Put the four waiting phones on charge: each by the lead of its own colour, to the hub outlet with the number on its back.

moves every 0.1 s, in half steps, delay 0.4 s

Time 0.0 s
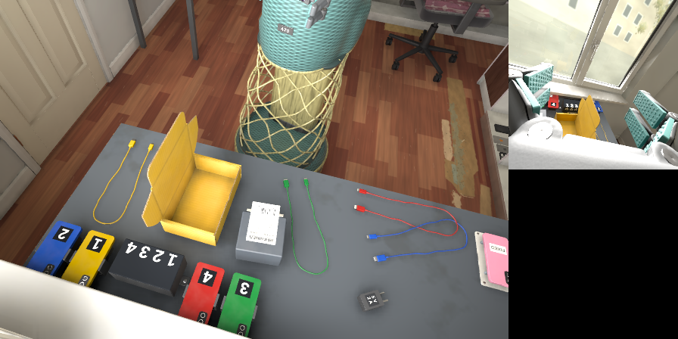C556 R520591412442507419419487557112e463530513

hold
B503500505
B510500518
R500502496 B518501535
R503504492 B526501550
B532502558
B535502564
B535502565
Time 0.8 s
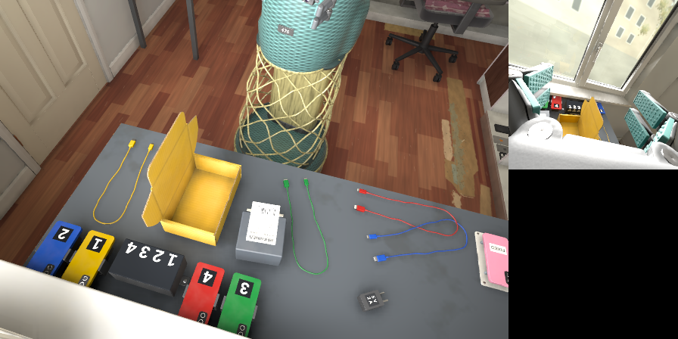C556 R524590409445506417417487554112e463530509

B532502560
B527501550
B519501535
B510500519
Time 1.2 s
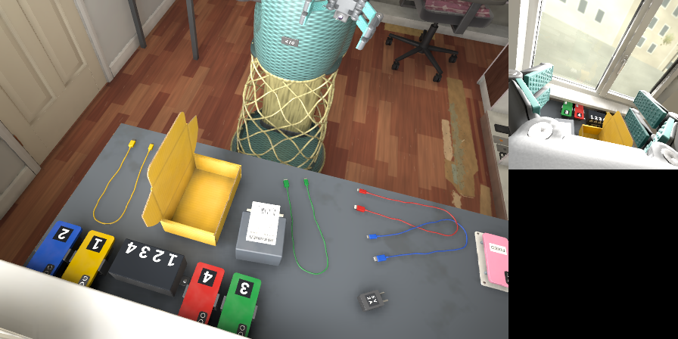C556 R544591393459507409409487540112e468530481

R498496505
R496496505
hold
hold
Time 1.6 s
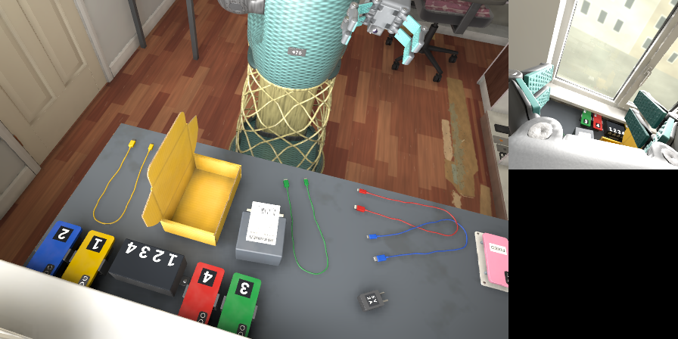C556 R565591381473507404404487526112e476530457

R502502499
hold
hold
hold
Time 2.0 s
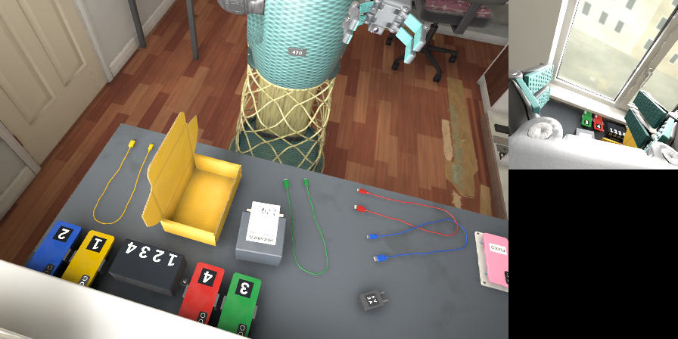C556 R565591381474507404404487525112e476530456

R480506504
R453514509500500500460
R424522515505500504460
R407530517510498511460
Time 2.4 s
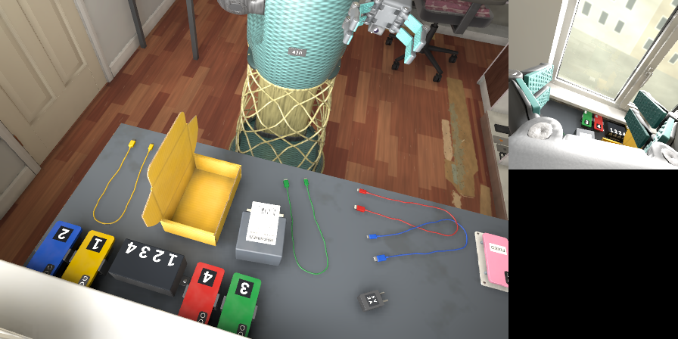C556 R565591381474507404404487525112e476530456

R399534519517496520460
R398534520527494531460
R406530520532490535474
R416528517535488536500
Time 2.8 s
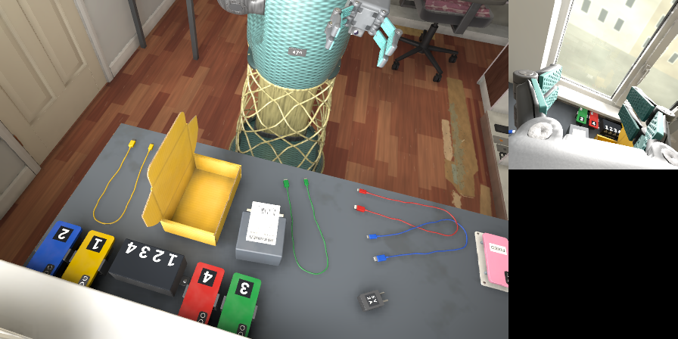C556 R553595383474508404404484524083e467530457

R424526515537486535500
R431524514538484534500e396542543
R429526515539482531500e389562529
R427526511539480531500e397560536
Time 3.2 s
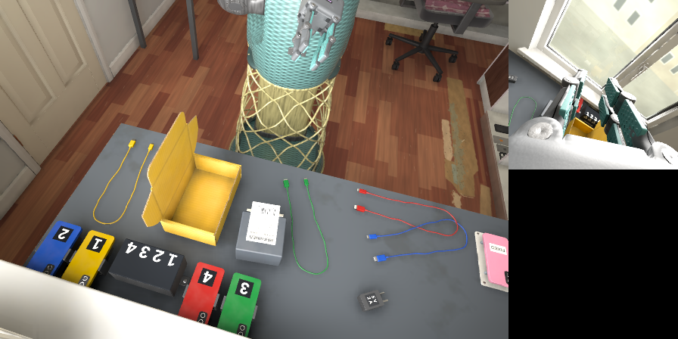C556 R531602387477522405410459512031e444533467

R428524513537478532500e412552548
R431522516536476531500
R431522516535474529500
R428524513535472529500e432556543
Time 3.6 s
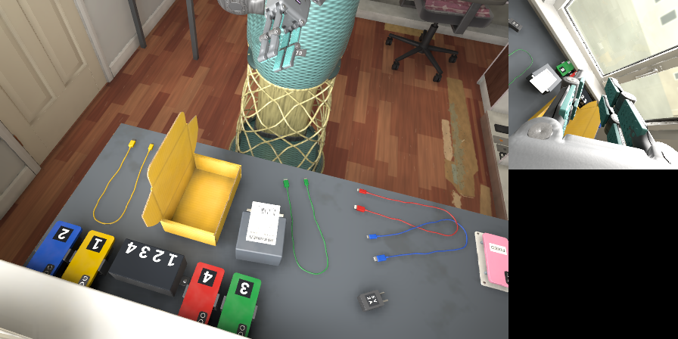C556 R515608390481542411423437486031e422542477

R431524514535472529500e428574522
R433524515536470526500e433580515
R432524513535468524500e447566523
R432522513534468523500e458552527
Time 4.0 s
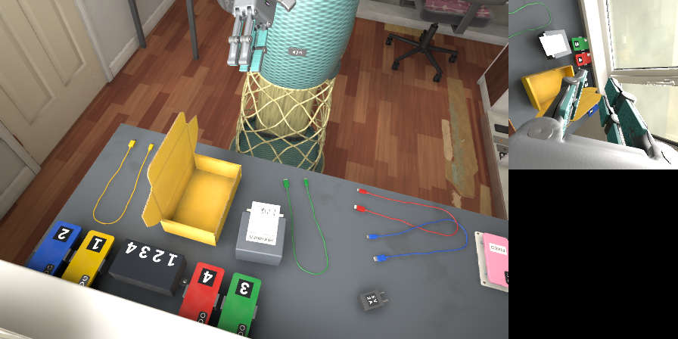C556 R499613393485561422445430455031e403554488

R434524517534466523500e463550524
R433524515534464523500
R431526514532462522500
R429528515527462522500
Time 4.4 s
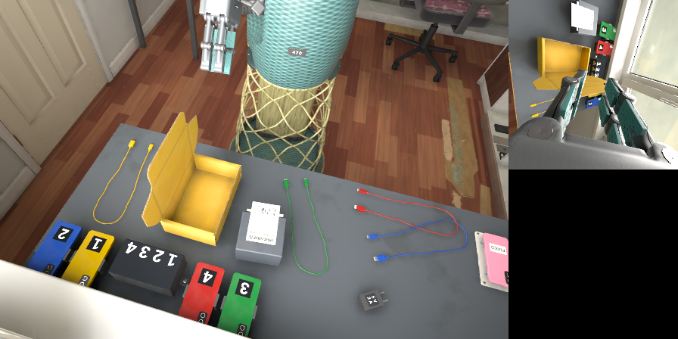C556 R484618396488577438472437428031e389570493

R429532515523460522500
R429534515521456523500
R428540513518456525500
R431548511513456525500
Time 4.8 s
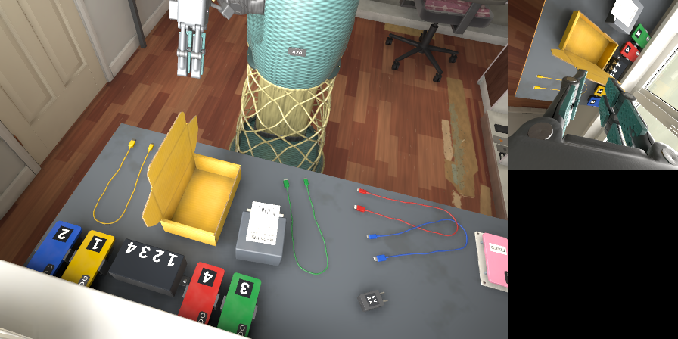C556 R469624400490589455504455411031e381581499

R440556511512454523500
R447564510512452523500
R451568510515452519500
R455570510519454515500
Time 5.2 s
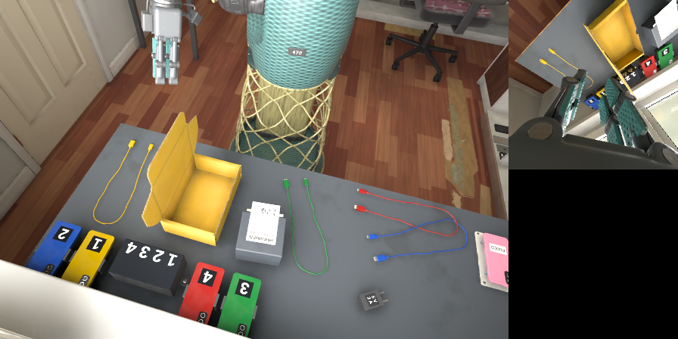C556 R454631402489592464535470411031e374593505

R460570510523454508500
R463568508525454505500
R466568509528456501500
R468570508528458497500
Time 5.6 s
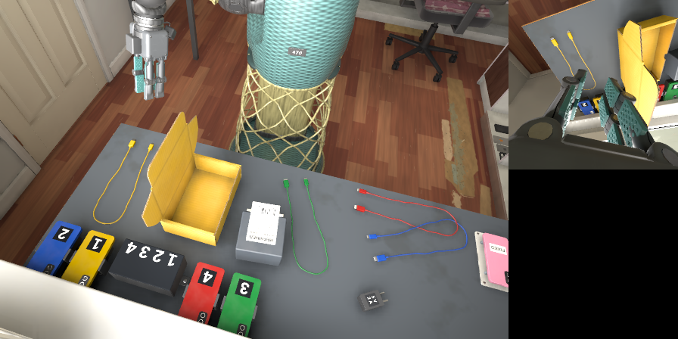C556 R441647405487594469571488431031e369606511

R463580508526460493500
R462588509523464492500
R468584508517474493500
R478574505509484495500
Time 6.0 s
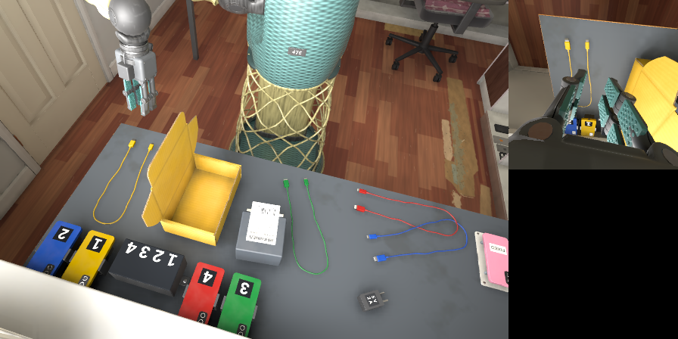C556 R432663407492599485591501458031e367614513

R488556504
R496538502
R503518501501500502500
R503504501
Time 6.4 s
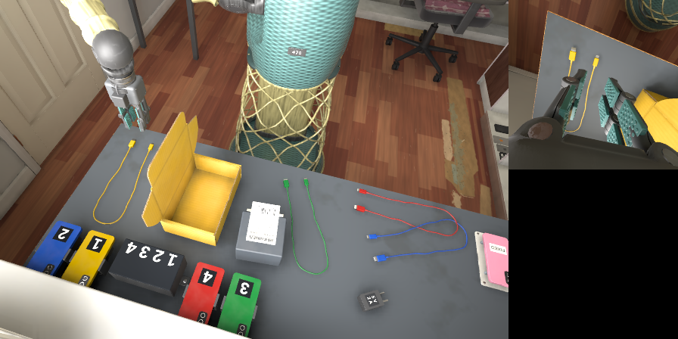C556 R424681408500600499598500481031e366620514

hold
hold
hold
hold
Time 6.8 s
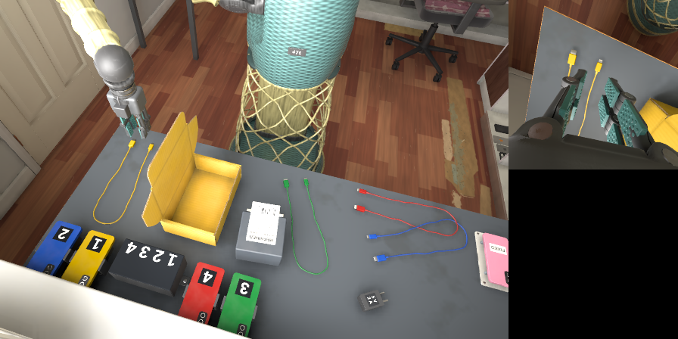C556 R423689409500600500598500483031e366623514

R502498499
hold
R502498499
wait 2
R504518500
R506540499500502500500
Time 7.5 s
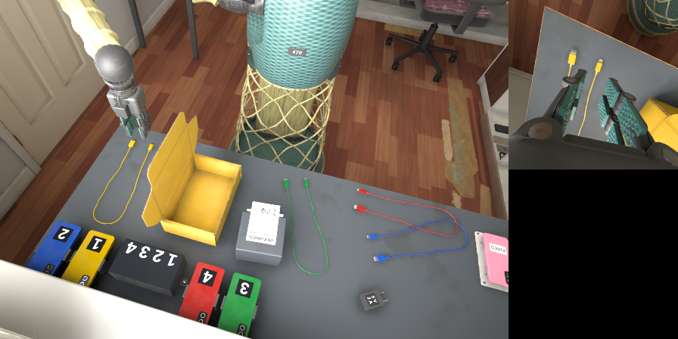C556 R423688409500600500598500482031e366622514

R507556496
R508562498500502500500
R506556499500504500500
R506542499
R504522500
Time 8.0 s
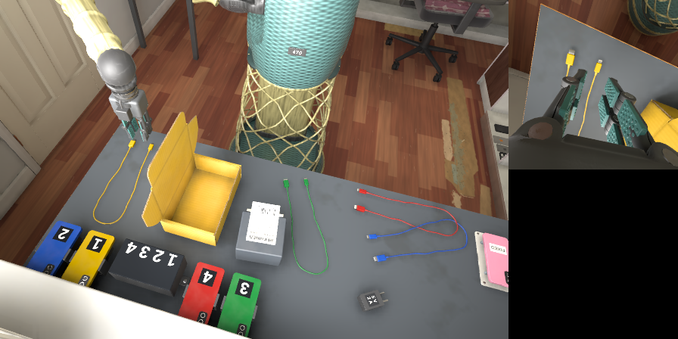C556 R424693408500600500598500482031e366623513

hold
hold
hold
R500516500
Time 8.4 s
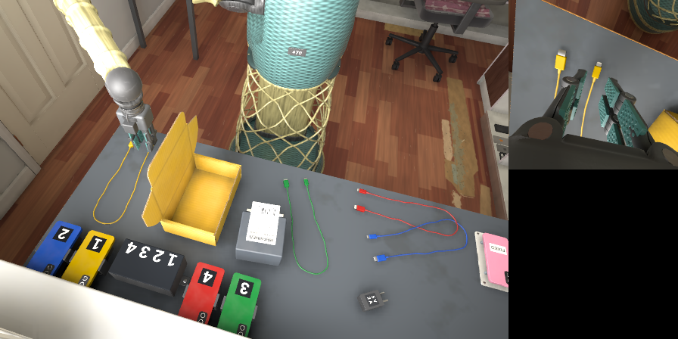C556 R425704408500600501598500480031e366623509

R499532498
R499534498500502500500
R500528500
R503520501
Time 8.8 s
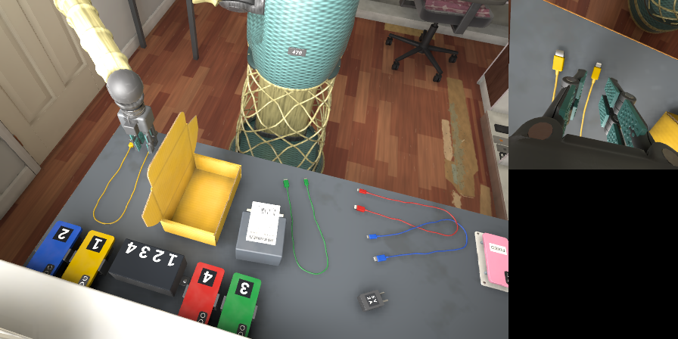C556 R425705408500600500598500480031e366623509

R503512501
R500508500499500498490
R500508500500500500490
R502508499500500500490
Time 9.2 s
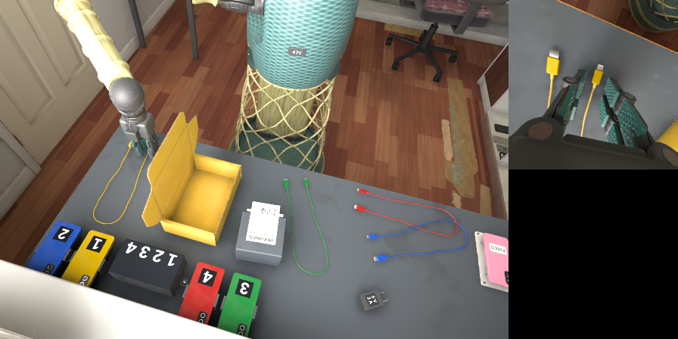C556 R425712408500600501598500479031e366623507

R502508499500500500478
R500508500
hold
hold
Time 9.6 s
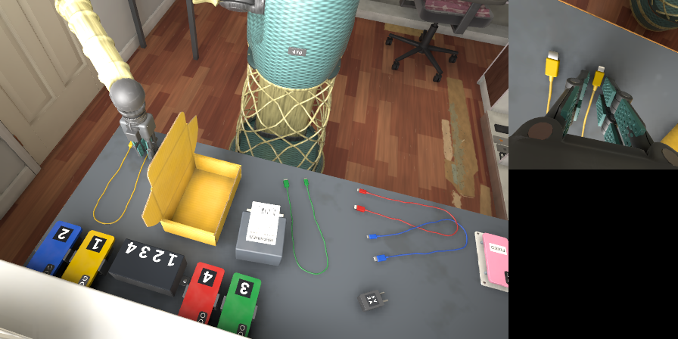C556 R425713408500600500598500479021e366624508

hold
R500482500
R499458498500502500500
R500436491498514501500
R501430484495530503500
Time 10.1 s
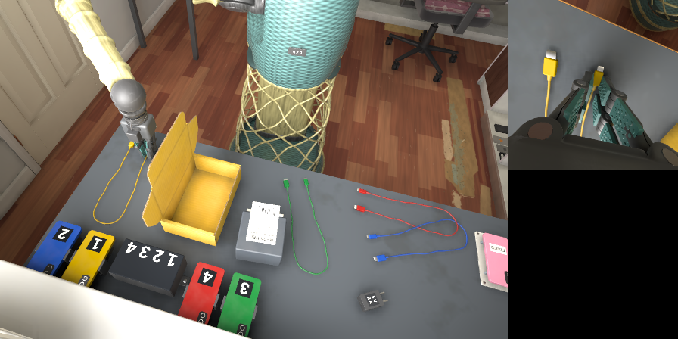C556 R425713408500600500598500479011e366624507

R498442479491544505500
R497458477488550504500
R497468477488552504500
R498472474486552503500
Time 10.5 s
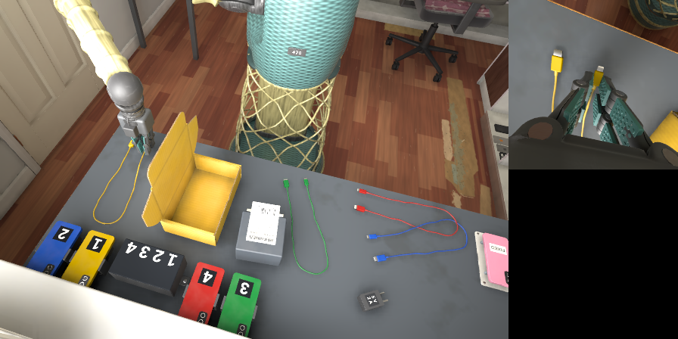C556 R425705407500600499597500475012e366623509

R498476470483550502500
R497480468482550500500
R496484466479550500500
R495488464479550500500e502498490
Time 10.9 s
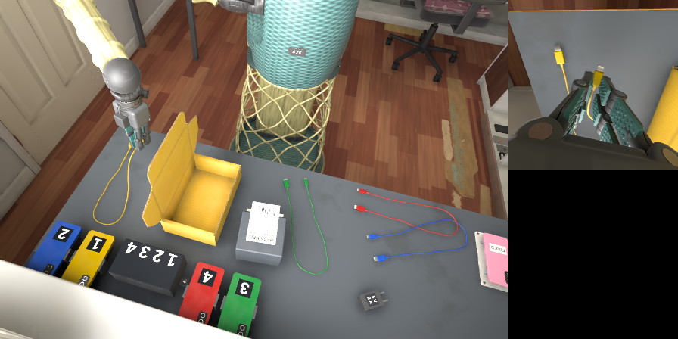C556 R424695402495600492581499442011e367620509

R495490464480550497500
R497492463483550493500
R497492463484550490500
R496494462483550489500
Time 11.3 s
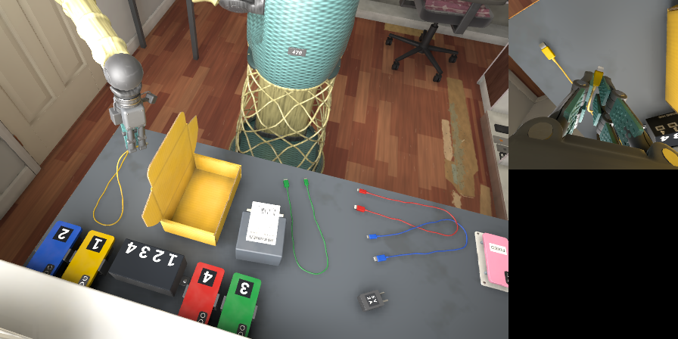C556 R423691395490598482554490416011e367617507

R496496462485552488500
R497498463486552487500
R496498462488550486500
R496496462490550485500
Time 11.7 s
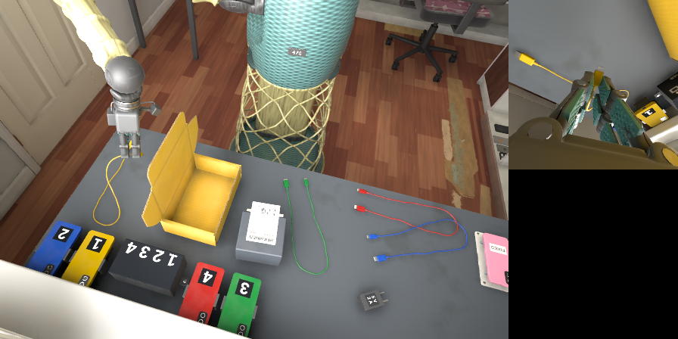C556 R422689388486596475523478405011e368615503

R497498463493550483500
R497500463495550482500e507496469
R495500464497550481500e509496466
R495500464500550479500
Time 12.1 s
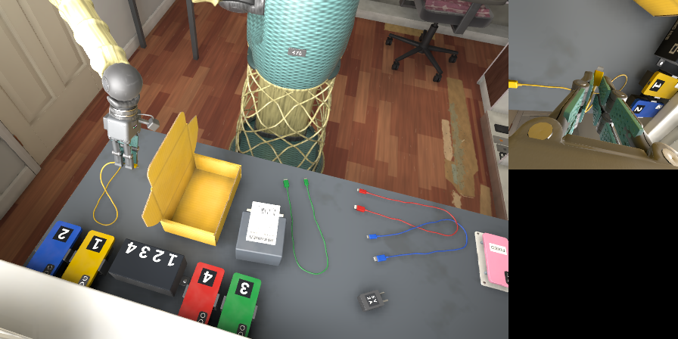C556 R421689380484594470482468407011e370612498

R497498463503550480500
R497498465504550482500
R497498465507550483500
R496500466510550484500
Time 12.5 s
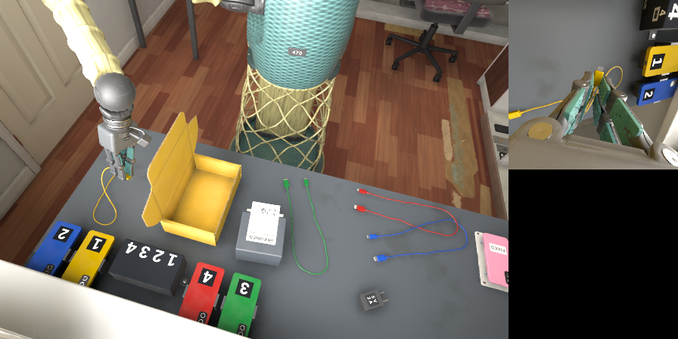C556 R420689370486595473441470425011e372610490

R497500463510550485500
R497500463510550488500
R497502465511550490500
R497504465511552490500
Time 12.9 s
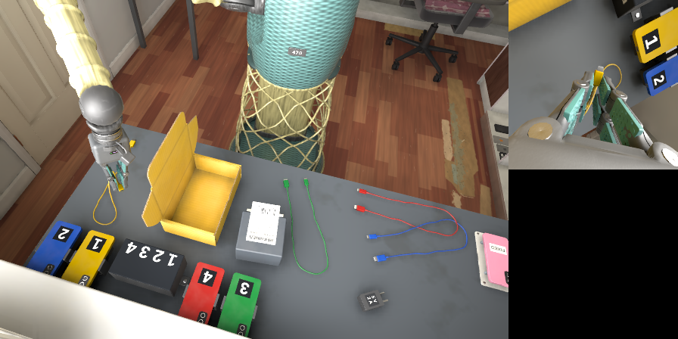C556 R419688363491598481413483453011e375607481

R497514463509550491500
R496530466508546494500
R496548475505534497500e514522459
R498562483504518498500e508528469
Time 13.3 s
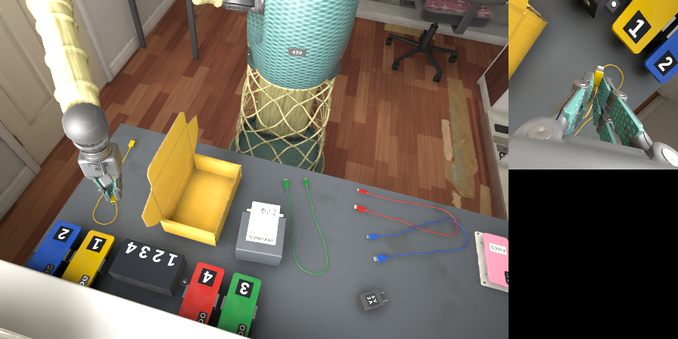C556 R418689356495599490401494484011e381604470

R497554486502508499500
R496534484
R500514491
R501502497
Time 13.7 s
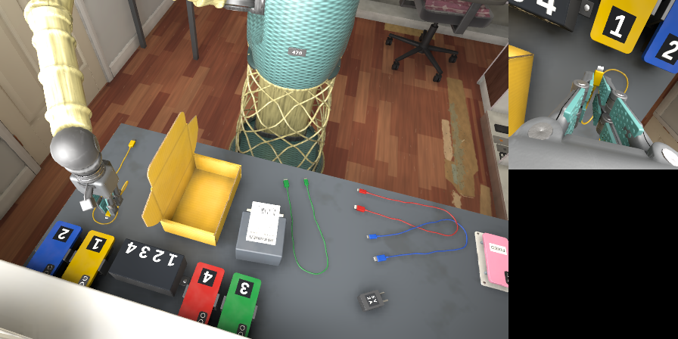C556 R417695347499600499402500522011e385606460

hold
hold
R495496491500502500500
R490494485500504500500
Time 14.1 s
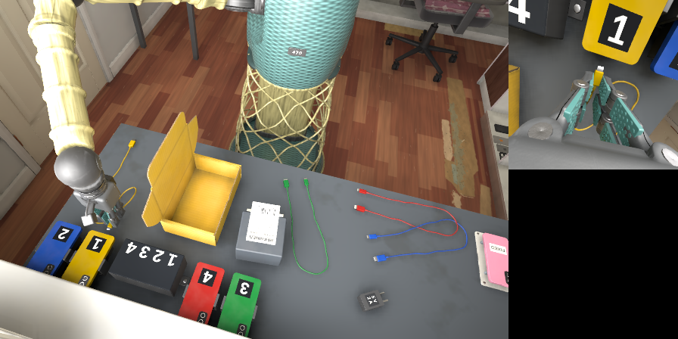C556 R416704344500600500403500526011e387609455

R490496485
R495498487
R499498489
R500498491498500501500
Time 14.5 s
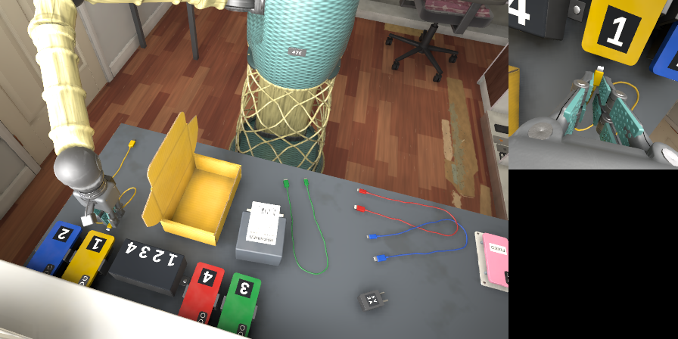C556 R415704344500600500403500526011e387609455

hold
R499498494
hold
hold
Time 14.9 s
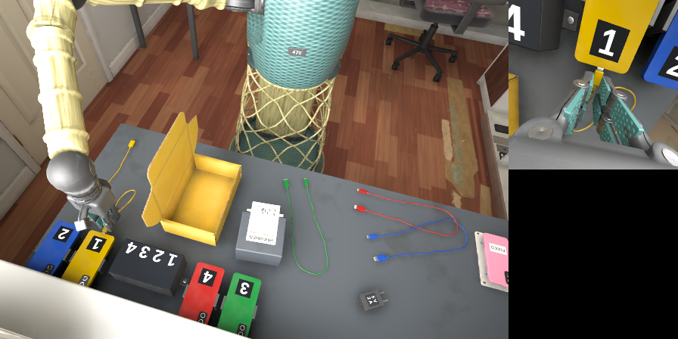C556 R414703341500600500404500527011e388609453

R498498488
R496498484496500502500
R495498482
R496498484
R497500486494500501500
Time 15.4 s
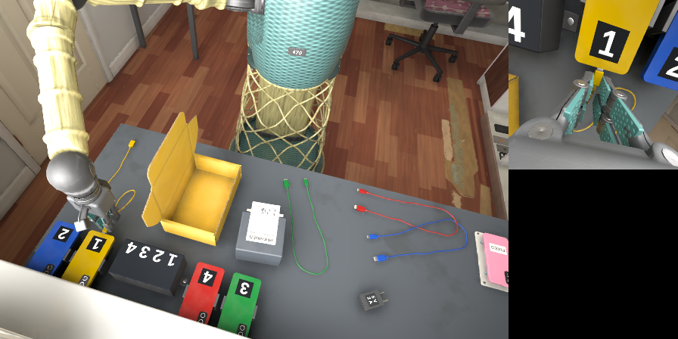C556 R414703341500600500404500527011e389609452

hold
R496498493496502502500
R499498498498502501500
R501498502
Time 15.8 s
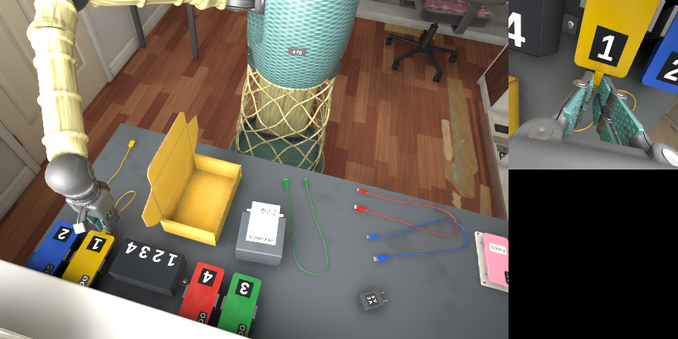C556 R413703340500600501404500527011e390610451

R502498504498500501500
R502496504500500500500
hold
hold
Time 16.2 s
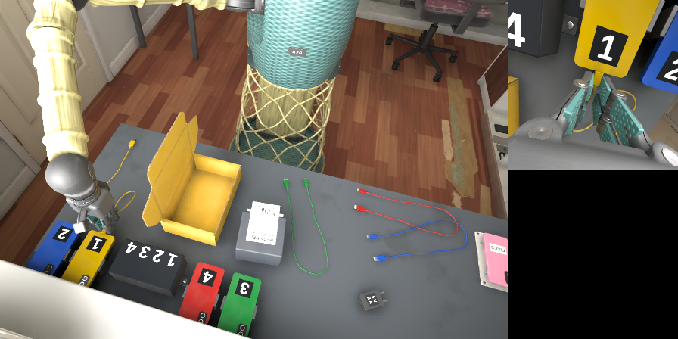C556 R414703340500600500404500528011e389609452

R504498503500500500510
R504496503500500500508
hold
R500498500
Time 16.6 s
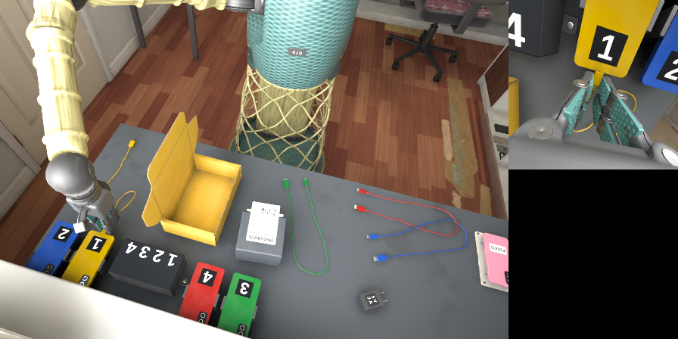C556 R414703340500600500404500528011e389609452

hold
hold
hold
R504476503
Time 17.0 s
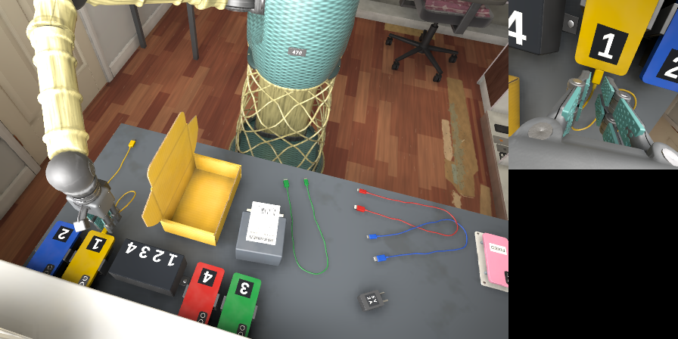C556 R414703340500600500404500528019e389609452

R507450505500498500519
R516424505495496503500
R526412502486490507500
R531410499475482513500
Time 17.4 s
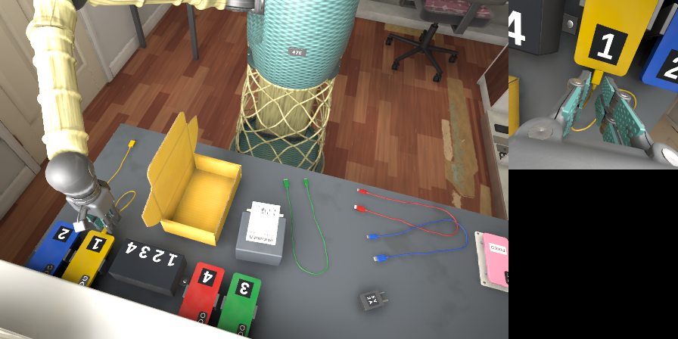C556 R413703340500600500404500528019e389609452

R535414497468476517500
R536420495466472520500
R539420493468468521500
R545410492477462521500
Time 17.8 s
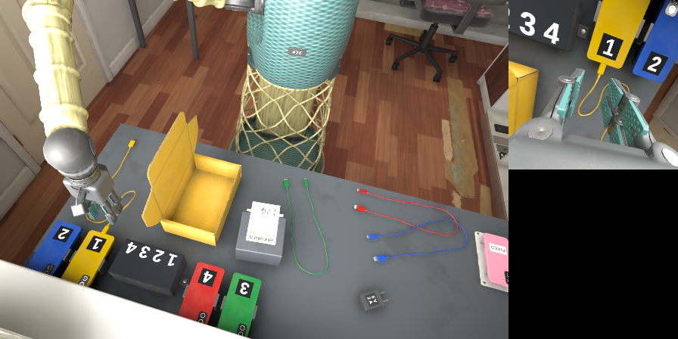C556 R417689341498600494403499524038e388603457

R550398492488458520500e506470515
R557394493496456518500
R562396492504454516500
R563406492505458513500
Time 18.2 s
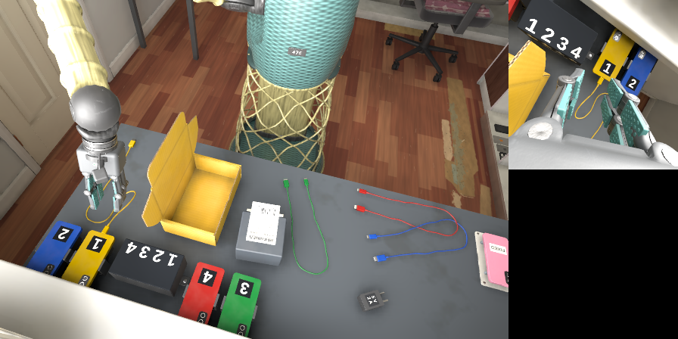C556 R425668340487593466401486501038e385595467

R568422491504462512500
R566448492503466510500
R565472491502472508500
R563504492504474507500
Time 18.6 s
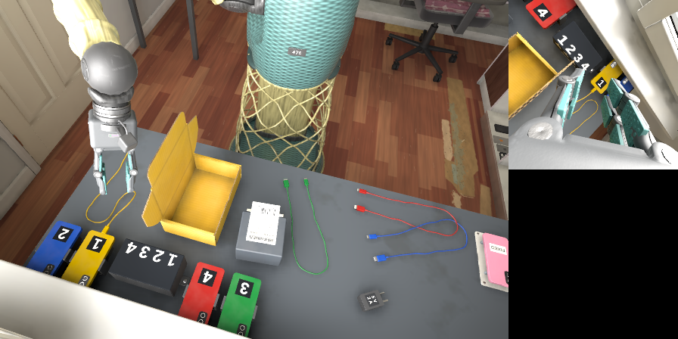C556 R438645338487591460409474469038e389587468

R559530492502472508500
R554558492503468510500
R547580495504466512500
R541594496514464513500
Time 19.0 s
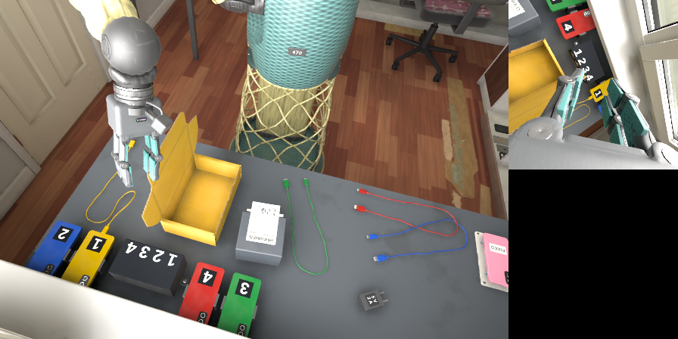C556 R452636336491591459421468448038e395580463

R535596497524462515500
R529588499532466513500
R525578500540472511500e541528431
R523576501543476509500
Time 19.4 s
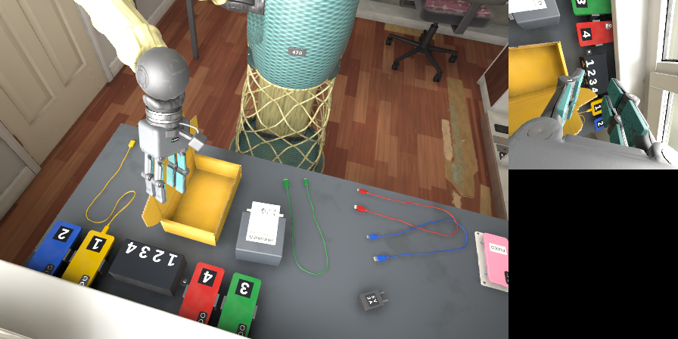C556 R463650335493592460439464429038e398582456

R524580499540478508500
R522578500532484506500
R518570500520490503500
R510556502508496503500
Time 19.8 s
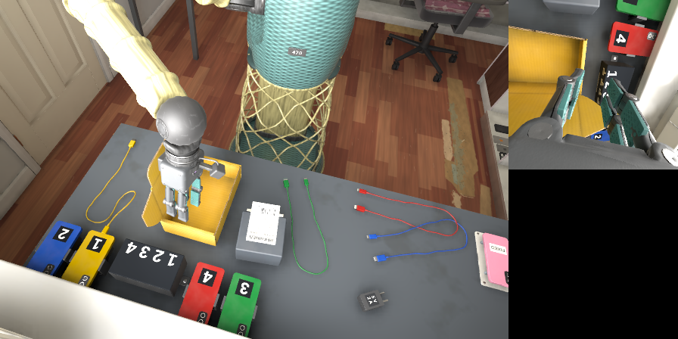C556 R469669335491598484462481409038e406587443

R503538501
R501518502500500500500
hold
hold
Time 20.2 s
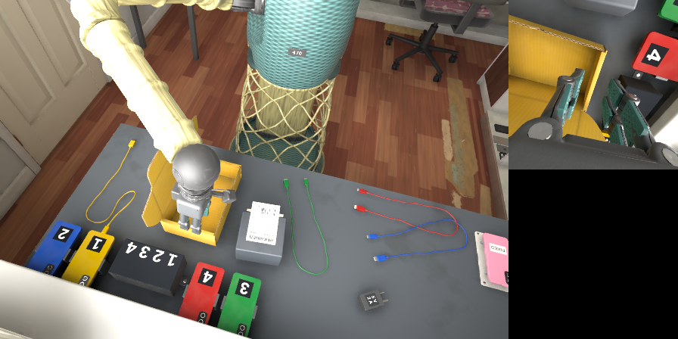C556 R474685334488599503473500404038e415594429

hold
R502500499e508488498
Re524462499
Re536444499
Re543438500
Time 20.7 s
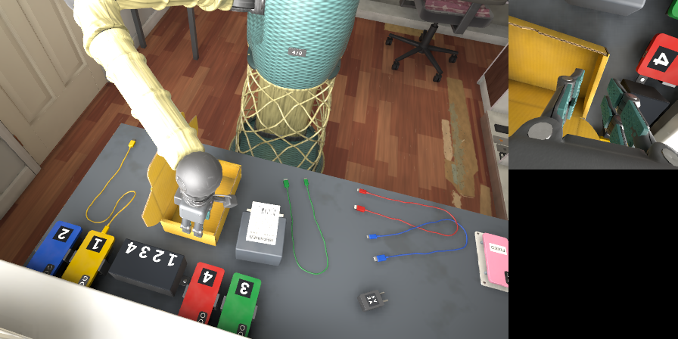C556 R474689335487599504473500404038e416597427

Re545442499
Re549444499
R500500500e554444499
Re555448498
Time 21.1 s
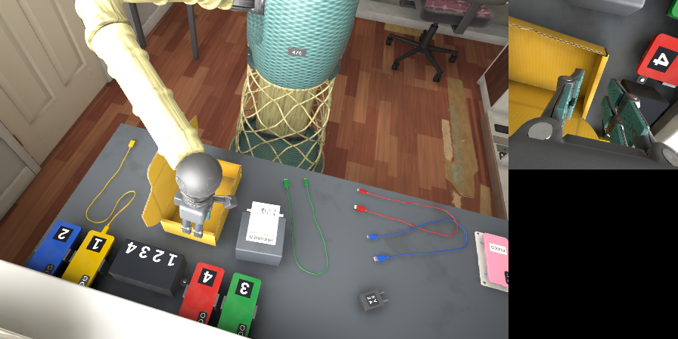C556 R474689334488599504473500404038e420590427

Re555452498
Re540466499
hold
hold
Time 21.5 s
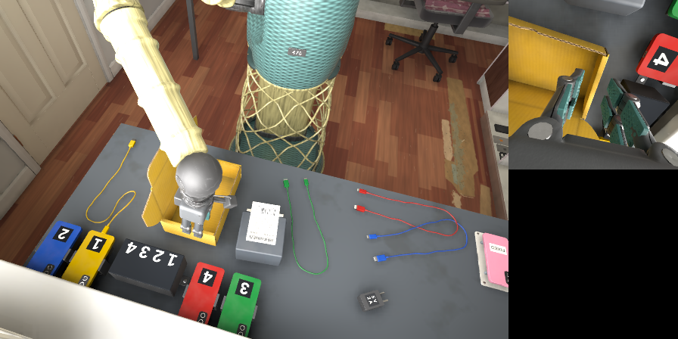C556 R474689334488599504473500404038e431577427

R497528499
R499554498502500499489
R500562496
R500552496500500500479
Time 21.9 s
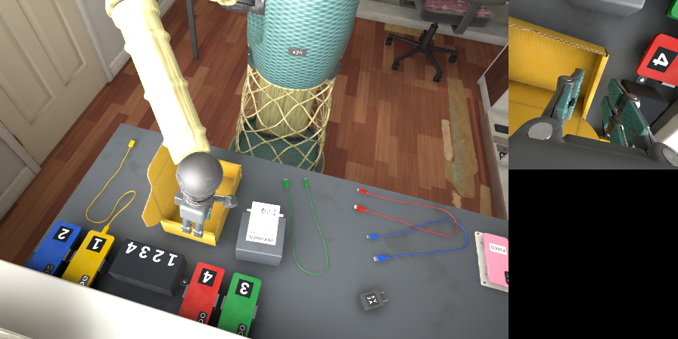C556 R474689334487599503473500404038e439570427

R499534498e507514487
R500518500
R501508506
R503502514
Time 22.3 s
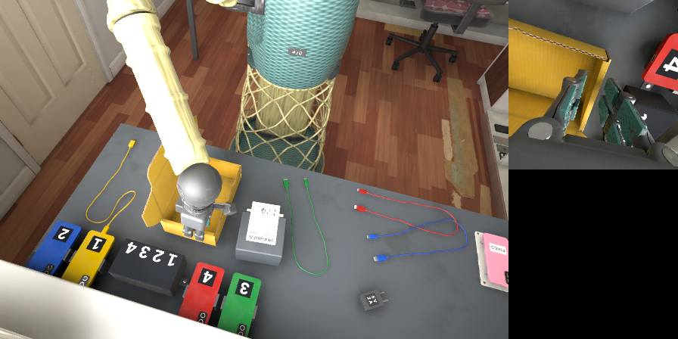C556 R474697334488599504473501404029e439575423

R504498520500504500500
R505498527500508500500
R497498529500518500500
R488498529500532500500
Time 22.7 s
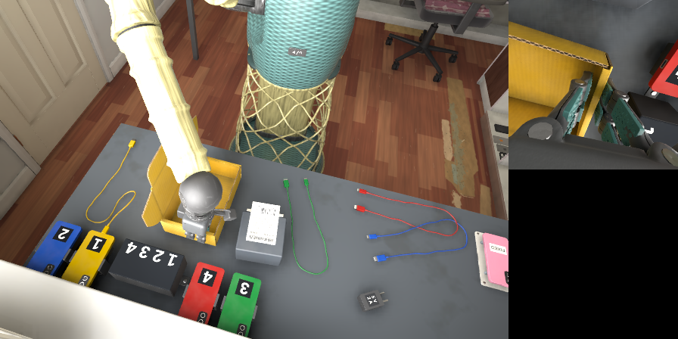C556 R473704334488599504473501404015e440578421

R484498529500538500500
R481500528500536500500e500480513
R477500521500532500500
R476498515501530502500
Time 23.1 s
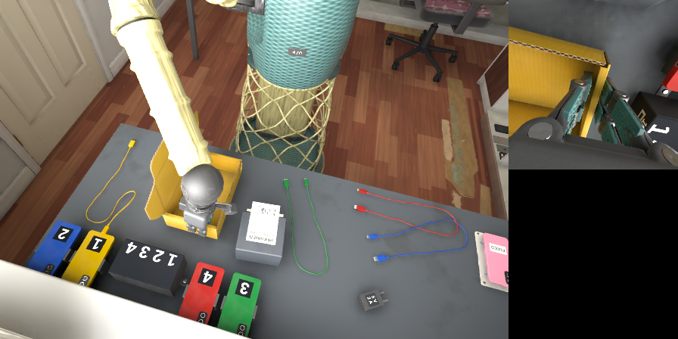C556 R474704339488599505466500406015e439575424

R474500511503528501500
R474500511500526500500
R481498510500522500500
R489498508500514500500
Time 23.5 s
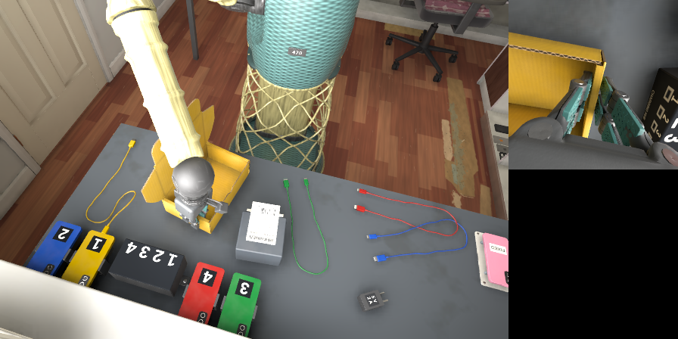C556 R469703345490599507442500418016e438571427

R495500503500506500500
R498500501500502500509
R500494500500494500500
R502486499500486500500
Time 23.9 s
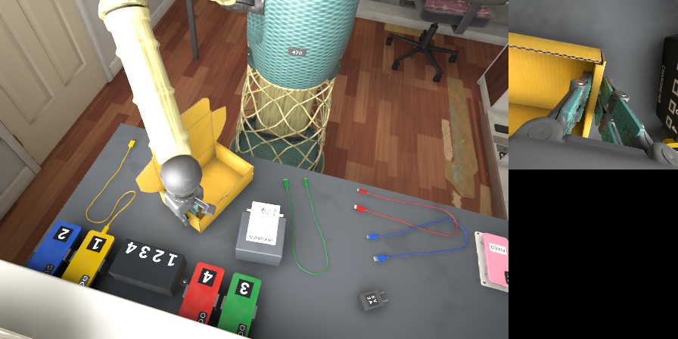C556 R464704347492599510427500431016e436570429

R502468499501488502500
R500450500
R500432500500500500500e501468527
R500428500e501466529
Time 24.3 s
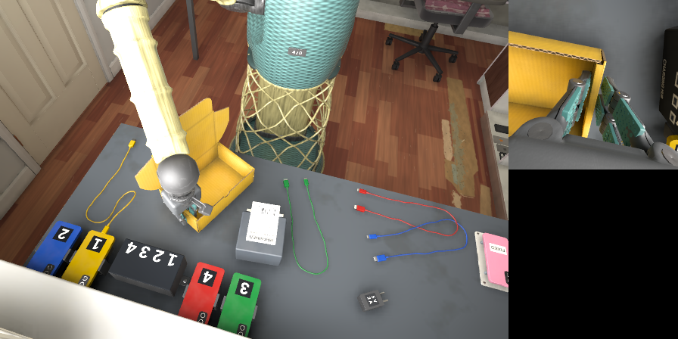C556 R463703348492599510427501432025e435570429

R501454502
R503486501
hold
hold
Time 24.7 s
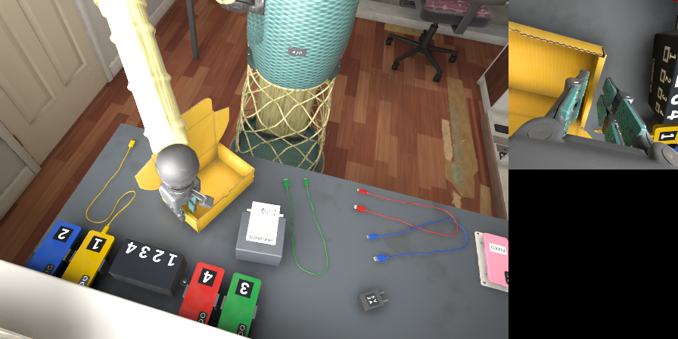C556 R463695348491599509430500428025e435565434

R518496486
R539496471498498501475
R557498454493494499500
R569496443484488495500
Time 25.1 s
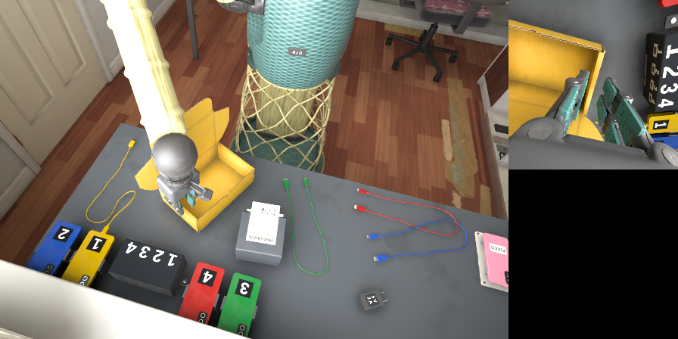C556 R463687348491599509430500428025e435562436

R571492442471480493500e521496489
R573494441463476490500e517492498
R581494435467472493500e522502486
R588496431479468495500e529520469
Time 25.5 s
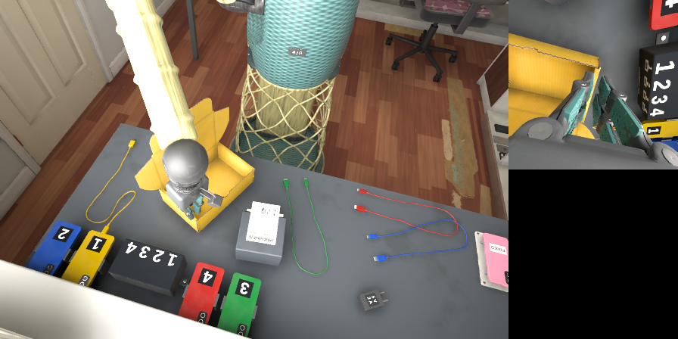C556 R469687343491599508431500428011e440564432

R588502431499468498500e536544447
R585508437516470501500e543566432
R571518449522474500500e548572432
R556528461521478500500e546570442
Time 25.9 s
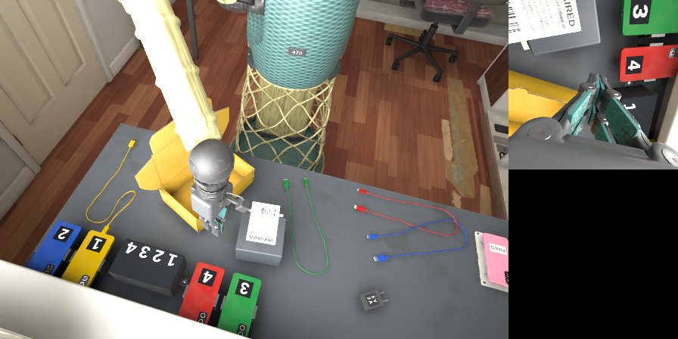C556 R484686330497599487442487419000e445564429

R538538478514484501500
R523546492509490500500
R509544500504496500500
R504534503
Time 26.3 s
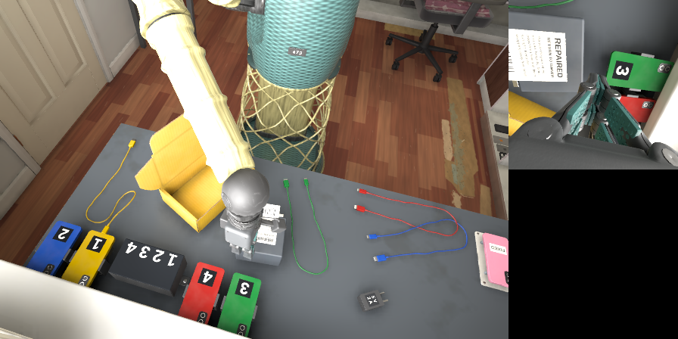C556 R503686316500599490462491408000e454577415

R502518504
hold
hold
hold
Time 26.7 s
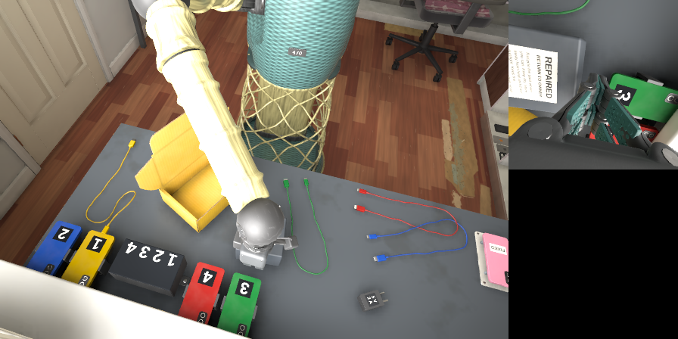C556 R510697312500600501472501404000e460587408

R503500510
R505500518
R506498520
R507498517
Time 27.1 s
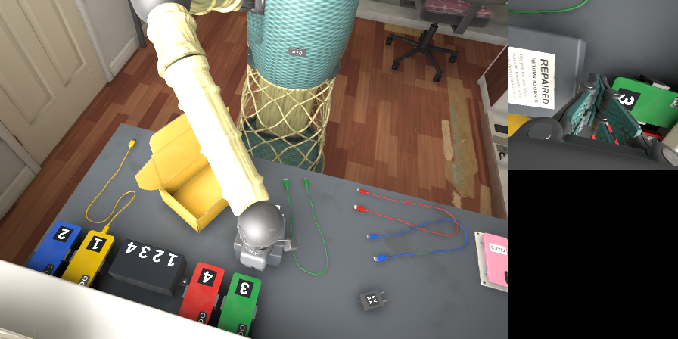C556 R511699313500600501472501404000e460588407

R509500522
R510502527
R510502528e501486506
R510502527e504484507
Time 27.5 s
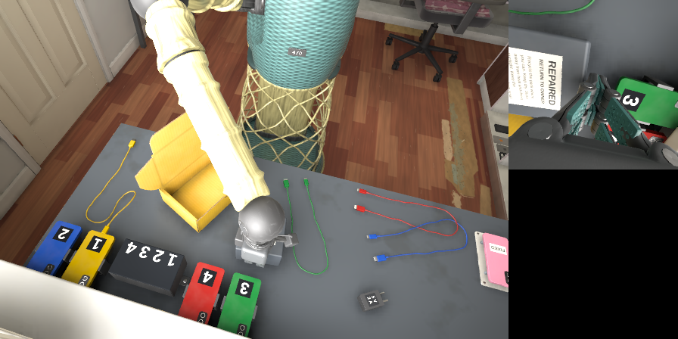C556 R511699315500600500472500404000e459587408

R510502528
R509502529
R509502529
R510502527
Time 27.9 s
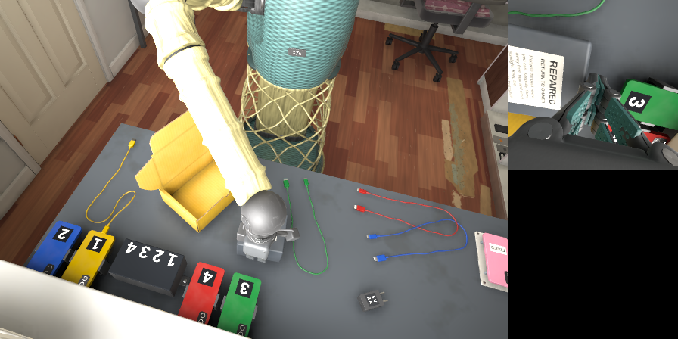C556 R512698318500600500473500404000e458584410

R510502527
R508502528
R505502522
R504502512
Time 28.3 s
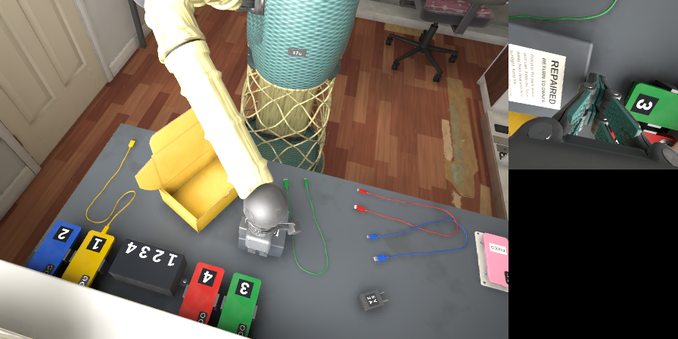C556 R513699321500600500473500404000e458582411

R501502497
R496502484
R495502482
hold
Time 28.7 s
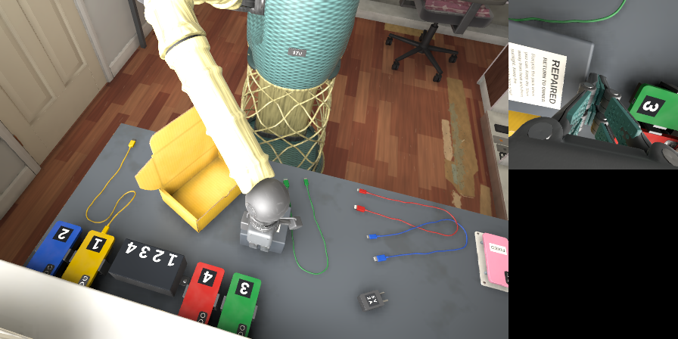C556 R514699325500600500473500404000e458580412

hold
hold
hold
hold
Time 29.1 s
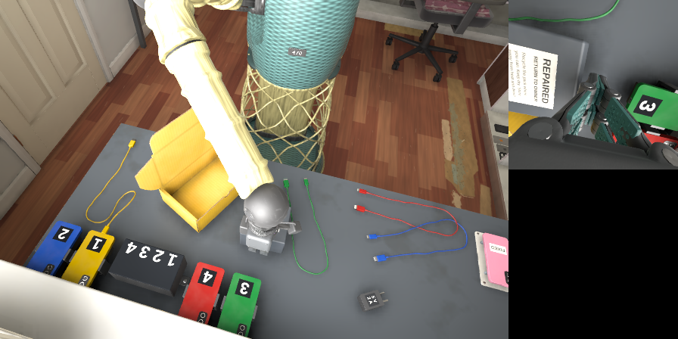C556 R514699322500600501472501404000e458582411

R498500501
hold
hold
hold
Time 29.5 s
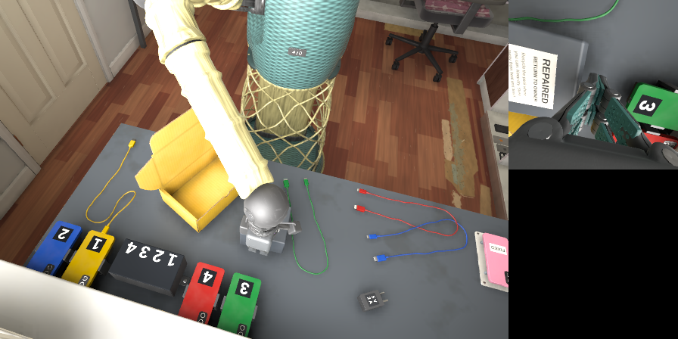C556 R514699322500600501472501404000e458582411

R500476496
R498450492
R503438496e501470515
R509446509500498500500e504468516
R524464528496490500500e500464521
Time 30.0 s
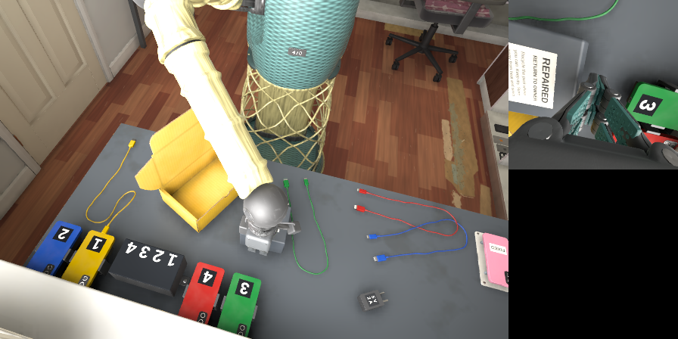C556 R513699322500600501472501404000e458582411

R533482546491480500531e493464526
R537492553486466499500e488462529
R536498551480454501500e485464531
R534498548476450501500e485464531
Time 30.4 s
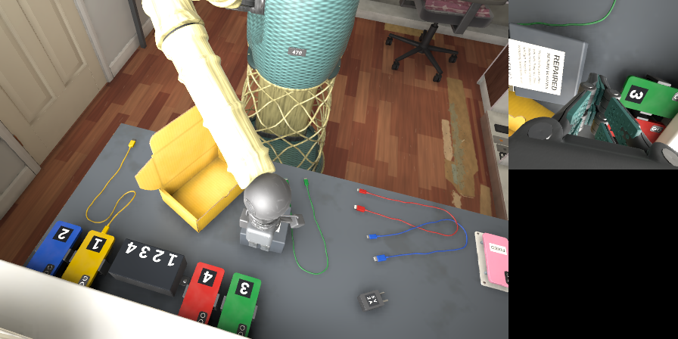C556 R513689322500600500472500404000e458577414

R533500546474452502500
R531498547475452504500
R534498548476452506500
R534498548480450508500
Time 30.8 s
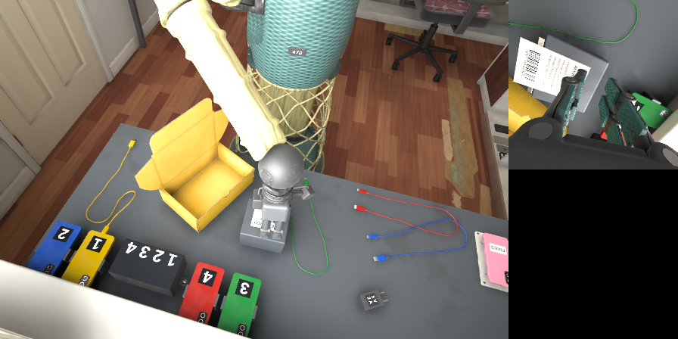C556 R521685332501599489497489401031e455569420

R535500549485450510500e515472519
R536500551491448514500
R537500553497448515500
R536500551501448515500
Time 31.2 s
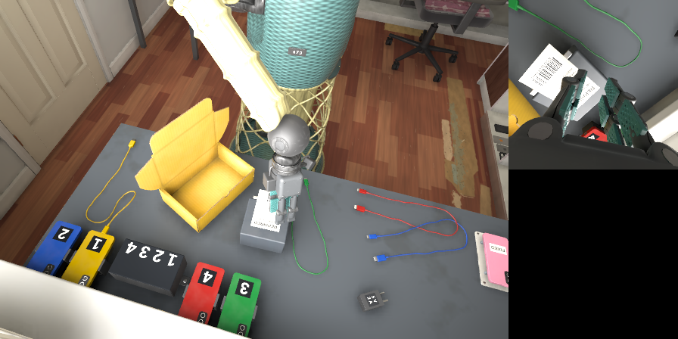C556 R528685343505596471533471410031e455560427

R533502550507450517500
R533504550514450518500
R535506549518450518500
R532510549521450514500
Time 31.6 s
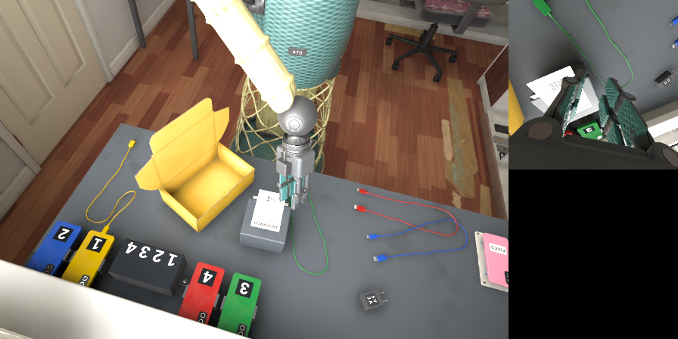C556 R536685354508594466568470433031e457556430

R532512549523452513500e500536470
R531516547523452513500e508536469
R531524547520452512500e512540467
R524540537515460508500e514542466
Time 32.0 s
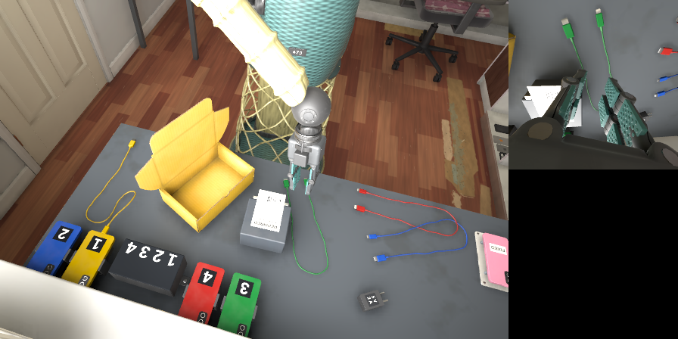C556 R543686364507597475589483458031e455560427

R516550526511470503500e515540467
R509550513507484501500e513532473
R505540504503494501500
R500522500
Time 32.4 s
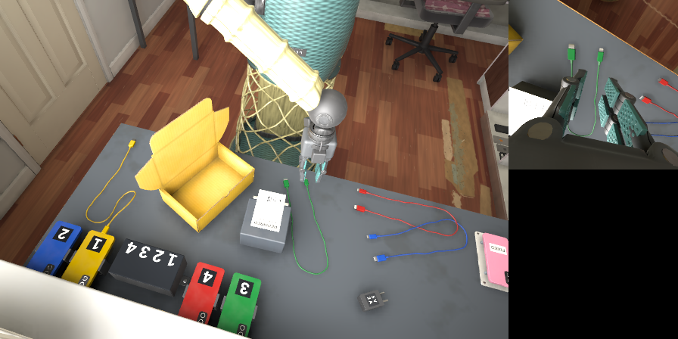C556 R550690376502600495600498497031e456568420

hold
hold
hold
R501518497500502500500
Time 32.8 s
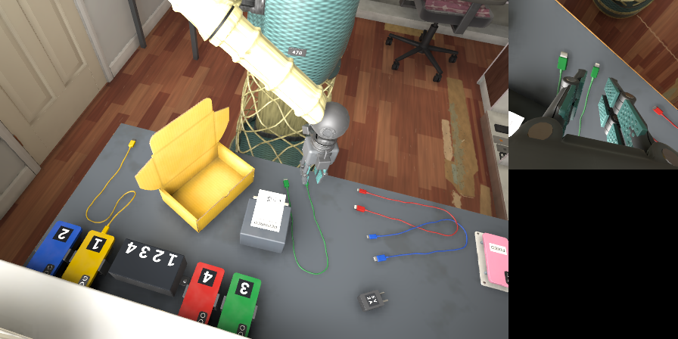C556 R553700379500600500599500511031e460575414

R500536496
R499544494500502500500
R501540493500502500500
R501532497
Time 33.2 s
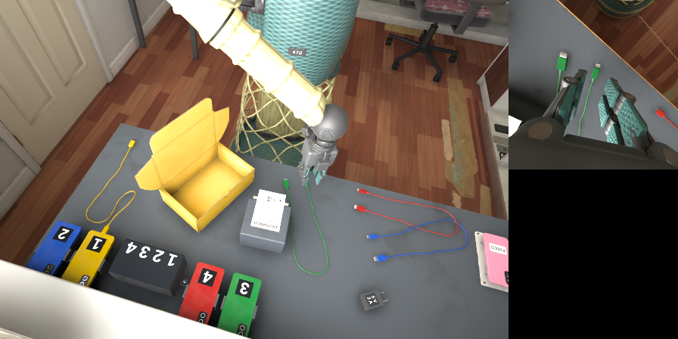C556 R552701379500600500599500511031e460575414

R501526502
R501516502
R501510502
hold
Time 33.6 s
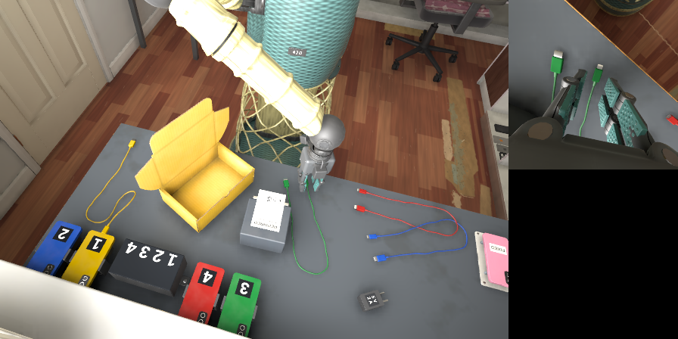C556 R552709378500600501600500510031e462580411

R500506500
R500506500502500499490
R500506500502500499490
R500506500500500500490
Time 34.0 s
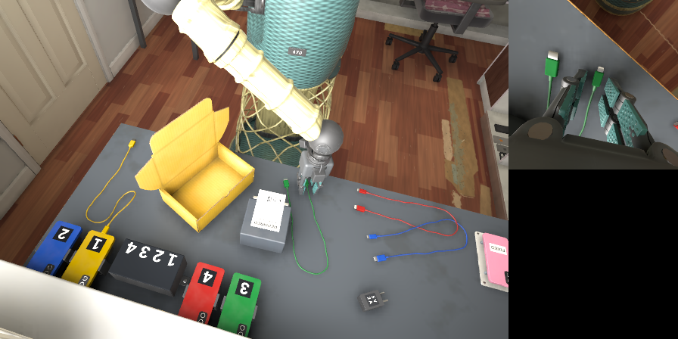C556 R552713378500600500600500509031e463582409

R503506501502500499478
R503506501502500499500
hold
hold
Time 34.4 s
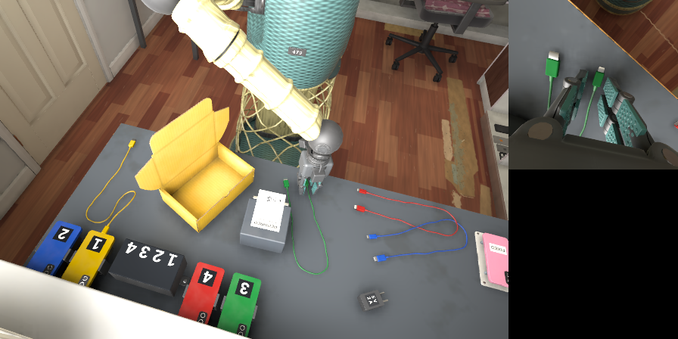C556 R552713378500600500600500509022e462582410

hold
hold
hold
R500480500e497486508
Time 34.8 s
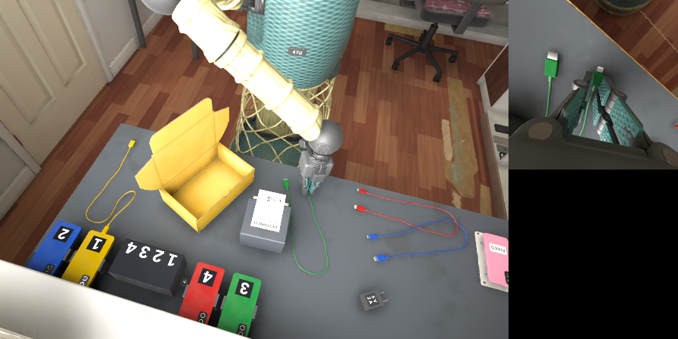C556 R552713378500600500600500509011e463582409

R501454497500502500500e491472518
R502430487495514498500e488456529
R503422476488526495500e491448534
R504432469485538492500e496444536
R505450466483546489500e506448533
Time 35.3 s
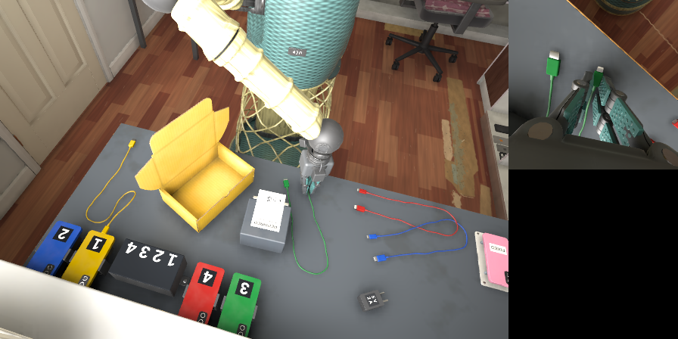C556 R552710378500600500600500509011e462581410

R504462464482548487500e514450531
R504468464483550484500e520452530
R505476461484550482500
R507482458484548482500
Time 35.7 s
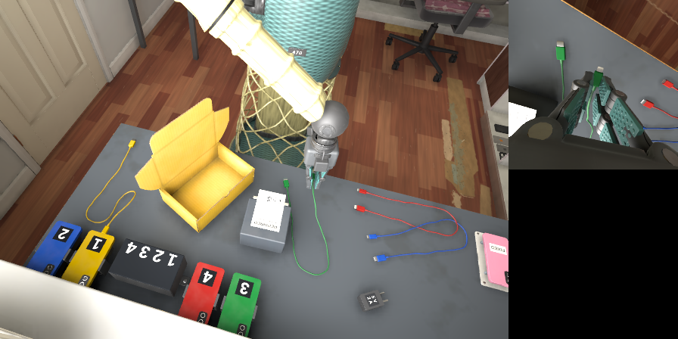C556 R553695372504599491599495486011e461571417

R505488454485548481500
R505490454487550480500
R503494453492550480500e543476509
R500496453496550480500e539484505
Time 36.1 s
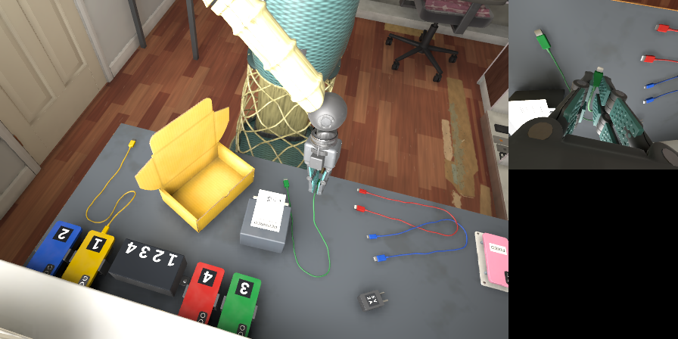C556 R554689364510596476586479453011e464561423

R495498451499550480500
R490498451500550479500
R486498453503550480500
R483498455505550479500
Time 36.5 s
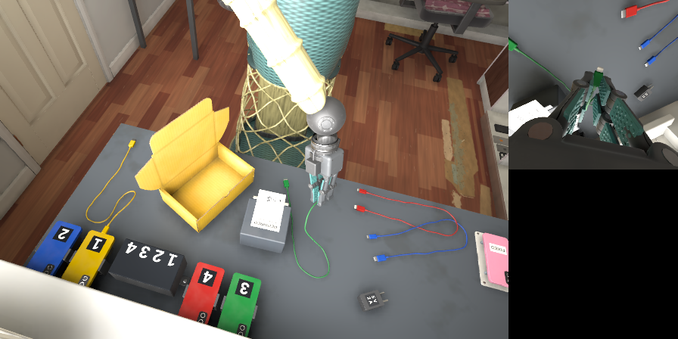C556 R555687355513593465562465430011e472555426

R481500456505552479500e511504494
R478500455506552481500e516502496
R477498456504550482500
R476498458503550480500
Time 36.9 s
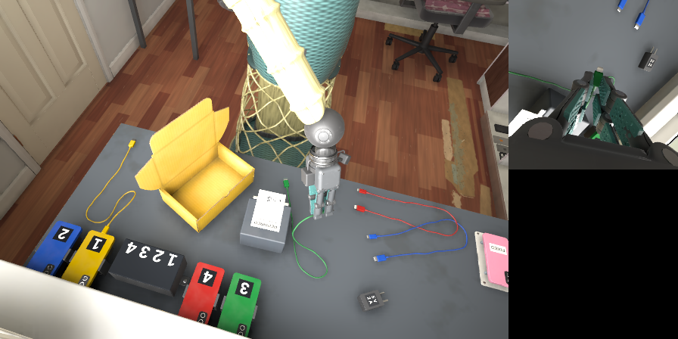C556 R553687343513591461521459411011e477555425

R474498459503550480500
R472498460505550479500
R471500461505550479500e509504495
R469498462503550480500e512500496
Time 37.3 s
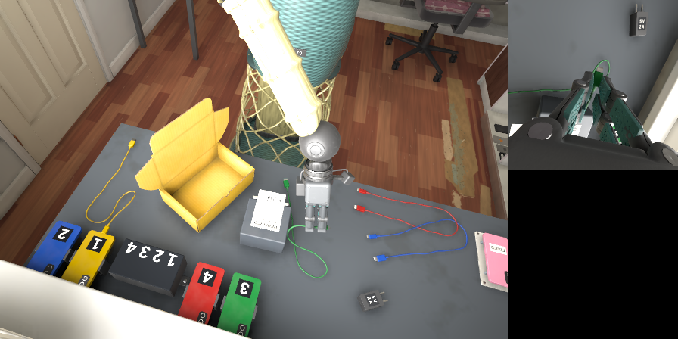C556 R548687333511591460479463410011e479556423

R464496467507550483500e504504495
R462498470510550484500e495510494
R457498475512550485500e486514491
R457498482516550487500e482514491
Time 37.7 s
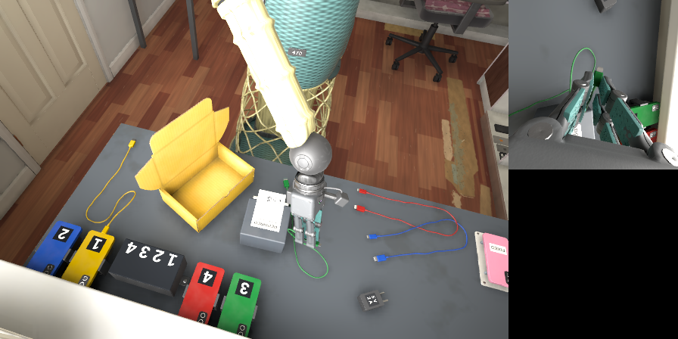C556 R542686325511591459445471421011e479558422

R457498491521548489500e482514491
R457500496522548491500e486514491
R455498501523548492500e487512493
R456500507524548494500e487514493
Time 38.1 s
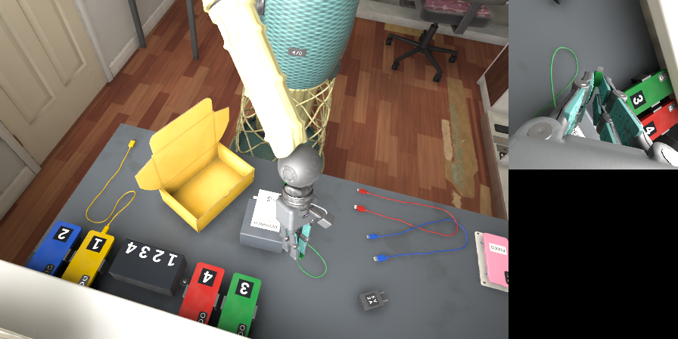C556 R533686318507593463414487451011e478560421

R455502508523548497500e474524489
R452508507523548497500e467530485
R455522505521544498500e463540481
R463538506518536500500e470544477
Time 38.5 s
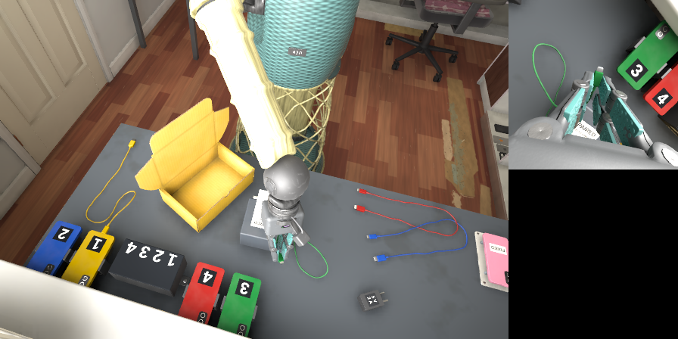C556 R523686318503598478401499484011e474563419

R475558504512524501500e490542476
R487568500505514502500
R494558497
R496538493
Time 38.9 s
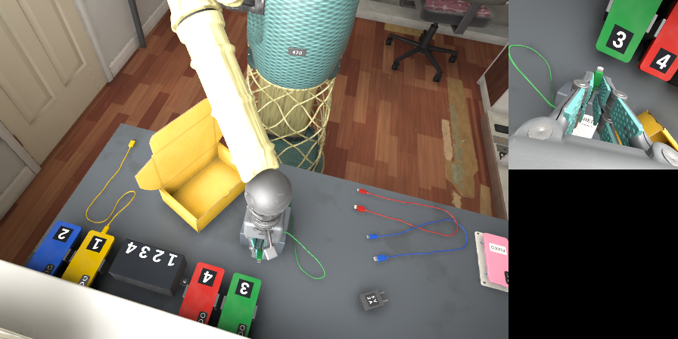C556 R513689319500600494402501519011e467569416

R499520494
R501506497
hold
hold
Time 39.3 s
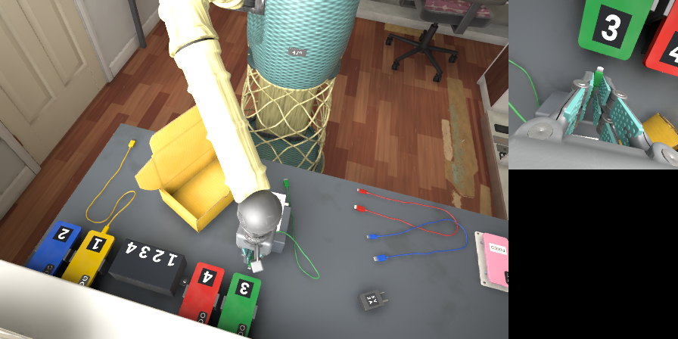C556 R510702319499600499404500528011e467578411

hold
hold
hold
R500496491502500499500
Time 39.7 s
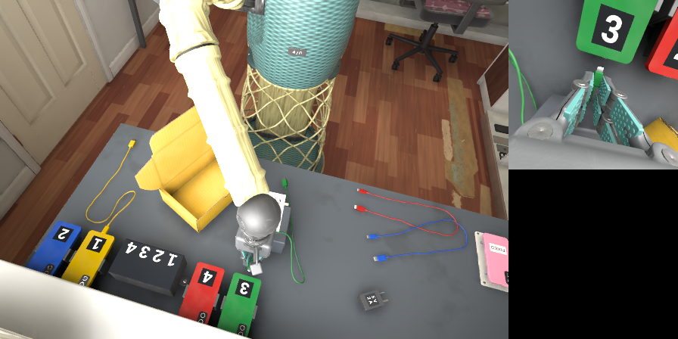C556 R510704318499600498404500528011e467580410

R498494483504500498500
R495498482504500498500
R495502487
R497500490
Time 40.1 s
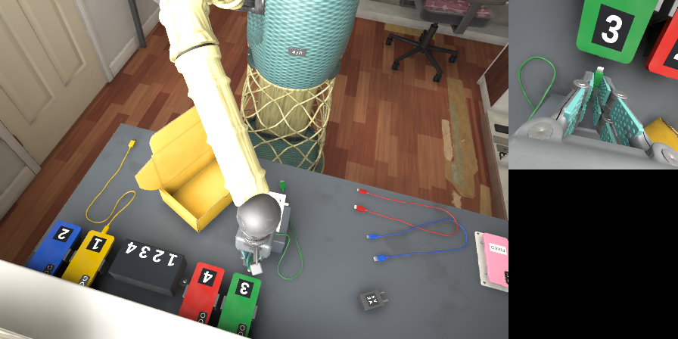C556 R510703318499600498404500528011e467580410

R498500492498500501500
hold
hold
R497500490498500501500
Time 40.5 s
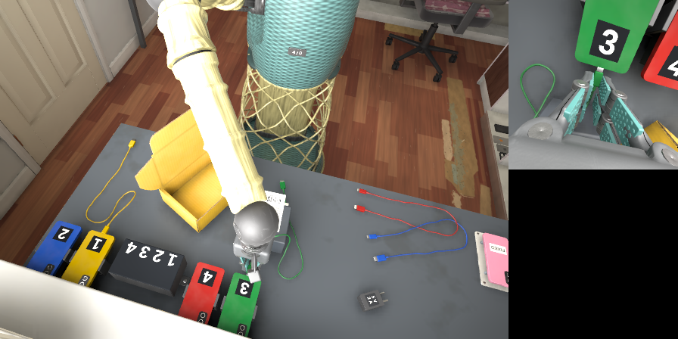C556 R509703315501600500404500528011e466583408

R494500485
R493500483496500502500
R495500487
R495500487
hold
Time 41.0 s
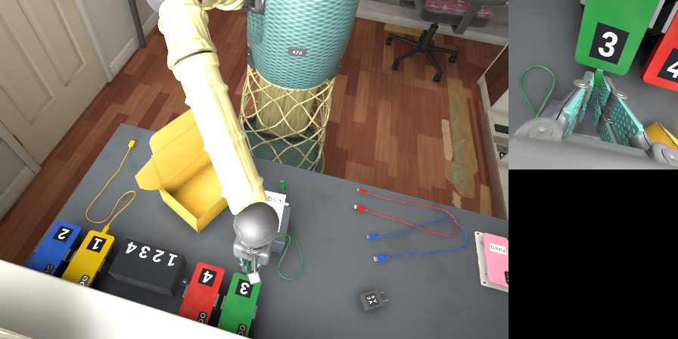C556 R509703314500600500404500528011e467584408

R496500493
R499500498498502501500
R499500503500502500500
R500500504
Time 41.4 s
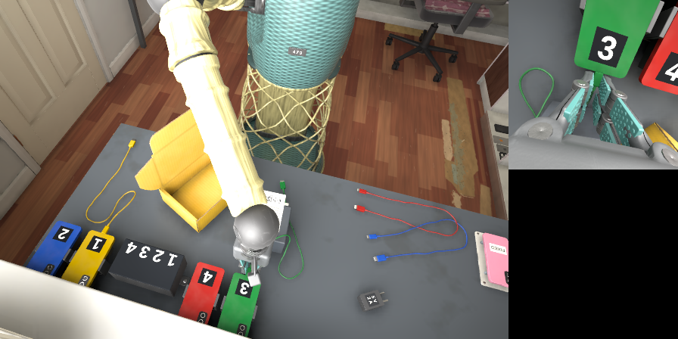C556 R509703313500600500404500527011e467584407

hold
hold
R500498504502500499510
R500498504502500499508
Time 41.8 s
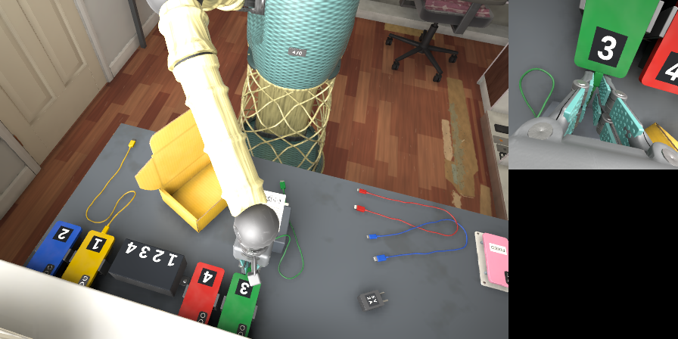C556 R509703313500600500404500528011e467584408

hold
hold
hold
hold
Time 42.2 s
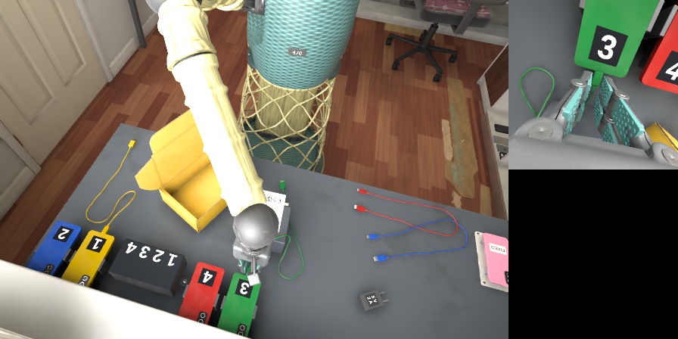C556 R509703313500600500404500528016e466584408

R502476504
R504452507498498501511
R504434512496484500500e495456525
R507432517494470501500e486454530
R509448522491458500500e476460531
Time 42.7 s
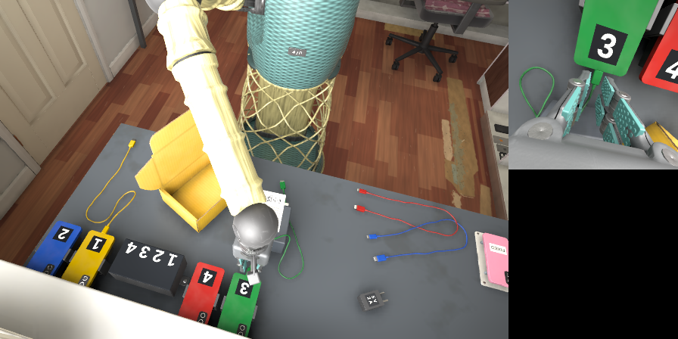C556 R509703314500600500404500528019e466584408

R511468526489452501500
R513484529488448502500
R516488530486448503500
R514494531487450505500
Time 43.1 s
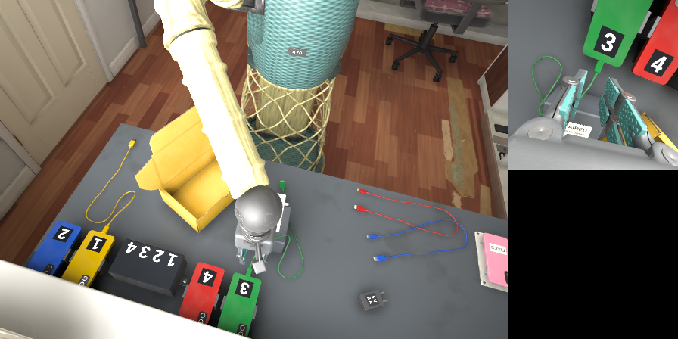C556 R510690316500600497401500517030e464575413

R514496531485450506500
R514500531486448507500
R512500532486450507500e484480522
R512498532484450508500
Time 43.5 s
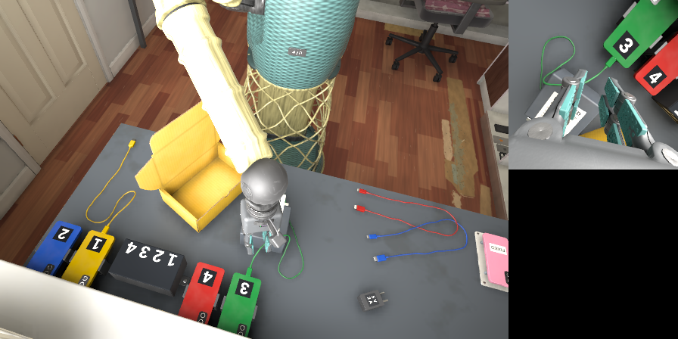C556 R512686322501599488402498478030e458569419

R515498533485450510500
R515500533489450513500
R514500531490450515500
R514500531491450514500
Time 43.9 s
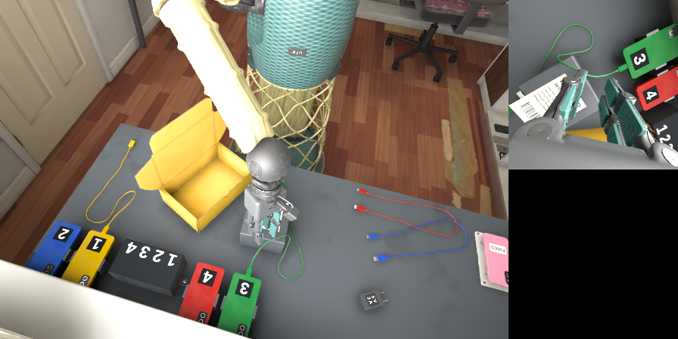C556 R515685329502597477418489444030e454565424

R513498534494450514500
R513498534495450516500e492492511
R515500533495450516500e494492510
R518500534498450517500e489498506
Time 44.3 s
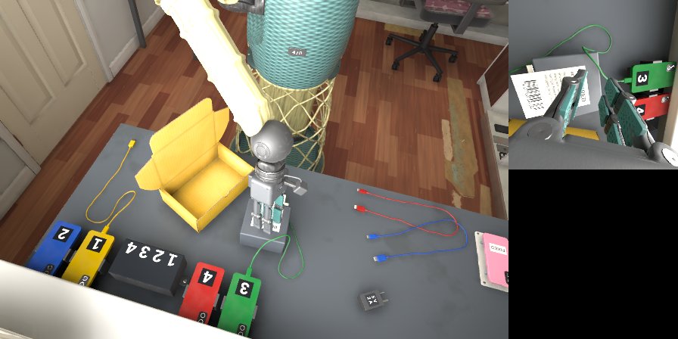C556 R518685335504595470443477421030e451561428

R516500535499450516500e484504504
R513500534502450517500e484506504
R513500534504450516500e485510501
R515500533506450515500
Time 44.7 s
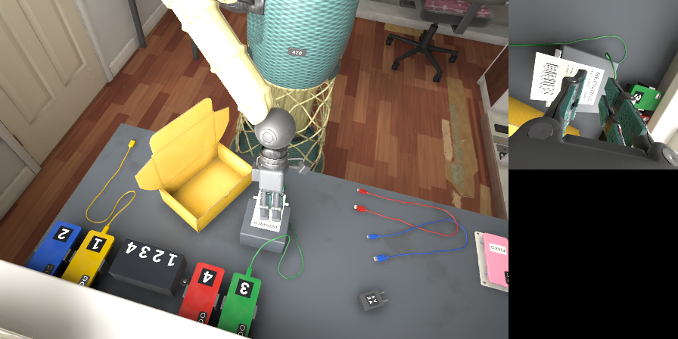C556 R521685343505594466485467407030e449560430

R515500533508450516500
R513500534508450516500
R513500534509450513500
R513502534511450512500
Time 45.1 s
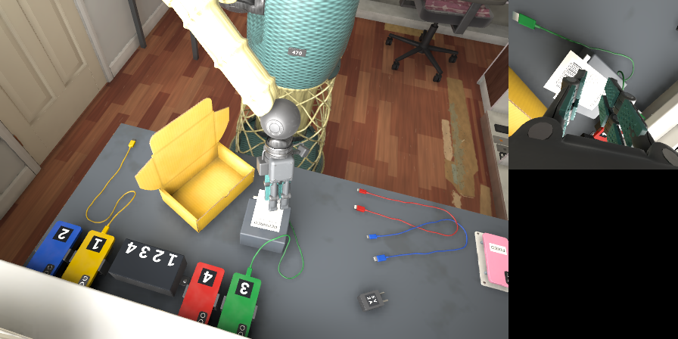C556 R524685351505595469525468408030e446561431

R513502534514448513500
R515504533513448511500
R515508533512450510500e495520487
R513510534512450510500e499520485
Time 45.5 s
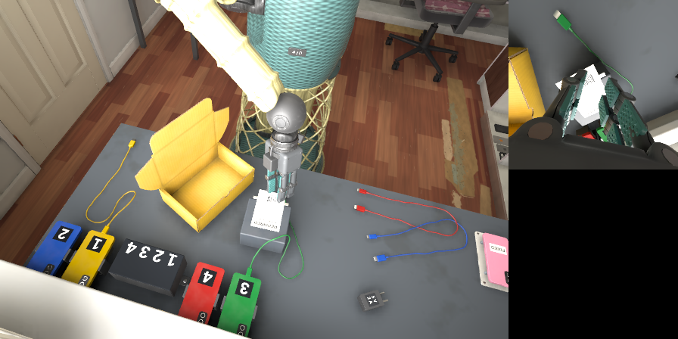C556 R527685358505597476561478424030e442564430

R512514532514448509500e498526483
R512520527513448507500
R510528524512448505500
R508542520508452503500
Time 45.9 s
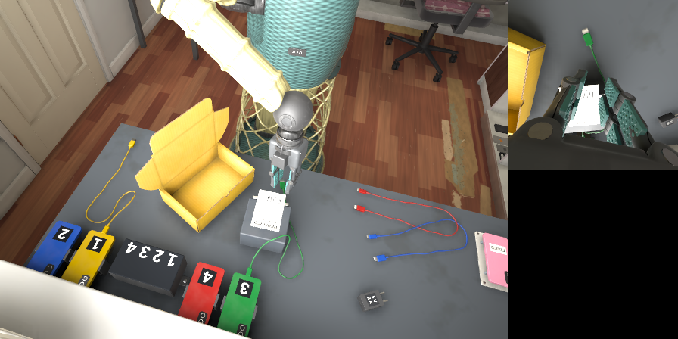C556 R530686366503599487587490451030e440569428

R507554517507462501500
R506552511505478502500
R502540504
R501520502500498500500
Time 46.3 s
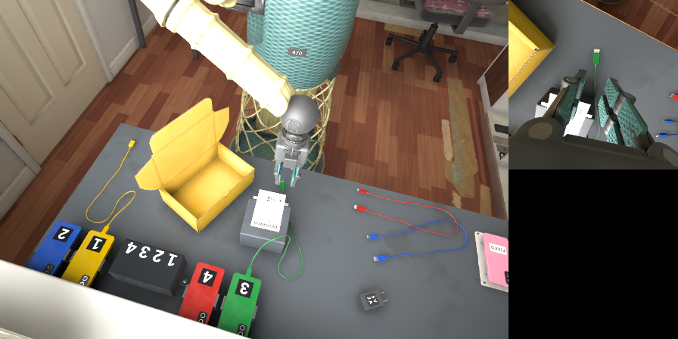C556 R532690371501600496599498483030e439576423

hold
hold
hold
hold
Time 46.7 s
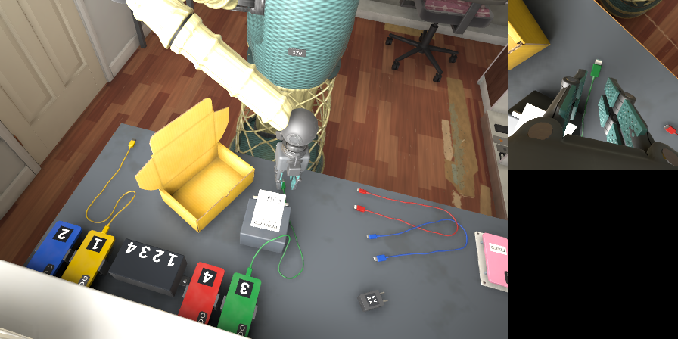C556 R534700374500600501600500507030e440583418

hold
R500516500
R502532499
R502540499500498500500
R500536500
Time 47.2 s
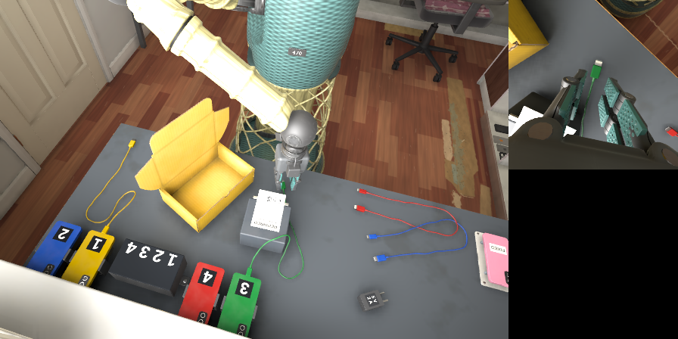C556 R534702374500600500600500507030e440583418

R501530502e511508490
R500522500e510504493
R500516500
R500510500
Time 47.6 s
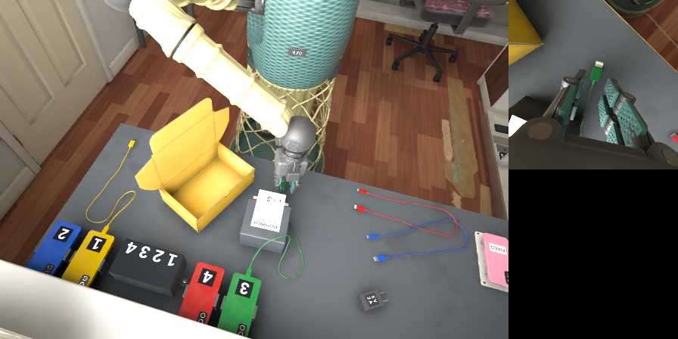C556 R534708374500600501600500508030e441586416

hold
hold
R501504502500500500490
R501504502500500500490
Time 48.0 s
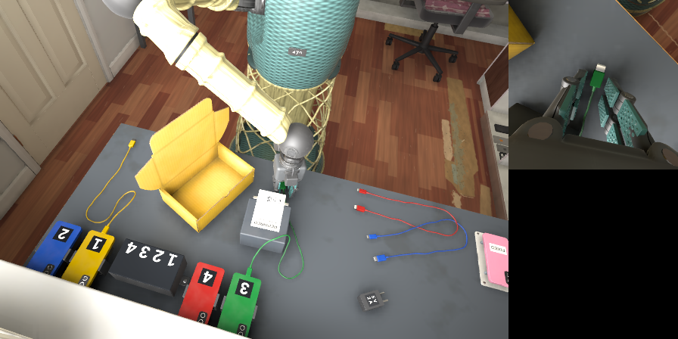C556 R534713374500600500600500508030e442588414

R503504501502500499472
R502504499
R500504500
hold
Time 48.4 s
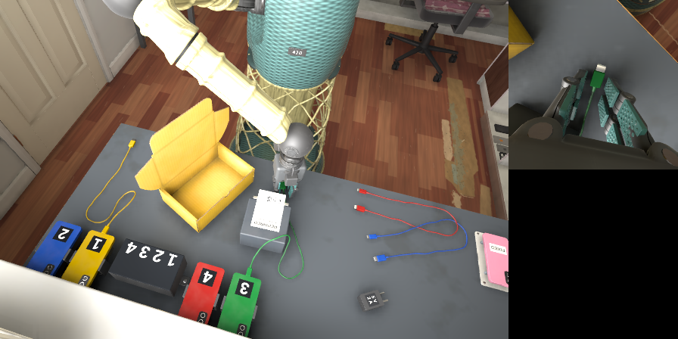C556 R534713374500600500600500508028e442588414

hold
hold
R502480499
R505452497
R518428491497506499500
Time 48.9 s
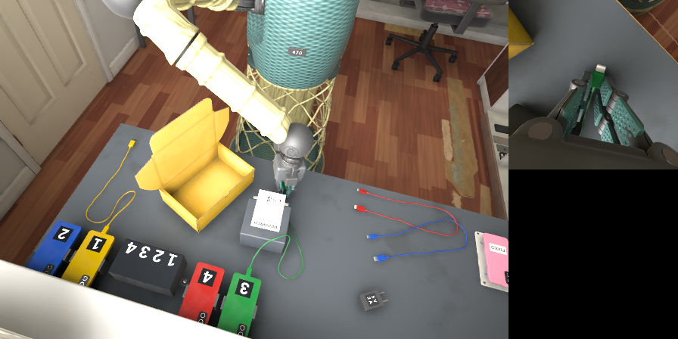C556 R534713374500600500600500508015e442588414

R533422481492514497500
R551428469484526495500
R561438457477536490500
R557452450475542486500
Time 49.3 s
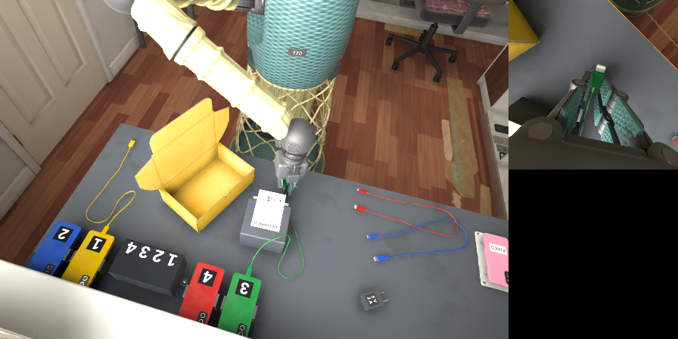C556 R535706374501600500600499508015e441586416

R545466444475546482500
R533478438477546478500e535468506
R522488434479546477500e533476503
R511492426483548477500
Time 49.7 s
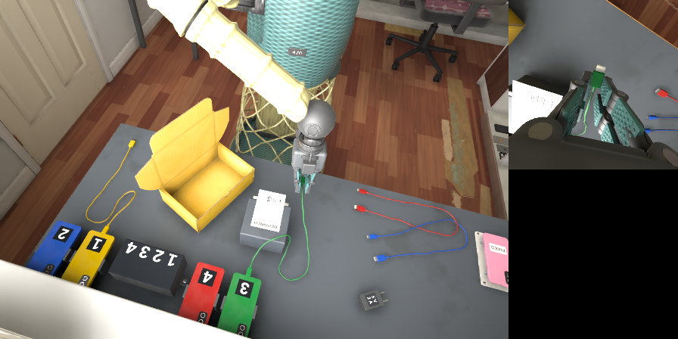C556 R544693367504599489599495490015e447576419

R500496423488550477500
R484498422493552479500
R472498425499552480500
R462498427501552481500
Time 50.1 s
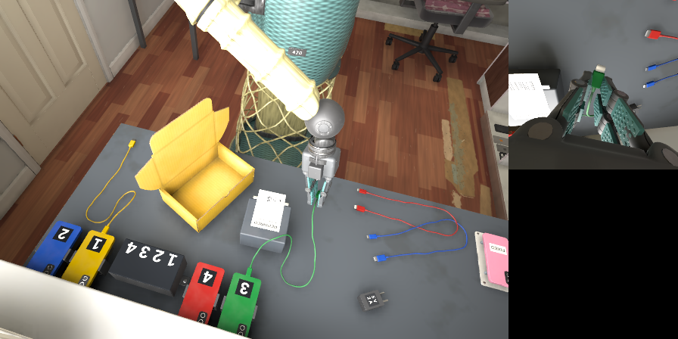C556 R552687352511594468586475456015e456569420

R454498429501552481500
R448498435501552481500
R442498442501552481500
R435498450502552483500
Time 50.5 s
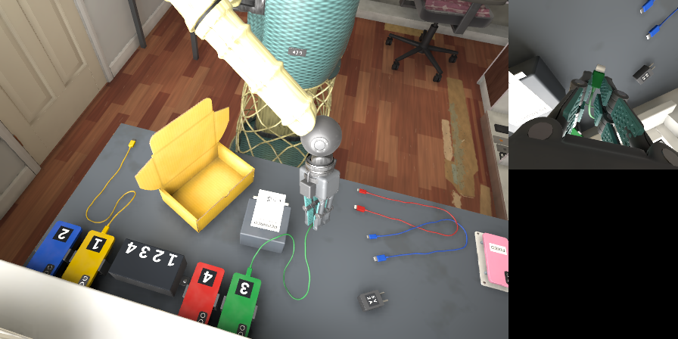C556 R549686336512591461558462428015e458571418

R431496455502552483500e483502507
R426496467501552481500e479496511
R422498480501552481500e472494515
R419498493501550481500e468490521
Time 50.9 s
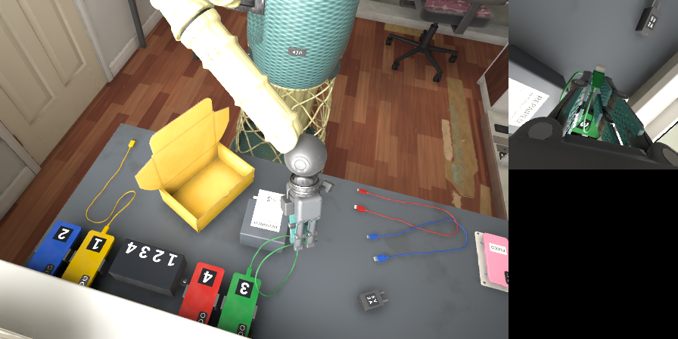C556 R537686322509590458519457412015e455574416

R420500502504550482500
R419500509504552482500
R420500515501552481500
R420500520500552482500
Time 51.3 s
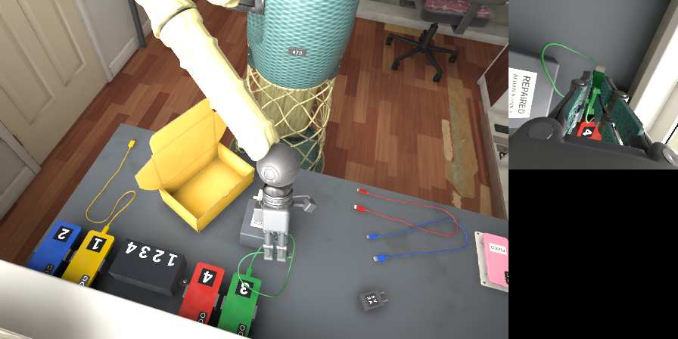C556 R520685315505590457478459411015e449574419

R421500521502552483500
R422500523502552483500
R423502525504552482500e476480531
R425500528509552482500e472486528
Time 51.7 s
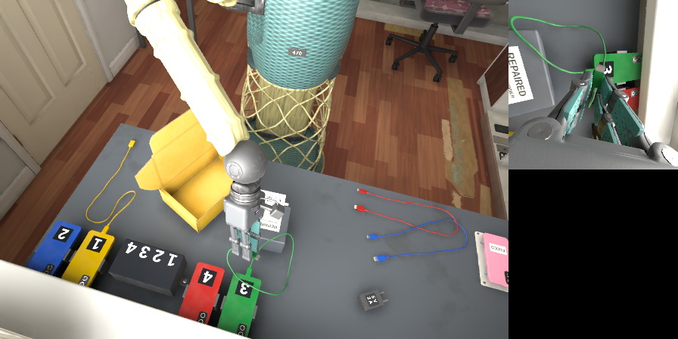C556 R502685318502590457440467427015e441572425

R428500531512550485500e466498525
R429502528518548486500e464508521
R431504527522548486500
R433504528527548486500
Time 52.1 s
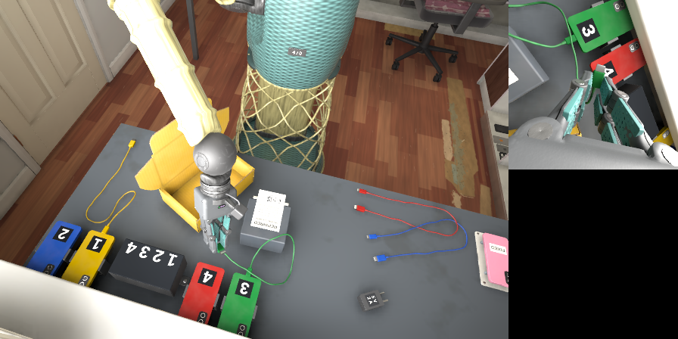C556 R485686323498591459412479456015e435568432

R433504528527546488500
R428506531528544490500
R424510531528540492500
R433520526520528496500
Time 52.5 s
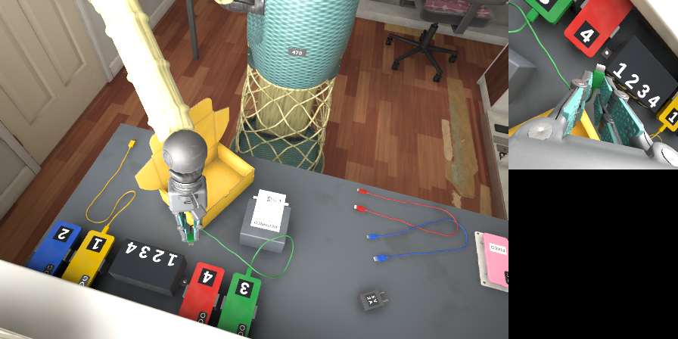C556 R469686329497596473401494490015e426569437

R449534520514518497500
R472552510508510498500
R486564499503504501500
R493556490501502502500e508526473
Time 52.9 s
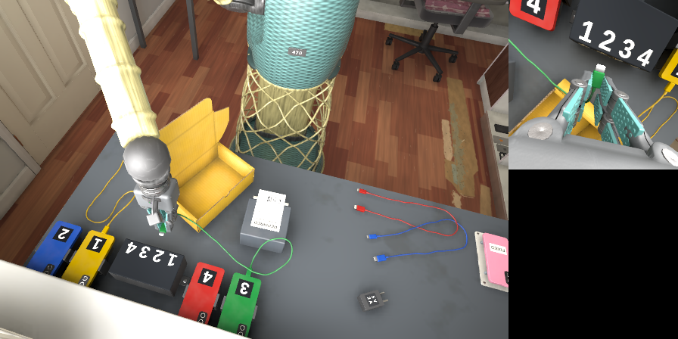C556 R453688336499600494402500521015e419573439

R497536486e509518479
R499516489e505510488
hold
hold
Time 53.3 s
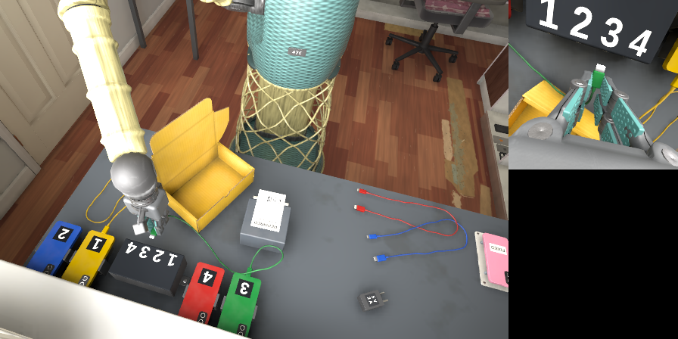C556 R447698337500600499404500528015e416580437

hold
hold
hold
R503498501
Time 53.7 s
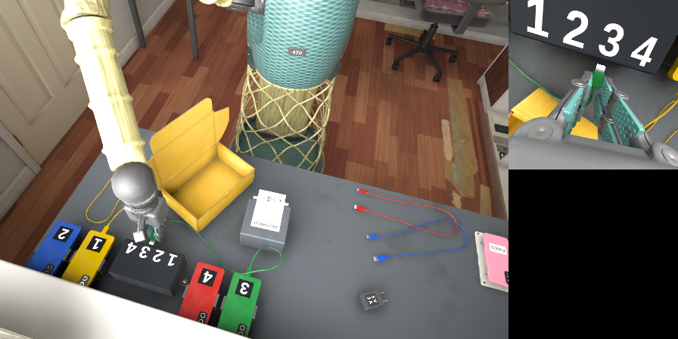C556 R446703335500600499404500528015e418583434

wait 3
R500498496502500499500
R498498492
R497498490
R499498489
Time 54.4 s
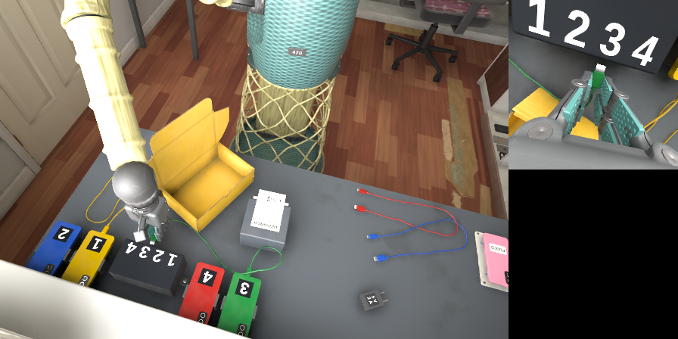C556 R447703335500600499404500528015e418582434

R499498489
R499500489
R499498494
hold
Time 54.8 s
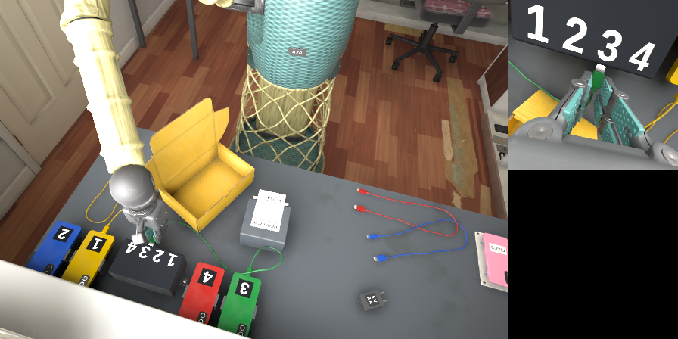C556 R446703334500600500404500528015e418584433

hold
R497498490498500501500
R496498484496500502500
R495500482
R495500482
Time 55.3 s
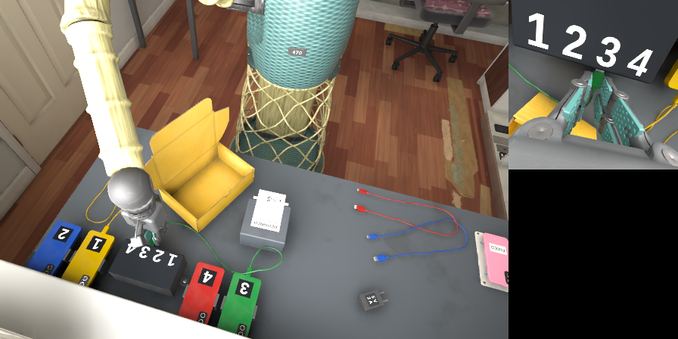C556 R446703332500600501404500528015e418585432

R495498487496500500500
R496500488
R497498495498500501500
R500498500
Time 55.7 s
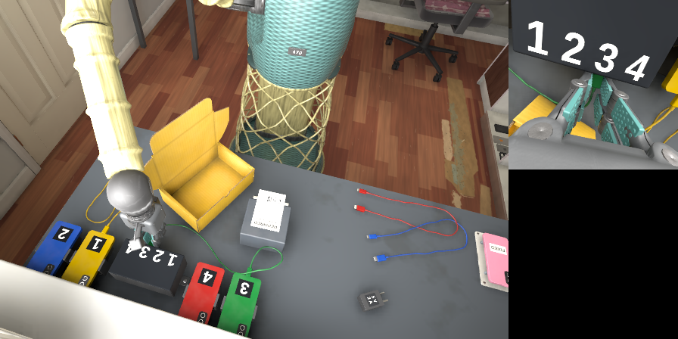C556 R445703331500600500404500528015e419585431

R502498504500502500500
hold
R503498505
hold
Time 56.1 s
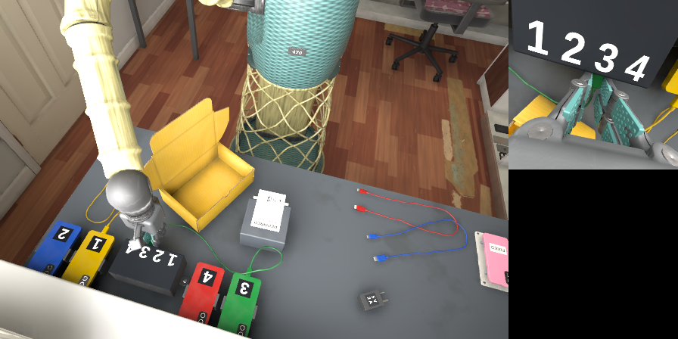C556 R445703331500600500404500527015e418586431

hold
R502498504502500499510
R502498504500500500508
R502498504
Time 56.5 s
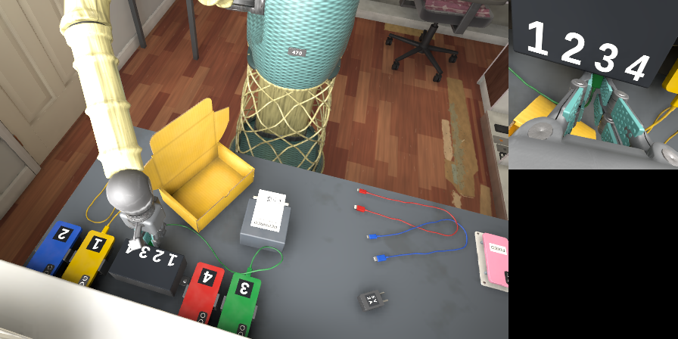C556 R445703331500600500404500528015e418585431

hold
hold
hold
R501474502
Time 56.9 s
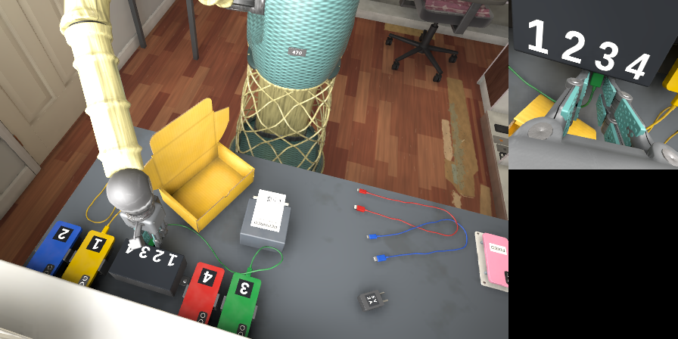C556 R446703331500600500404500528023e418585432

R501446502500500500508
R502416504496502502500
R502398504492504502500e504442538
R504384503482510505500
R508382503474516507500
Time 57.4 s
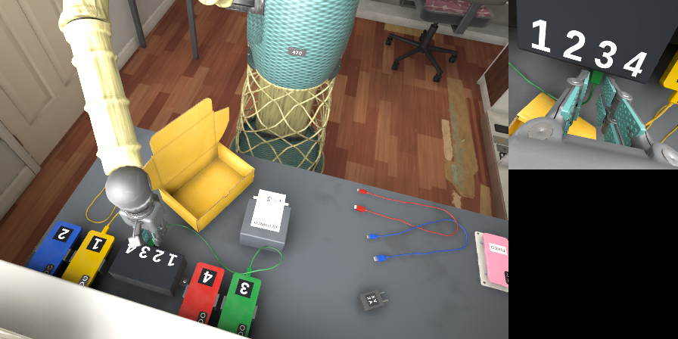C556 R445700332500600500404500528023e418584433

R516396505471518504500
R525420509472518503500
R540450511476518501500
R556474511478516498500
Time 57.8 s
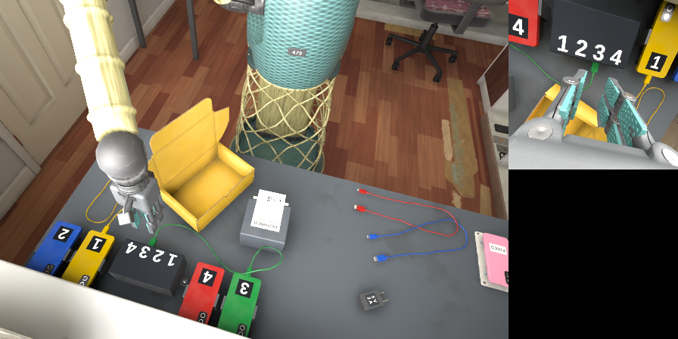C556 R446677332497599490406501534031e418572441

R577496518479518495500
R596508524479522491500e573442505
R612514529486524487500e585446494
R622518531493526483500e590456486
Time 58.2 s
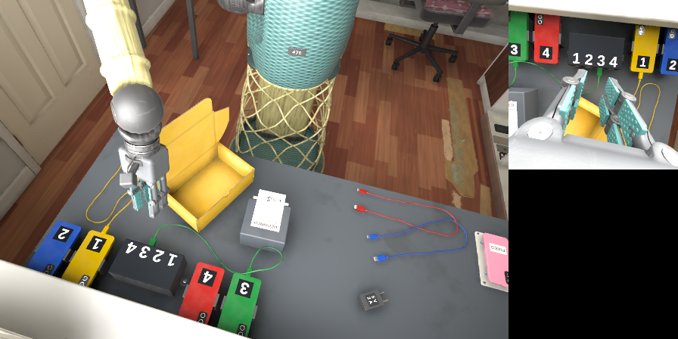C556 R453662334493595470411508545031e422557454

R625524531498526479500e592464481
R623526532500526478500e591470479
R624522534502528478500
R626522533502528478500
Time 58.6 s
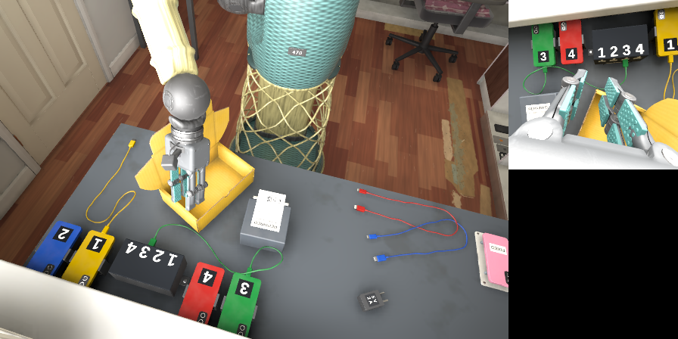C556 R475664340495591460421521558031e436545455

R624524534502526478500
R624524534502526478500
R623524532504526478500
R623524532504526478500
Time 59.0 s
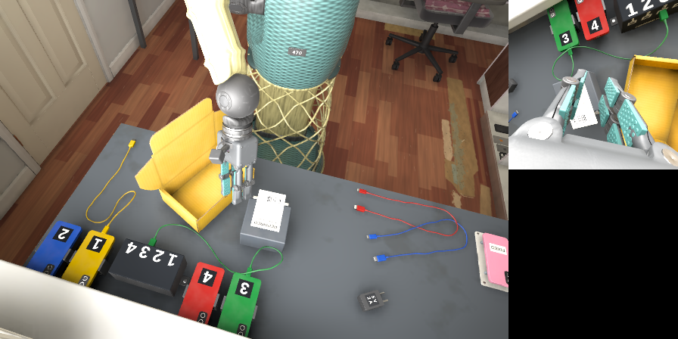C556 R502669347501592460439533572031e458537451

R623524532505528479500
R624522534508528480500
R626522533510526481500e583510490
R621524533516526483500e561520479
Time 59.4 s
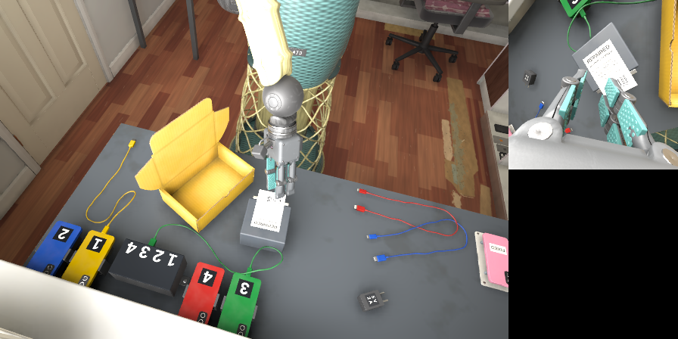C556 R529674354508592461461539583031e481534448

R621526533524528490500e532534458
R621524533532528497500e518548441
R620524534539526505500e519562429
R617524533539524509500e527574422
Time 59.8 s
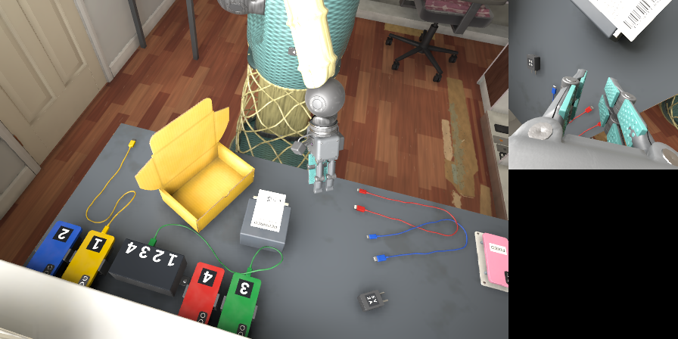C556 R556680362513593464485537592031e503534447

R603528529530520509500e537574433
R585536523520514508500e536568445
R559548518512508505500e528564449
R534556509506504503500
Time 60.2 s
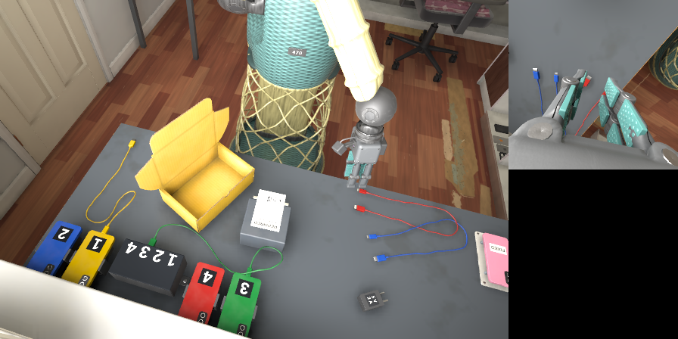C556 R583685369507599486506514599031e511544436

R514552504
R505540502
R501520502
hold
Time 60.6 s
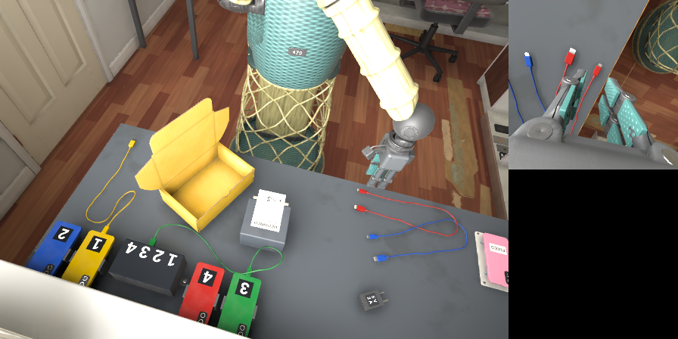C556 R599694374500600499515501599031e519559423

hold
hold
R500500500
hold
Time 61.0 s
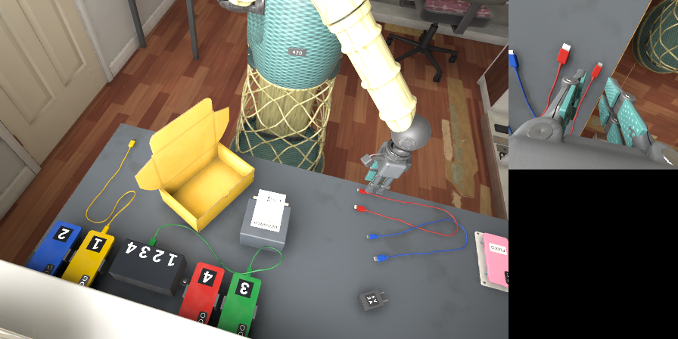C556 R601702374500600500515500599031e523564419

R498502501
hold
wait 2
R500516500
R500532500
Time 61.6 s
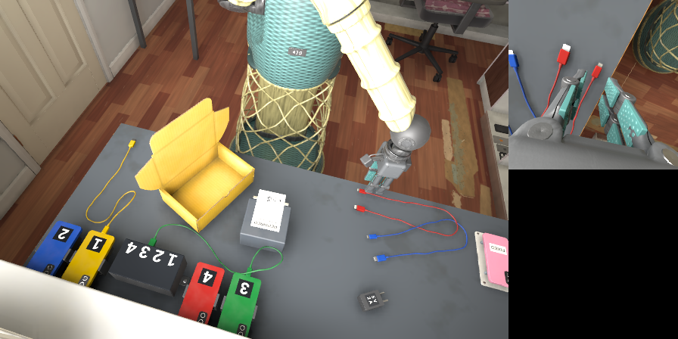C556 R600702375500600500515500599031e522564420

R501540502
R501536502502498499500
R501530502
R500522500500500500500
R501516502
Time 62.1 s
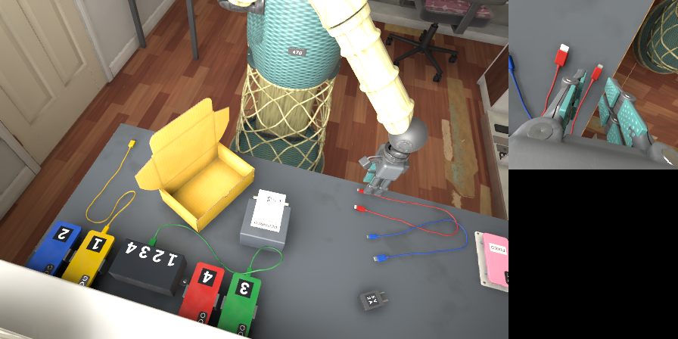C556 R600705374500600500515500599031e523566418

R501510502
R500506500
hold
R500506500500500500469
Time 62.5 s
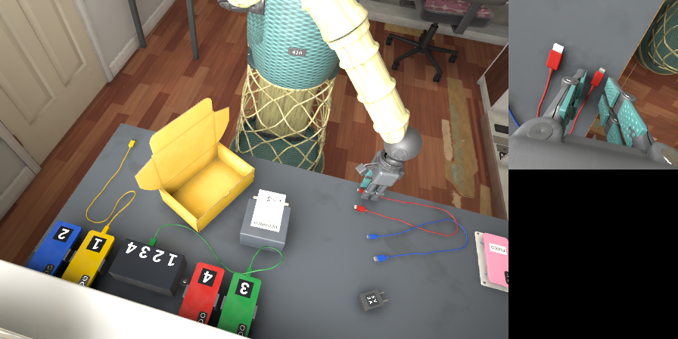C556 R600711375500600501514499599031e525570416

hold
hold
hold
hold
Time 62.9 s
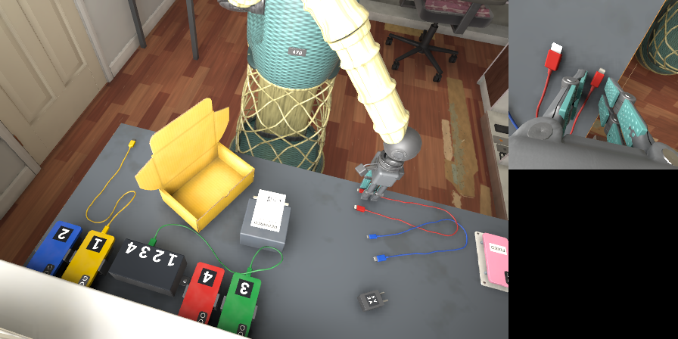C556 R600713375500600500515500599031e526570416

hold
R499480503
R498454501
R490426489496496497500
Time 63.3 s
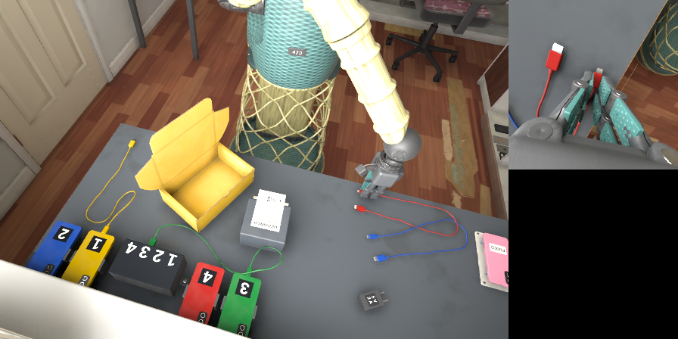C556 R600713374500600500514500599011e526570416

R480412479490492494500
R469420467483488489500
R459438456475484486500
R450458443466478486500
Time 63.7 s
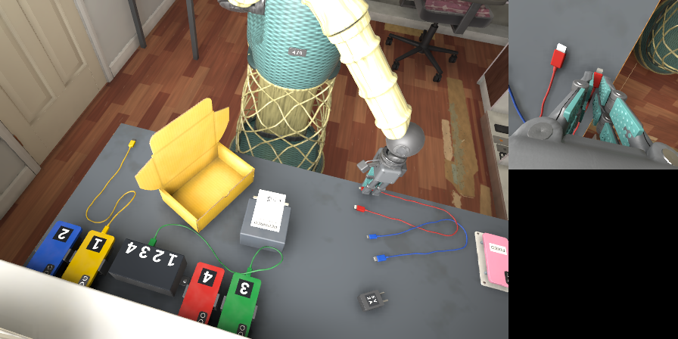C556 R600706374500600500514500599011e524568417

R438470433460474489500
R425482422461468495500
R416488413468466503500
R411494409477466512500
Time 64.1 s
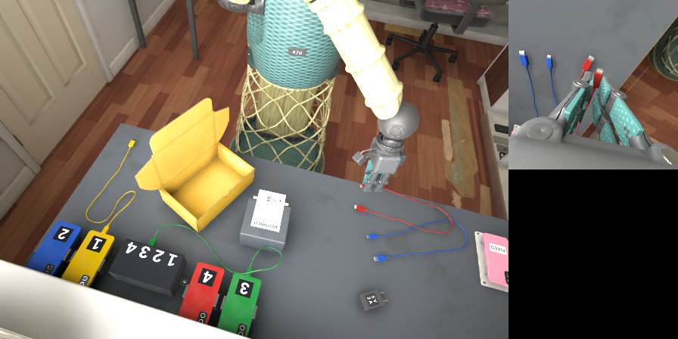C556 R592691366510598484504515599011e512556424

R410498407483464520500e431528473
R409498408487464523500e421538467
R408498411490466523500e417544467
R404498417492466523500e418542473
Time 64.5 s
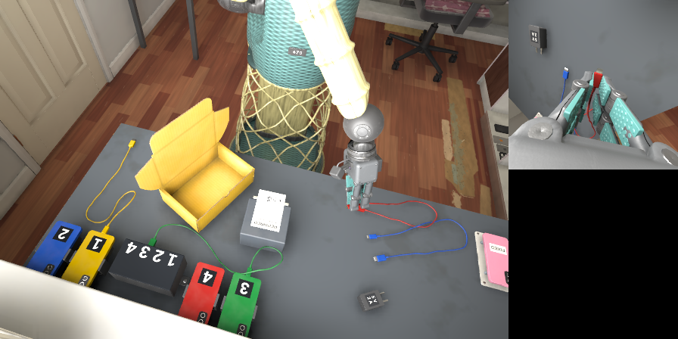C556 R576687348518591464481539590011e504550428

R404498424492468523500e424540479
R407496438492470520500e428532488
R410498453494472519500
R412496470494474519500
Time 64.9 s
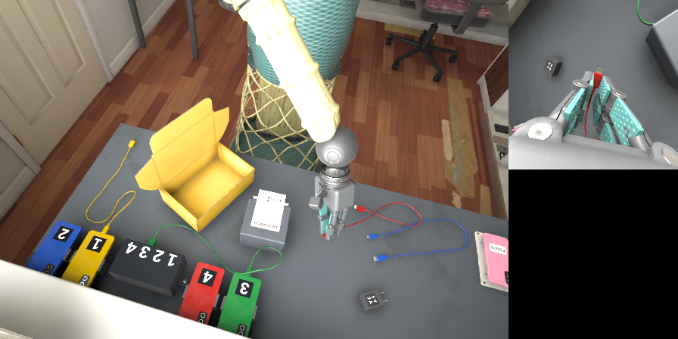C556 R558686331514591460455541579011e485558421

R413498485496476518500
R405496500503474519500
R396498512511470521500
R393498520524470519500
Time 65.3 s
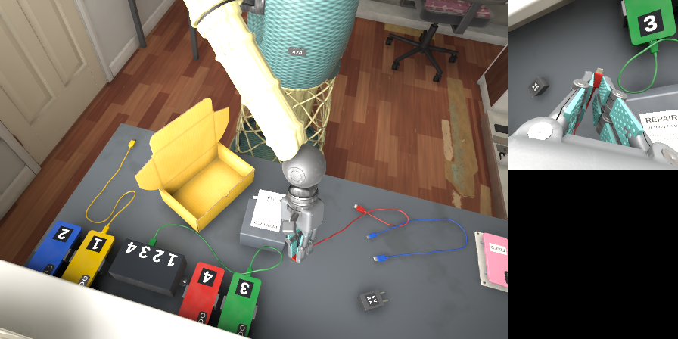C556 R535686316509590458430535562011e469566417

R397498527536470517500
R405504534541472513500
R415510536539476509500
R433526531530484505500
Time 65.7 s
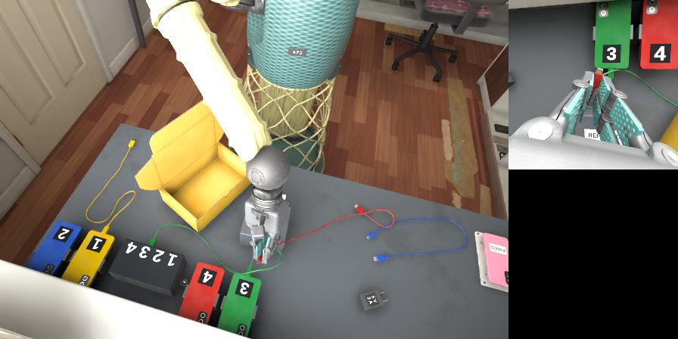C556 R516685316504592462416524548011e452570420

R453542522520490503500
R472560510512494501500
R486566499
R493556490
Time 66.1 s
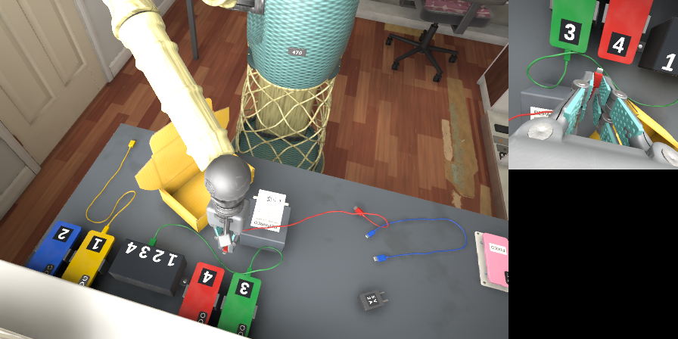C556 R493687323500600490405503531011e436580422

R495536487
R500514491
R501504497
hold
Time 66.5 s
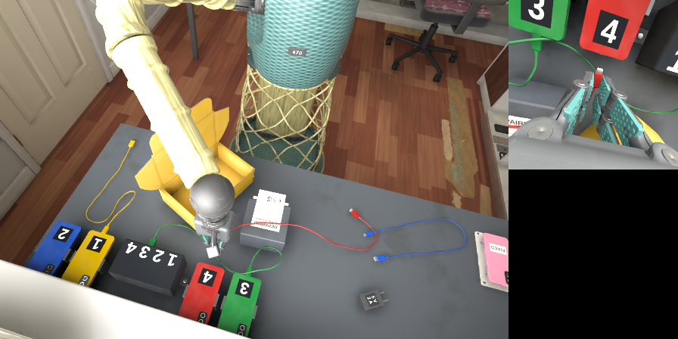C556 R487700325500600498404500528011e433588419

hold
hold
hold
R503498501
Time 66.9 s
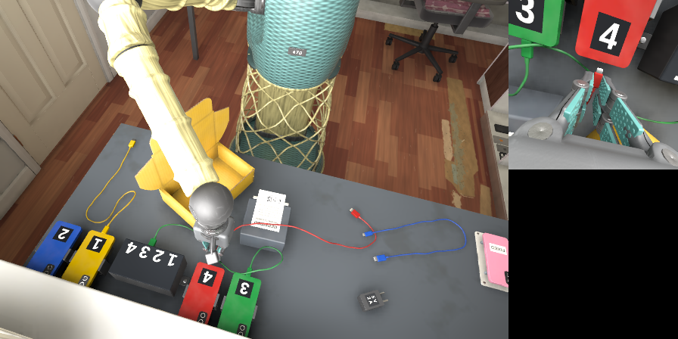C556 R486703323500600498404500528011e433591417

hold
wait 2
R500500496504500500500
R500500491
R500500487
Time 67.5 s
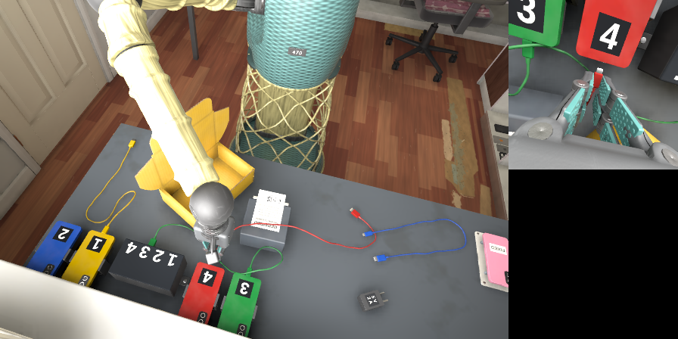C556 R487703323500600498404500528011e434591417

R499498489502500499500
R497498490500500500500
R497500490
hold
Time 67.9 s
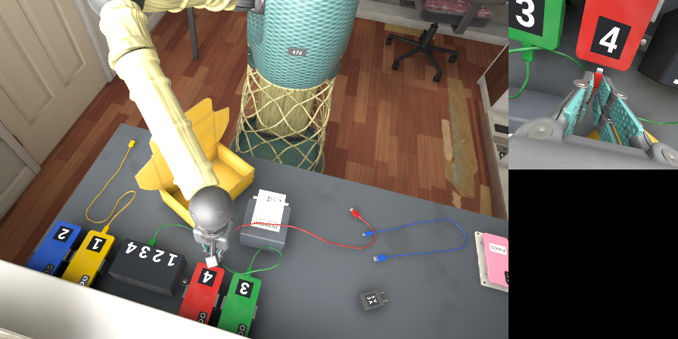C556 R486703322500600500404500528011e434592416

hold
R498498496
R497498495
R497500490
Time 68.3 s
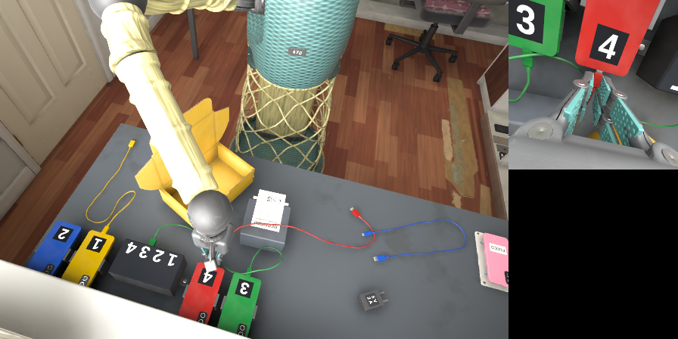C556 R486703320500600501404500528011e435594415

R495500487496500500500
R496500484
R494500485496500502500
R495500487
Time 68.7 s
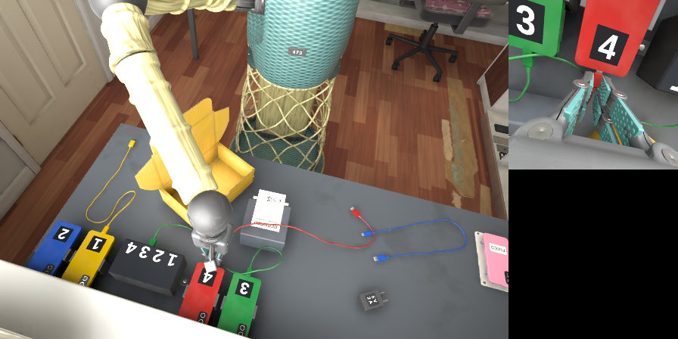C556 R486703320500600501404500528011e435594415

R496500488
R497500495
R500498500499500498500
R501498502
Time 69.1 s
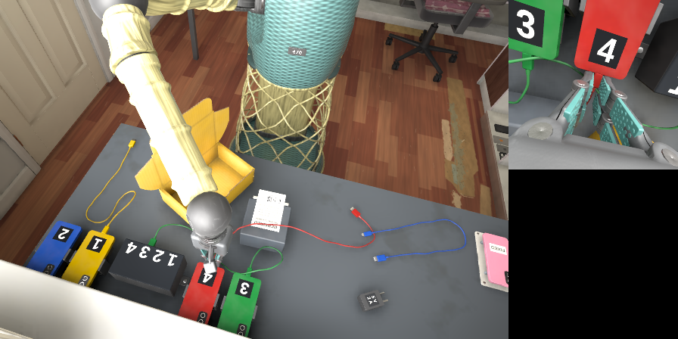C556 R486703319500600500404500528011e436594415

R502498504
hold
R502498504
hold
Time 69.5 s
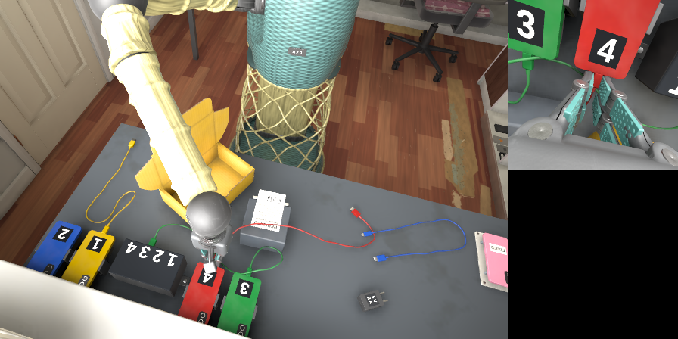C556 R486703319501600500404500528011e435594415

hold
R502498504501500502510
R502498504501500502508
R502498504
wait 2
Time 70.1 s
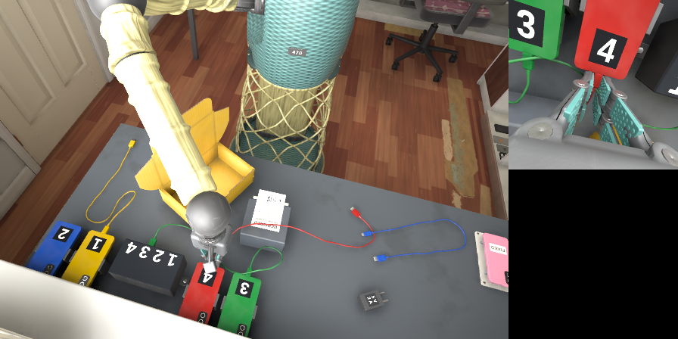C556 R486703319500600500404500528011e435594415

hold
R501496502e503494501
R502476504e502482508
R505452506499498498511e499472514
R514430509493490499500e492460524
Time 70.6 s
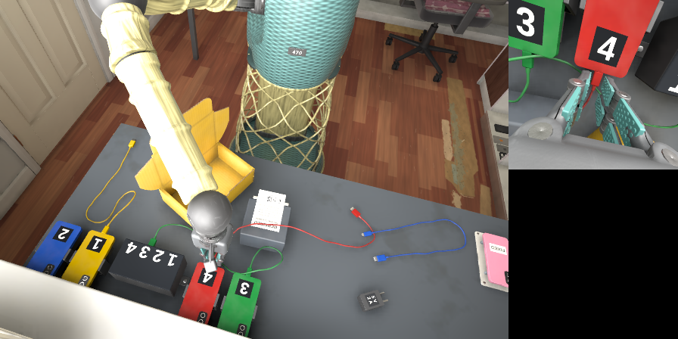C556 R486703320500600500404500528019e435594415

R522422511488478502500
R532432513481466503500
R540450511478458505500
R540470511476454506500
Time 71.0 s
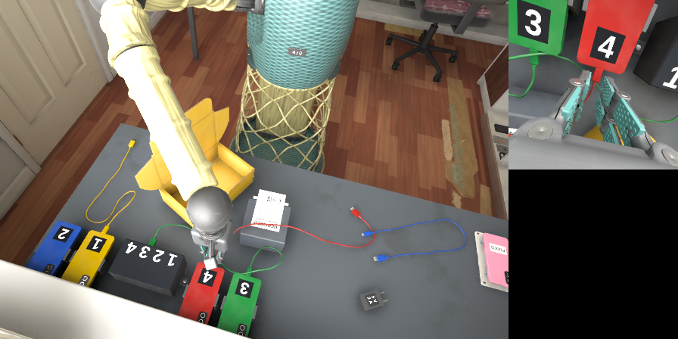C556 R486700320500600500404500527019e435590417

R541480510477452508500
R541488510478452509500
R541492510478454509500
R542494512481454510500
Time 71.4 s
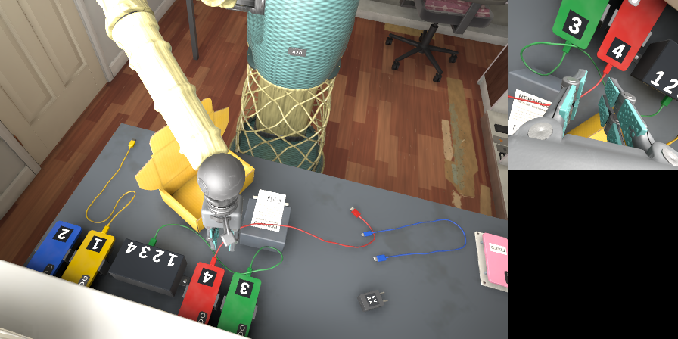C556 R493684323499599487400500504030e433580424

R543494513482452514500
R545498512485452515500
R548500513489452517500
R545500512493450517500
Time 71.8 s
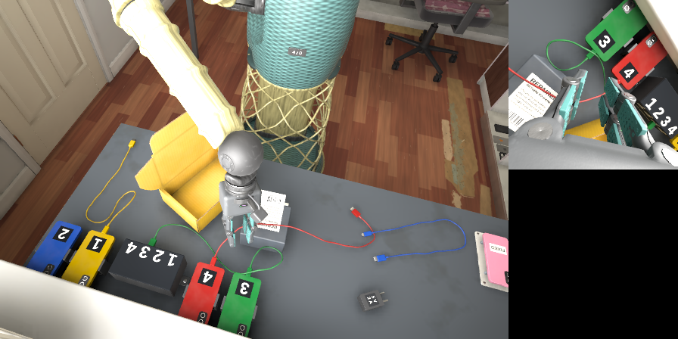C556 R502681325501595470405491469030e432576427

R545500512496450518500
R546500514496450518500
R549500515497450520500
R548500513499452519500
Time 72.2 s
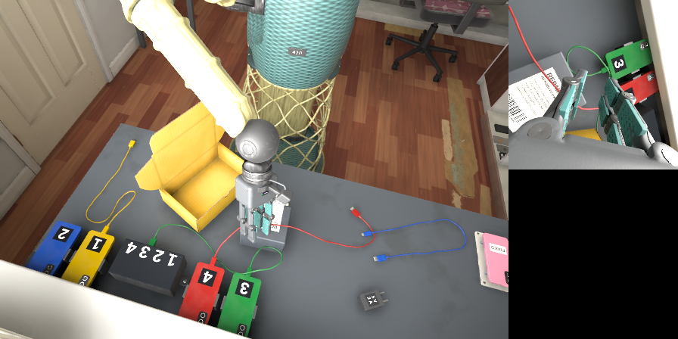C556 R512680328503591460425476439030e434574427

R546500514498452517500
R546500514498450517500
R546500514497450520500
R548502513496452518500
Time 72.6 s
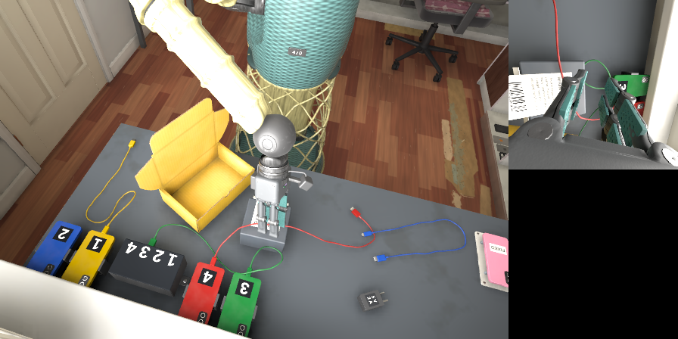C556 R522680331505591458457464417030e438573425

R549502515496452518500
R546504514496450518500
R546504514496450518500
R546502514496450518500
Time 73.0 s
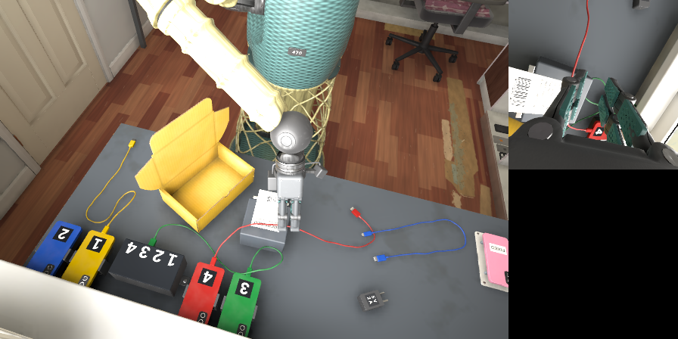C556 R532680334508591459496459409030e442574423

R546502514496450518500
R546504514494450519500
R548504513494452519500
R548506513493452517500
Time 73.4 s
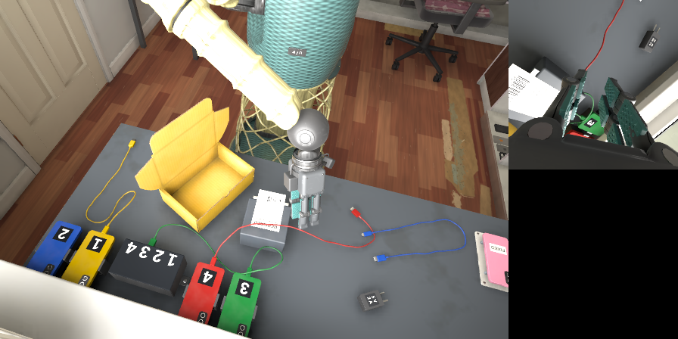C556 R541681337510591460531459414030e447575420

R546506514495450516500
R544506515496450518500
R546506514496450518500
R546508514499450519500
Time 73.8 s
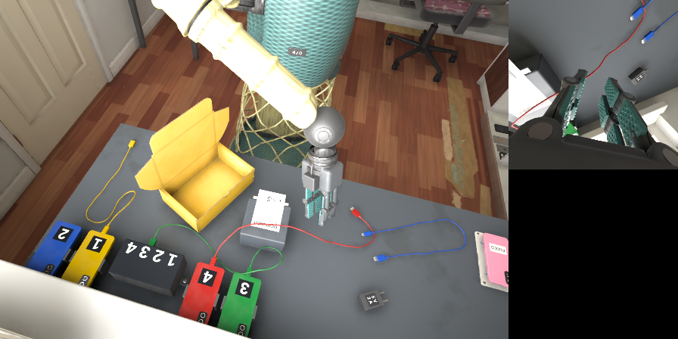C556 R552682340512591460569464438030e452575417

R546508514501452520500
R544508515506452520500
R543508513510452519500
R541508514512452519500
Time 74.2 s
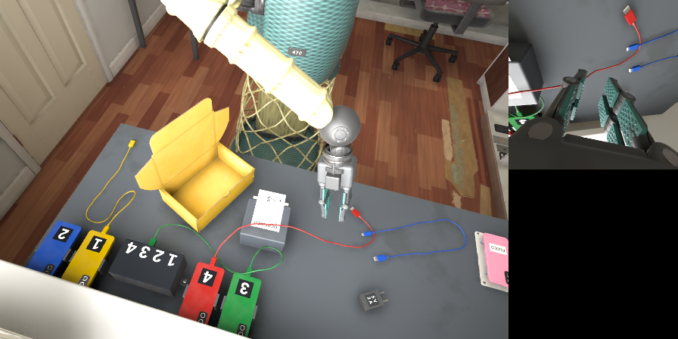C556 R562683343514591462592473470030e458577414

R541508514514452518500
R541510514516452518500
R541512514518452518500
R546518514517454516500
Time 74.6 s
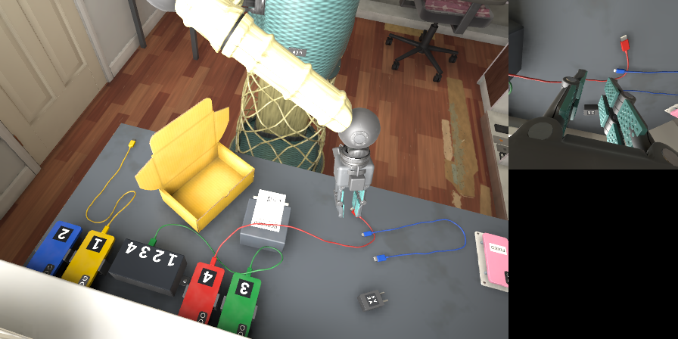C556 R571685346513594469599486501030e465581409

R547528516518456513500e558542474
R539544514516464510500e553544477
R528556510511474508500
R514554506506486503500
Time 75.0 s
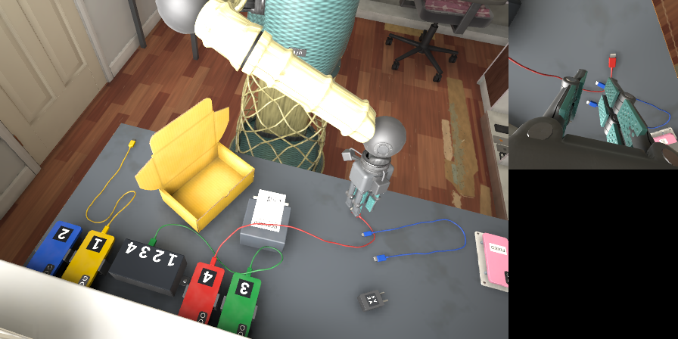C556 R581687350507599487592499540030e474590403

R505538502
R500520500
hold
hold
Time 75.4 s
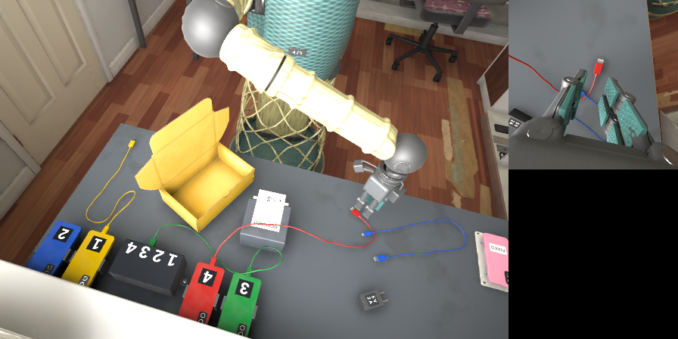C556 R589696353500600500578500563030e485599398

hold
R501516502
R501532502500502500500
R501540502500504500500
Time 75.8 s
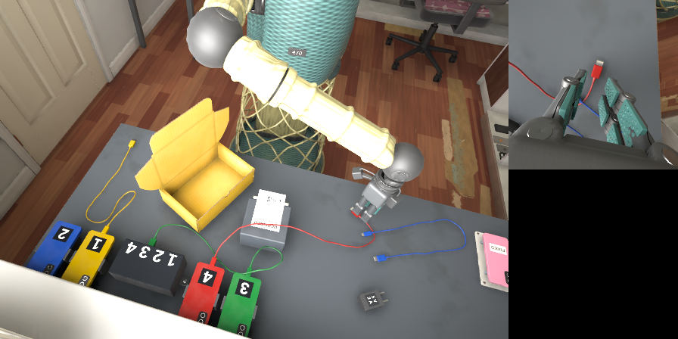C556 R590702353500600501576499564030e486603397

R500536500500504500500
R498528501
R498522501
R501516502
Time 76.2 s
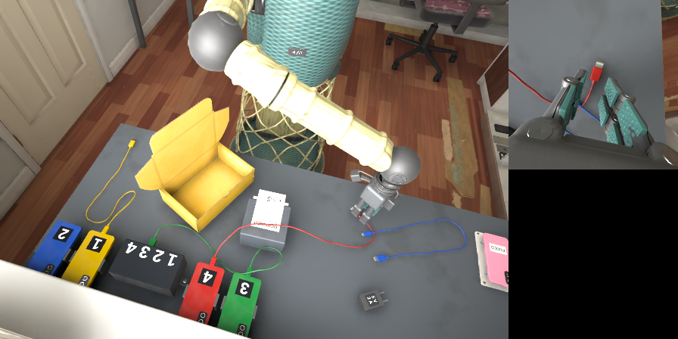C556 R590706353500600501577499564030e486605396

R501510502
R500504500
hold
R500504500500500500469
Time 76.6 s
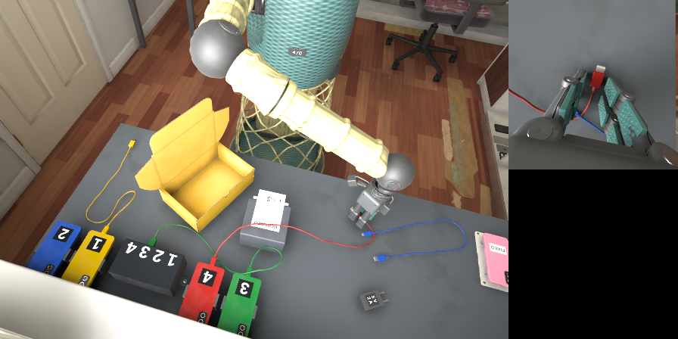C556 R590712353500600501578499563030e487608395

hold
hold
hold
hold
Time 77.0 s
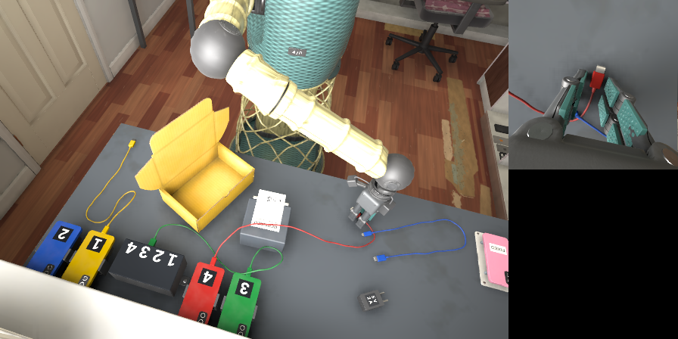C556 R590713353500600500578500563030e487609395

hold
R483490502
R459476504500502500500
R432470500496508497500e437462517
R417472496493516495500
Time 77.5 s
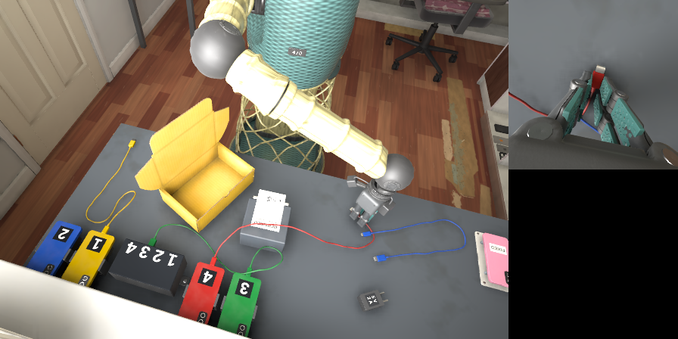C556 R590713353500600500578500563015e487609395

R418470486486528491500
R430468478481538490500
R443464473477544487500
R456462471479548486500
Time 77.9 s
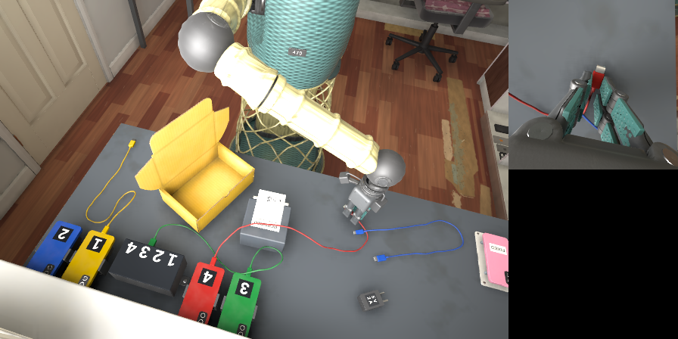C556 R581709353501600499580500560015e479604397

R462464470480548483500
R465466469482548482500
R464464467485548481500
R463462465487548480500
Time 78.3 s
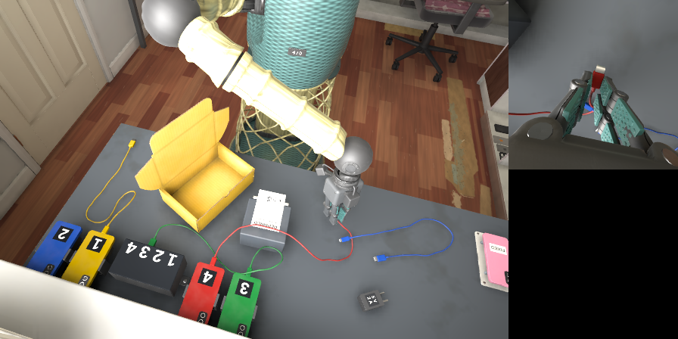C556 R566702349507598484593499537015e463594404

R460466467492550480500
R457470466496552480500
R453474466500552482500
R449478468502550483500
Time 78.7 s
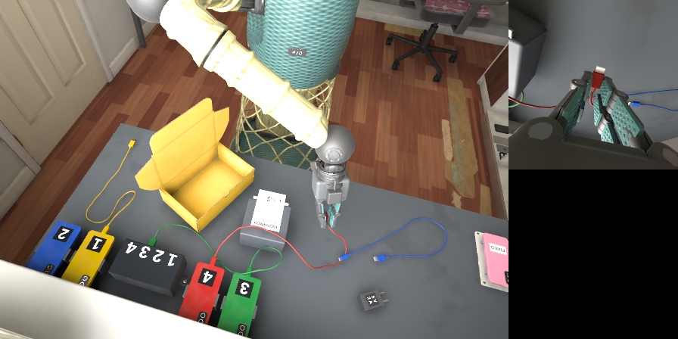C556 R557694342511594468599489502015e456586410

R447480469504550482500
R444484471503552480500
R442490472503552480500
R443492473504550482500
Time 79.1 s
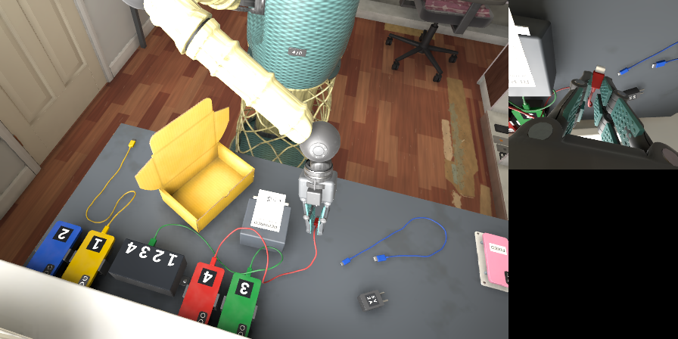C556 R548688334511591460590474466015e449582414

R441496474504550482500
R440498477502550483500
R438500481501552481500
R439500482501552481500
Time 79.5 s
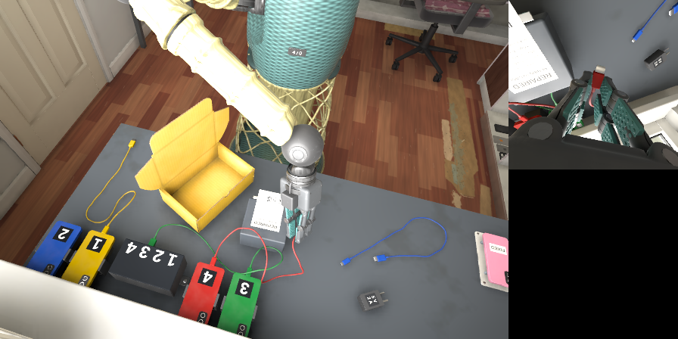C556 R536684328509591459565463434015e443582417

R439500487501550481500
R436500491501550481500
R435498493501550481500
R435498496501552481500
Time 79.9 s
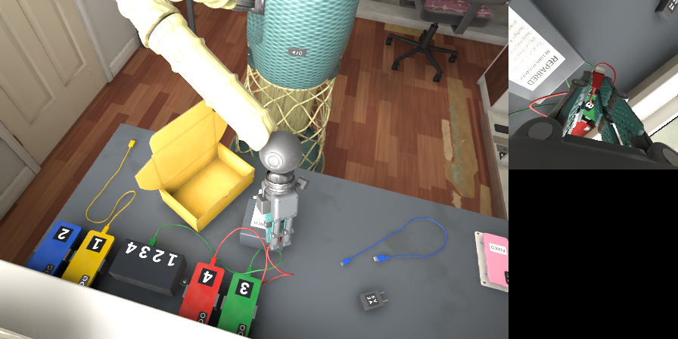C556 R522684322506591458530458414015e437583420

R436500500501552481500
R436500502501550481500
R437498506501550481500
R437498508500552482500
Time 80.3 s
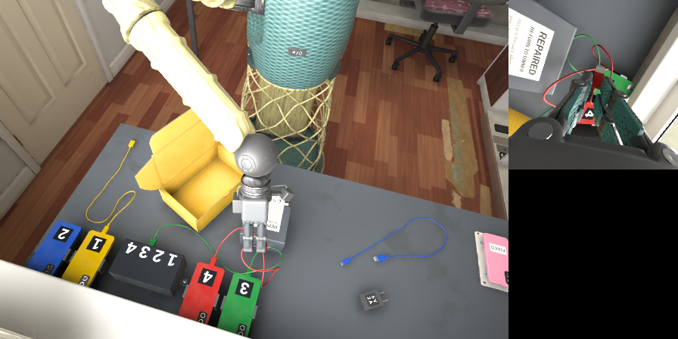C556 R508684320503590457489458410015e430583424

R436500511500552482500
R437500513501550481500
R438500515504550482500
R439500516509550482500
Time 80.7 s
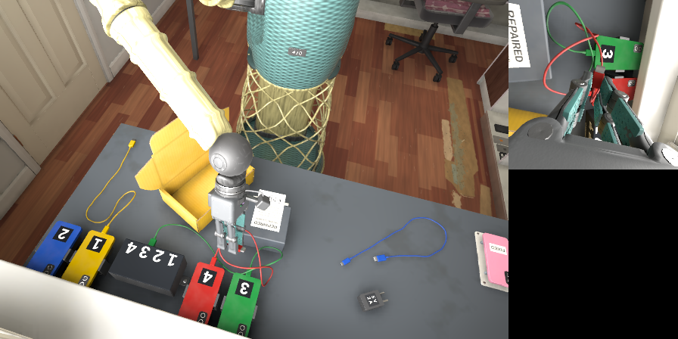C556 R494684320500591458449464422015e423583429

R440500516514550484500
R443500516517550484500
R445500515519548485500
R443500516520548487500
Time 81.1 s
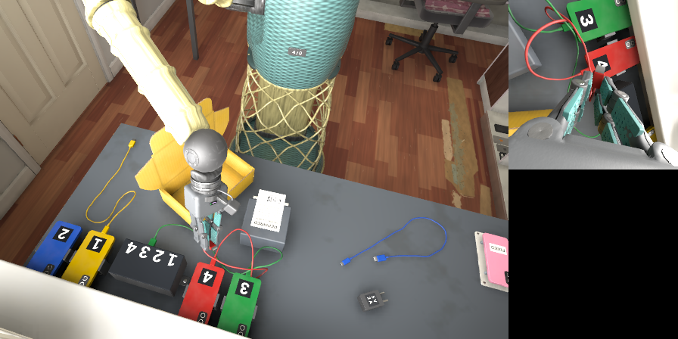C556 R480684323497591459419474448015e416582435

R441500517523548488500
R440500520524546490500
R429502524525544491500
R418504529523540492500
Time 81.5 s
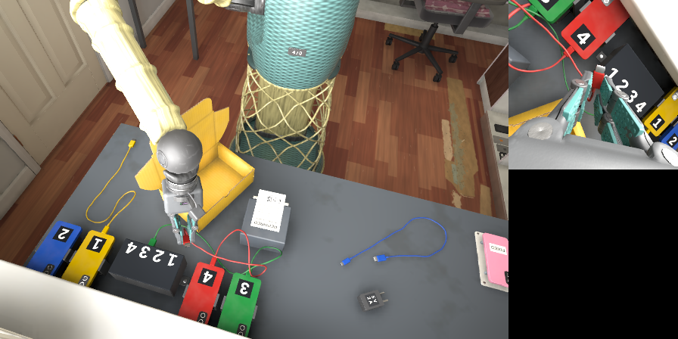C556 R468684326496595470404488476015e412584438

R419508531517528493500
R433514526510514497500
R459522517
R483526507
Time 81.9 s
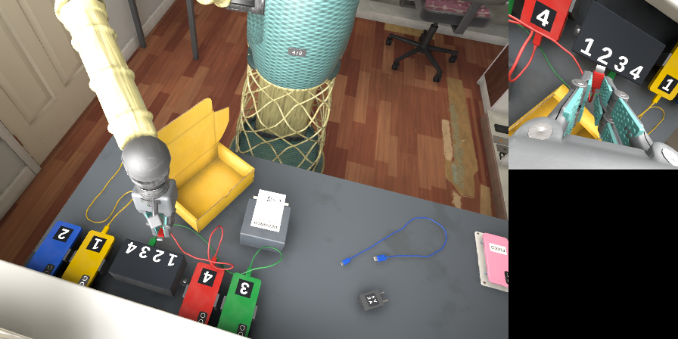C556 R453684331497599490401499514015e409586440

R495518503
hold
hold
hold
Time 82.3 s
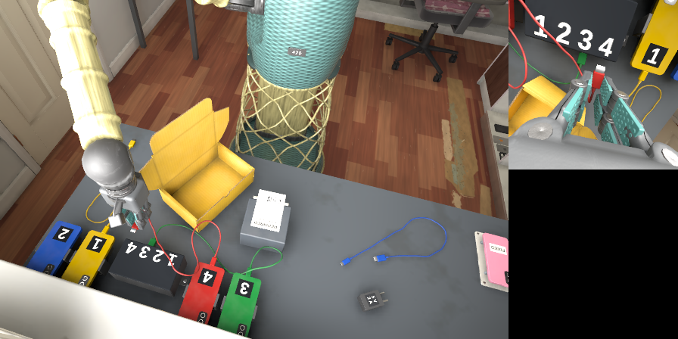C556 R439687336500600499404501528015e403590444

R504514498502502499500
R504528498504502498500
R502538499
R500540500
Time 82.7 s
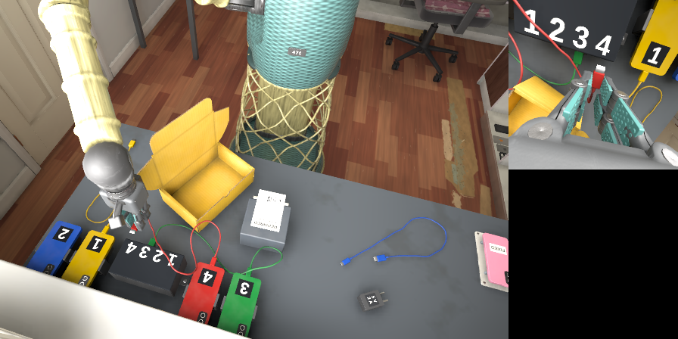C556 R437690337500600499404500528015e402590444

R501536502
R501532502
R503524501
R503514501
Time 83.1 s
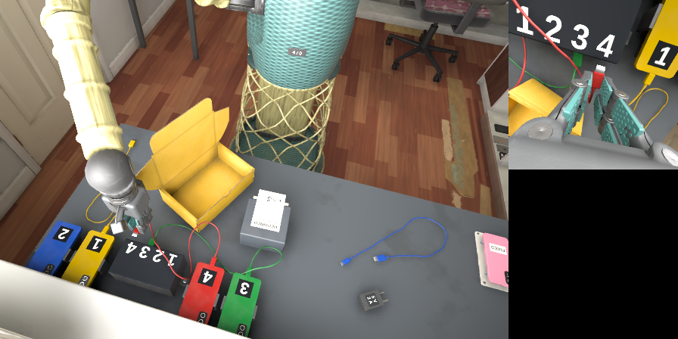C556 R437695336500600501404500528015e403593442

hold
R500500500
hold
hold
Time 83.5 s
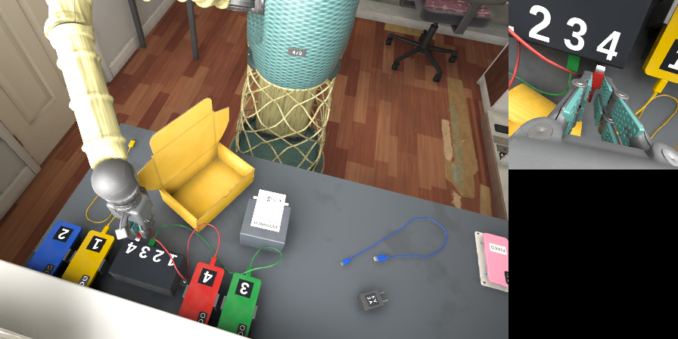C556 R437702337500600501404500528015e403596441

R502498499504500500500
R501498497506500499500
R501500493
R497500490
R497498490
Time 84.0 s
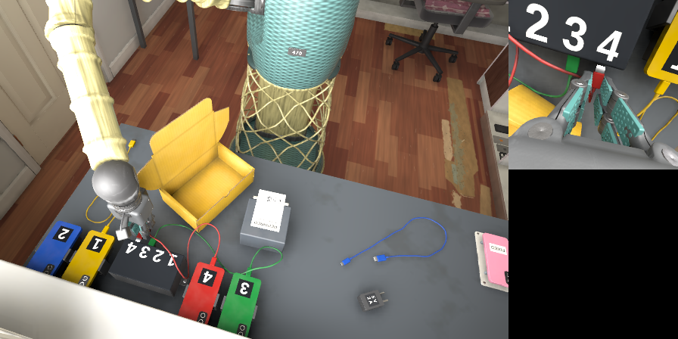C556 R437703336500600501404500528015e403596440

R499498489
R498498492498500501500
hold
hold
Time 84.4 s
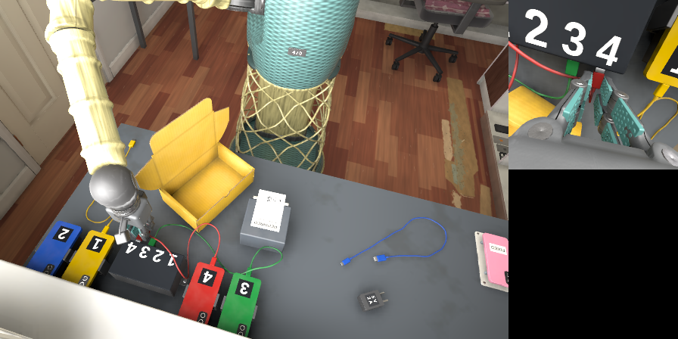C556 R437703335501600503404500528015e404597438

R497498490
R494498485496500502500
R495498482
R496498484
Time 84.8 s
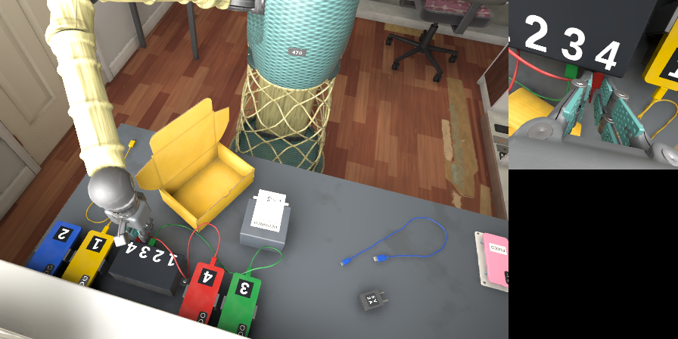C556 R437703334501600504404500528015e405598438

R494498485
R495498487
R496498493
R499498498496502500500
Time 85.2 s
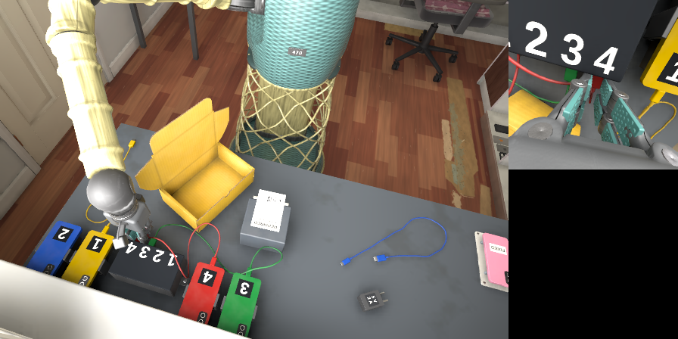C556 R437703333501600504404500528015e405598437

R501498502498502501500
R501498502500500500500
R501498502
hold
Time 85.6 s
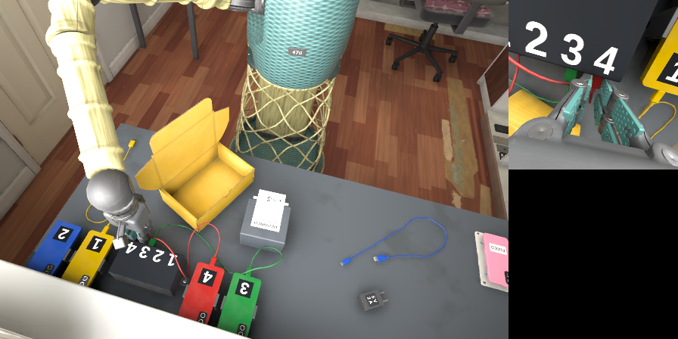C556 R437703333501600504404500527015e405598437

hold
R501498502500500500510
R502498504500500500508
hold
hold
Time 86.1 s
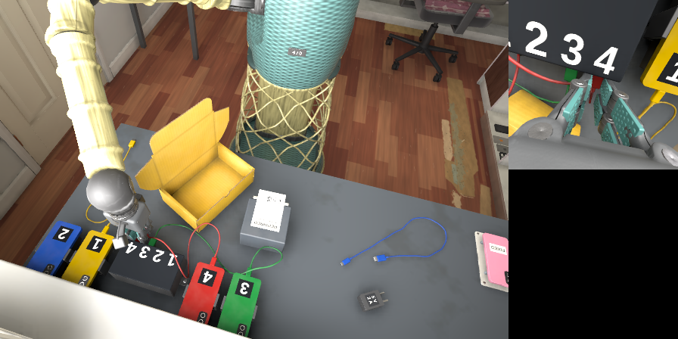C556 R437703333501600504404500528015e405598437

hold
hold
R501476502
R505452504498500501508
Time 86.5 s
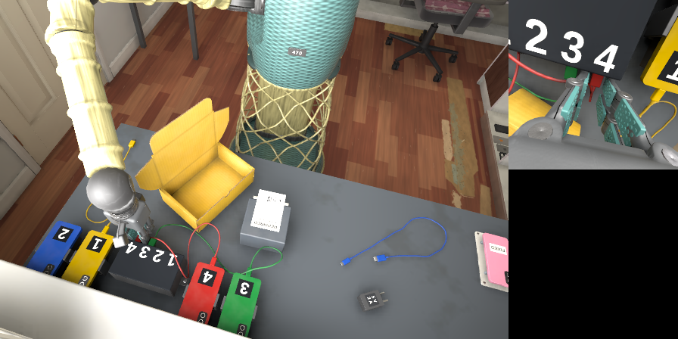C556 R437703334501600504404500528023e405598437

R510436506496502502500
R519436506496502502500
R537452501494504501500
R556472495488506502500
R581486491476510506500
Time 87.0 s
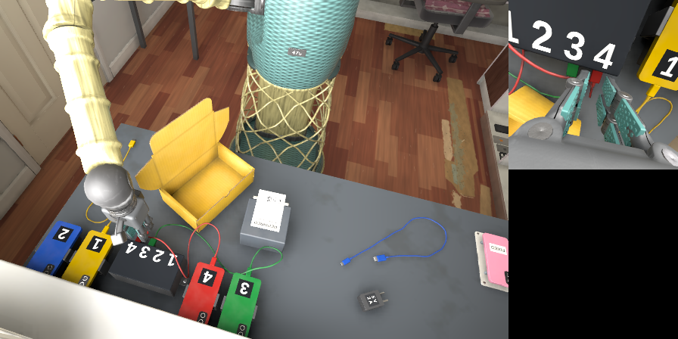C556 R437698334501600503404500528023e404596439

R600494488465516507500
R612494489458520502500e542440498
R616494489457522496500e553436493
R621496490464524492500e562446481
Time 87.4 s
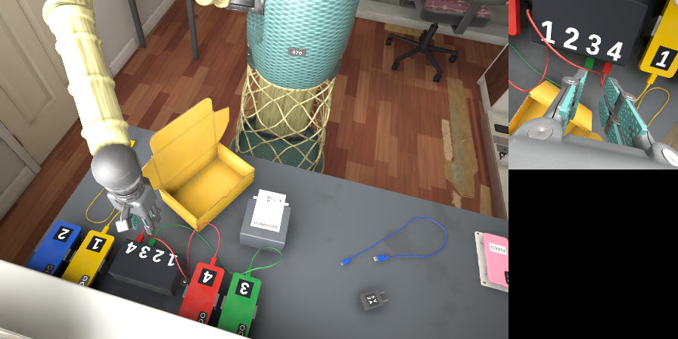C556 R444688334500600497405501531031e406589442

R626496490475524486500e569462468
R628496489486524482500
R626496490496524480500
R626498490500524479500
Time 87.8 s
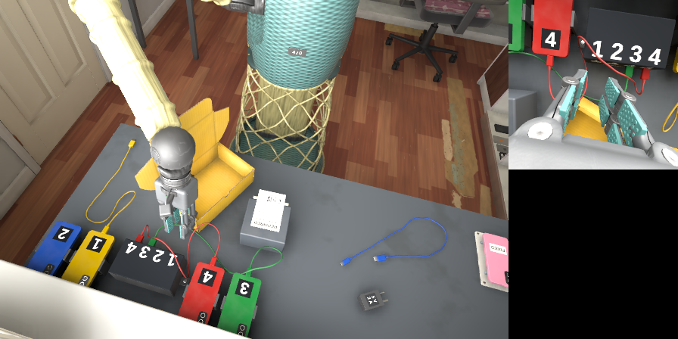C556 R467687331496595469410510543031e415576441

R628498489500522479500
R626496490500522479500
R626496490501522481500
R627498492501524481500
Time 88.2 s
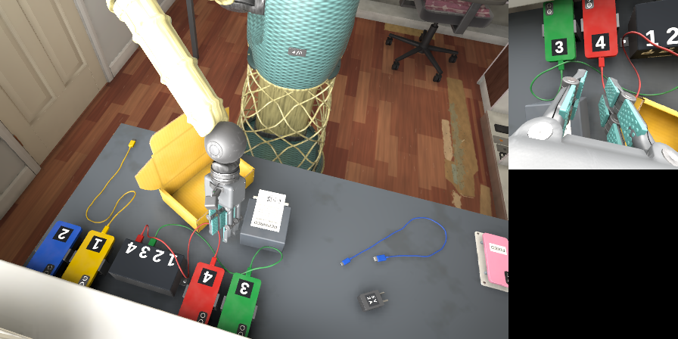C556 R492686330499591458420524555031e430570432

R626500490501524481500
R626500490503522480500
R624502491503522480500
R624502491507522483500
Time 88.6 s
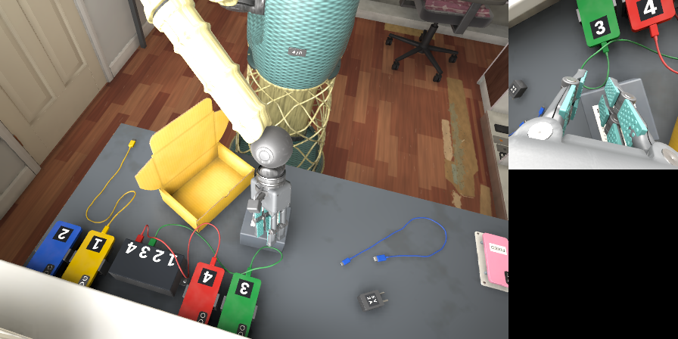C556 R523685327506591459437535569031e447570423

R626502490513524486500
R624506491523524492500
R621506493533524498500
R616508493539522505500
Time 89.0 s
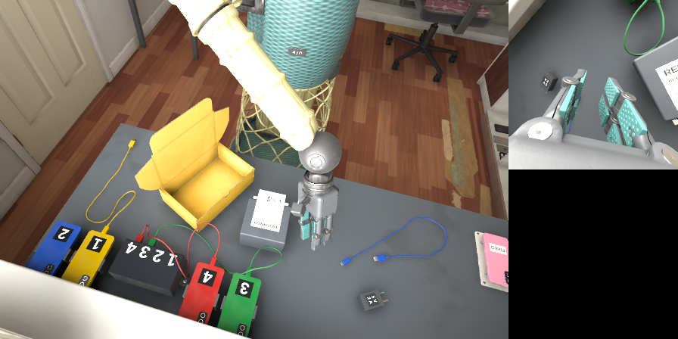C556 R547686326511591460454541579031e465571415

R610508494539520509500
R596516497531514508500
R576526498522510507500
R548544497513506507500
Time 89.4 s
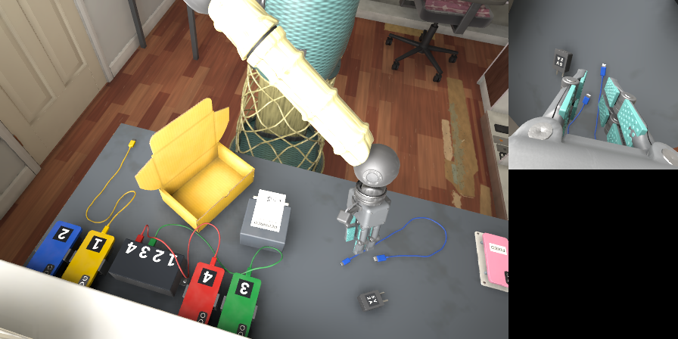C556 R578687324510596474475528593031e486581406

R529554499506504503500
R513552500
R504538498500500500500
R500518500
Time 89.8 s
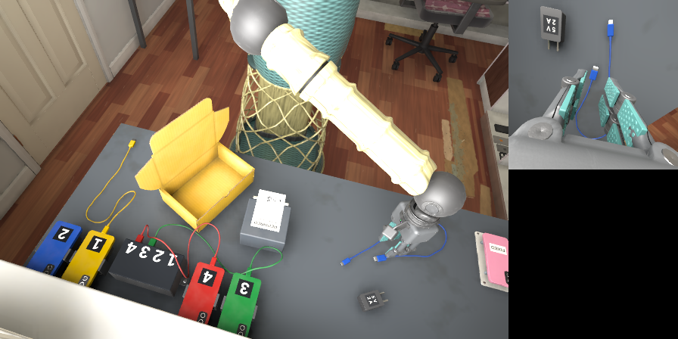C556 R599690323502600497485503599031e510598399

hold
hold
hold
hold
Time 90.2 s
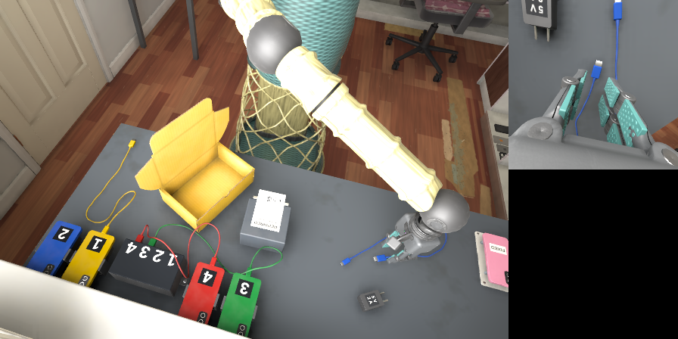C556 R603701322500600501487499599031e517606398

hold
R501516502
R501532502500498500500
R501540502500496500500
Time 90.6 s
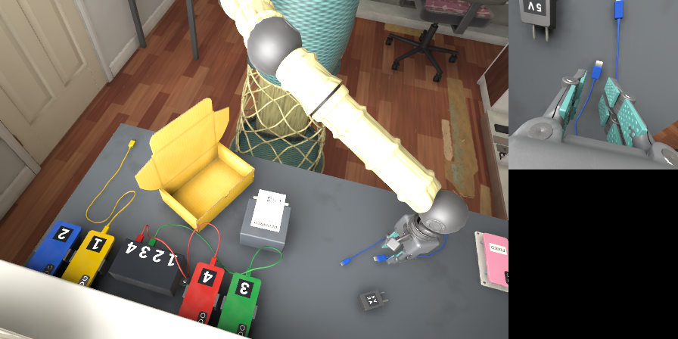C556 R603702323500600501487499599031e517607398

R500538500
R499530503
R499522503
R500514500
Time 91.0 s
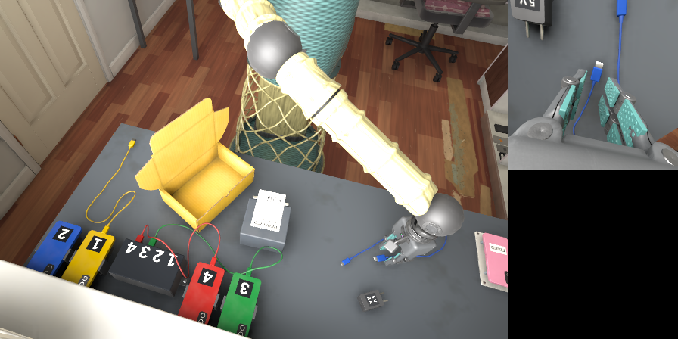C556 R603706323500600501486499599031e517609397

R500510500
R500506500500498500469
hold
R501506502
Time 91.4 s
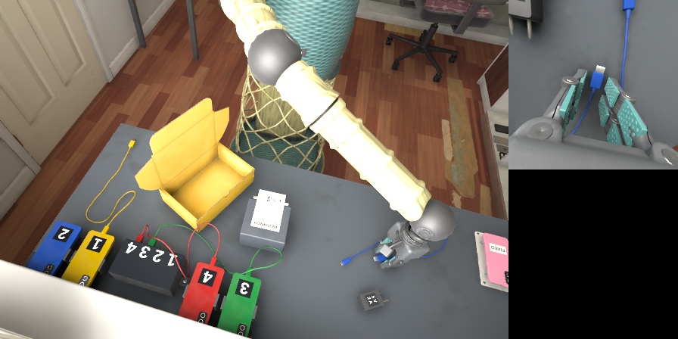C556 R603712323500600501485499599031e517612396

hold
hold
hold
R499482503
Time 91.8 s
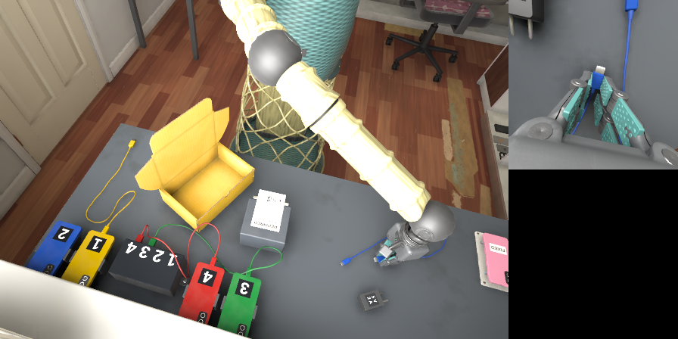C556 R603713323500600500484500599015e517613396

R496460500
R480442492497500499500
R463440486494498497500
R439442474483492493500
R420446463472488490500e406426515
R409452460462482488500
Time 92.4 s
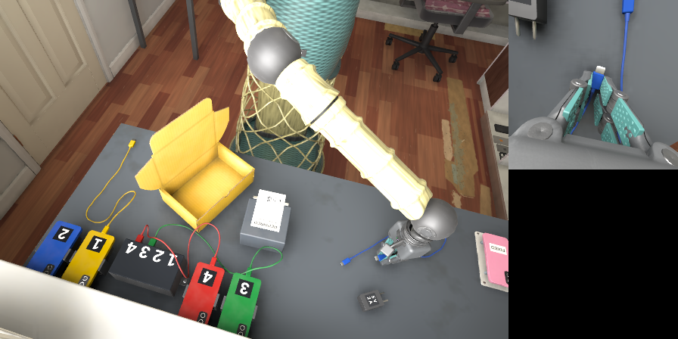C556 R602709323500600500484500599015e516611397

R407458461458478488500
R402464464459476495500
R389464466465476503500
R385468475479474511500
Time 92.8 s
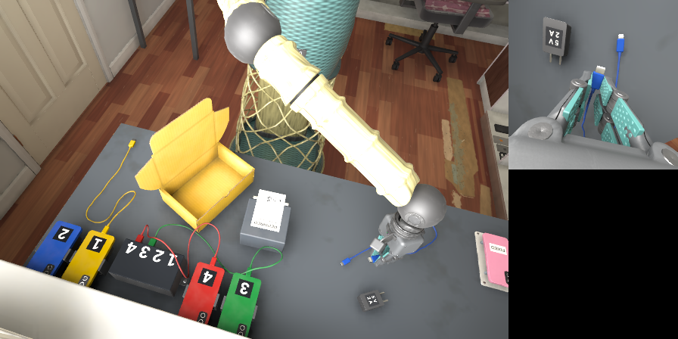C556 R590696317505599488479513597015e502598399

R383476485489476517500
R378486496494476519500
R375492507497476520500
R376494518497476520500
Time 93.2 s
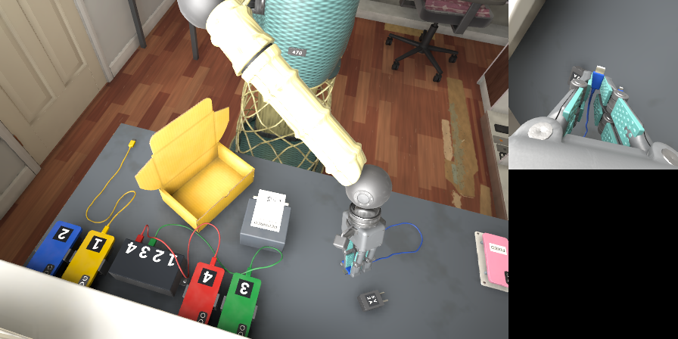C556 R571689310513592463466539585015e480584405

R375496525500476521500
R377498533500474521500e421482544
R381498536500474521500
R381498540500476521500
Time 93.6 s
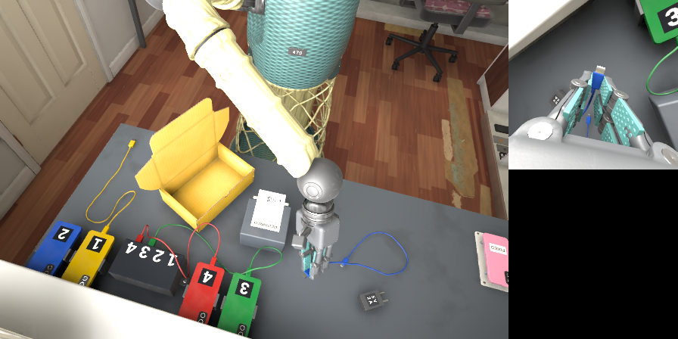C556 R545685307510590457446541573015e461580411

R381498545504476520500
R382502546510474519500
R382504546518474518500
R387506544531476515500
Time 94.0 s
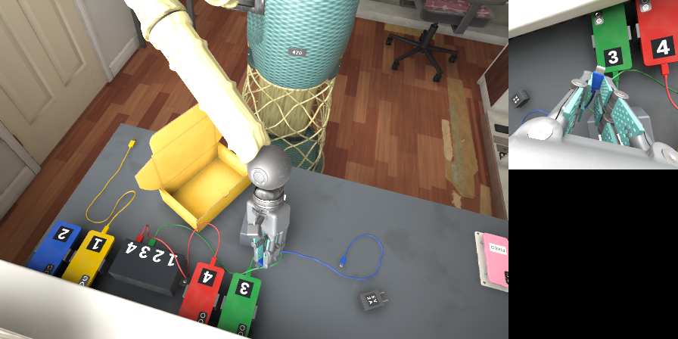C556 R514684314504590457425532558015e443577420

R392508543541476510500
R397516541545478504500
R401524539541482501500
R417536532529488499500
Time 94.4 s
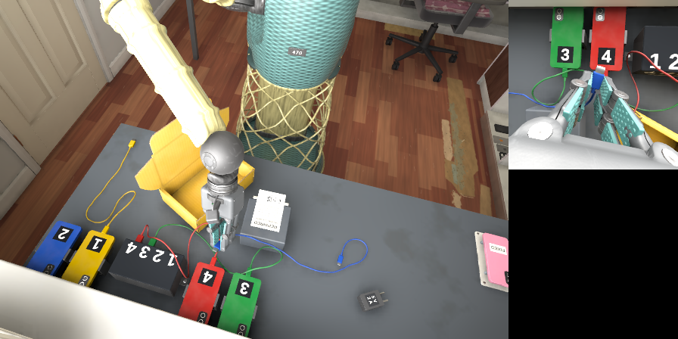C556 R488684324499593463412517543015e425577432

R442546524515494499500
R469558514507498501500
R488560502
R497552495
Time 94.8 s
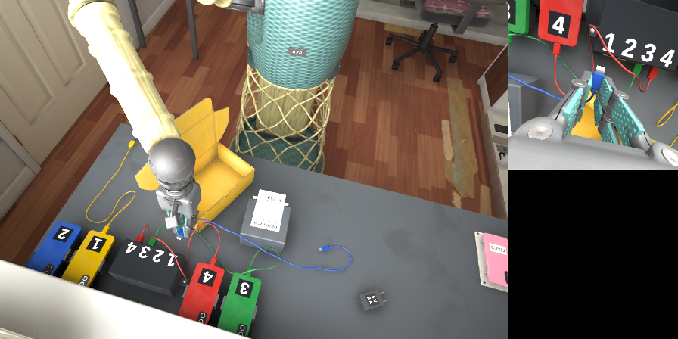C556 R465688333499600492405502531015e413586436

R499536489
R499518494
hold
hold
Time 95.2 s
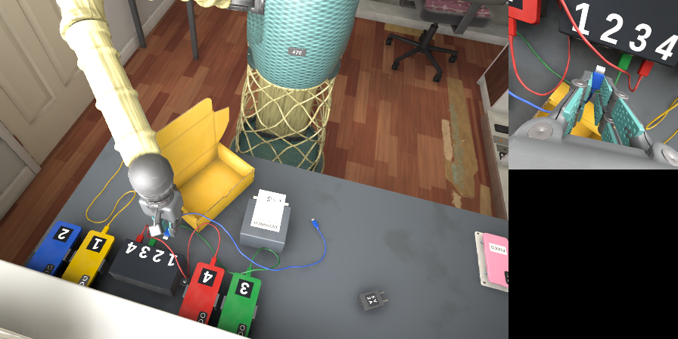C556 R456699336500600499404500528015e409593436

hold
hold
R500500491502500499500
R498498483
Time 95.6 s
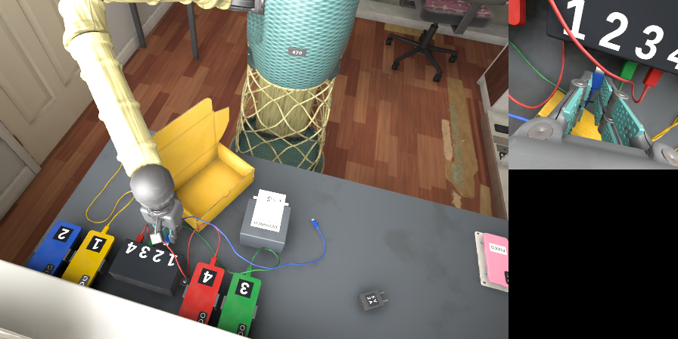C556 R455705335500600499404500528015e409596434

R498494483
R499490489
R498492492500500500500
R499496494
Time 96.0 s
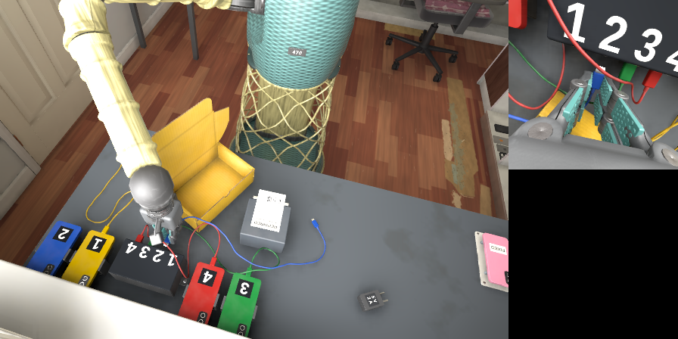C556 R455704333500600500404500528015e410596433

R500500496
R500500496
R499498494
R498498492
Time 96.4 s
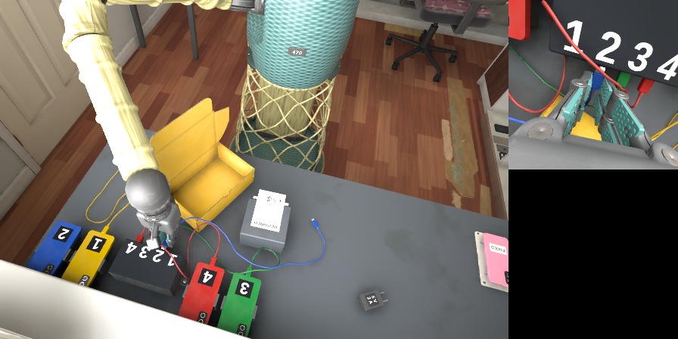C556 R455703331500600500404500528015e411596432

R499498494498500501500
hold
hold
R497498490
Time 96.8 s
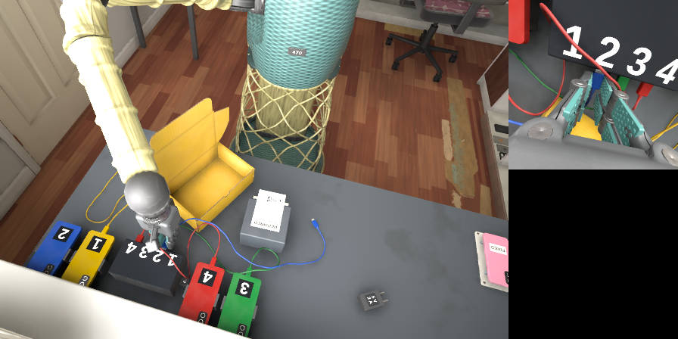C556 R454703330500600501404500528015e411597431

R496498484498500501500
R494500480496500502500
R494500480
hold
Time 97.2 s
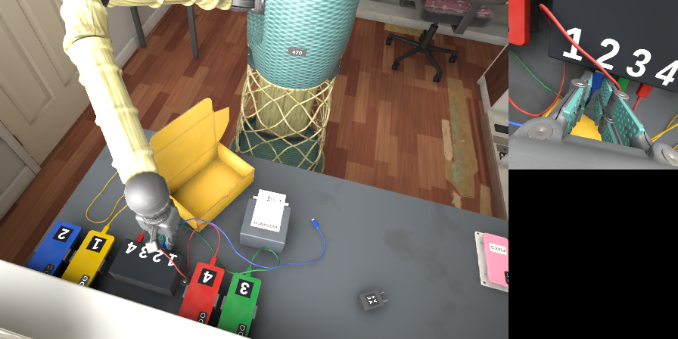C556 R454703330500600500404500528015e412597431

hold
R497498495
R498498501498500501500
R499498503500500500500
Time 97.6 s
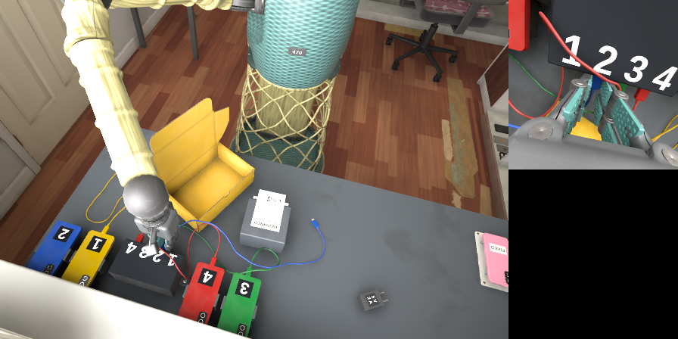C556 R454703328500600500404500528015e413598430

R502498504
R502498504
hold
hold
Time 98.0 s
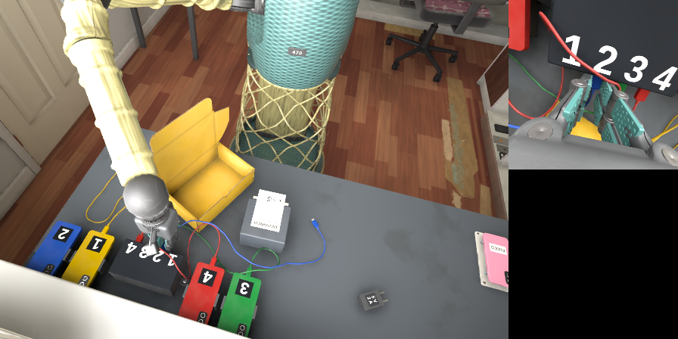C556 R454703328500600500404500528015e412598430

R502498504502500499510
R502498504502500499508
hold
R501498502
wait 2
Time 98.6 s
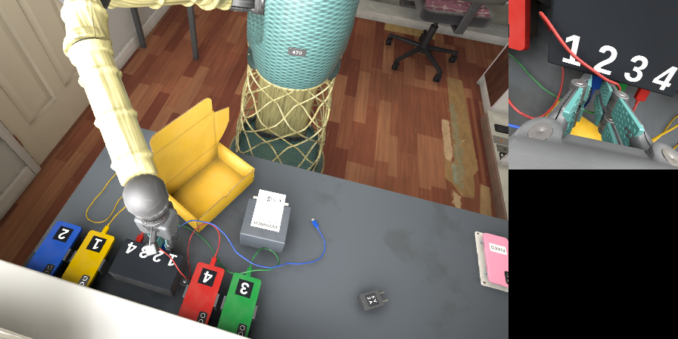C556 R454703328500600500404500528021e412598430

R502476504
R500452504500500500508
R488438504496496502500
R473440501495488503500
R452450494491476505500
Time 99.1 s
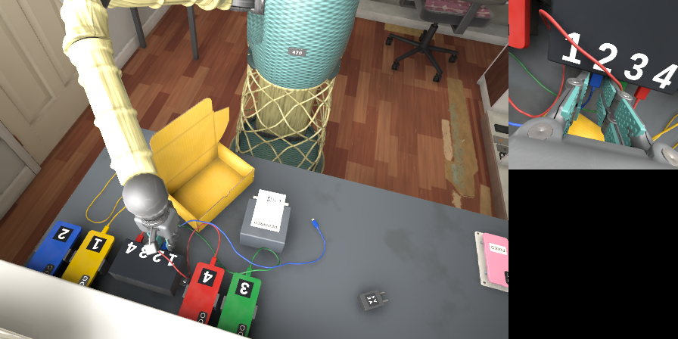C556 R454703329500600500404500528023e412597430

R436466491485466506500
R434480490484458508500
R438490494483454511500
R442494497485452515500
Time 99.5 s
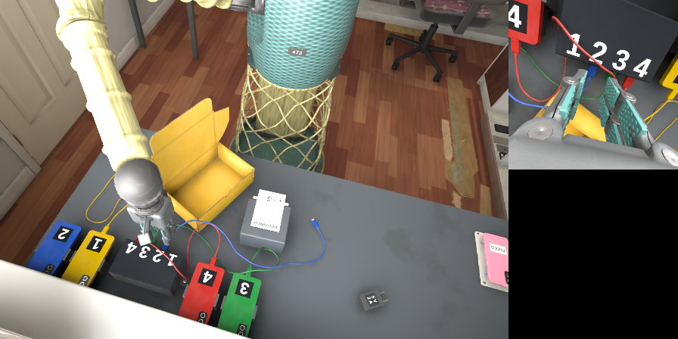C556 R451691329499600498403500524031e410592435

R441494504488450515500
R441494508490450516500
R440496516495450516500
R443496521499450516500
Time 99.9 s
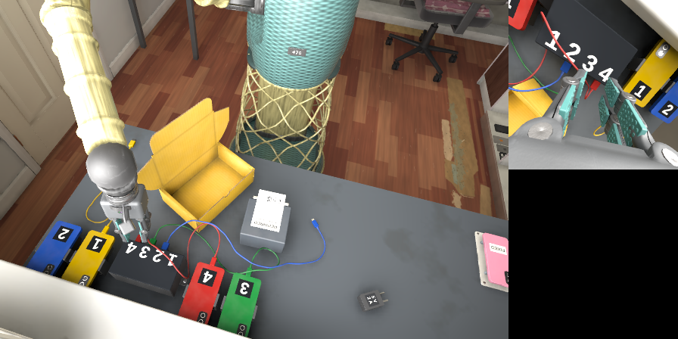C556 R437686327496599486400495494031e402593443

R443498525504450516500
R446498531506450515500
R449500536507450514500
R454500542507450514500
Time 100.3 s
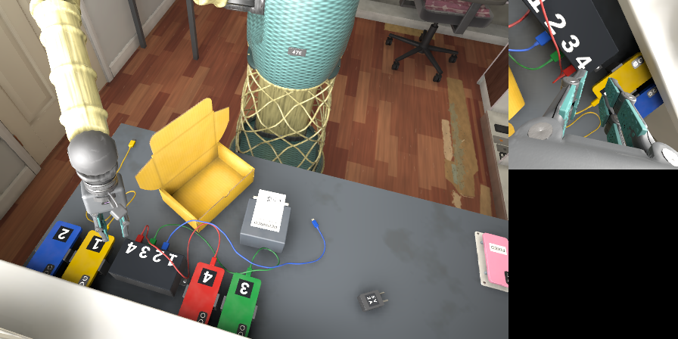C556 R424685329491597477411482458031e394595452

R459500546507450514500
R469502553507450514500
R476504558507450514500
R482504561507450514500
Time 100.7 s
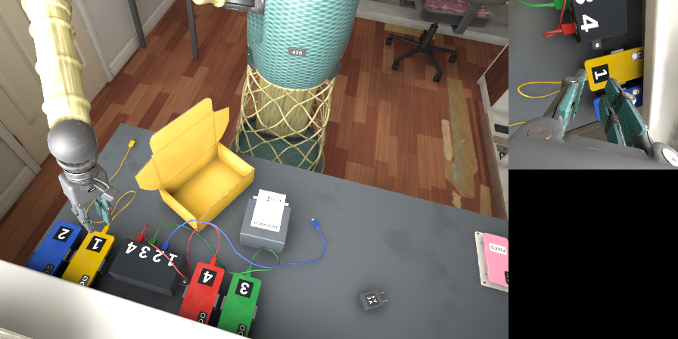C556 R413685334490597476432476431031e387598461

R490506562509450513500
R496506561508450511500
R499506562508450511500
R502506564508450511500
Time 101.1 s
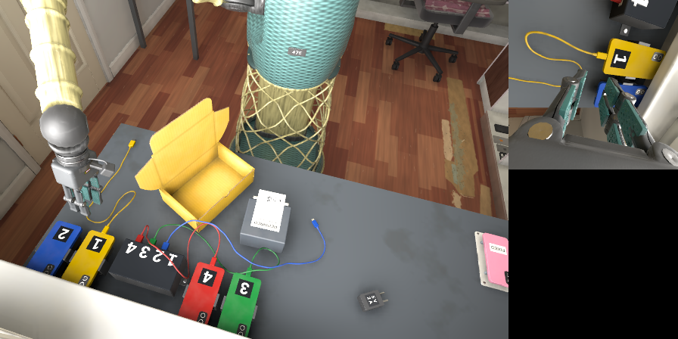C556 R404686347488597477471475408031e381600472

R505506565509450513500
R508506563511450512500
R509506561510450511500
R510508562511450508500
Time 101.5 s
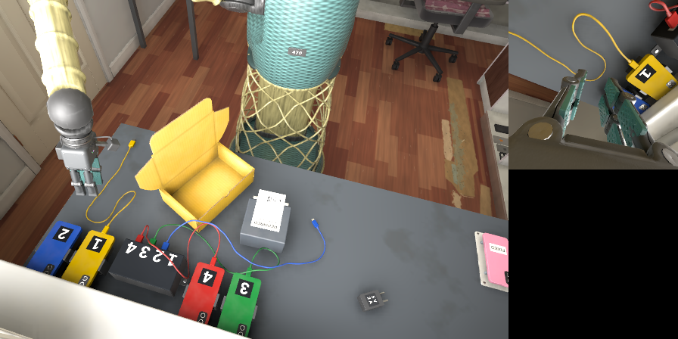C556 R402687358488597478506478403031e375604485

R510508562513450507500
R512508561516450505500
R514506561517450502500
R512506561520450499500
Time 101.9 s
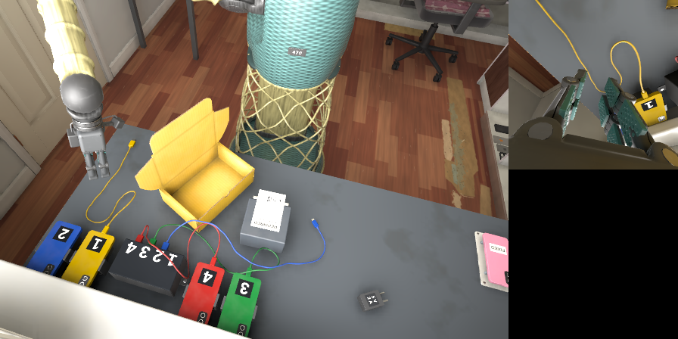C556 R403689373487597479544487411031e371609497

R510508562520452496500
R513510568520452494500
R514512574519456492500
R512522570514466493500
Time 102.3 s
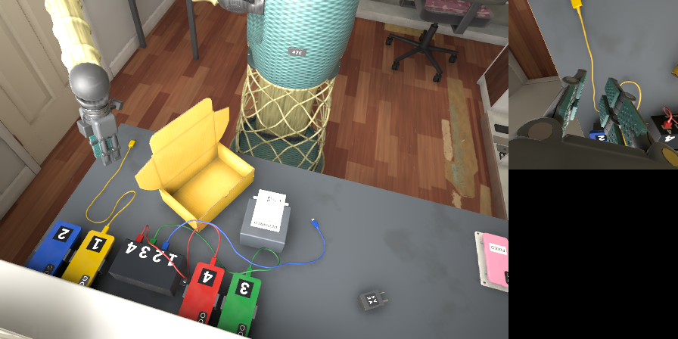C556 R406691388490598485578498437031e368615507

R510532558509480495500
R507536535505490497500
R505532513
R503520501
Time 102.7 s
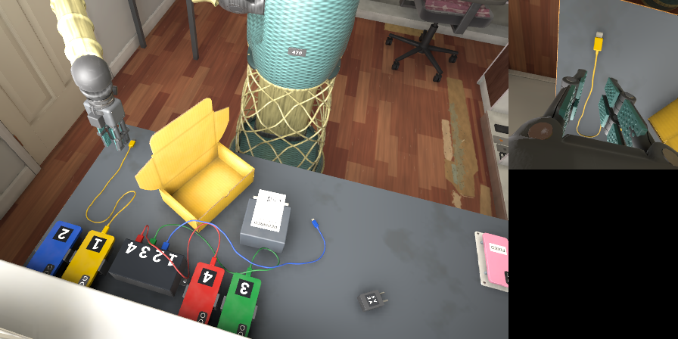C556 R408693403497600496595501469031e366623517

hold
hold
R501498502
R501502502
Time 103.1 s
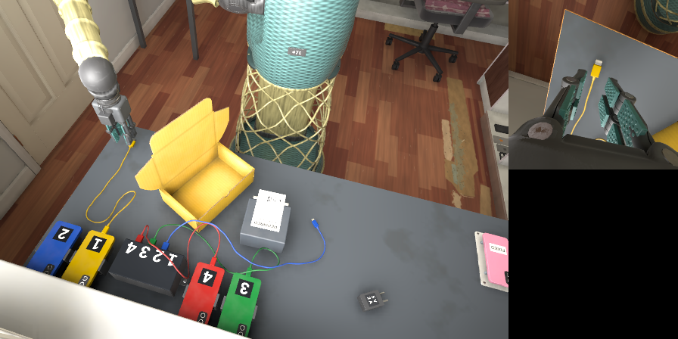C556 R410701411500600500598500479031e365631522

R502516499
R502532499
R502540499
R500538500500498500500
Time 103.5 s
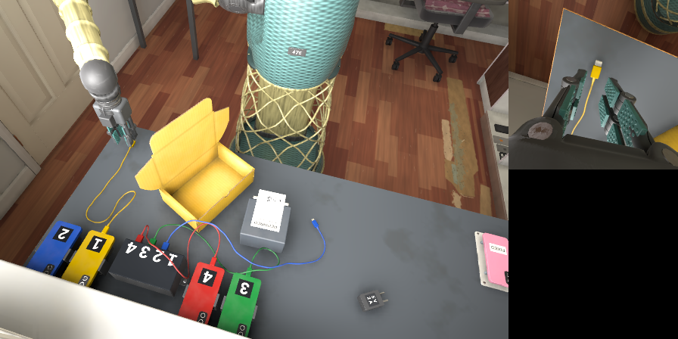C556 R409702411500600500598500479031e365630522

R502530499
R503524501
R503516501
R500508500
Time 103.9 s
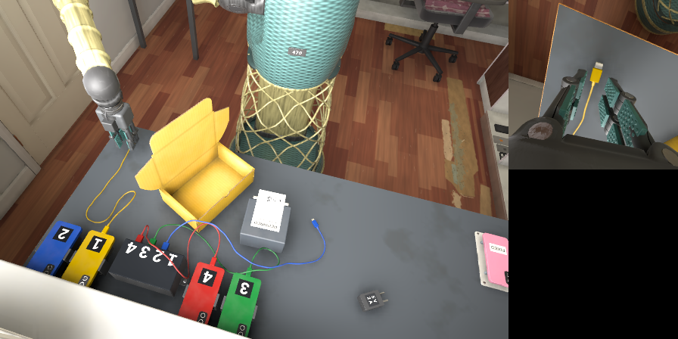C556 R410708411500600500598500479031e365630521

R500506500
hold
R500506500502500499490
R500506500502500499490
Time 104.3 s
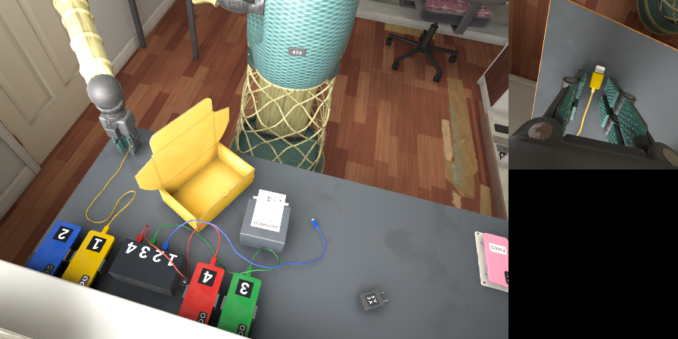C556 R410713411500600500598500480031e365630520

R502506499500500500490
R502506499500500500490
R502506499502500499490
R500506500502500499492
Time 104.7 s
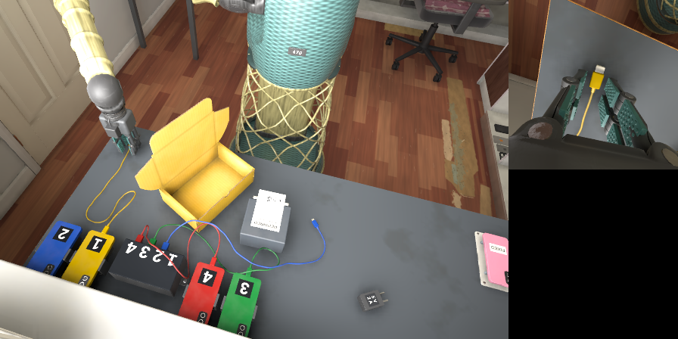C556 R410713411500600500598500480030e365630520

R500506500500500500492
R500506500500500500492
hold
hold
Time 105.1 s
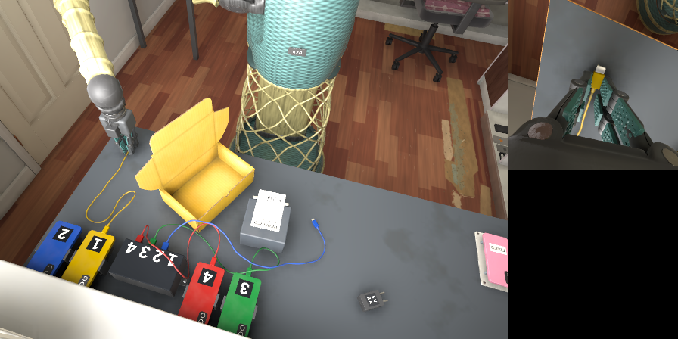C556 R410713411500600500598500480015e365630520

R501482497
R499460494
R498446479500504500500
R495446460499510503500
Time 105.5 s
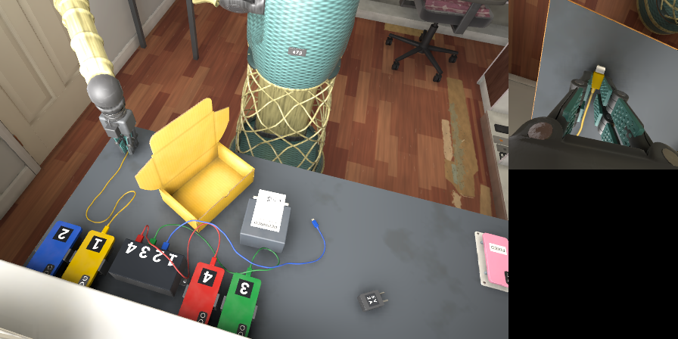C556 R410713411500600500598500480015e365630520

R490452438494524505500e507456453
R486462426489536506500
R484472427487544505500
R486478431487548505500
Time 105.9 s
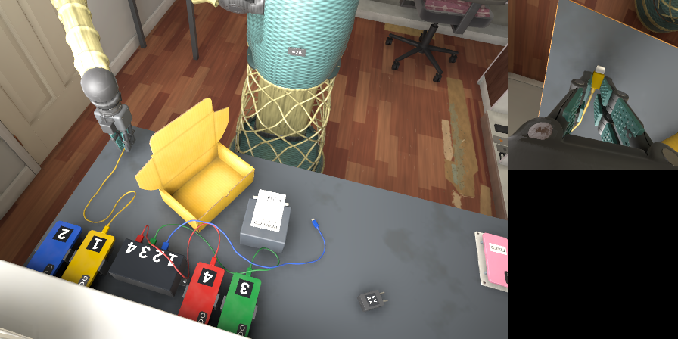C556 R409705408500600500597500477015e365628519

R488482434486552503500
R489484436487552500500
R489484436488552499500
R488484434489552497500
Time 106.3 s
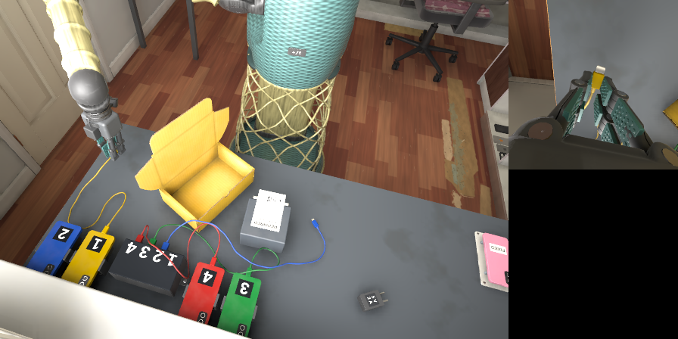C556 R406697393496600494587501451015e367618508

R491484435491552496500
R492484437493552495500
R493486436495552494500
R495484435494552492500
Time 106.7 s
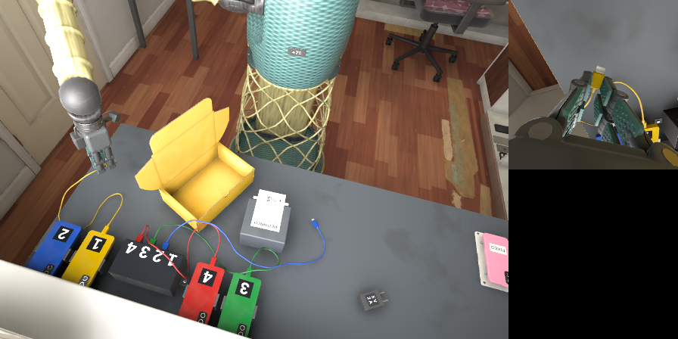C556 R403694378492599488561495421015e370610498

R500484435492552493500
R504484435492552493500
R511486435494552492500
R518488436494550492500
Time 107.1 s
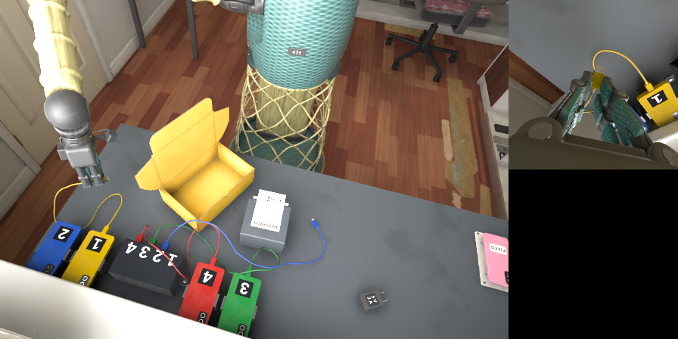C556 R401691364492599487525489404015e375604485

R526490439494550492500
R534490444494552492500
R544492450495552491500
R551494455495552491500
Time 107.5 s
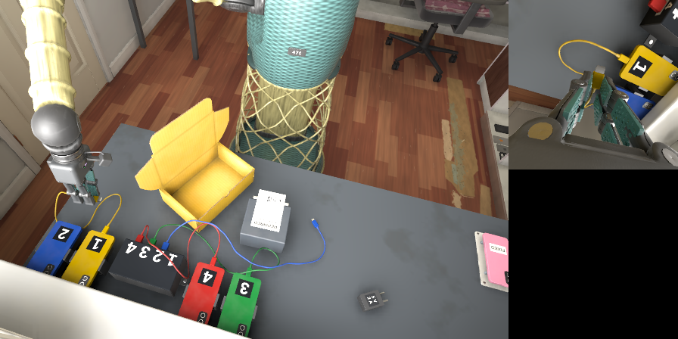C556 R402688351492599485490485402015e381599473

R557494463495552491500
R560496468495552491500
R563498474494552489500
R566498479494550489500
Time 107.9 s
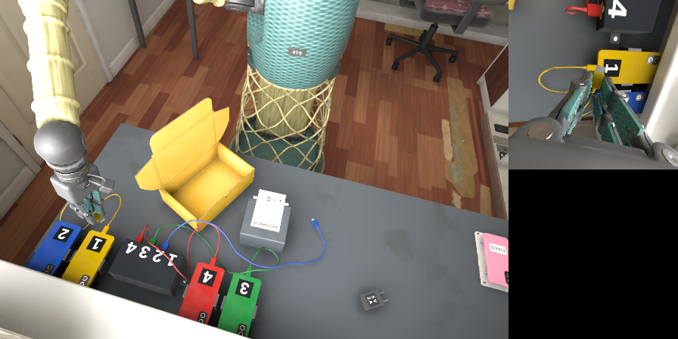C556 R409686338493599485452483414015e389596460

R567498485497550490500
R567498490502552490500
R567498494503552489500
R569498498505552488500
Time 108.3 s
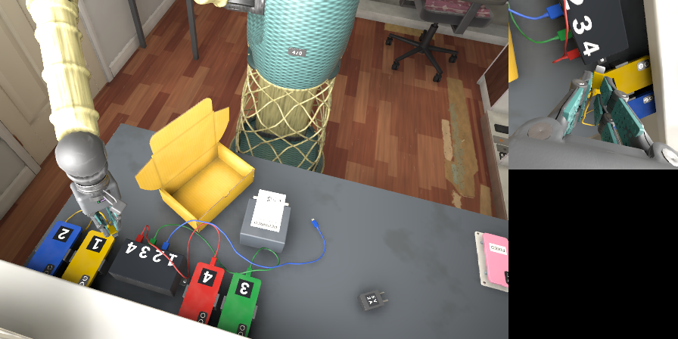C556 R424686330494599484418486444015e397592451

R569500502508552489500
R570502504511550492500
R575506506514546493500
R581514507512542493500
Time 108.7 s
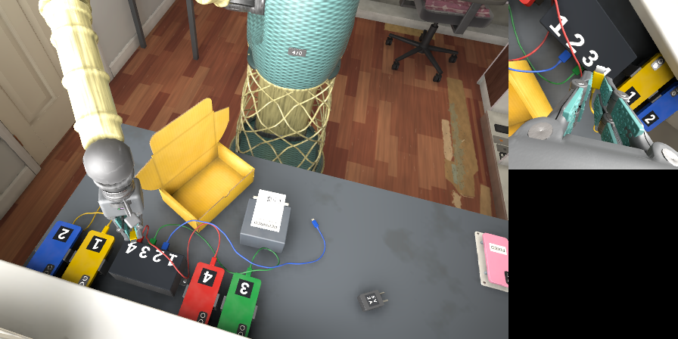C556 R438685328496599487402493480015e404588444

R572526507510530497500
R553538506506518499500
R529550503
R509560500
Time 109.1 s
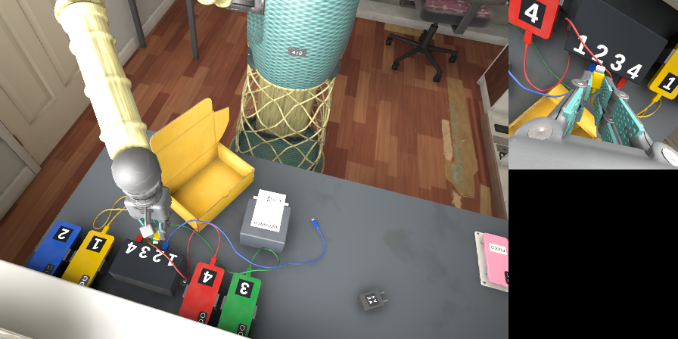C556 R454687329499600497401500516015e413585437

R501554497499500498500
R498538496
R499518498
hold
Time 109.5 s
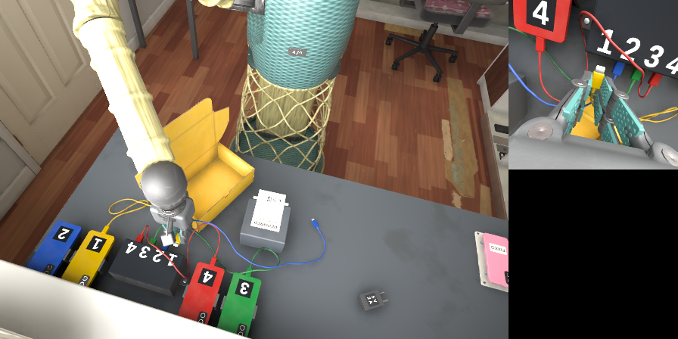C556 R464696330500600501404499528015e420586430

hold
hold
R500500496502500499500
R501500493
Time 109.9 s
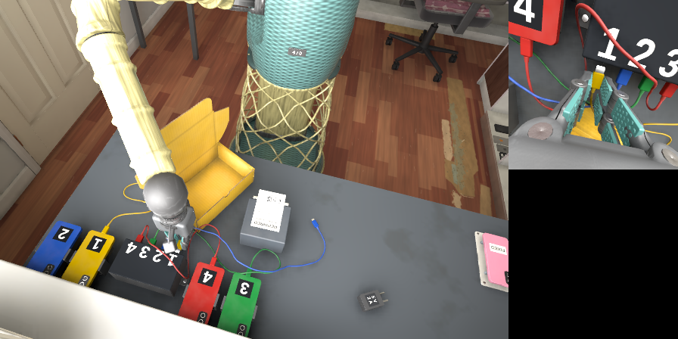C556 R463703330500600500404500528015e420590427

R500500491
R497498490
R497498490
R497500490
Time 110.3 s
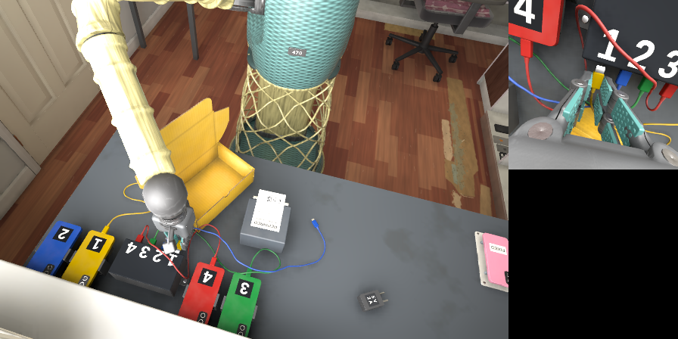C556 R463703329501600501404500528015e420591427

hold
hold
R496500488
R495500482496500502500
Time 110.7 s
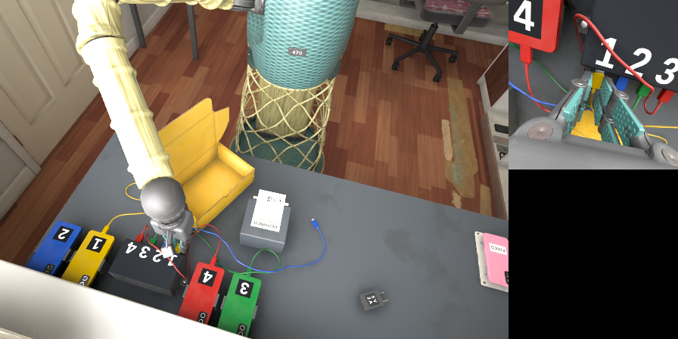C556 R463703327501600501404500528015e421592426

R494500480
R494500480
R494500485
R495500487
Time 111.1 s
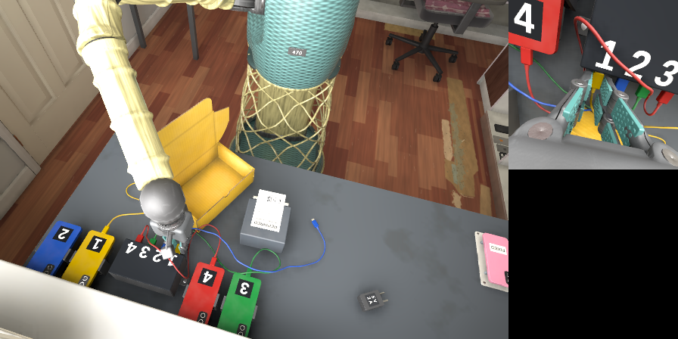C556 R463703327501600502404500528015e421593425

R498500492
R499498498498502501500
R501498502500502500500
R502498504
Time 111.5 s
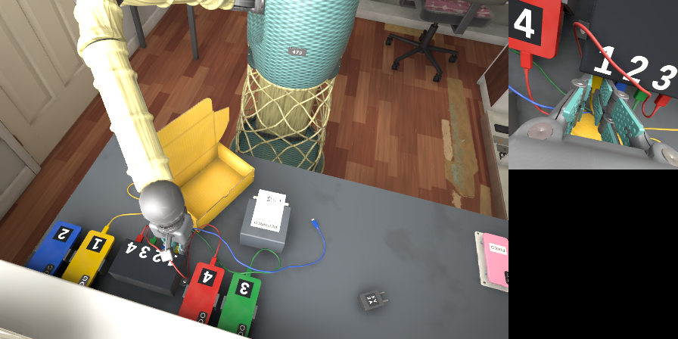C556 R463703326500600502404500527015e422593424

hold
hold
R502498504500500500510
R502498504500500500508
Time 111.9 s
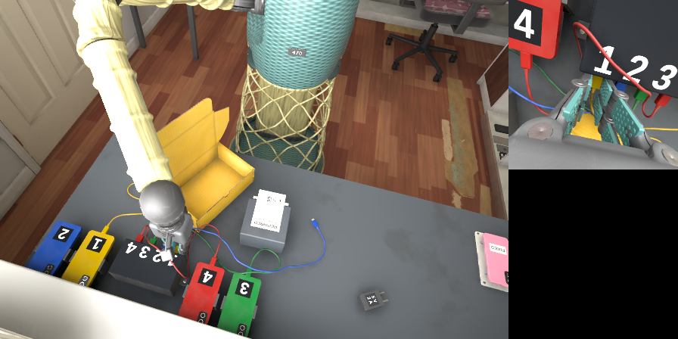C556 R463703326500600501404500528015e422593425

hold
R500498500
hold
hold
hold
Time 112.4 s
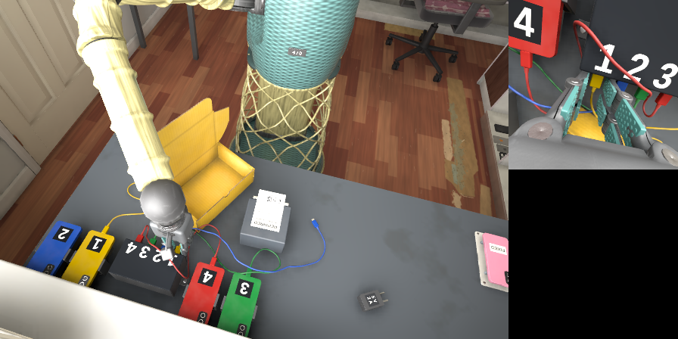C556 R463703326500600501404500528023e421592425

R502474504
R505448506500498500508
R509426509494488501500
R515422508488476502500
R525432505482464505500
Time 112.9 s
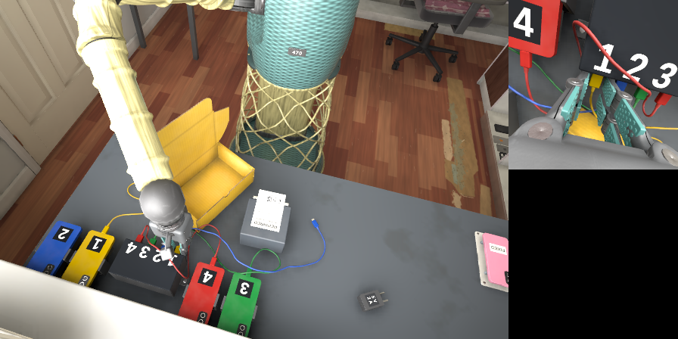C556 R462703326500600501404500528023e421592425

R534454505480456508500
R539472505478452509500
R541482505478452509500
R543490504479452511500
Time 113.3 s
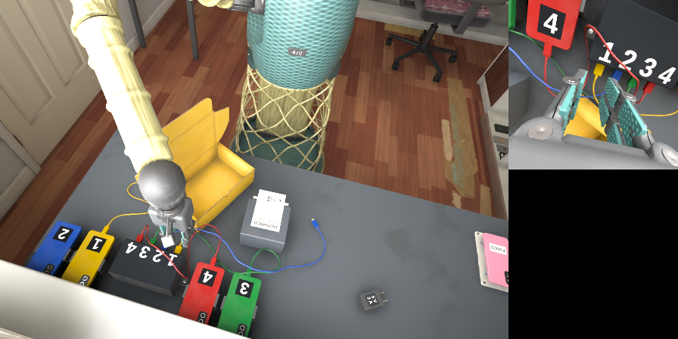C556 R464689328500600496402501519031e419585431

R543494504480452513500
R546496505481452515500
R547498507483452516500
R547498507486450516500
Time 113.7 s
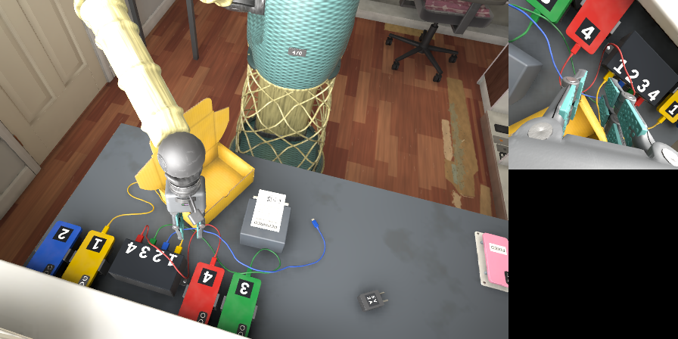C556 R472682328497598479401494484031e418579436

R547500507490450516500
R547500507494450519500
R548500506497448520500
R551498507499448519500
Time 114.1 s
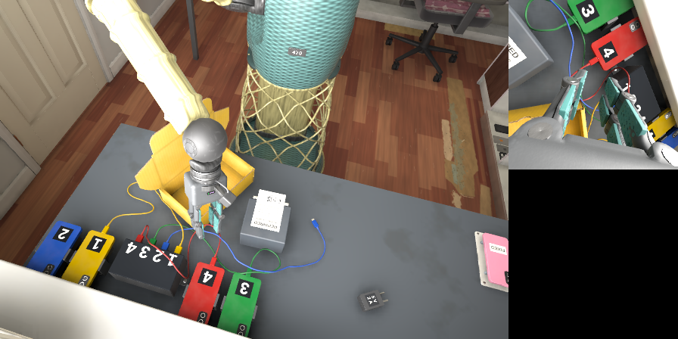C556 R482681330497593464415479452031e419576437

R549498508500450518500
R548500509500450518500
R549500508499450519500
R551498507499450519500
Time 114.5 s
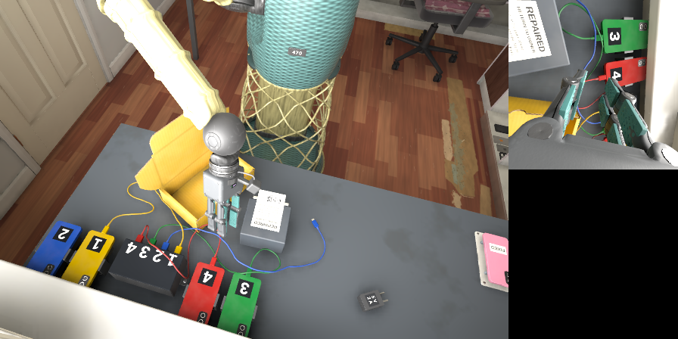C556 R492681331499591459443465425031e422575436

R549498508500450521500
R548500509500450521500
R549500508499448519500
R549498508499448519500
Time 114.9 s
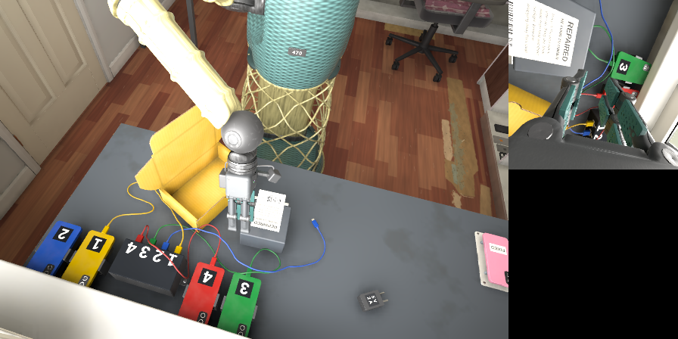C556 R502681333502591459476460411031e426575433

R549498508499450519500
R549500508499450519500
R549500508498448517500
R548500506498448517500
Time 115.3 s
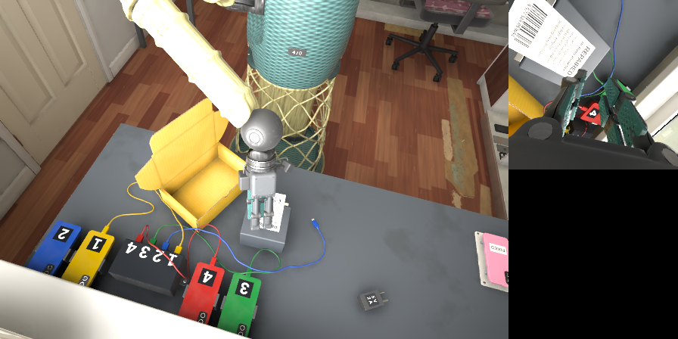C556 R514680335504591459523459412031e431574429

R549500508499450519500
R549502508501450520500
R548504509503450519500
R545506508508450519500
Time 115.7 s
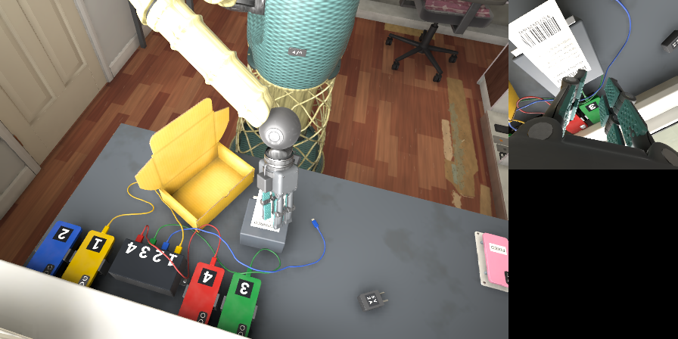C556 R523680336506591459556463426031e436575426

R544506506512450519500
R545508508516450517500
R543512509517450516500
R540516508519450515500
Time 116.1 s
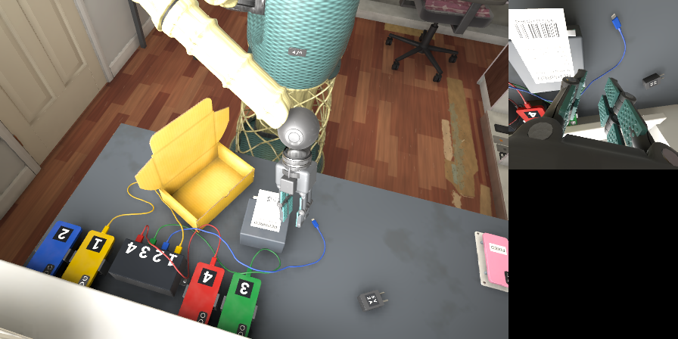C556 R534681338508592462584474453031e442576422

R540522508519452515500
R538530507520452512500
R536540508520452512500
R533554507518458509500
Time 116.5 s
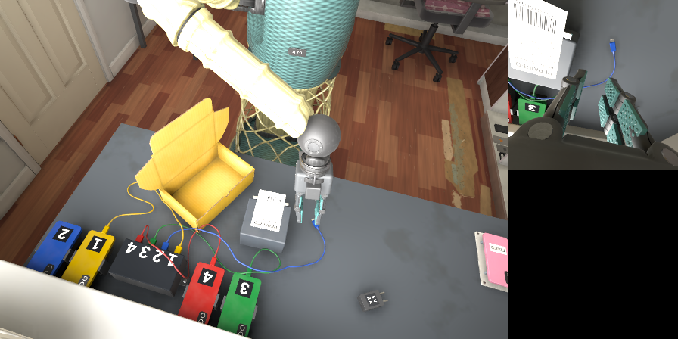C556 R545683340507597476599491492031e448582415

R531564507514468506500e540548468
R518556504508482503500e527534479
R507540501
R501520502
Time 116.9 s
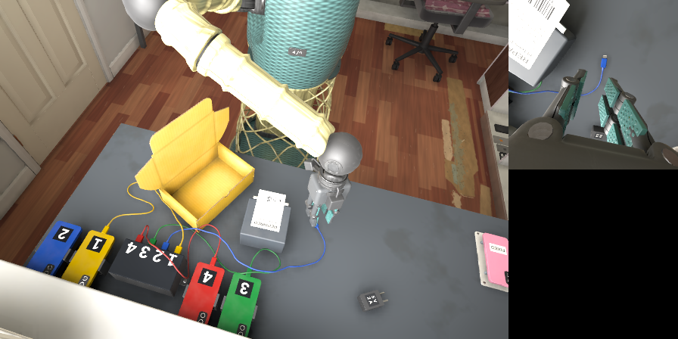C556 R553689342502600493596500527031e456592407

hold
R500500500
hold
R500502500
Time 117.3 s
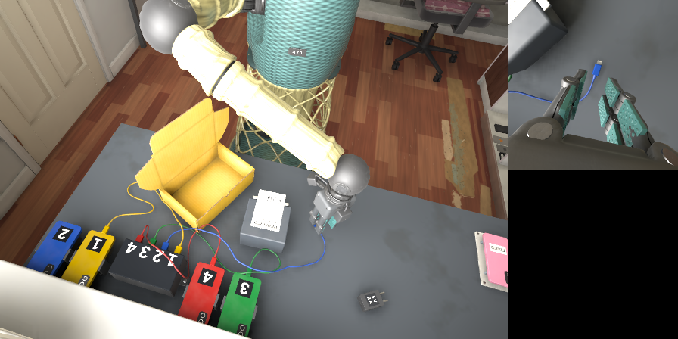C556 R557700342500600501591500542031e463600402

R500516500
R501530502500502500500
R501536502
R501536502500502500500
R501530502
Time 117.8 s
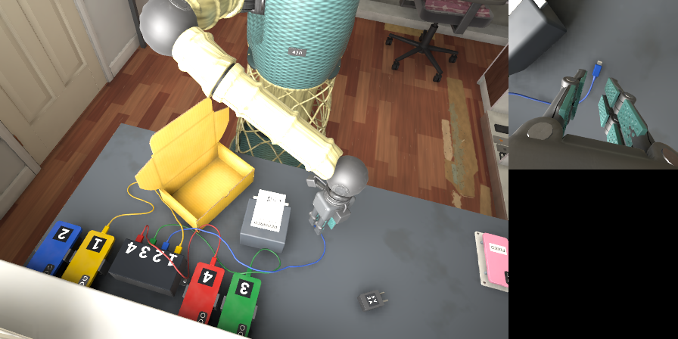C556 R557702342500600500591499542031e462600402

R500524500
R500514500
R500508500
hold
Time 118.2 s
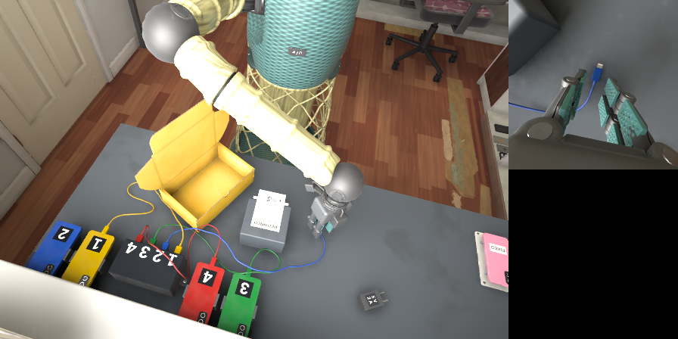C556 R558709343500600501591499541031e463604400

R500506500
R500506500500502500469
hold
hold
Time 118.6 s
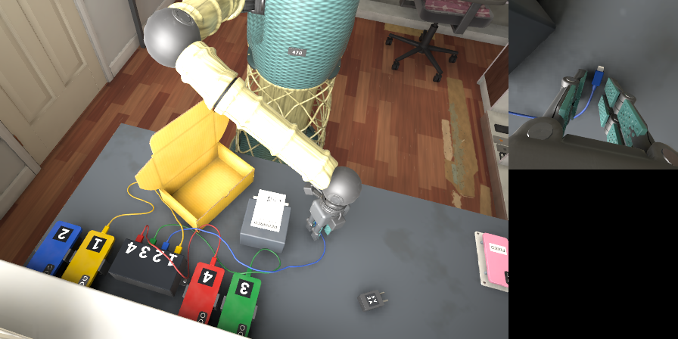C556 R557713343500600500592500540031e464606400

hold
R504504503502498499500
hold
hold
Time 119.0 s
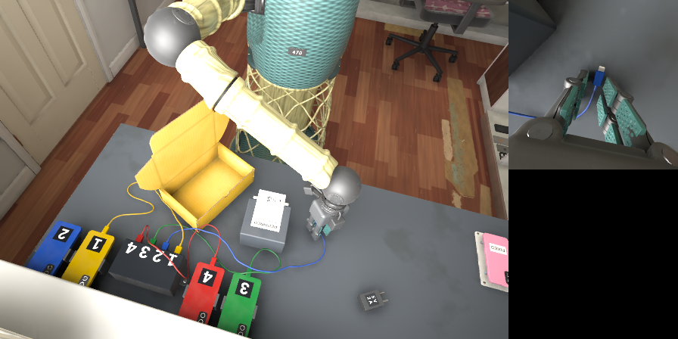C556 R557713343500600500592500539016e464606400

R504480500
R505456493502500499500
R494434476500504500500
R484428461497510499500
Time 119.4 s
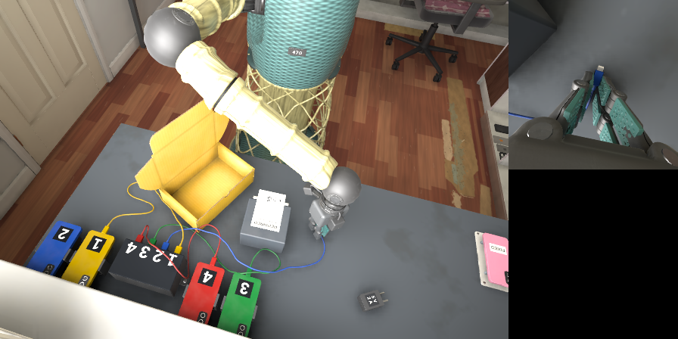C556 R557713343500600500592500540011e464606400

R472428442492522497500e490464515
R463432429486534496500e487460518
R456444433483542493500
R449456441482546491500
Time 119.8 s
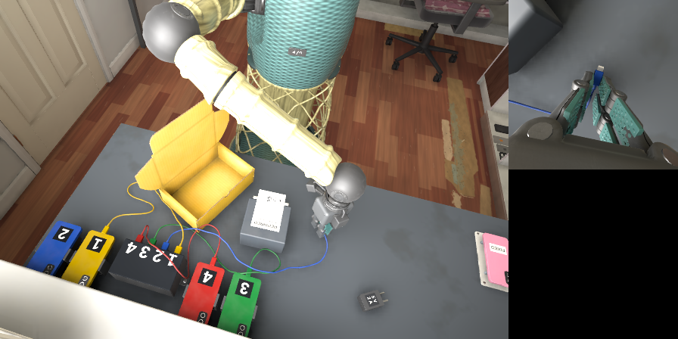C556 R557705340500600500592500539011e463603401

R441468452484550490500
R437476461486550491500
R432484470488550490500
R425488474488552490500
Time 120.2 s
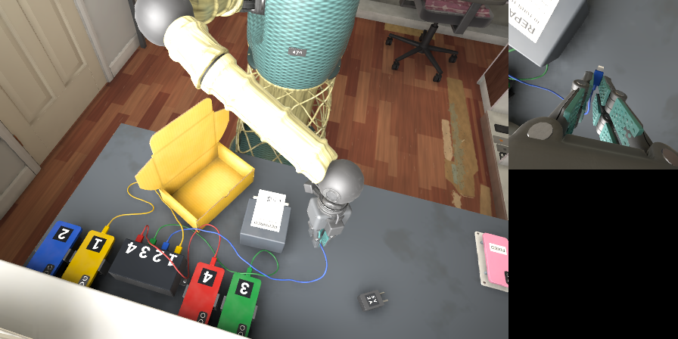C556 R550690327503600491599499516011e460595404

R422494480493552490500
R418498486497552490500e463484524
R418498491499552489500e464482526
R418498495499552489500
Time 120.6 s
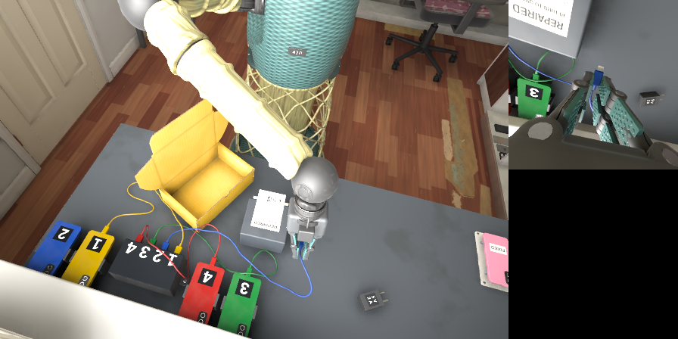C556 R536685317504598479597491479011e452591409

R418500498502552490500
R419500500502552490500
R420500502502552490500
R419498504502552490500
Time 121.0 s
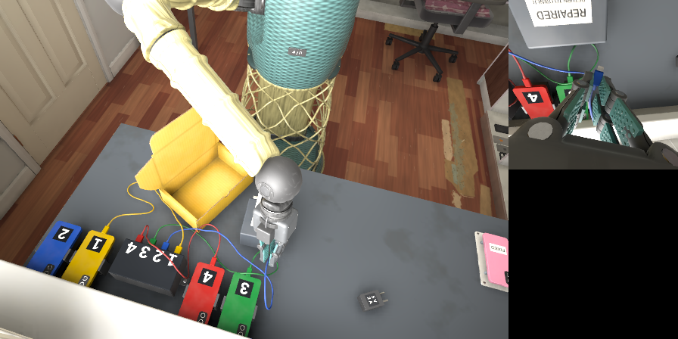C556 R518684314503597474581482444011e443587415

R418498507500552491500
R419500509499552489500e468484530
R420500511499552489500
R418498512500552491500
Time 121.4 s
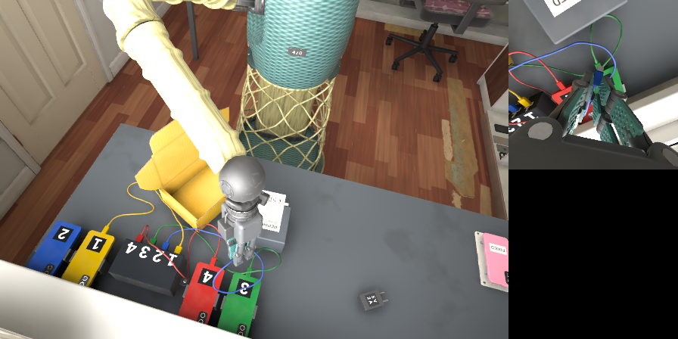C556 R500684314501597474551477417011e434585420

R419500513500552491500
R421500512499552489500
R421498512499552489500
R420500515499552489500
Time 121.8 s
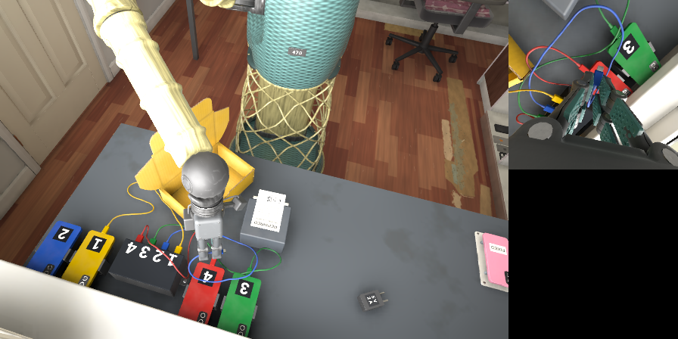C556 R482684315499596473512474404011e427582427

R420500515499552489500e476490528
R418500516500552491500
R421500517498552492500
R422502519498552492500
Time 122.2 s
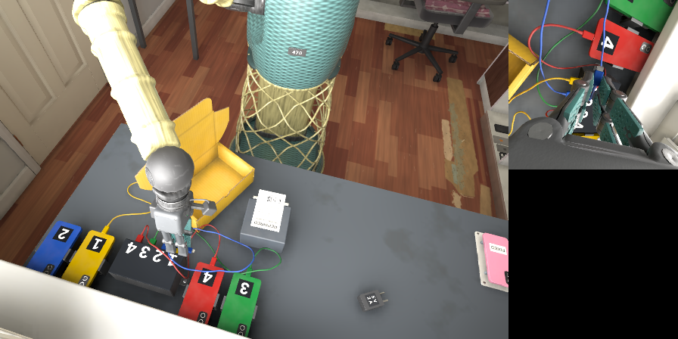C556 R463684318496596474472474408011e420581433

R421500521499552489500
R422502523499552489500
R425504528502552490500
R428504531506552490500
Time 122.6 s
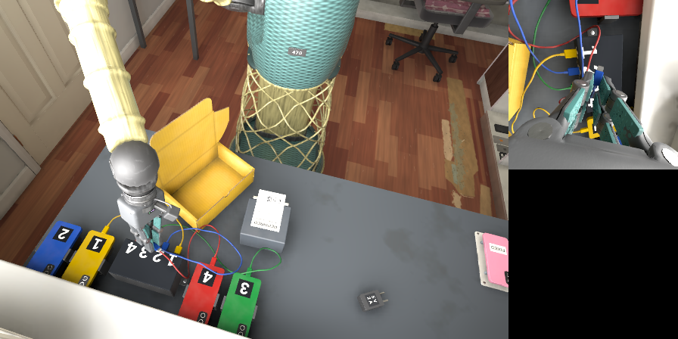C556 R448684321494597475440477423011e414579440

R430506535510550488500e484500517
R434508537512550489500
R435510543514550488500
R436512550515550490500
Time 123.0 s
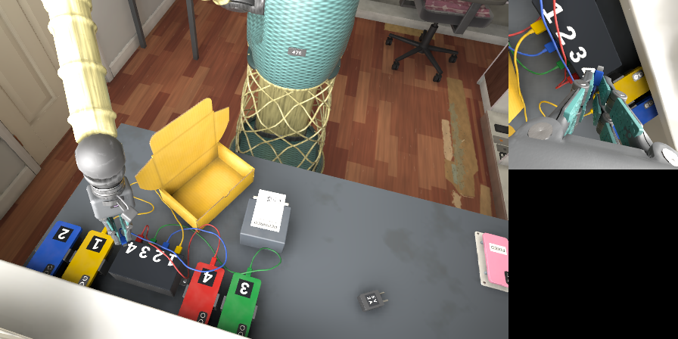C556 R430685326493597476413482453011e408579446

R430516560515546490500
R425520569514542493500
R432526565511530494500
R444534552507518496500
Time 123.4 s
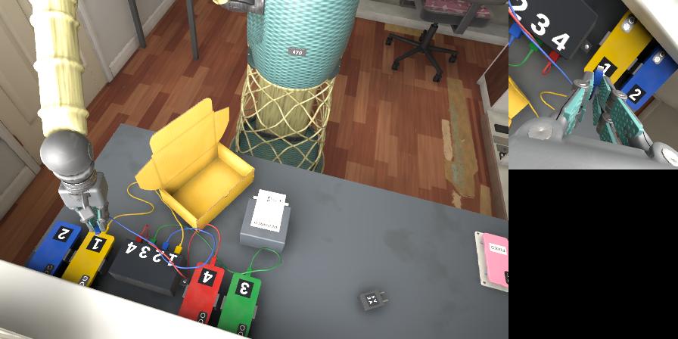C556 R413687335495599488400494494011e404580450

R466542529504508500500
R484546508
R495542494
R497530486500500500500
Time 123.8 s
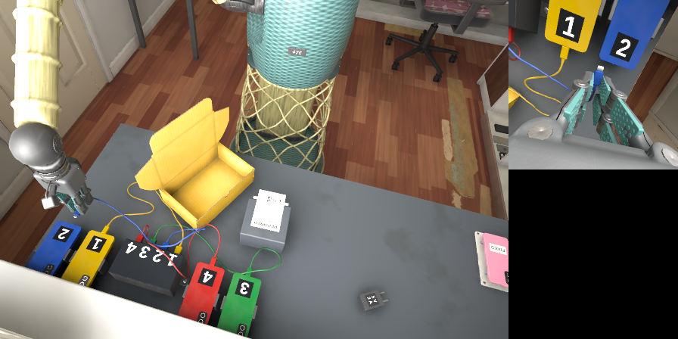C556 R397692349499600498403500524011e397582458

R499514489
R501504497
hold
hold
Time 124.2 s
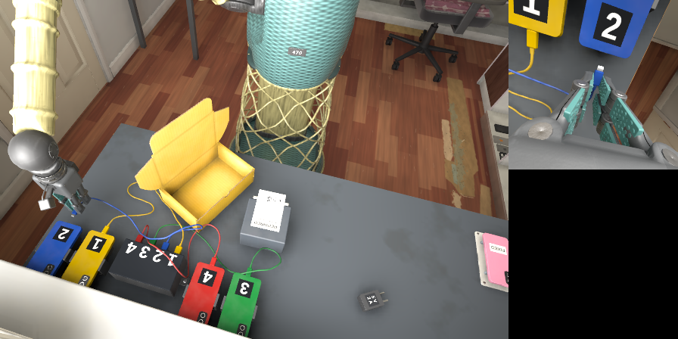C556 R392701352500600501404499528011e394587458

R502498495e506496495
R499498489e508500489
R499496489e506502490
R499498489
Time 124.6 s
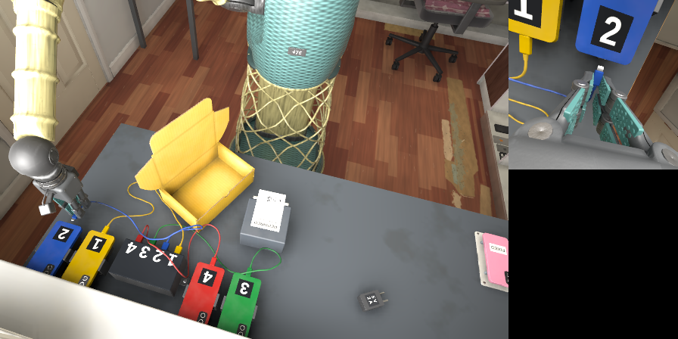C556 R391703350500600500404500528011e394589456

R499498489
R500500491
R499500494
R498500496497500499500
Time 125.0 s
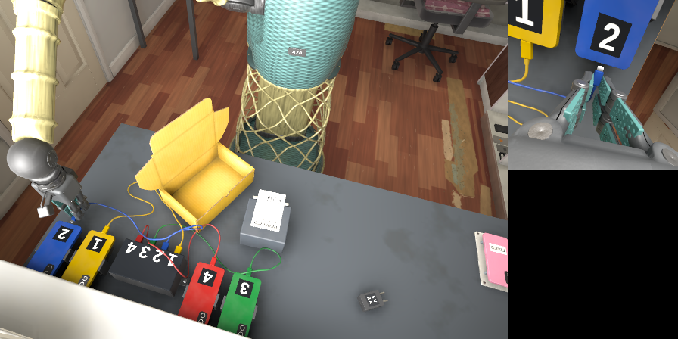C556 R391703349500600501404500528011e396589454

hold
hold
R498500492
R497500486496502502500
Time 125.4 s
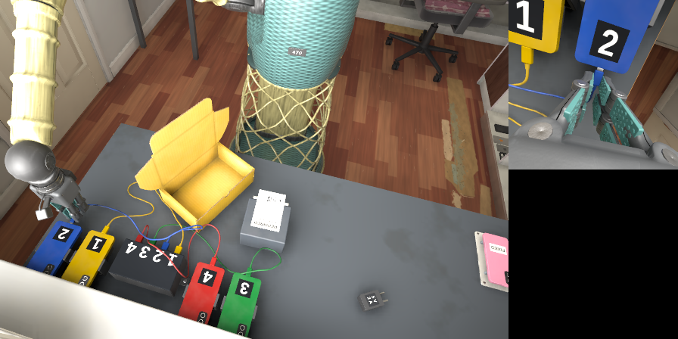C556 R391703347500600501404500528011e396589453

R494500485
R495500487
R496500488496500502500
hold
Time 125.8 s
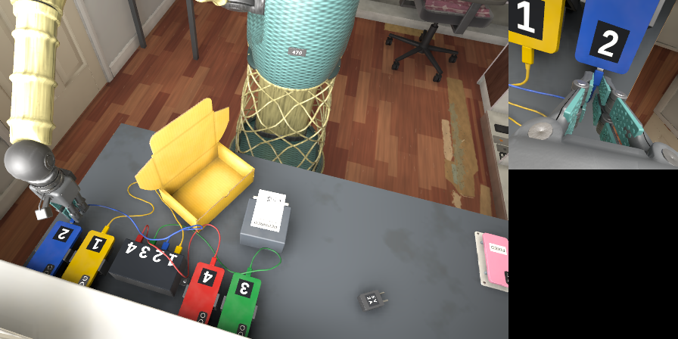C556 R391703347501600500404501528011e396590453

R498500496498500501500
R499498503500502500500
R500498504
R501498506
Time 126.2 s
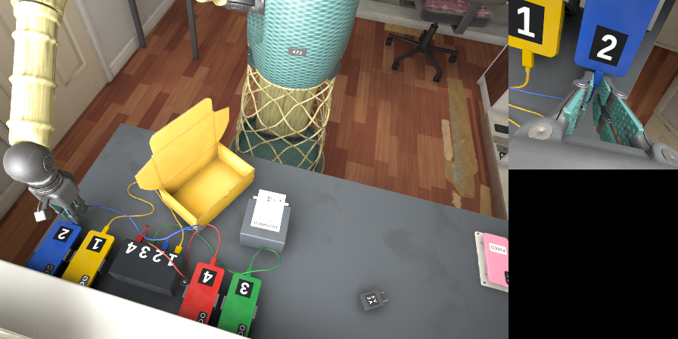C556 R391703346500600500404500528011e396590452

R503498505
R503498505503500501500
hold
hold
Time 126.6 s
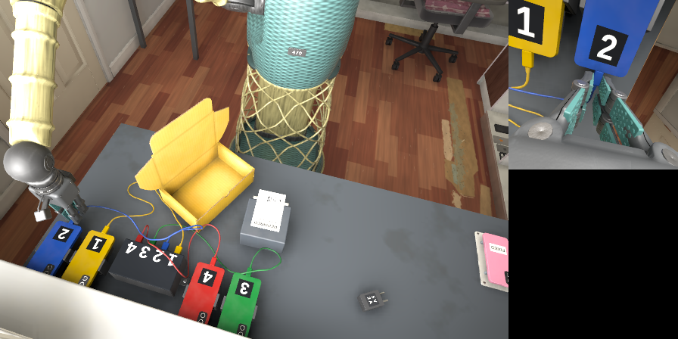C556 R391703346500600500404500528011e396590453

R503498505502500499510
R503498505502500499508
R502498504500500500500
hold
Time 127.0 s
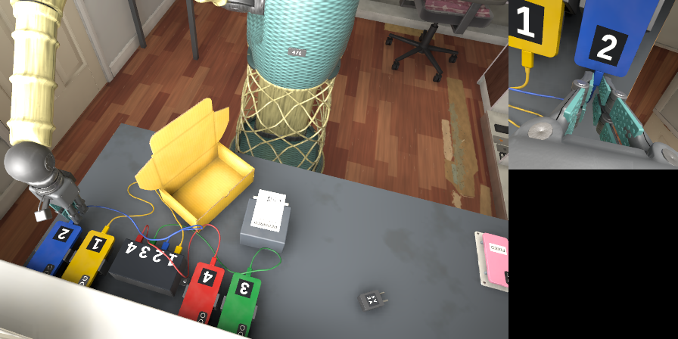C556 R391703346500600500404500528011e396590453

R500498500
hold
hold
hold
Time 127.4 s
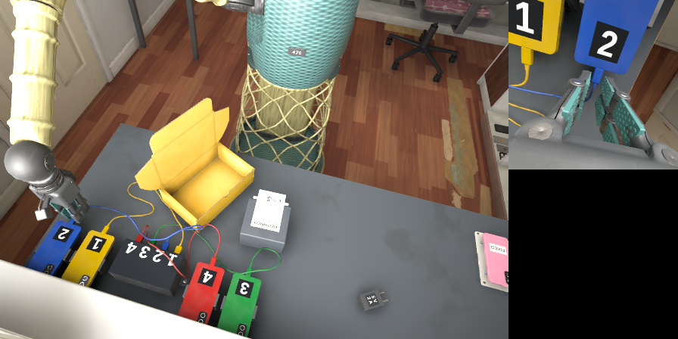C556 R391703347500600500404500528019e396590453

R501476502
R503452505500500500540
R508432519495500503540
R512422532491500505540
R515414551487500509540e469460595
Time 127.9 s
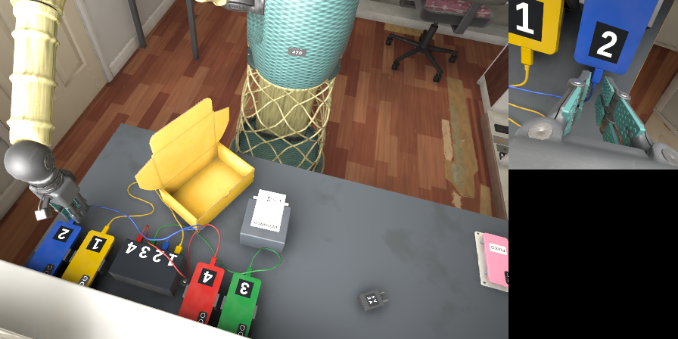C556 R391703347500600501404500528019e396590453

R520414564482500514540e445490624
R521418575479500516539e431522640
R522424576479500516500e429550637
R522432572475500518500e434572628
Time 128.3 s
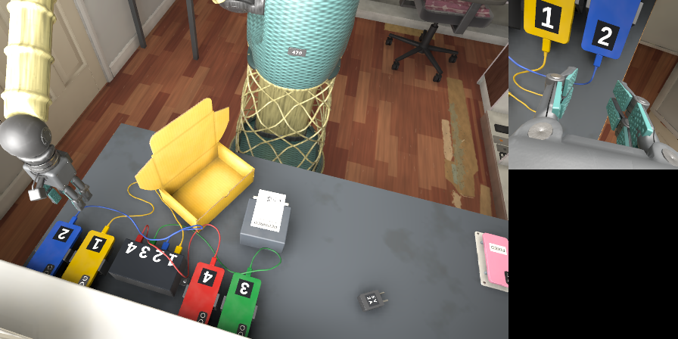C556 R392690351498600497404499528058e395582462

R518442565472500519500e449568613
R515452555481500515500e470544584
R515460546492500506500e481538553
R511478526e487528527
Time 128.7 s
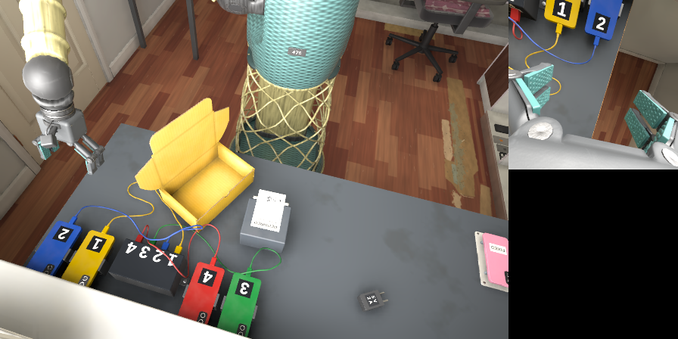C556 R397670368486597479405492529112e381585491

R505494509e497508506
Re501498497
hold
hold
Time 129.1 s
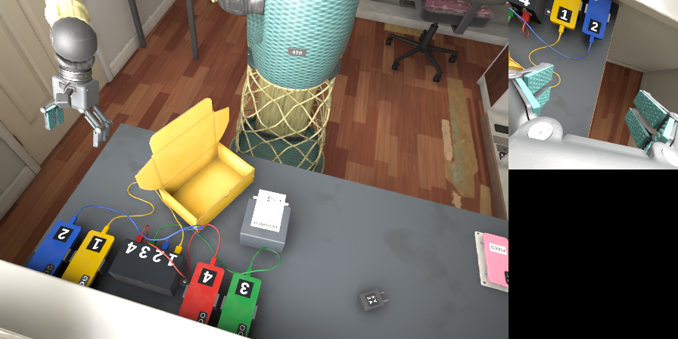C556 R400661379478592466405488530112e372597511

R500498500
hold
hold
hold
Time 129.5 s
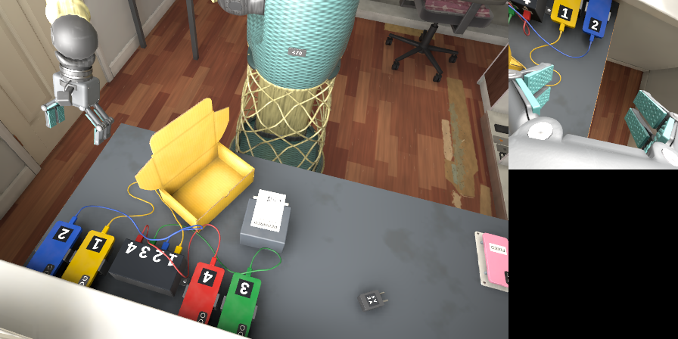C556 R400660380478592467405488530112e372598512

hold
hold
hold
hold
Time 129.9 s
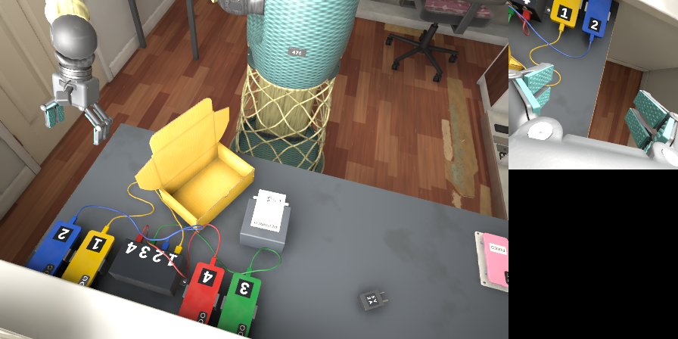C556 R400660380478592467405488530112e372598511

hold
hold
hold
hold
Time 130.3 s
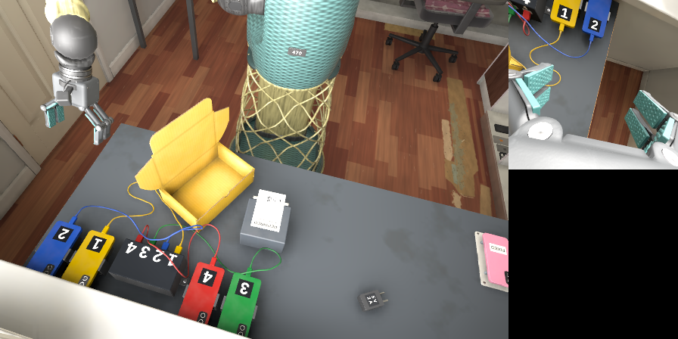C556 R400660380478592467405488530112e372598511

hold
hold
hold
hold
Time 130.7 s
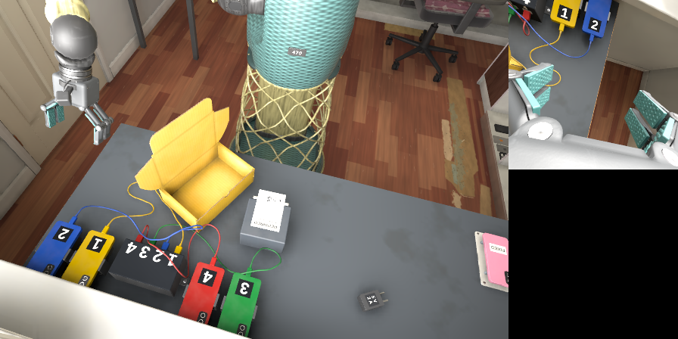C556 R400660380478592467405488530112e372598511

done
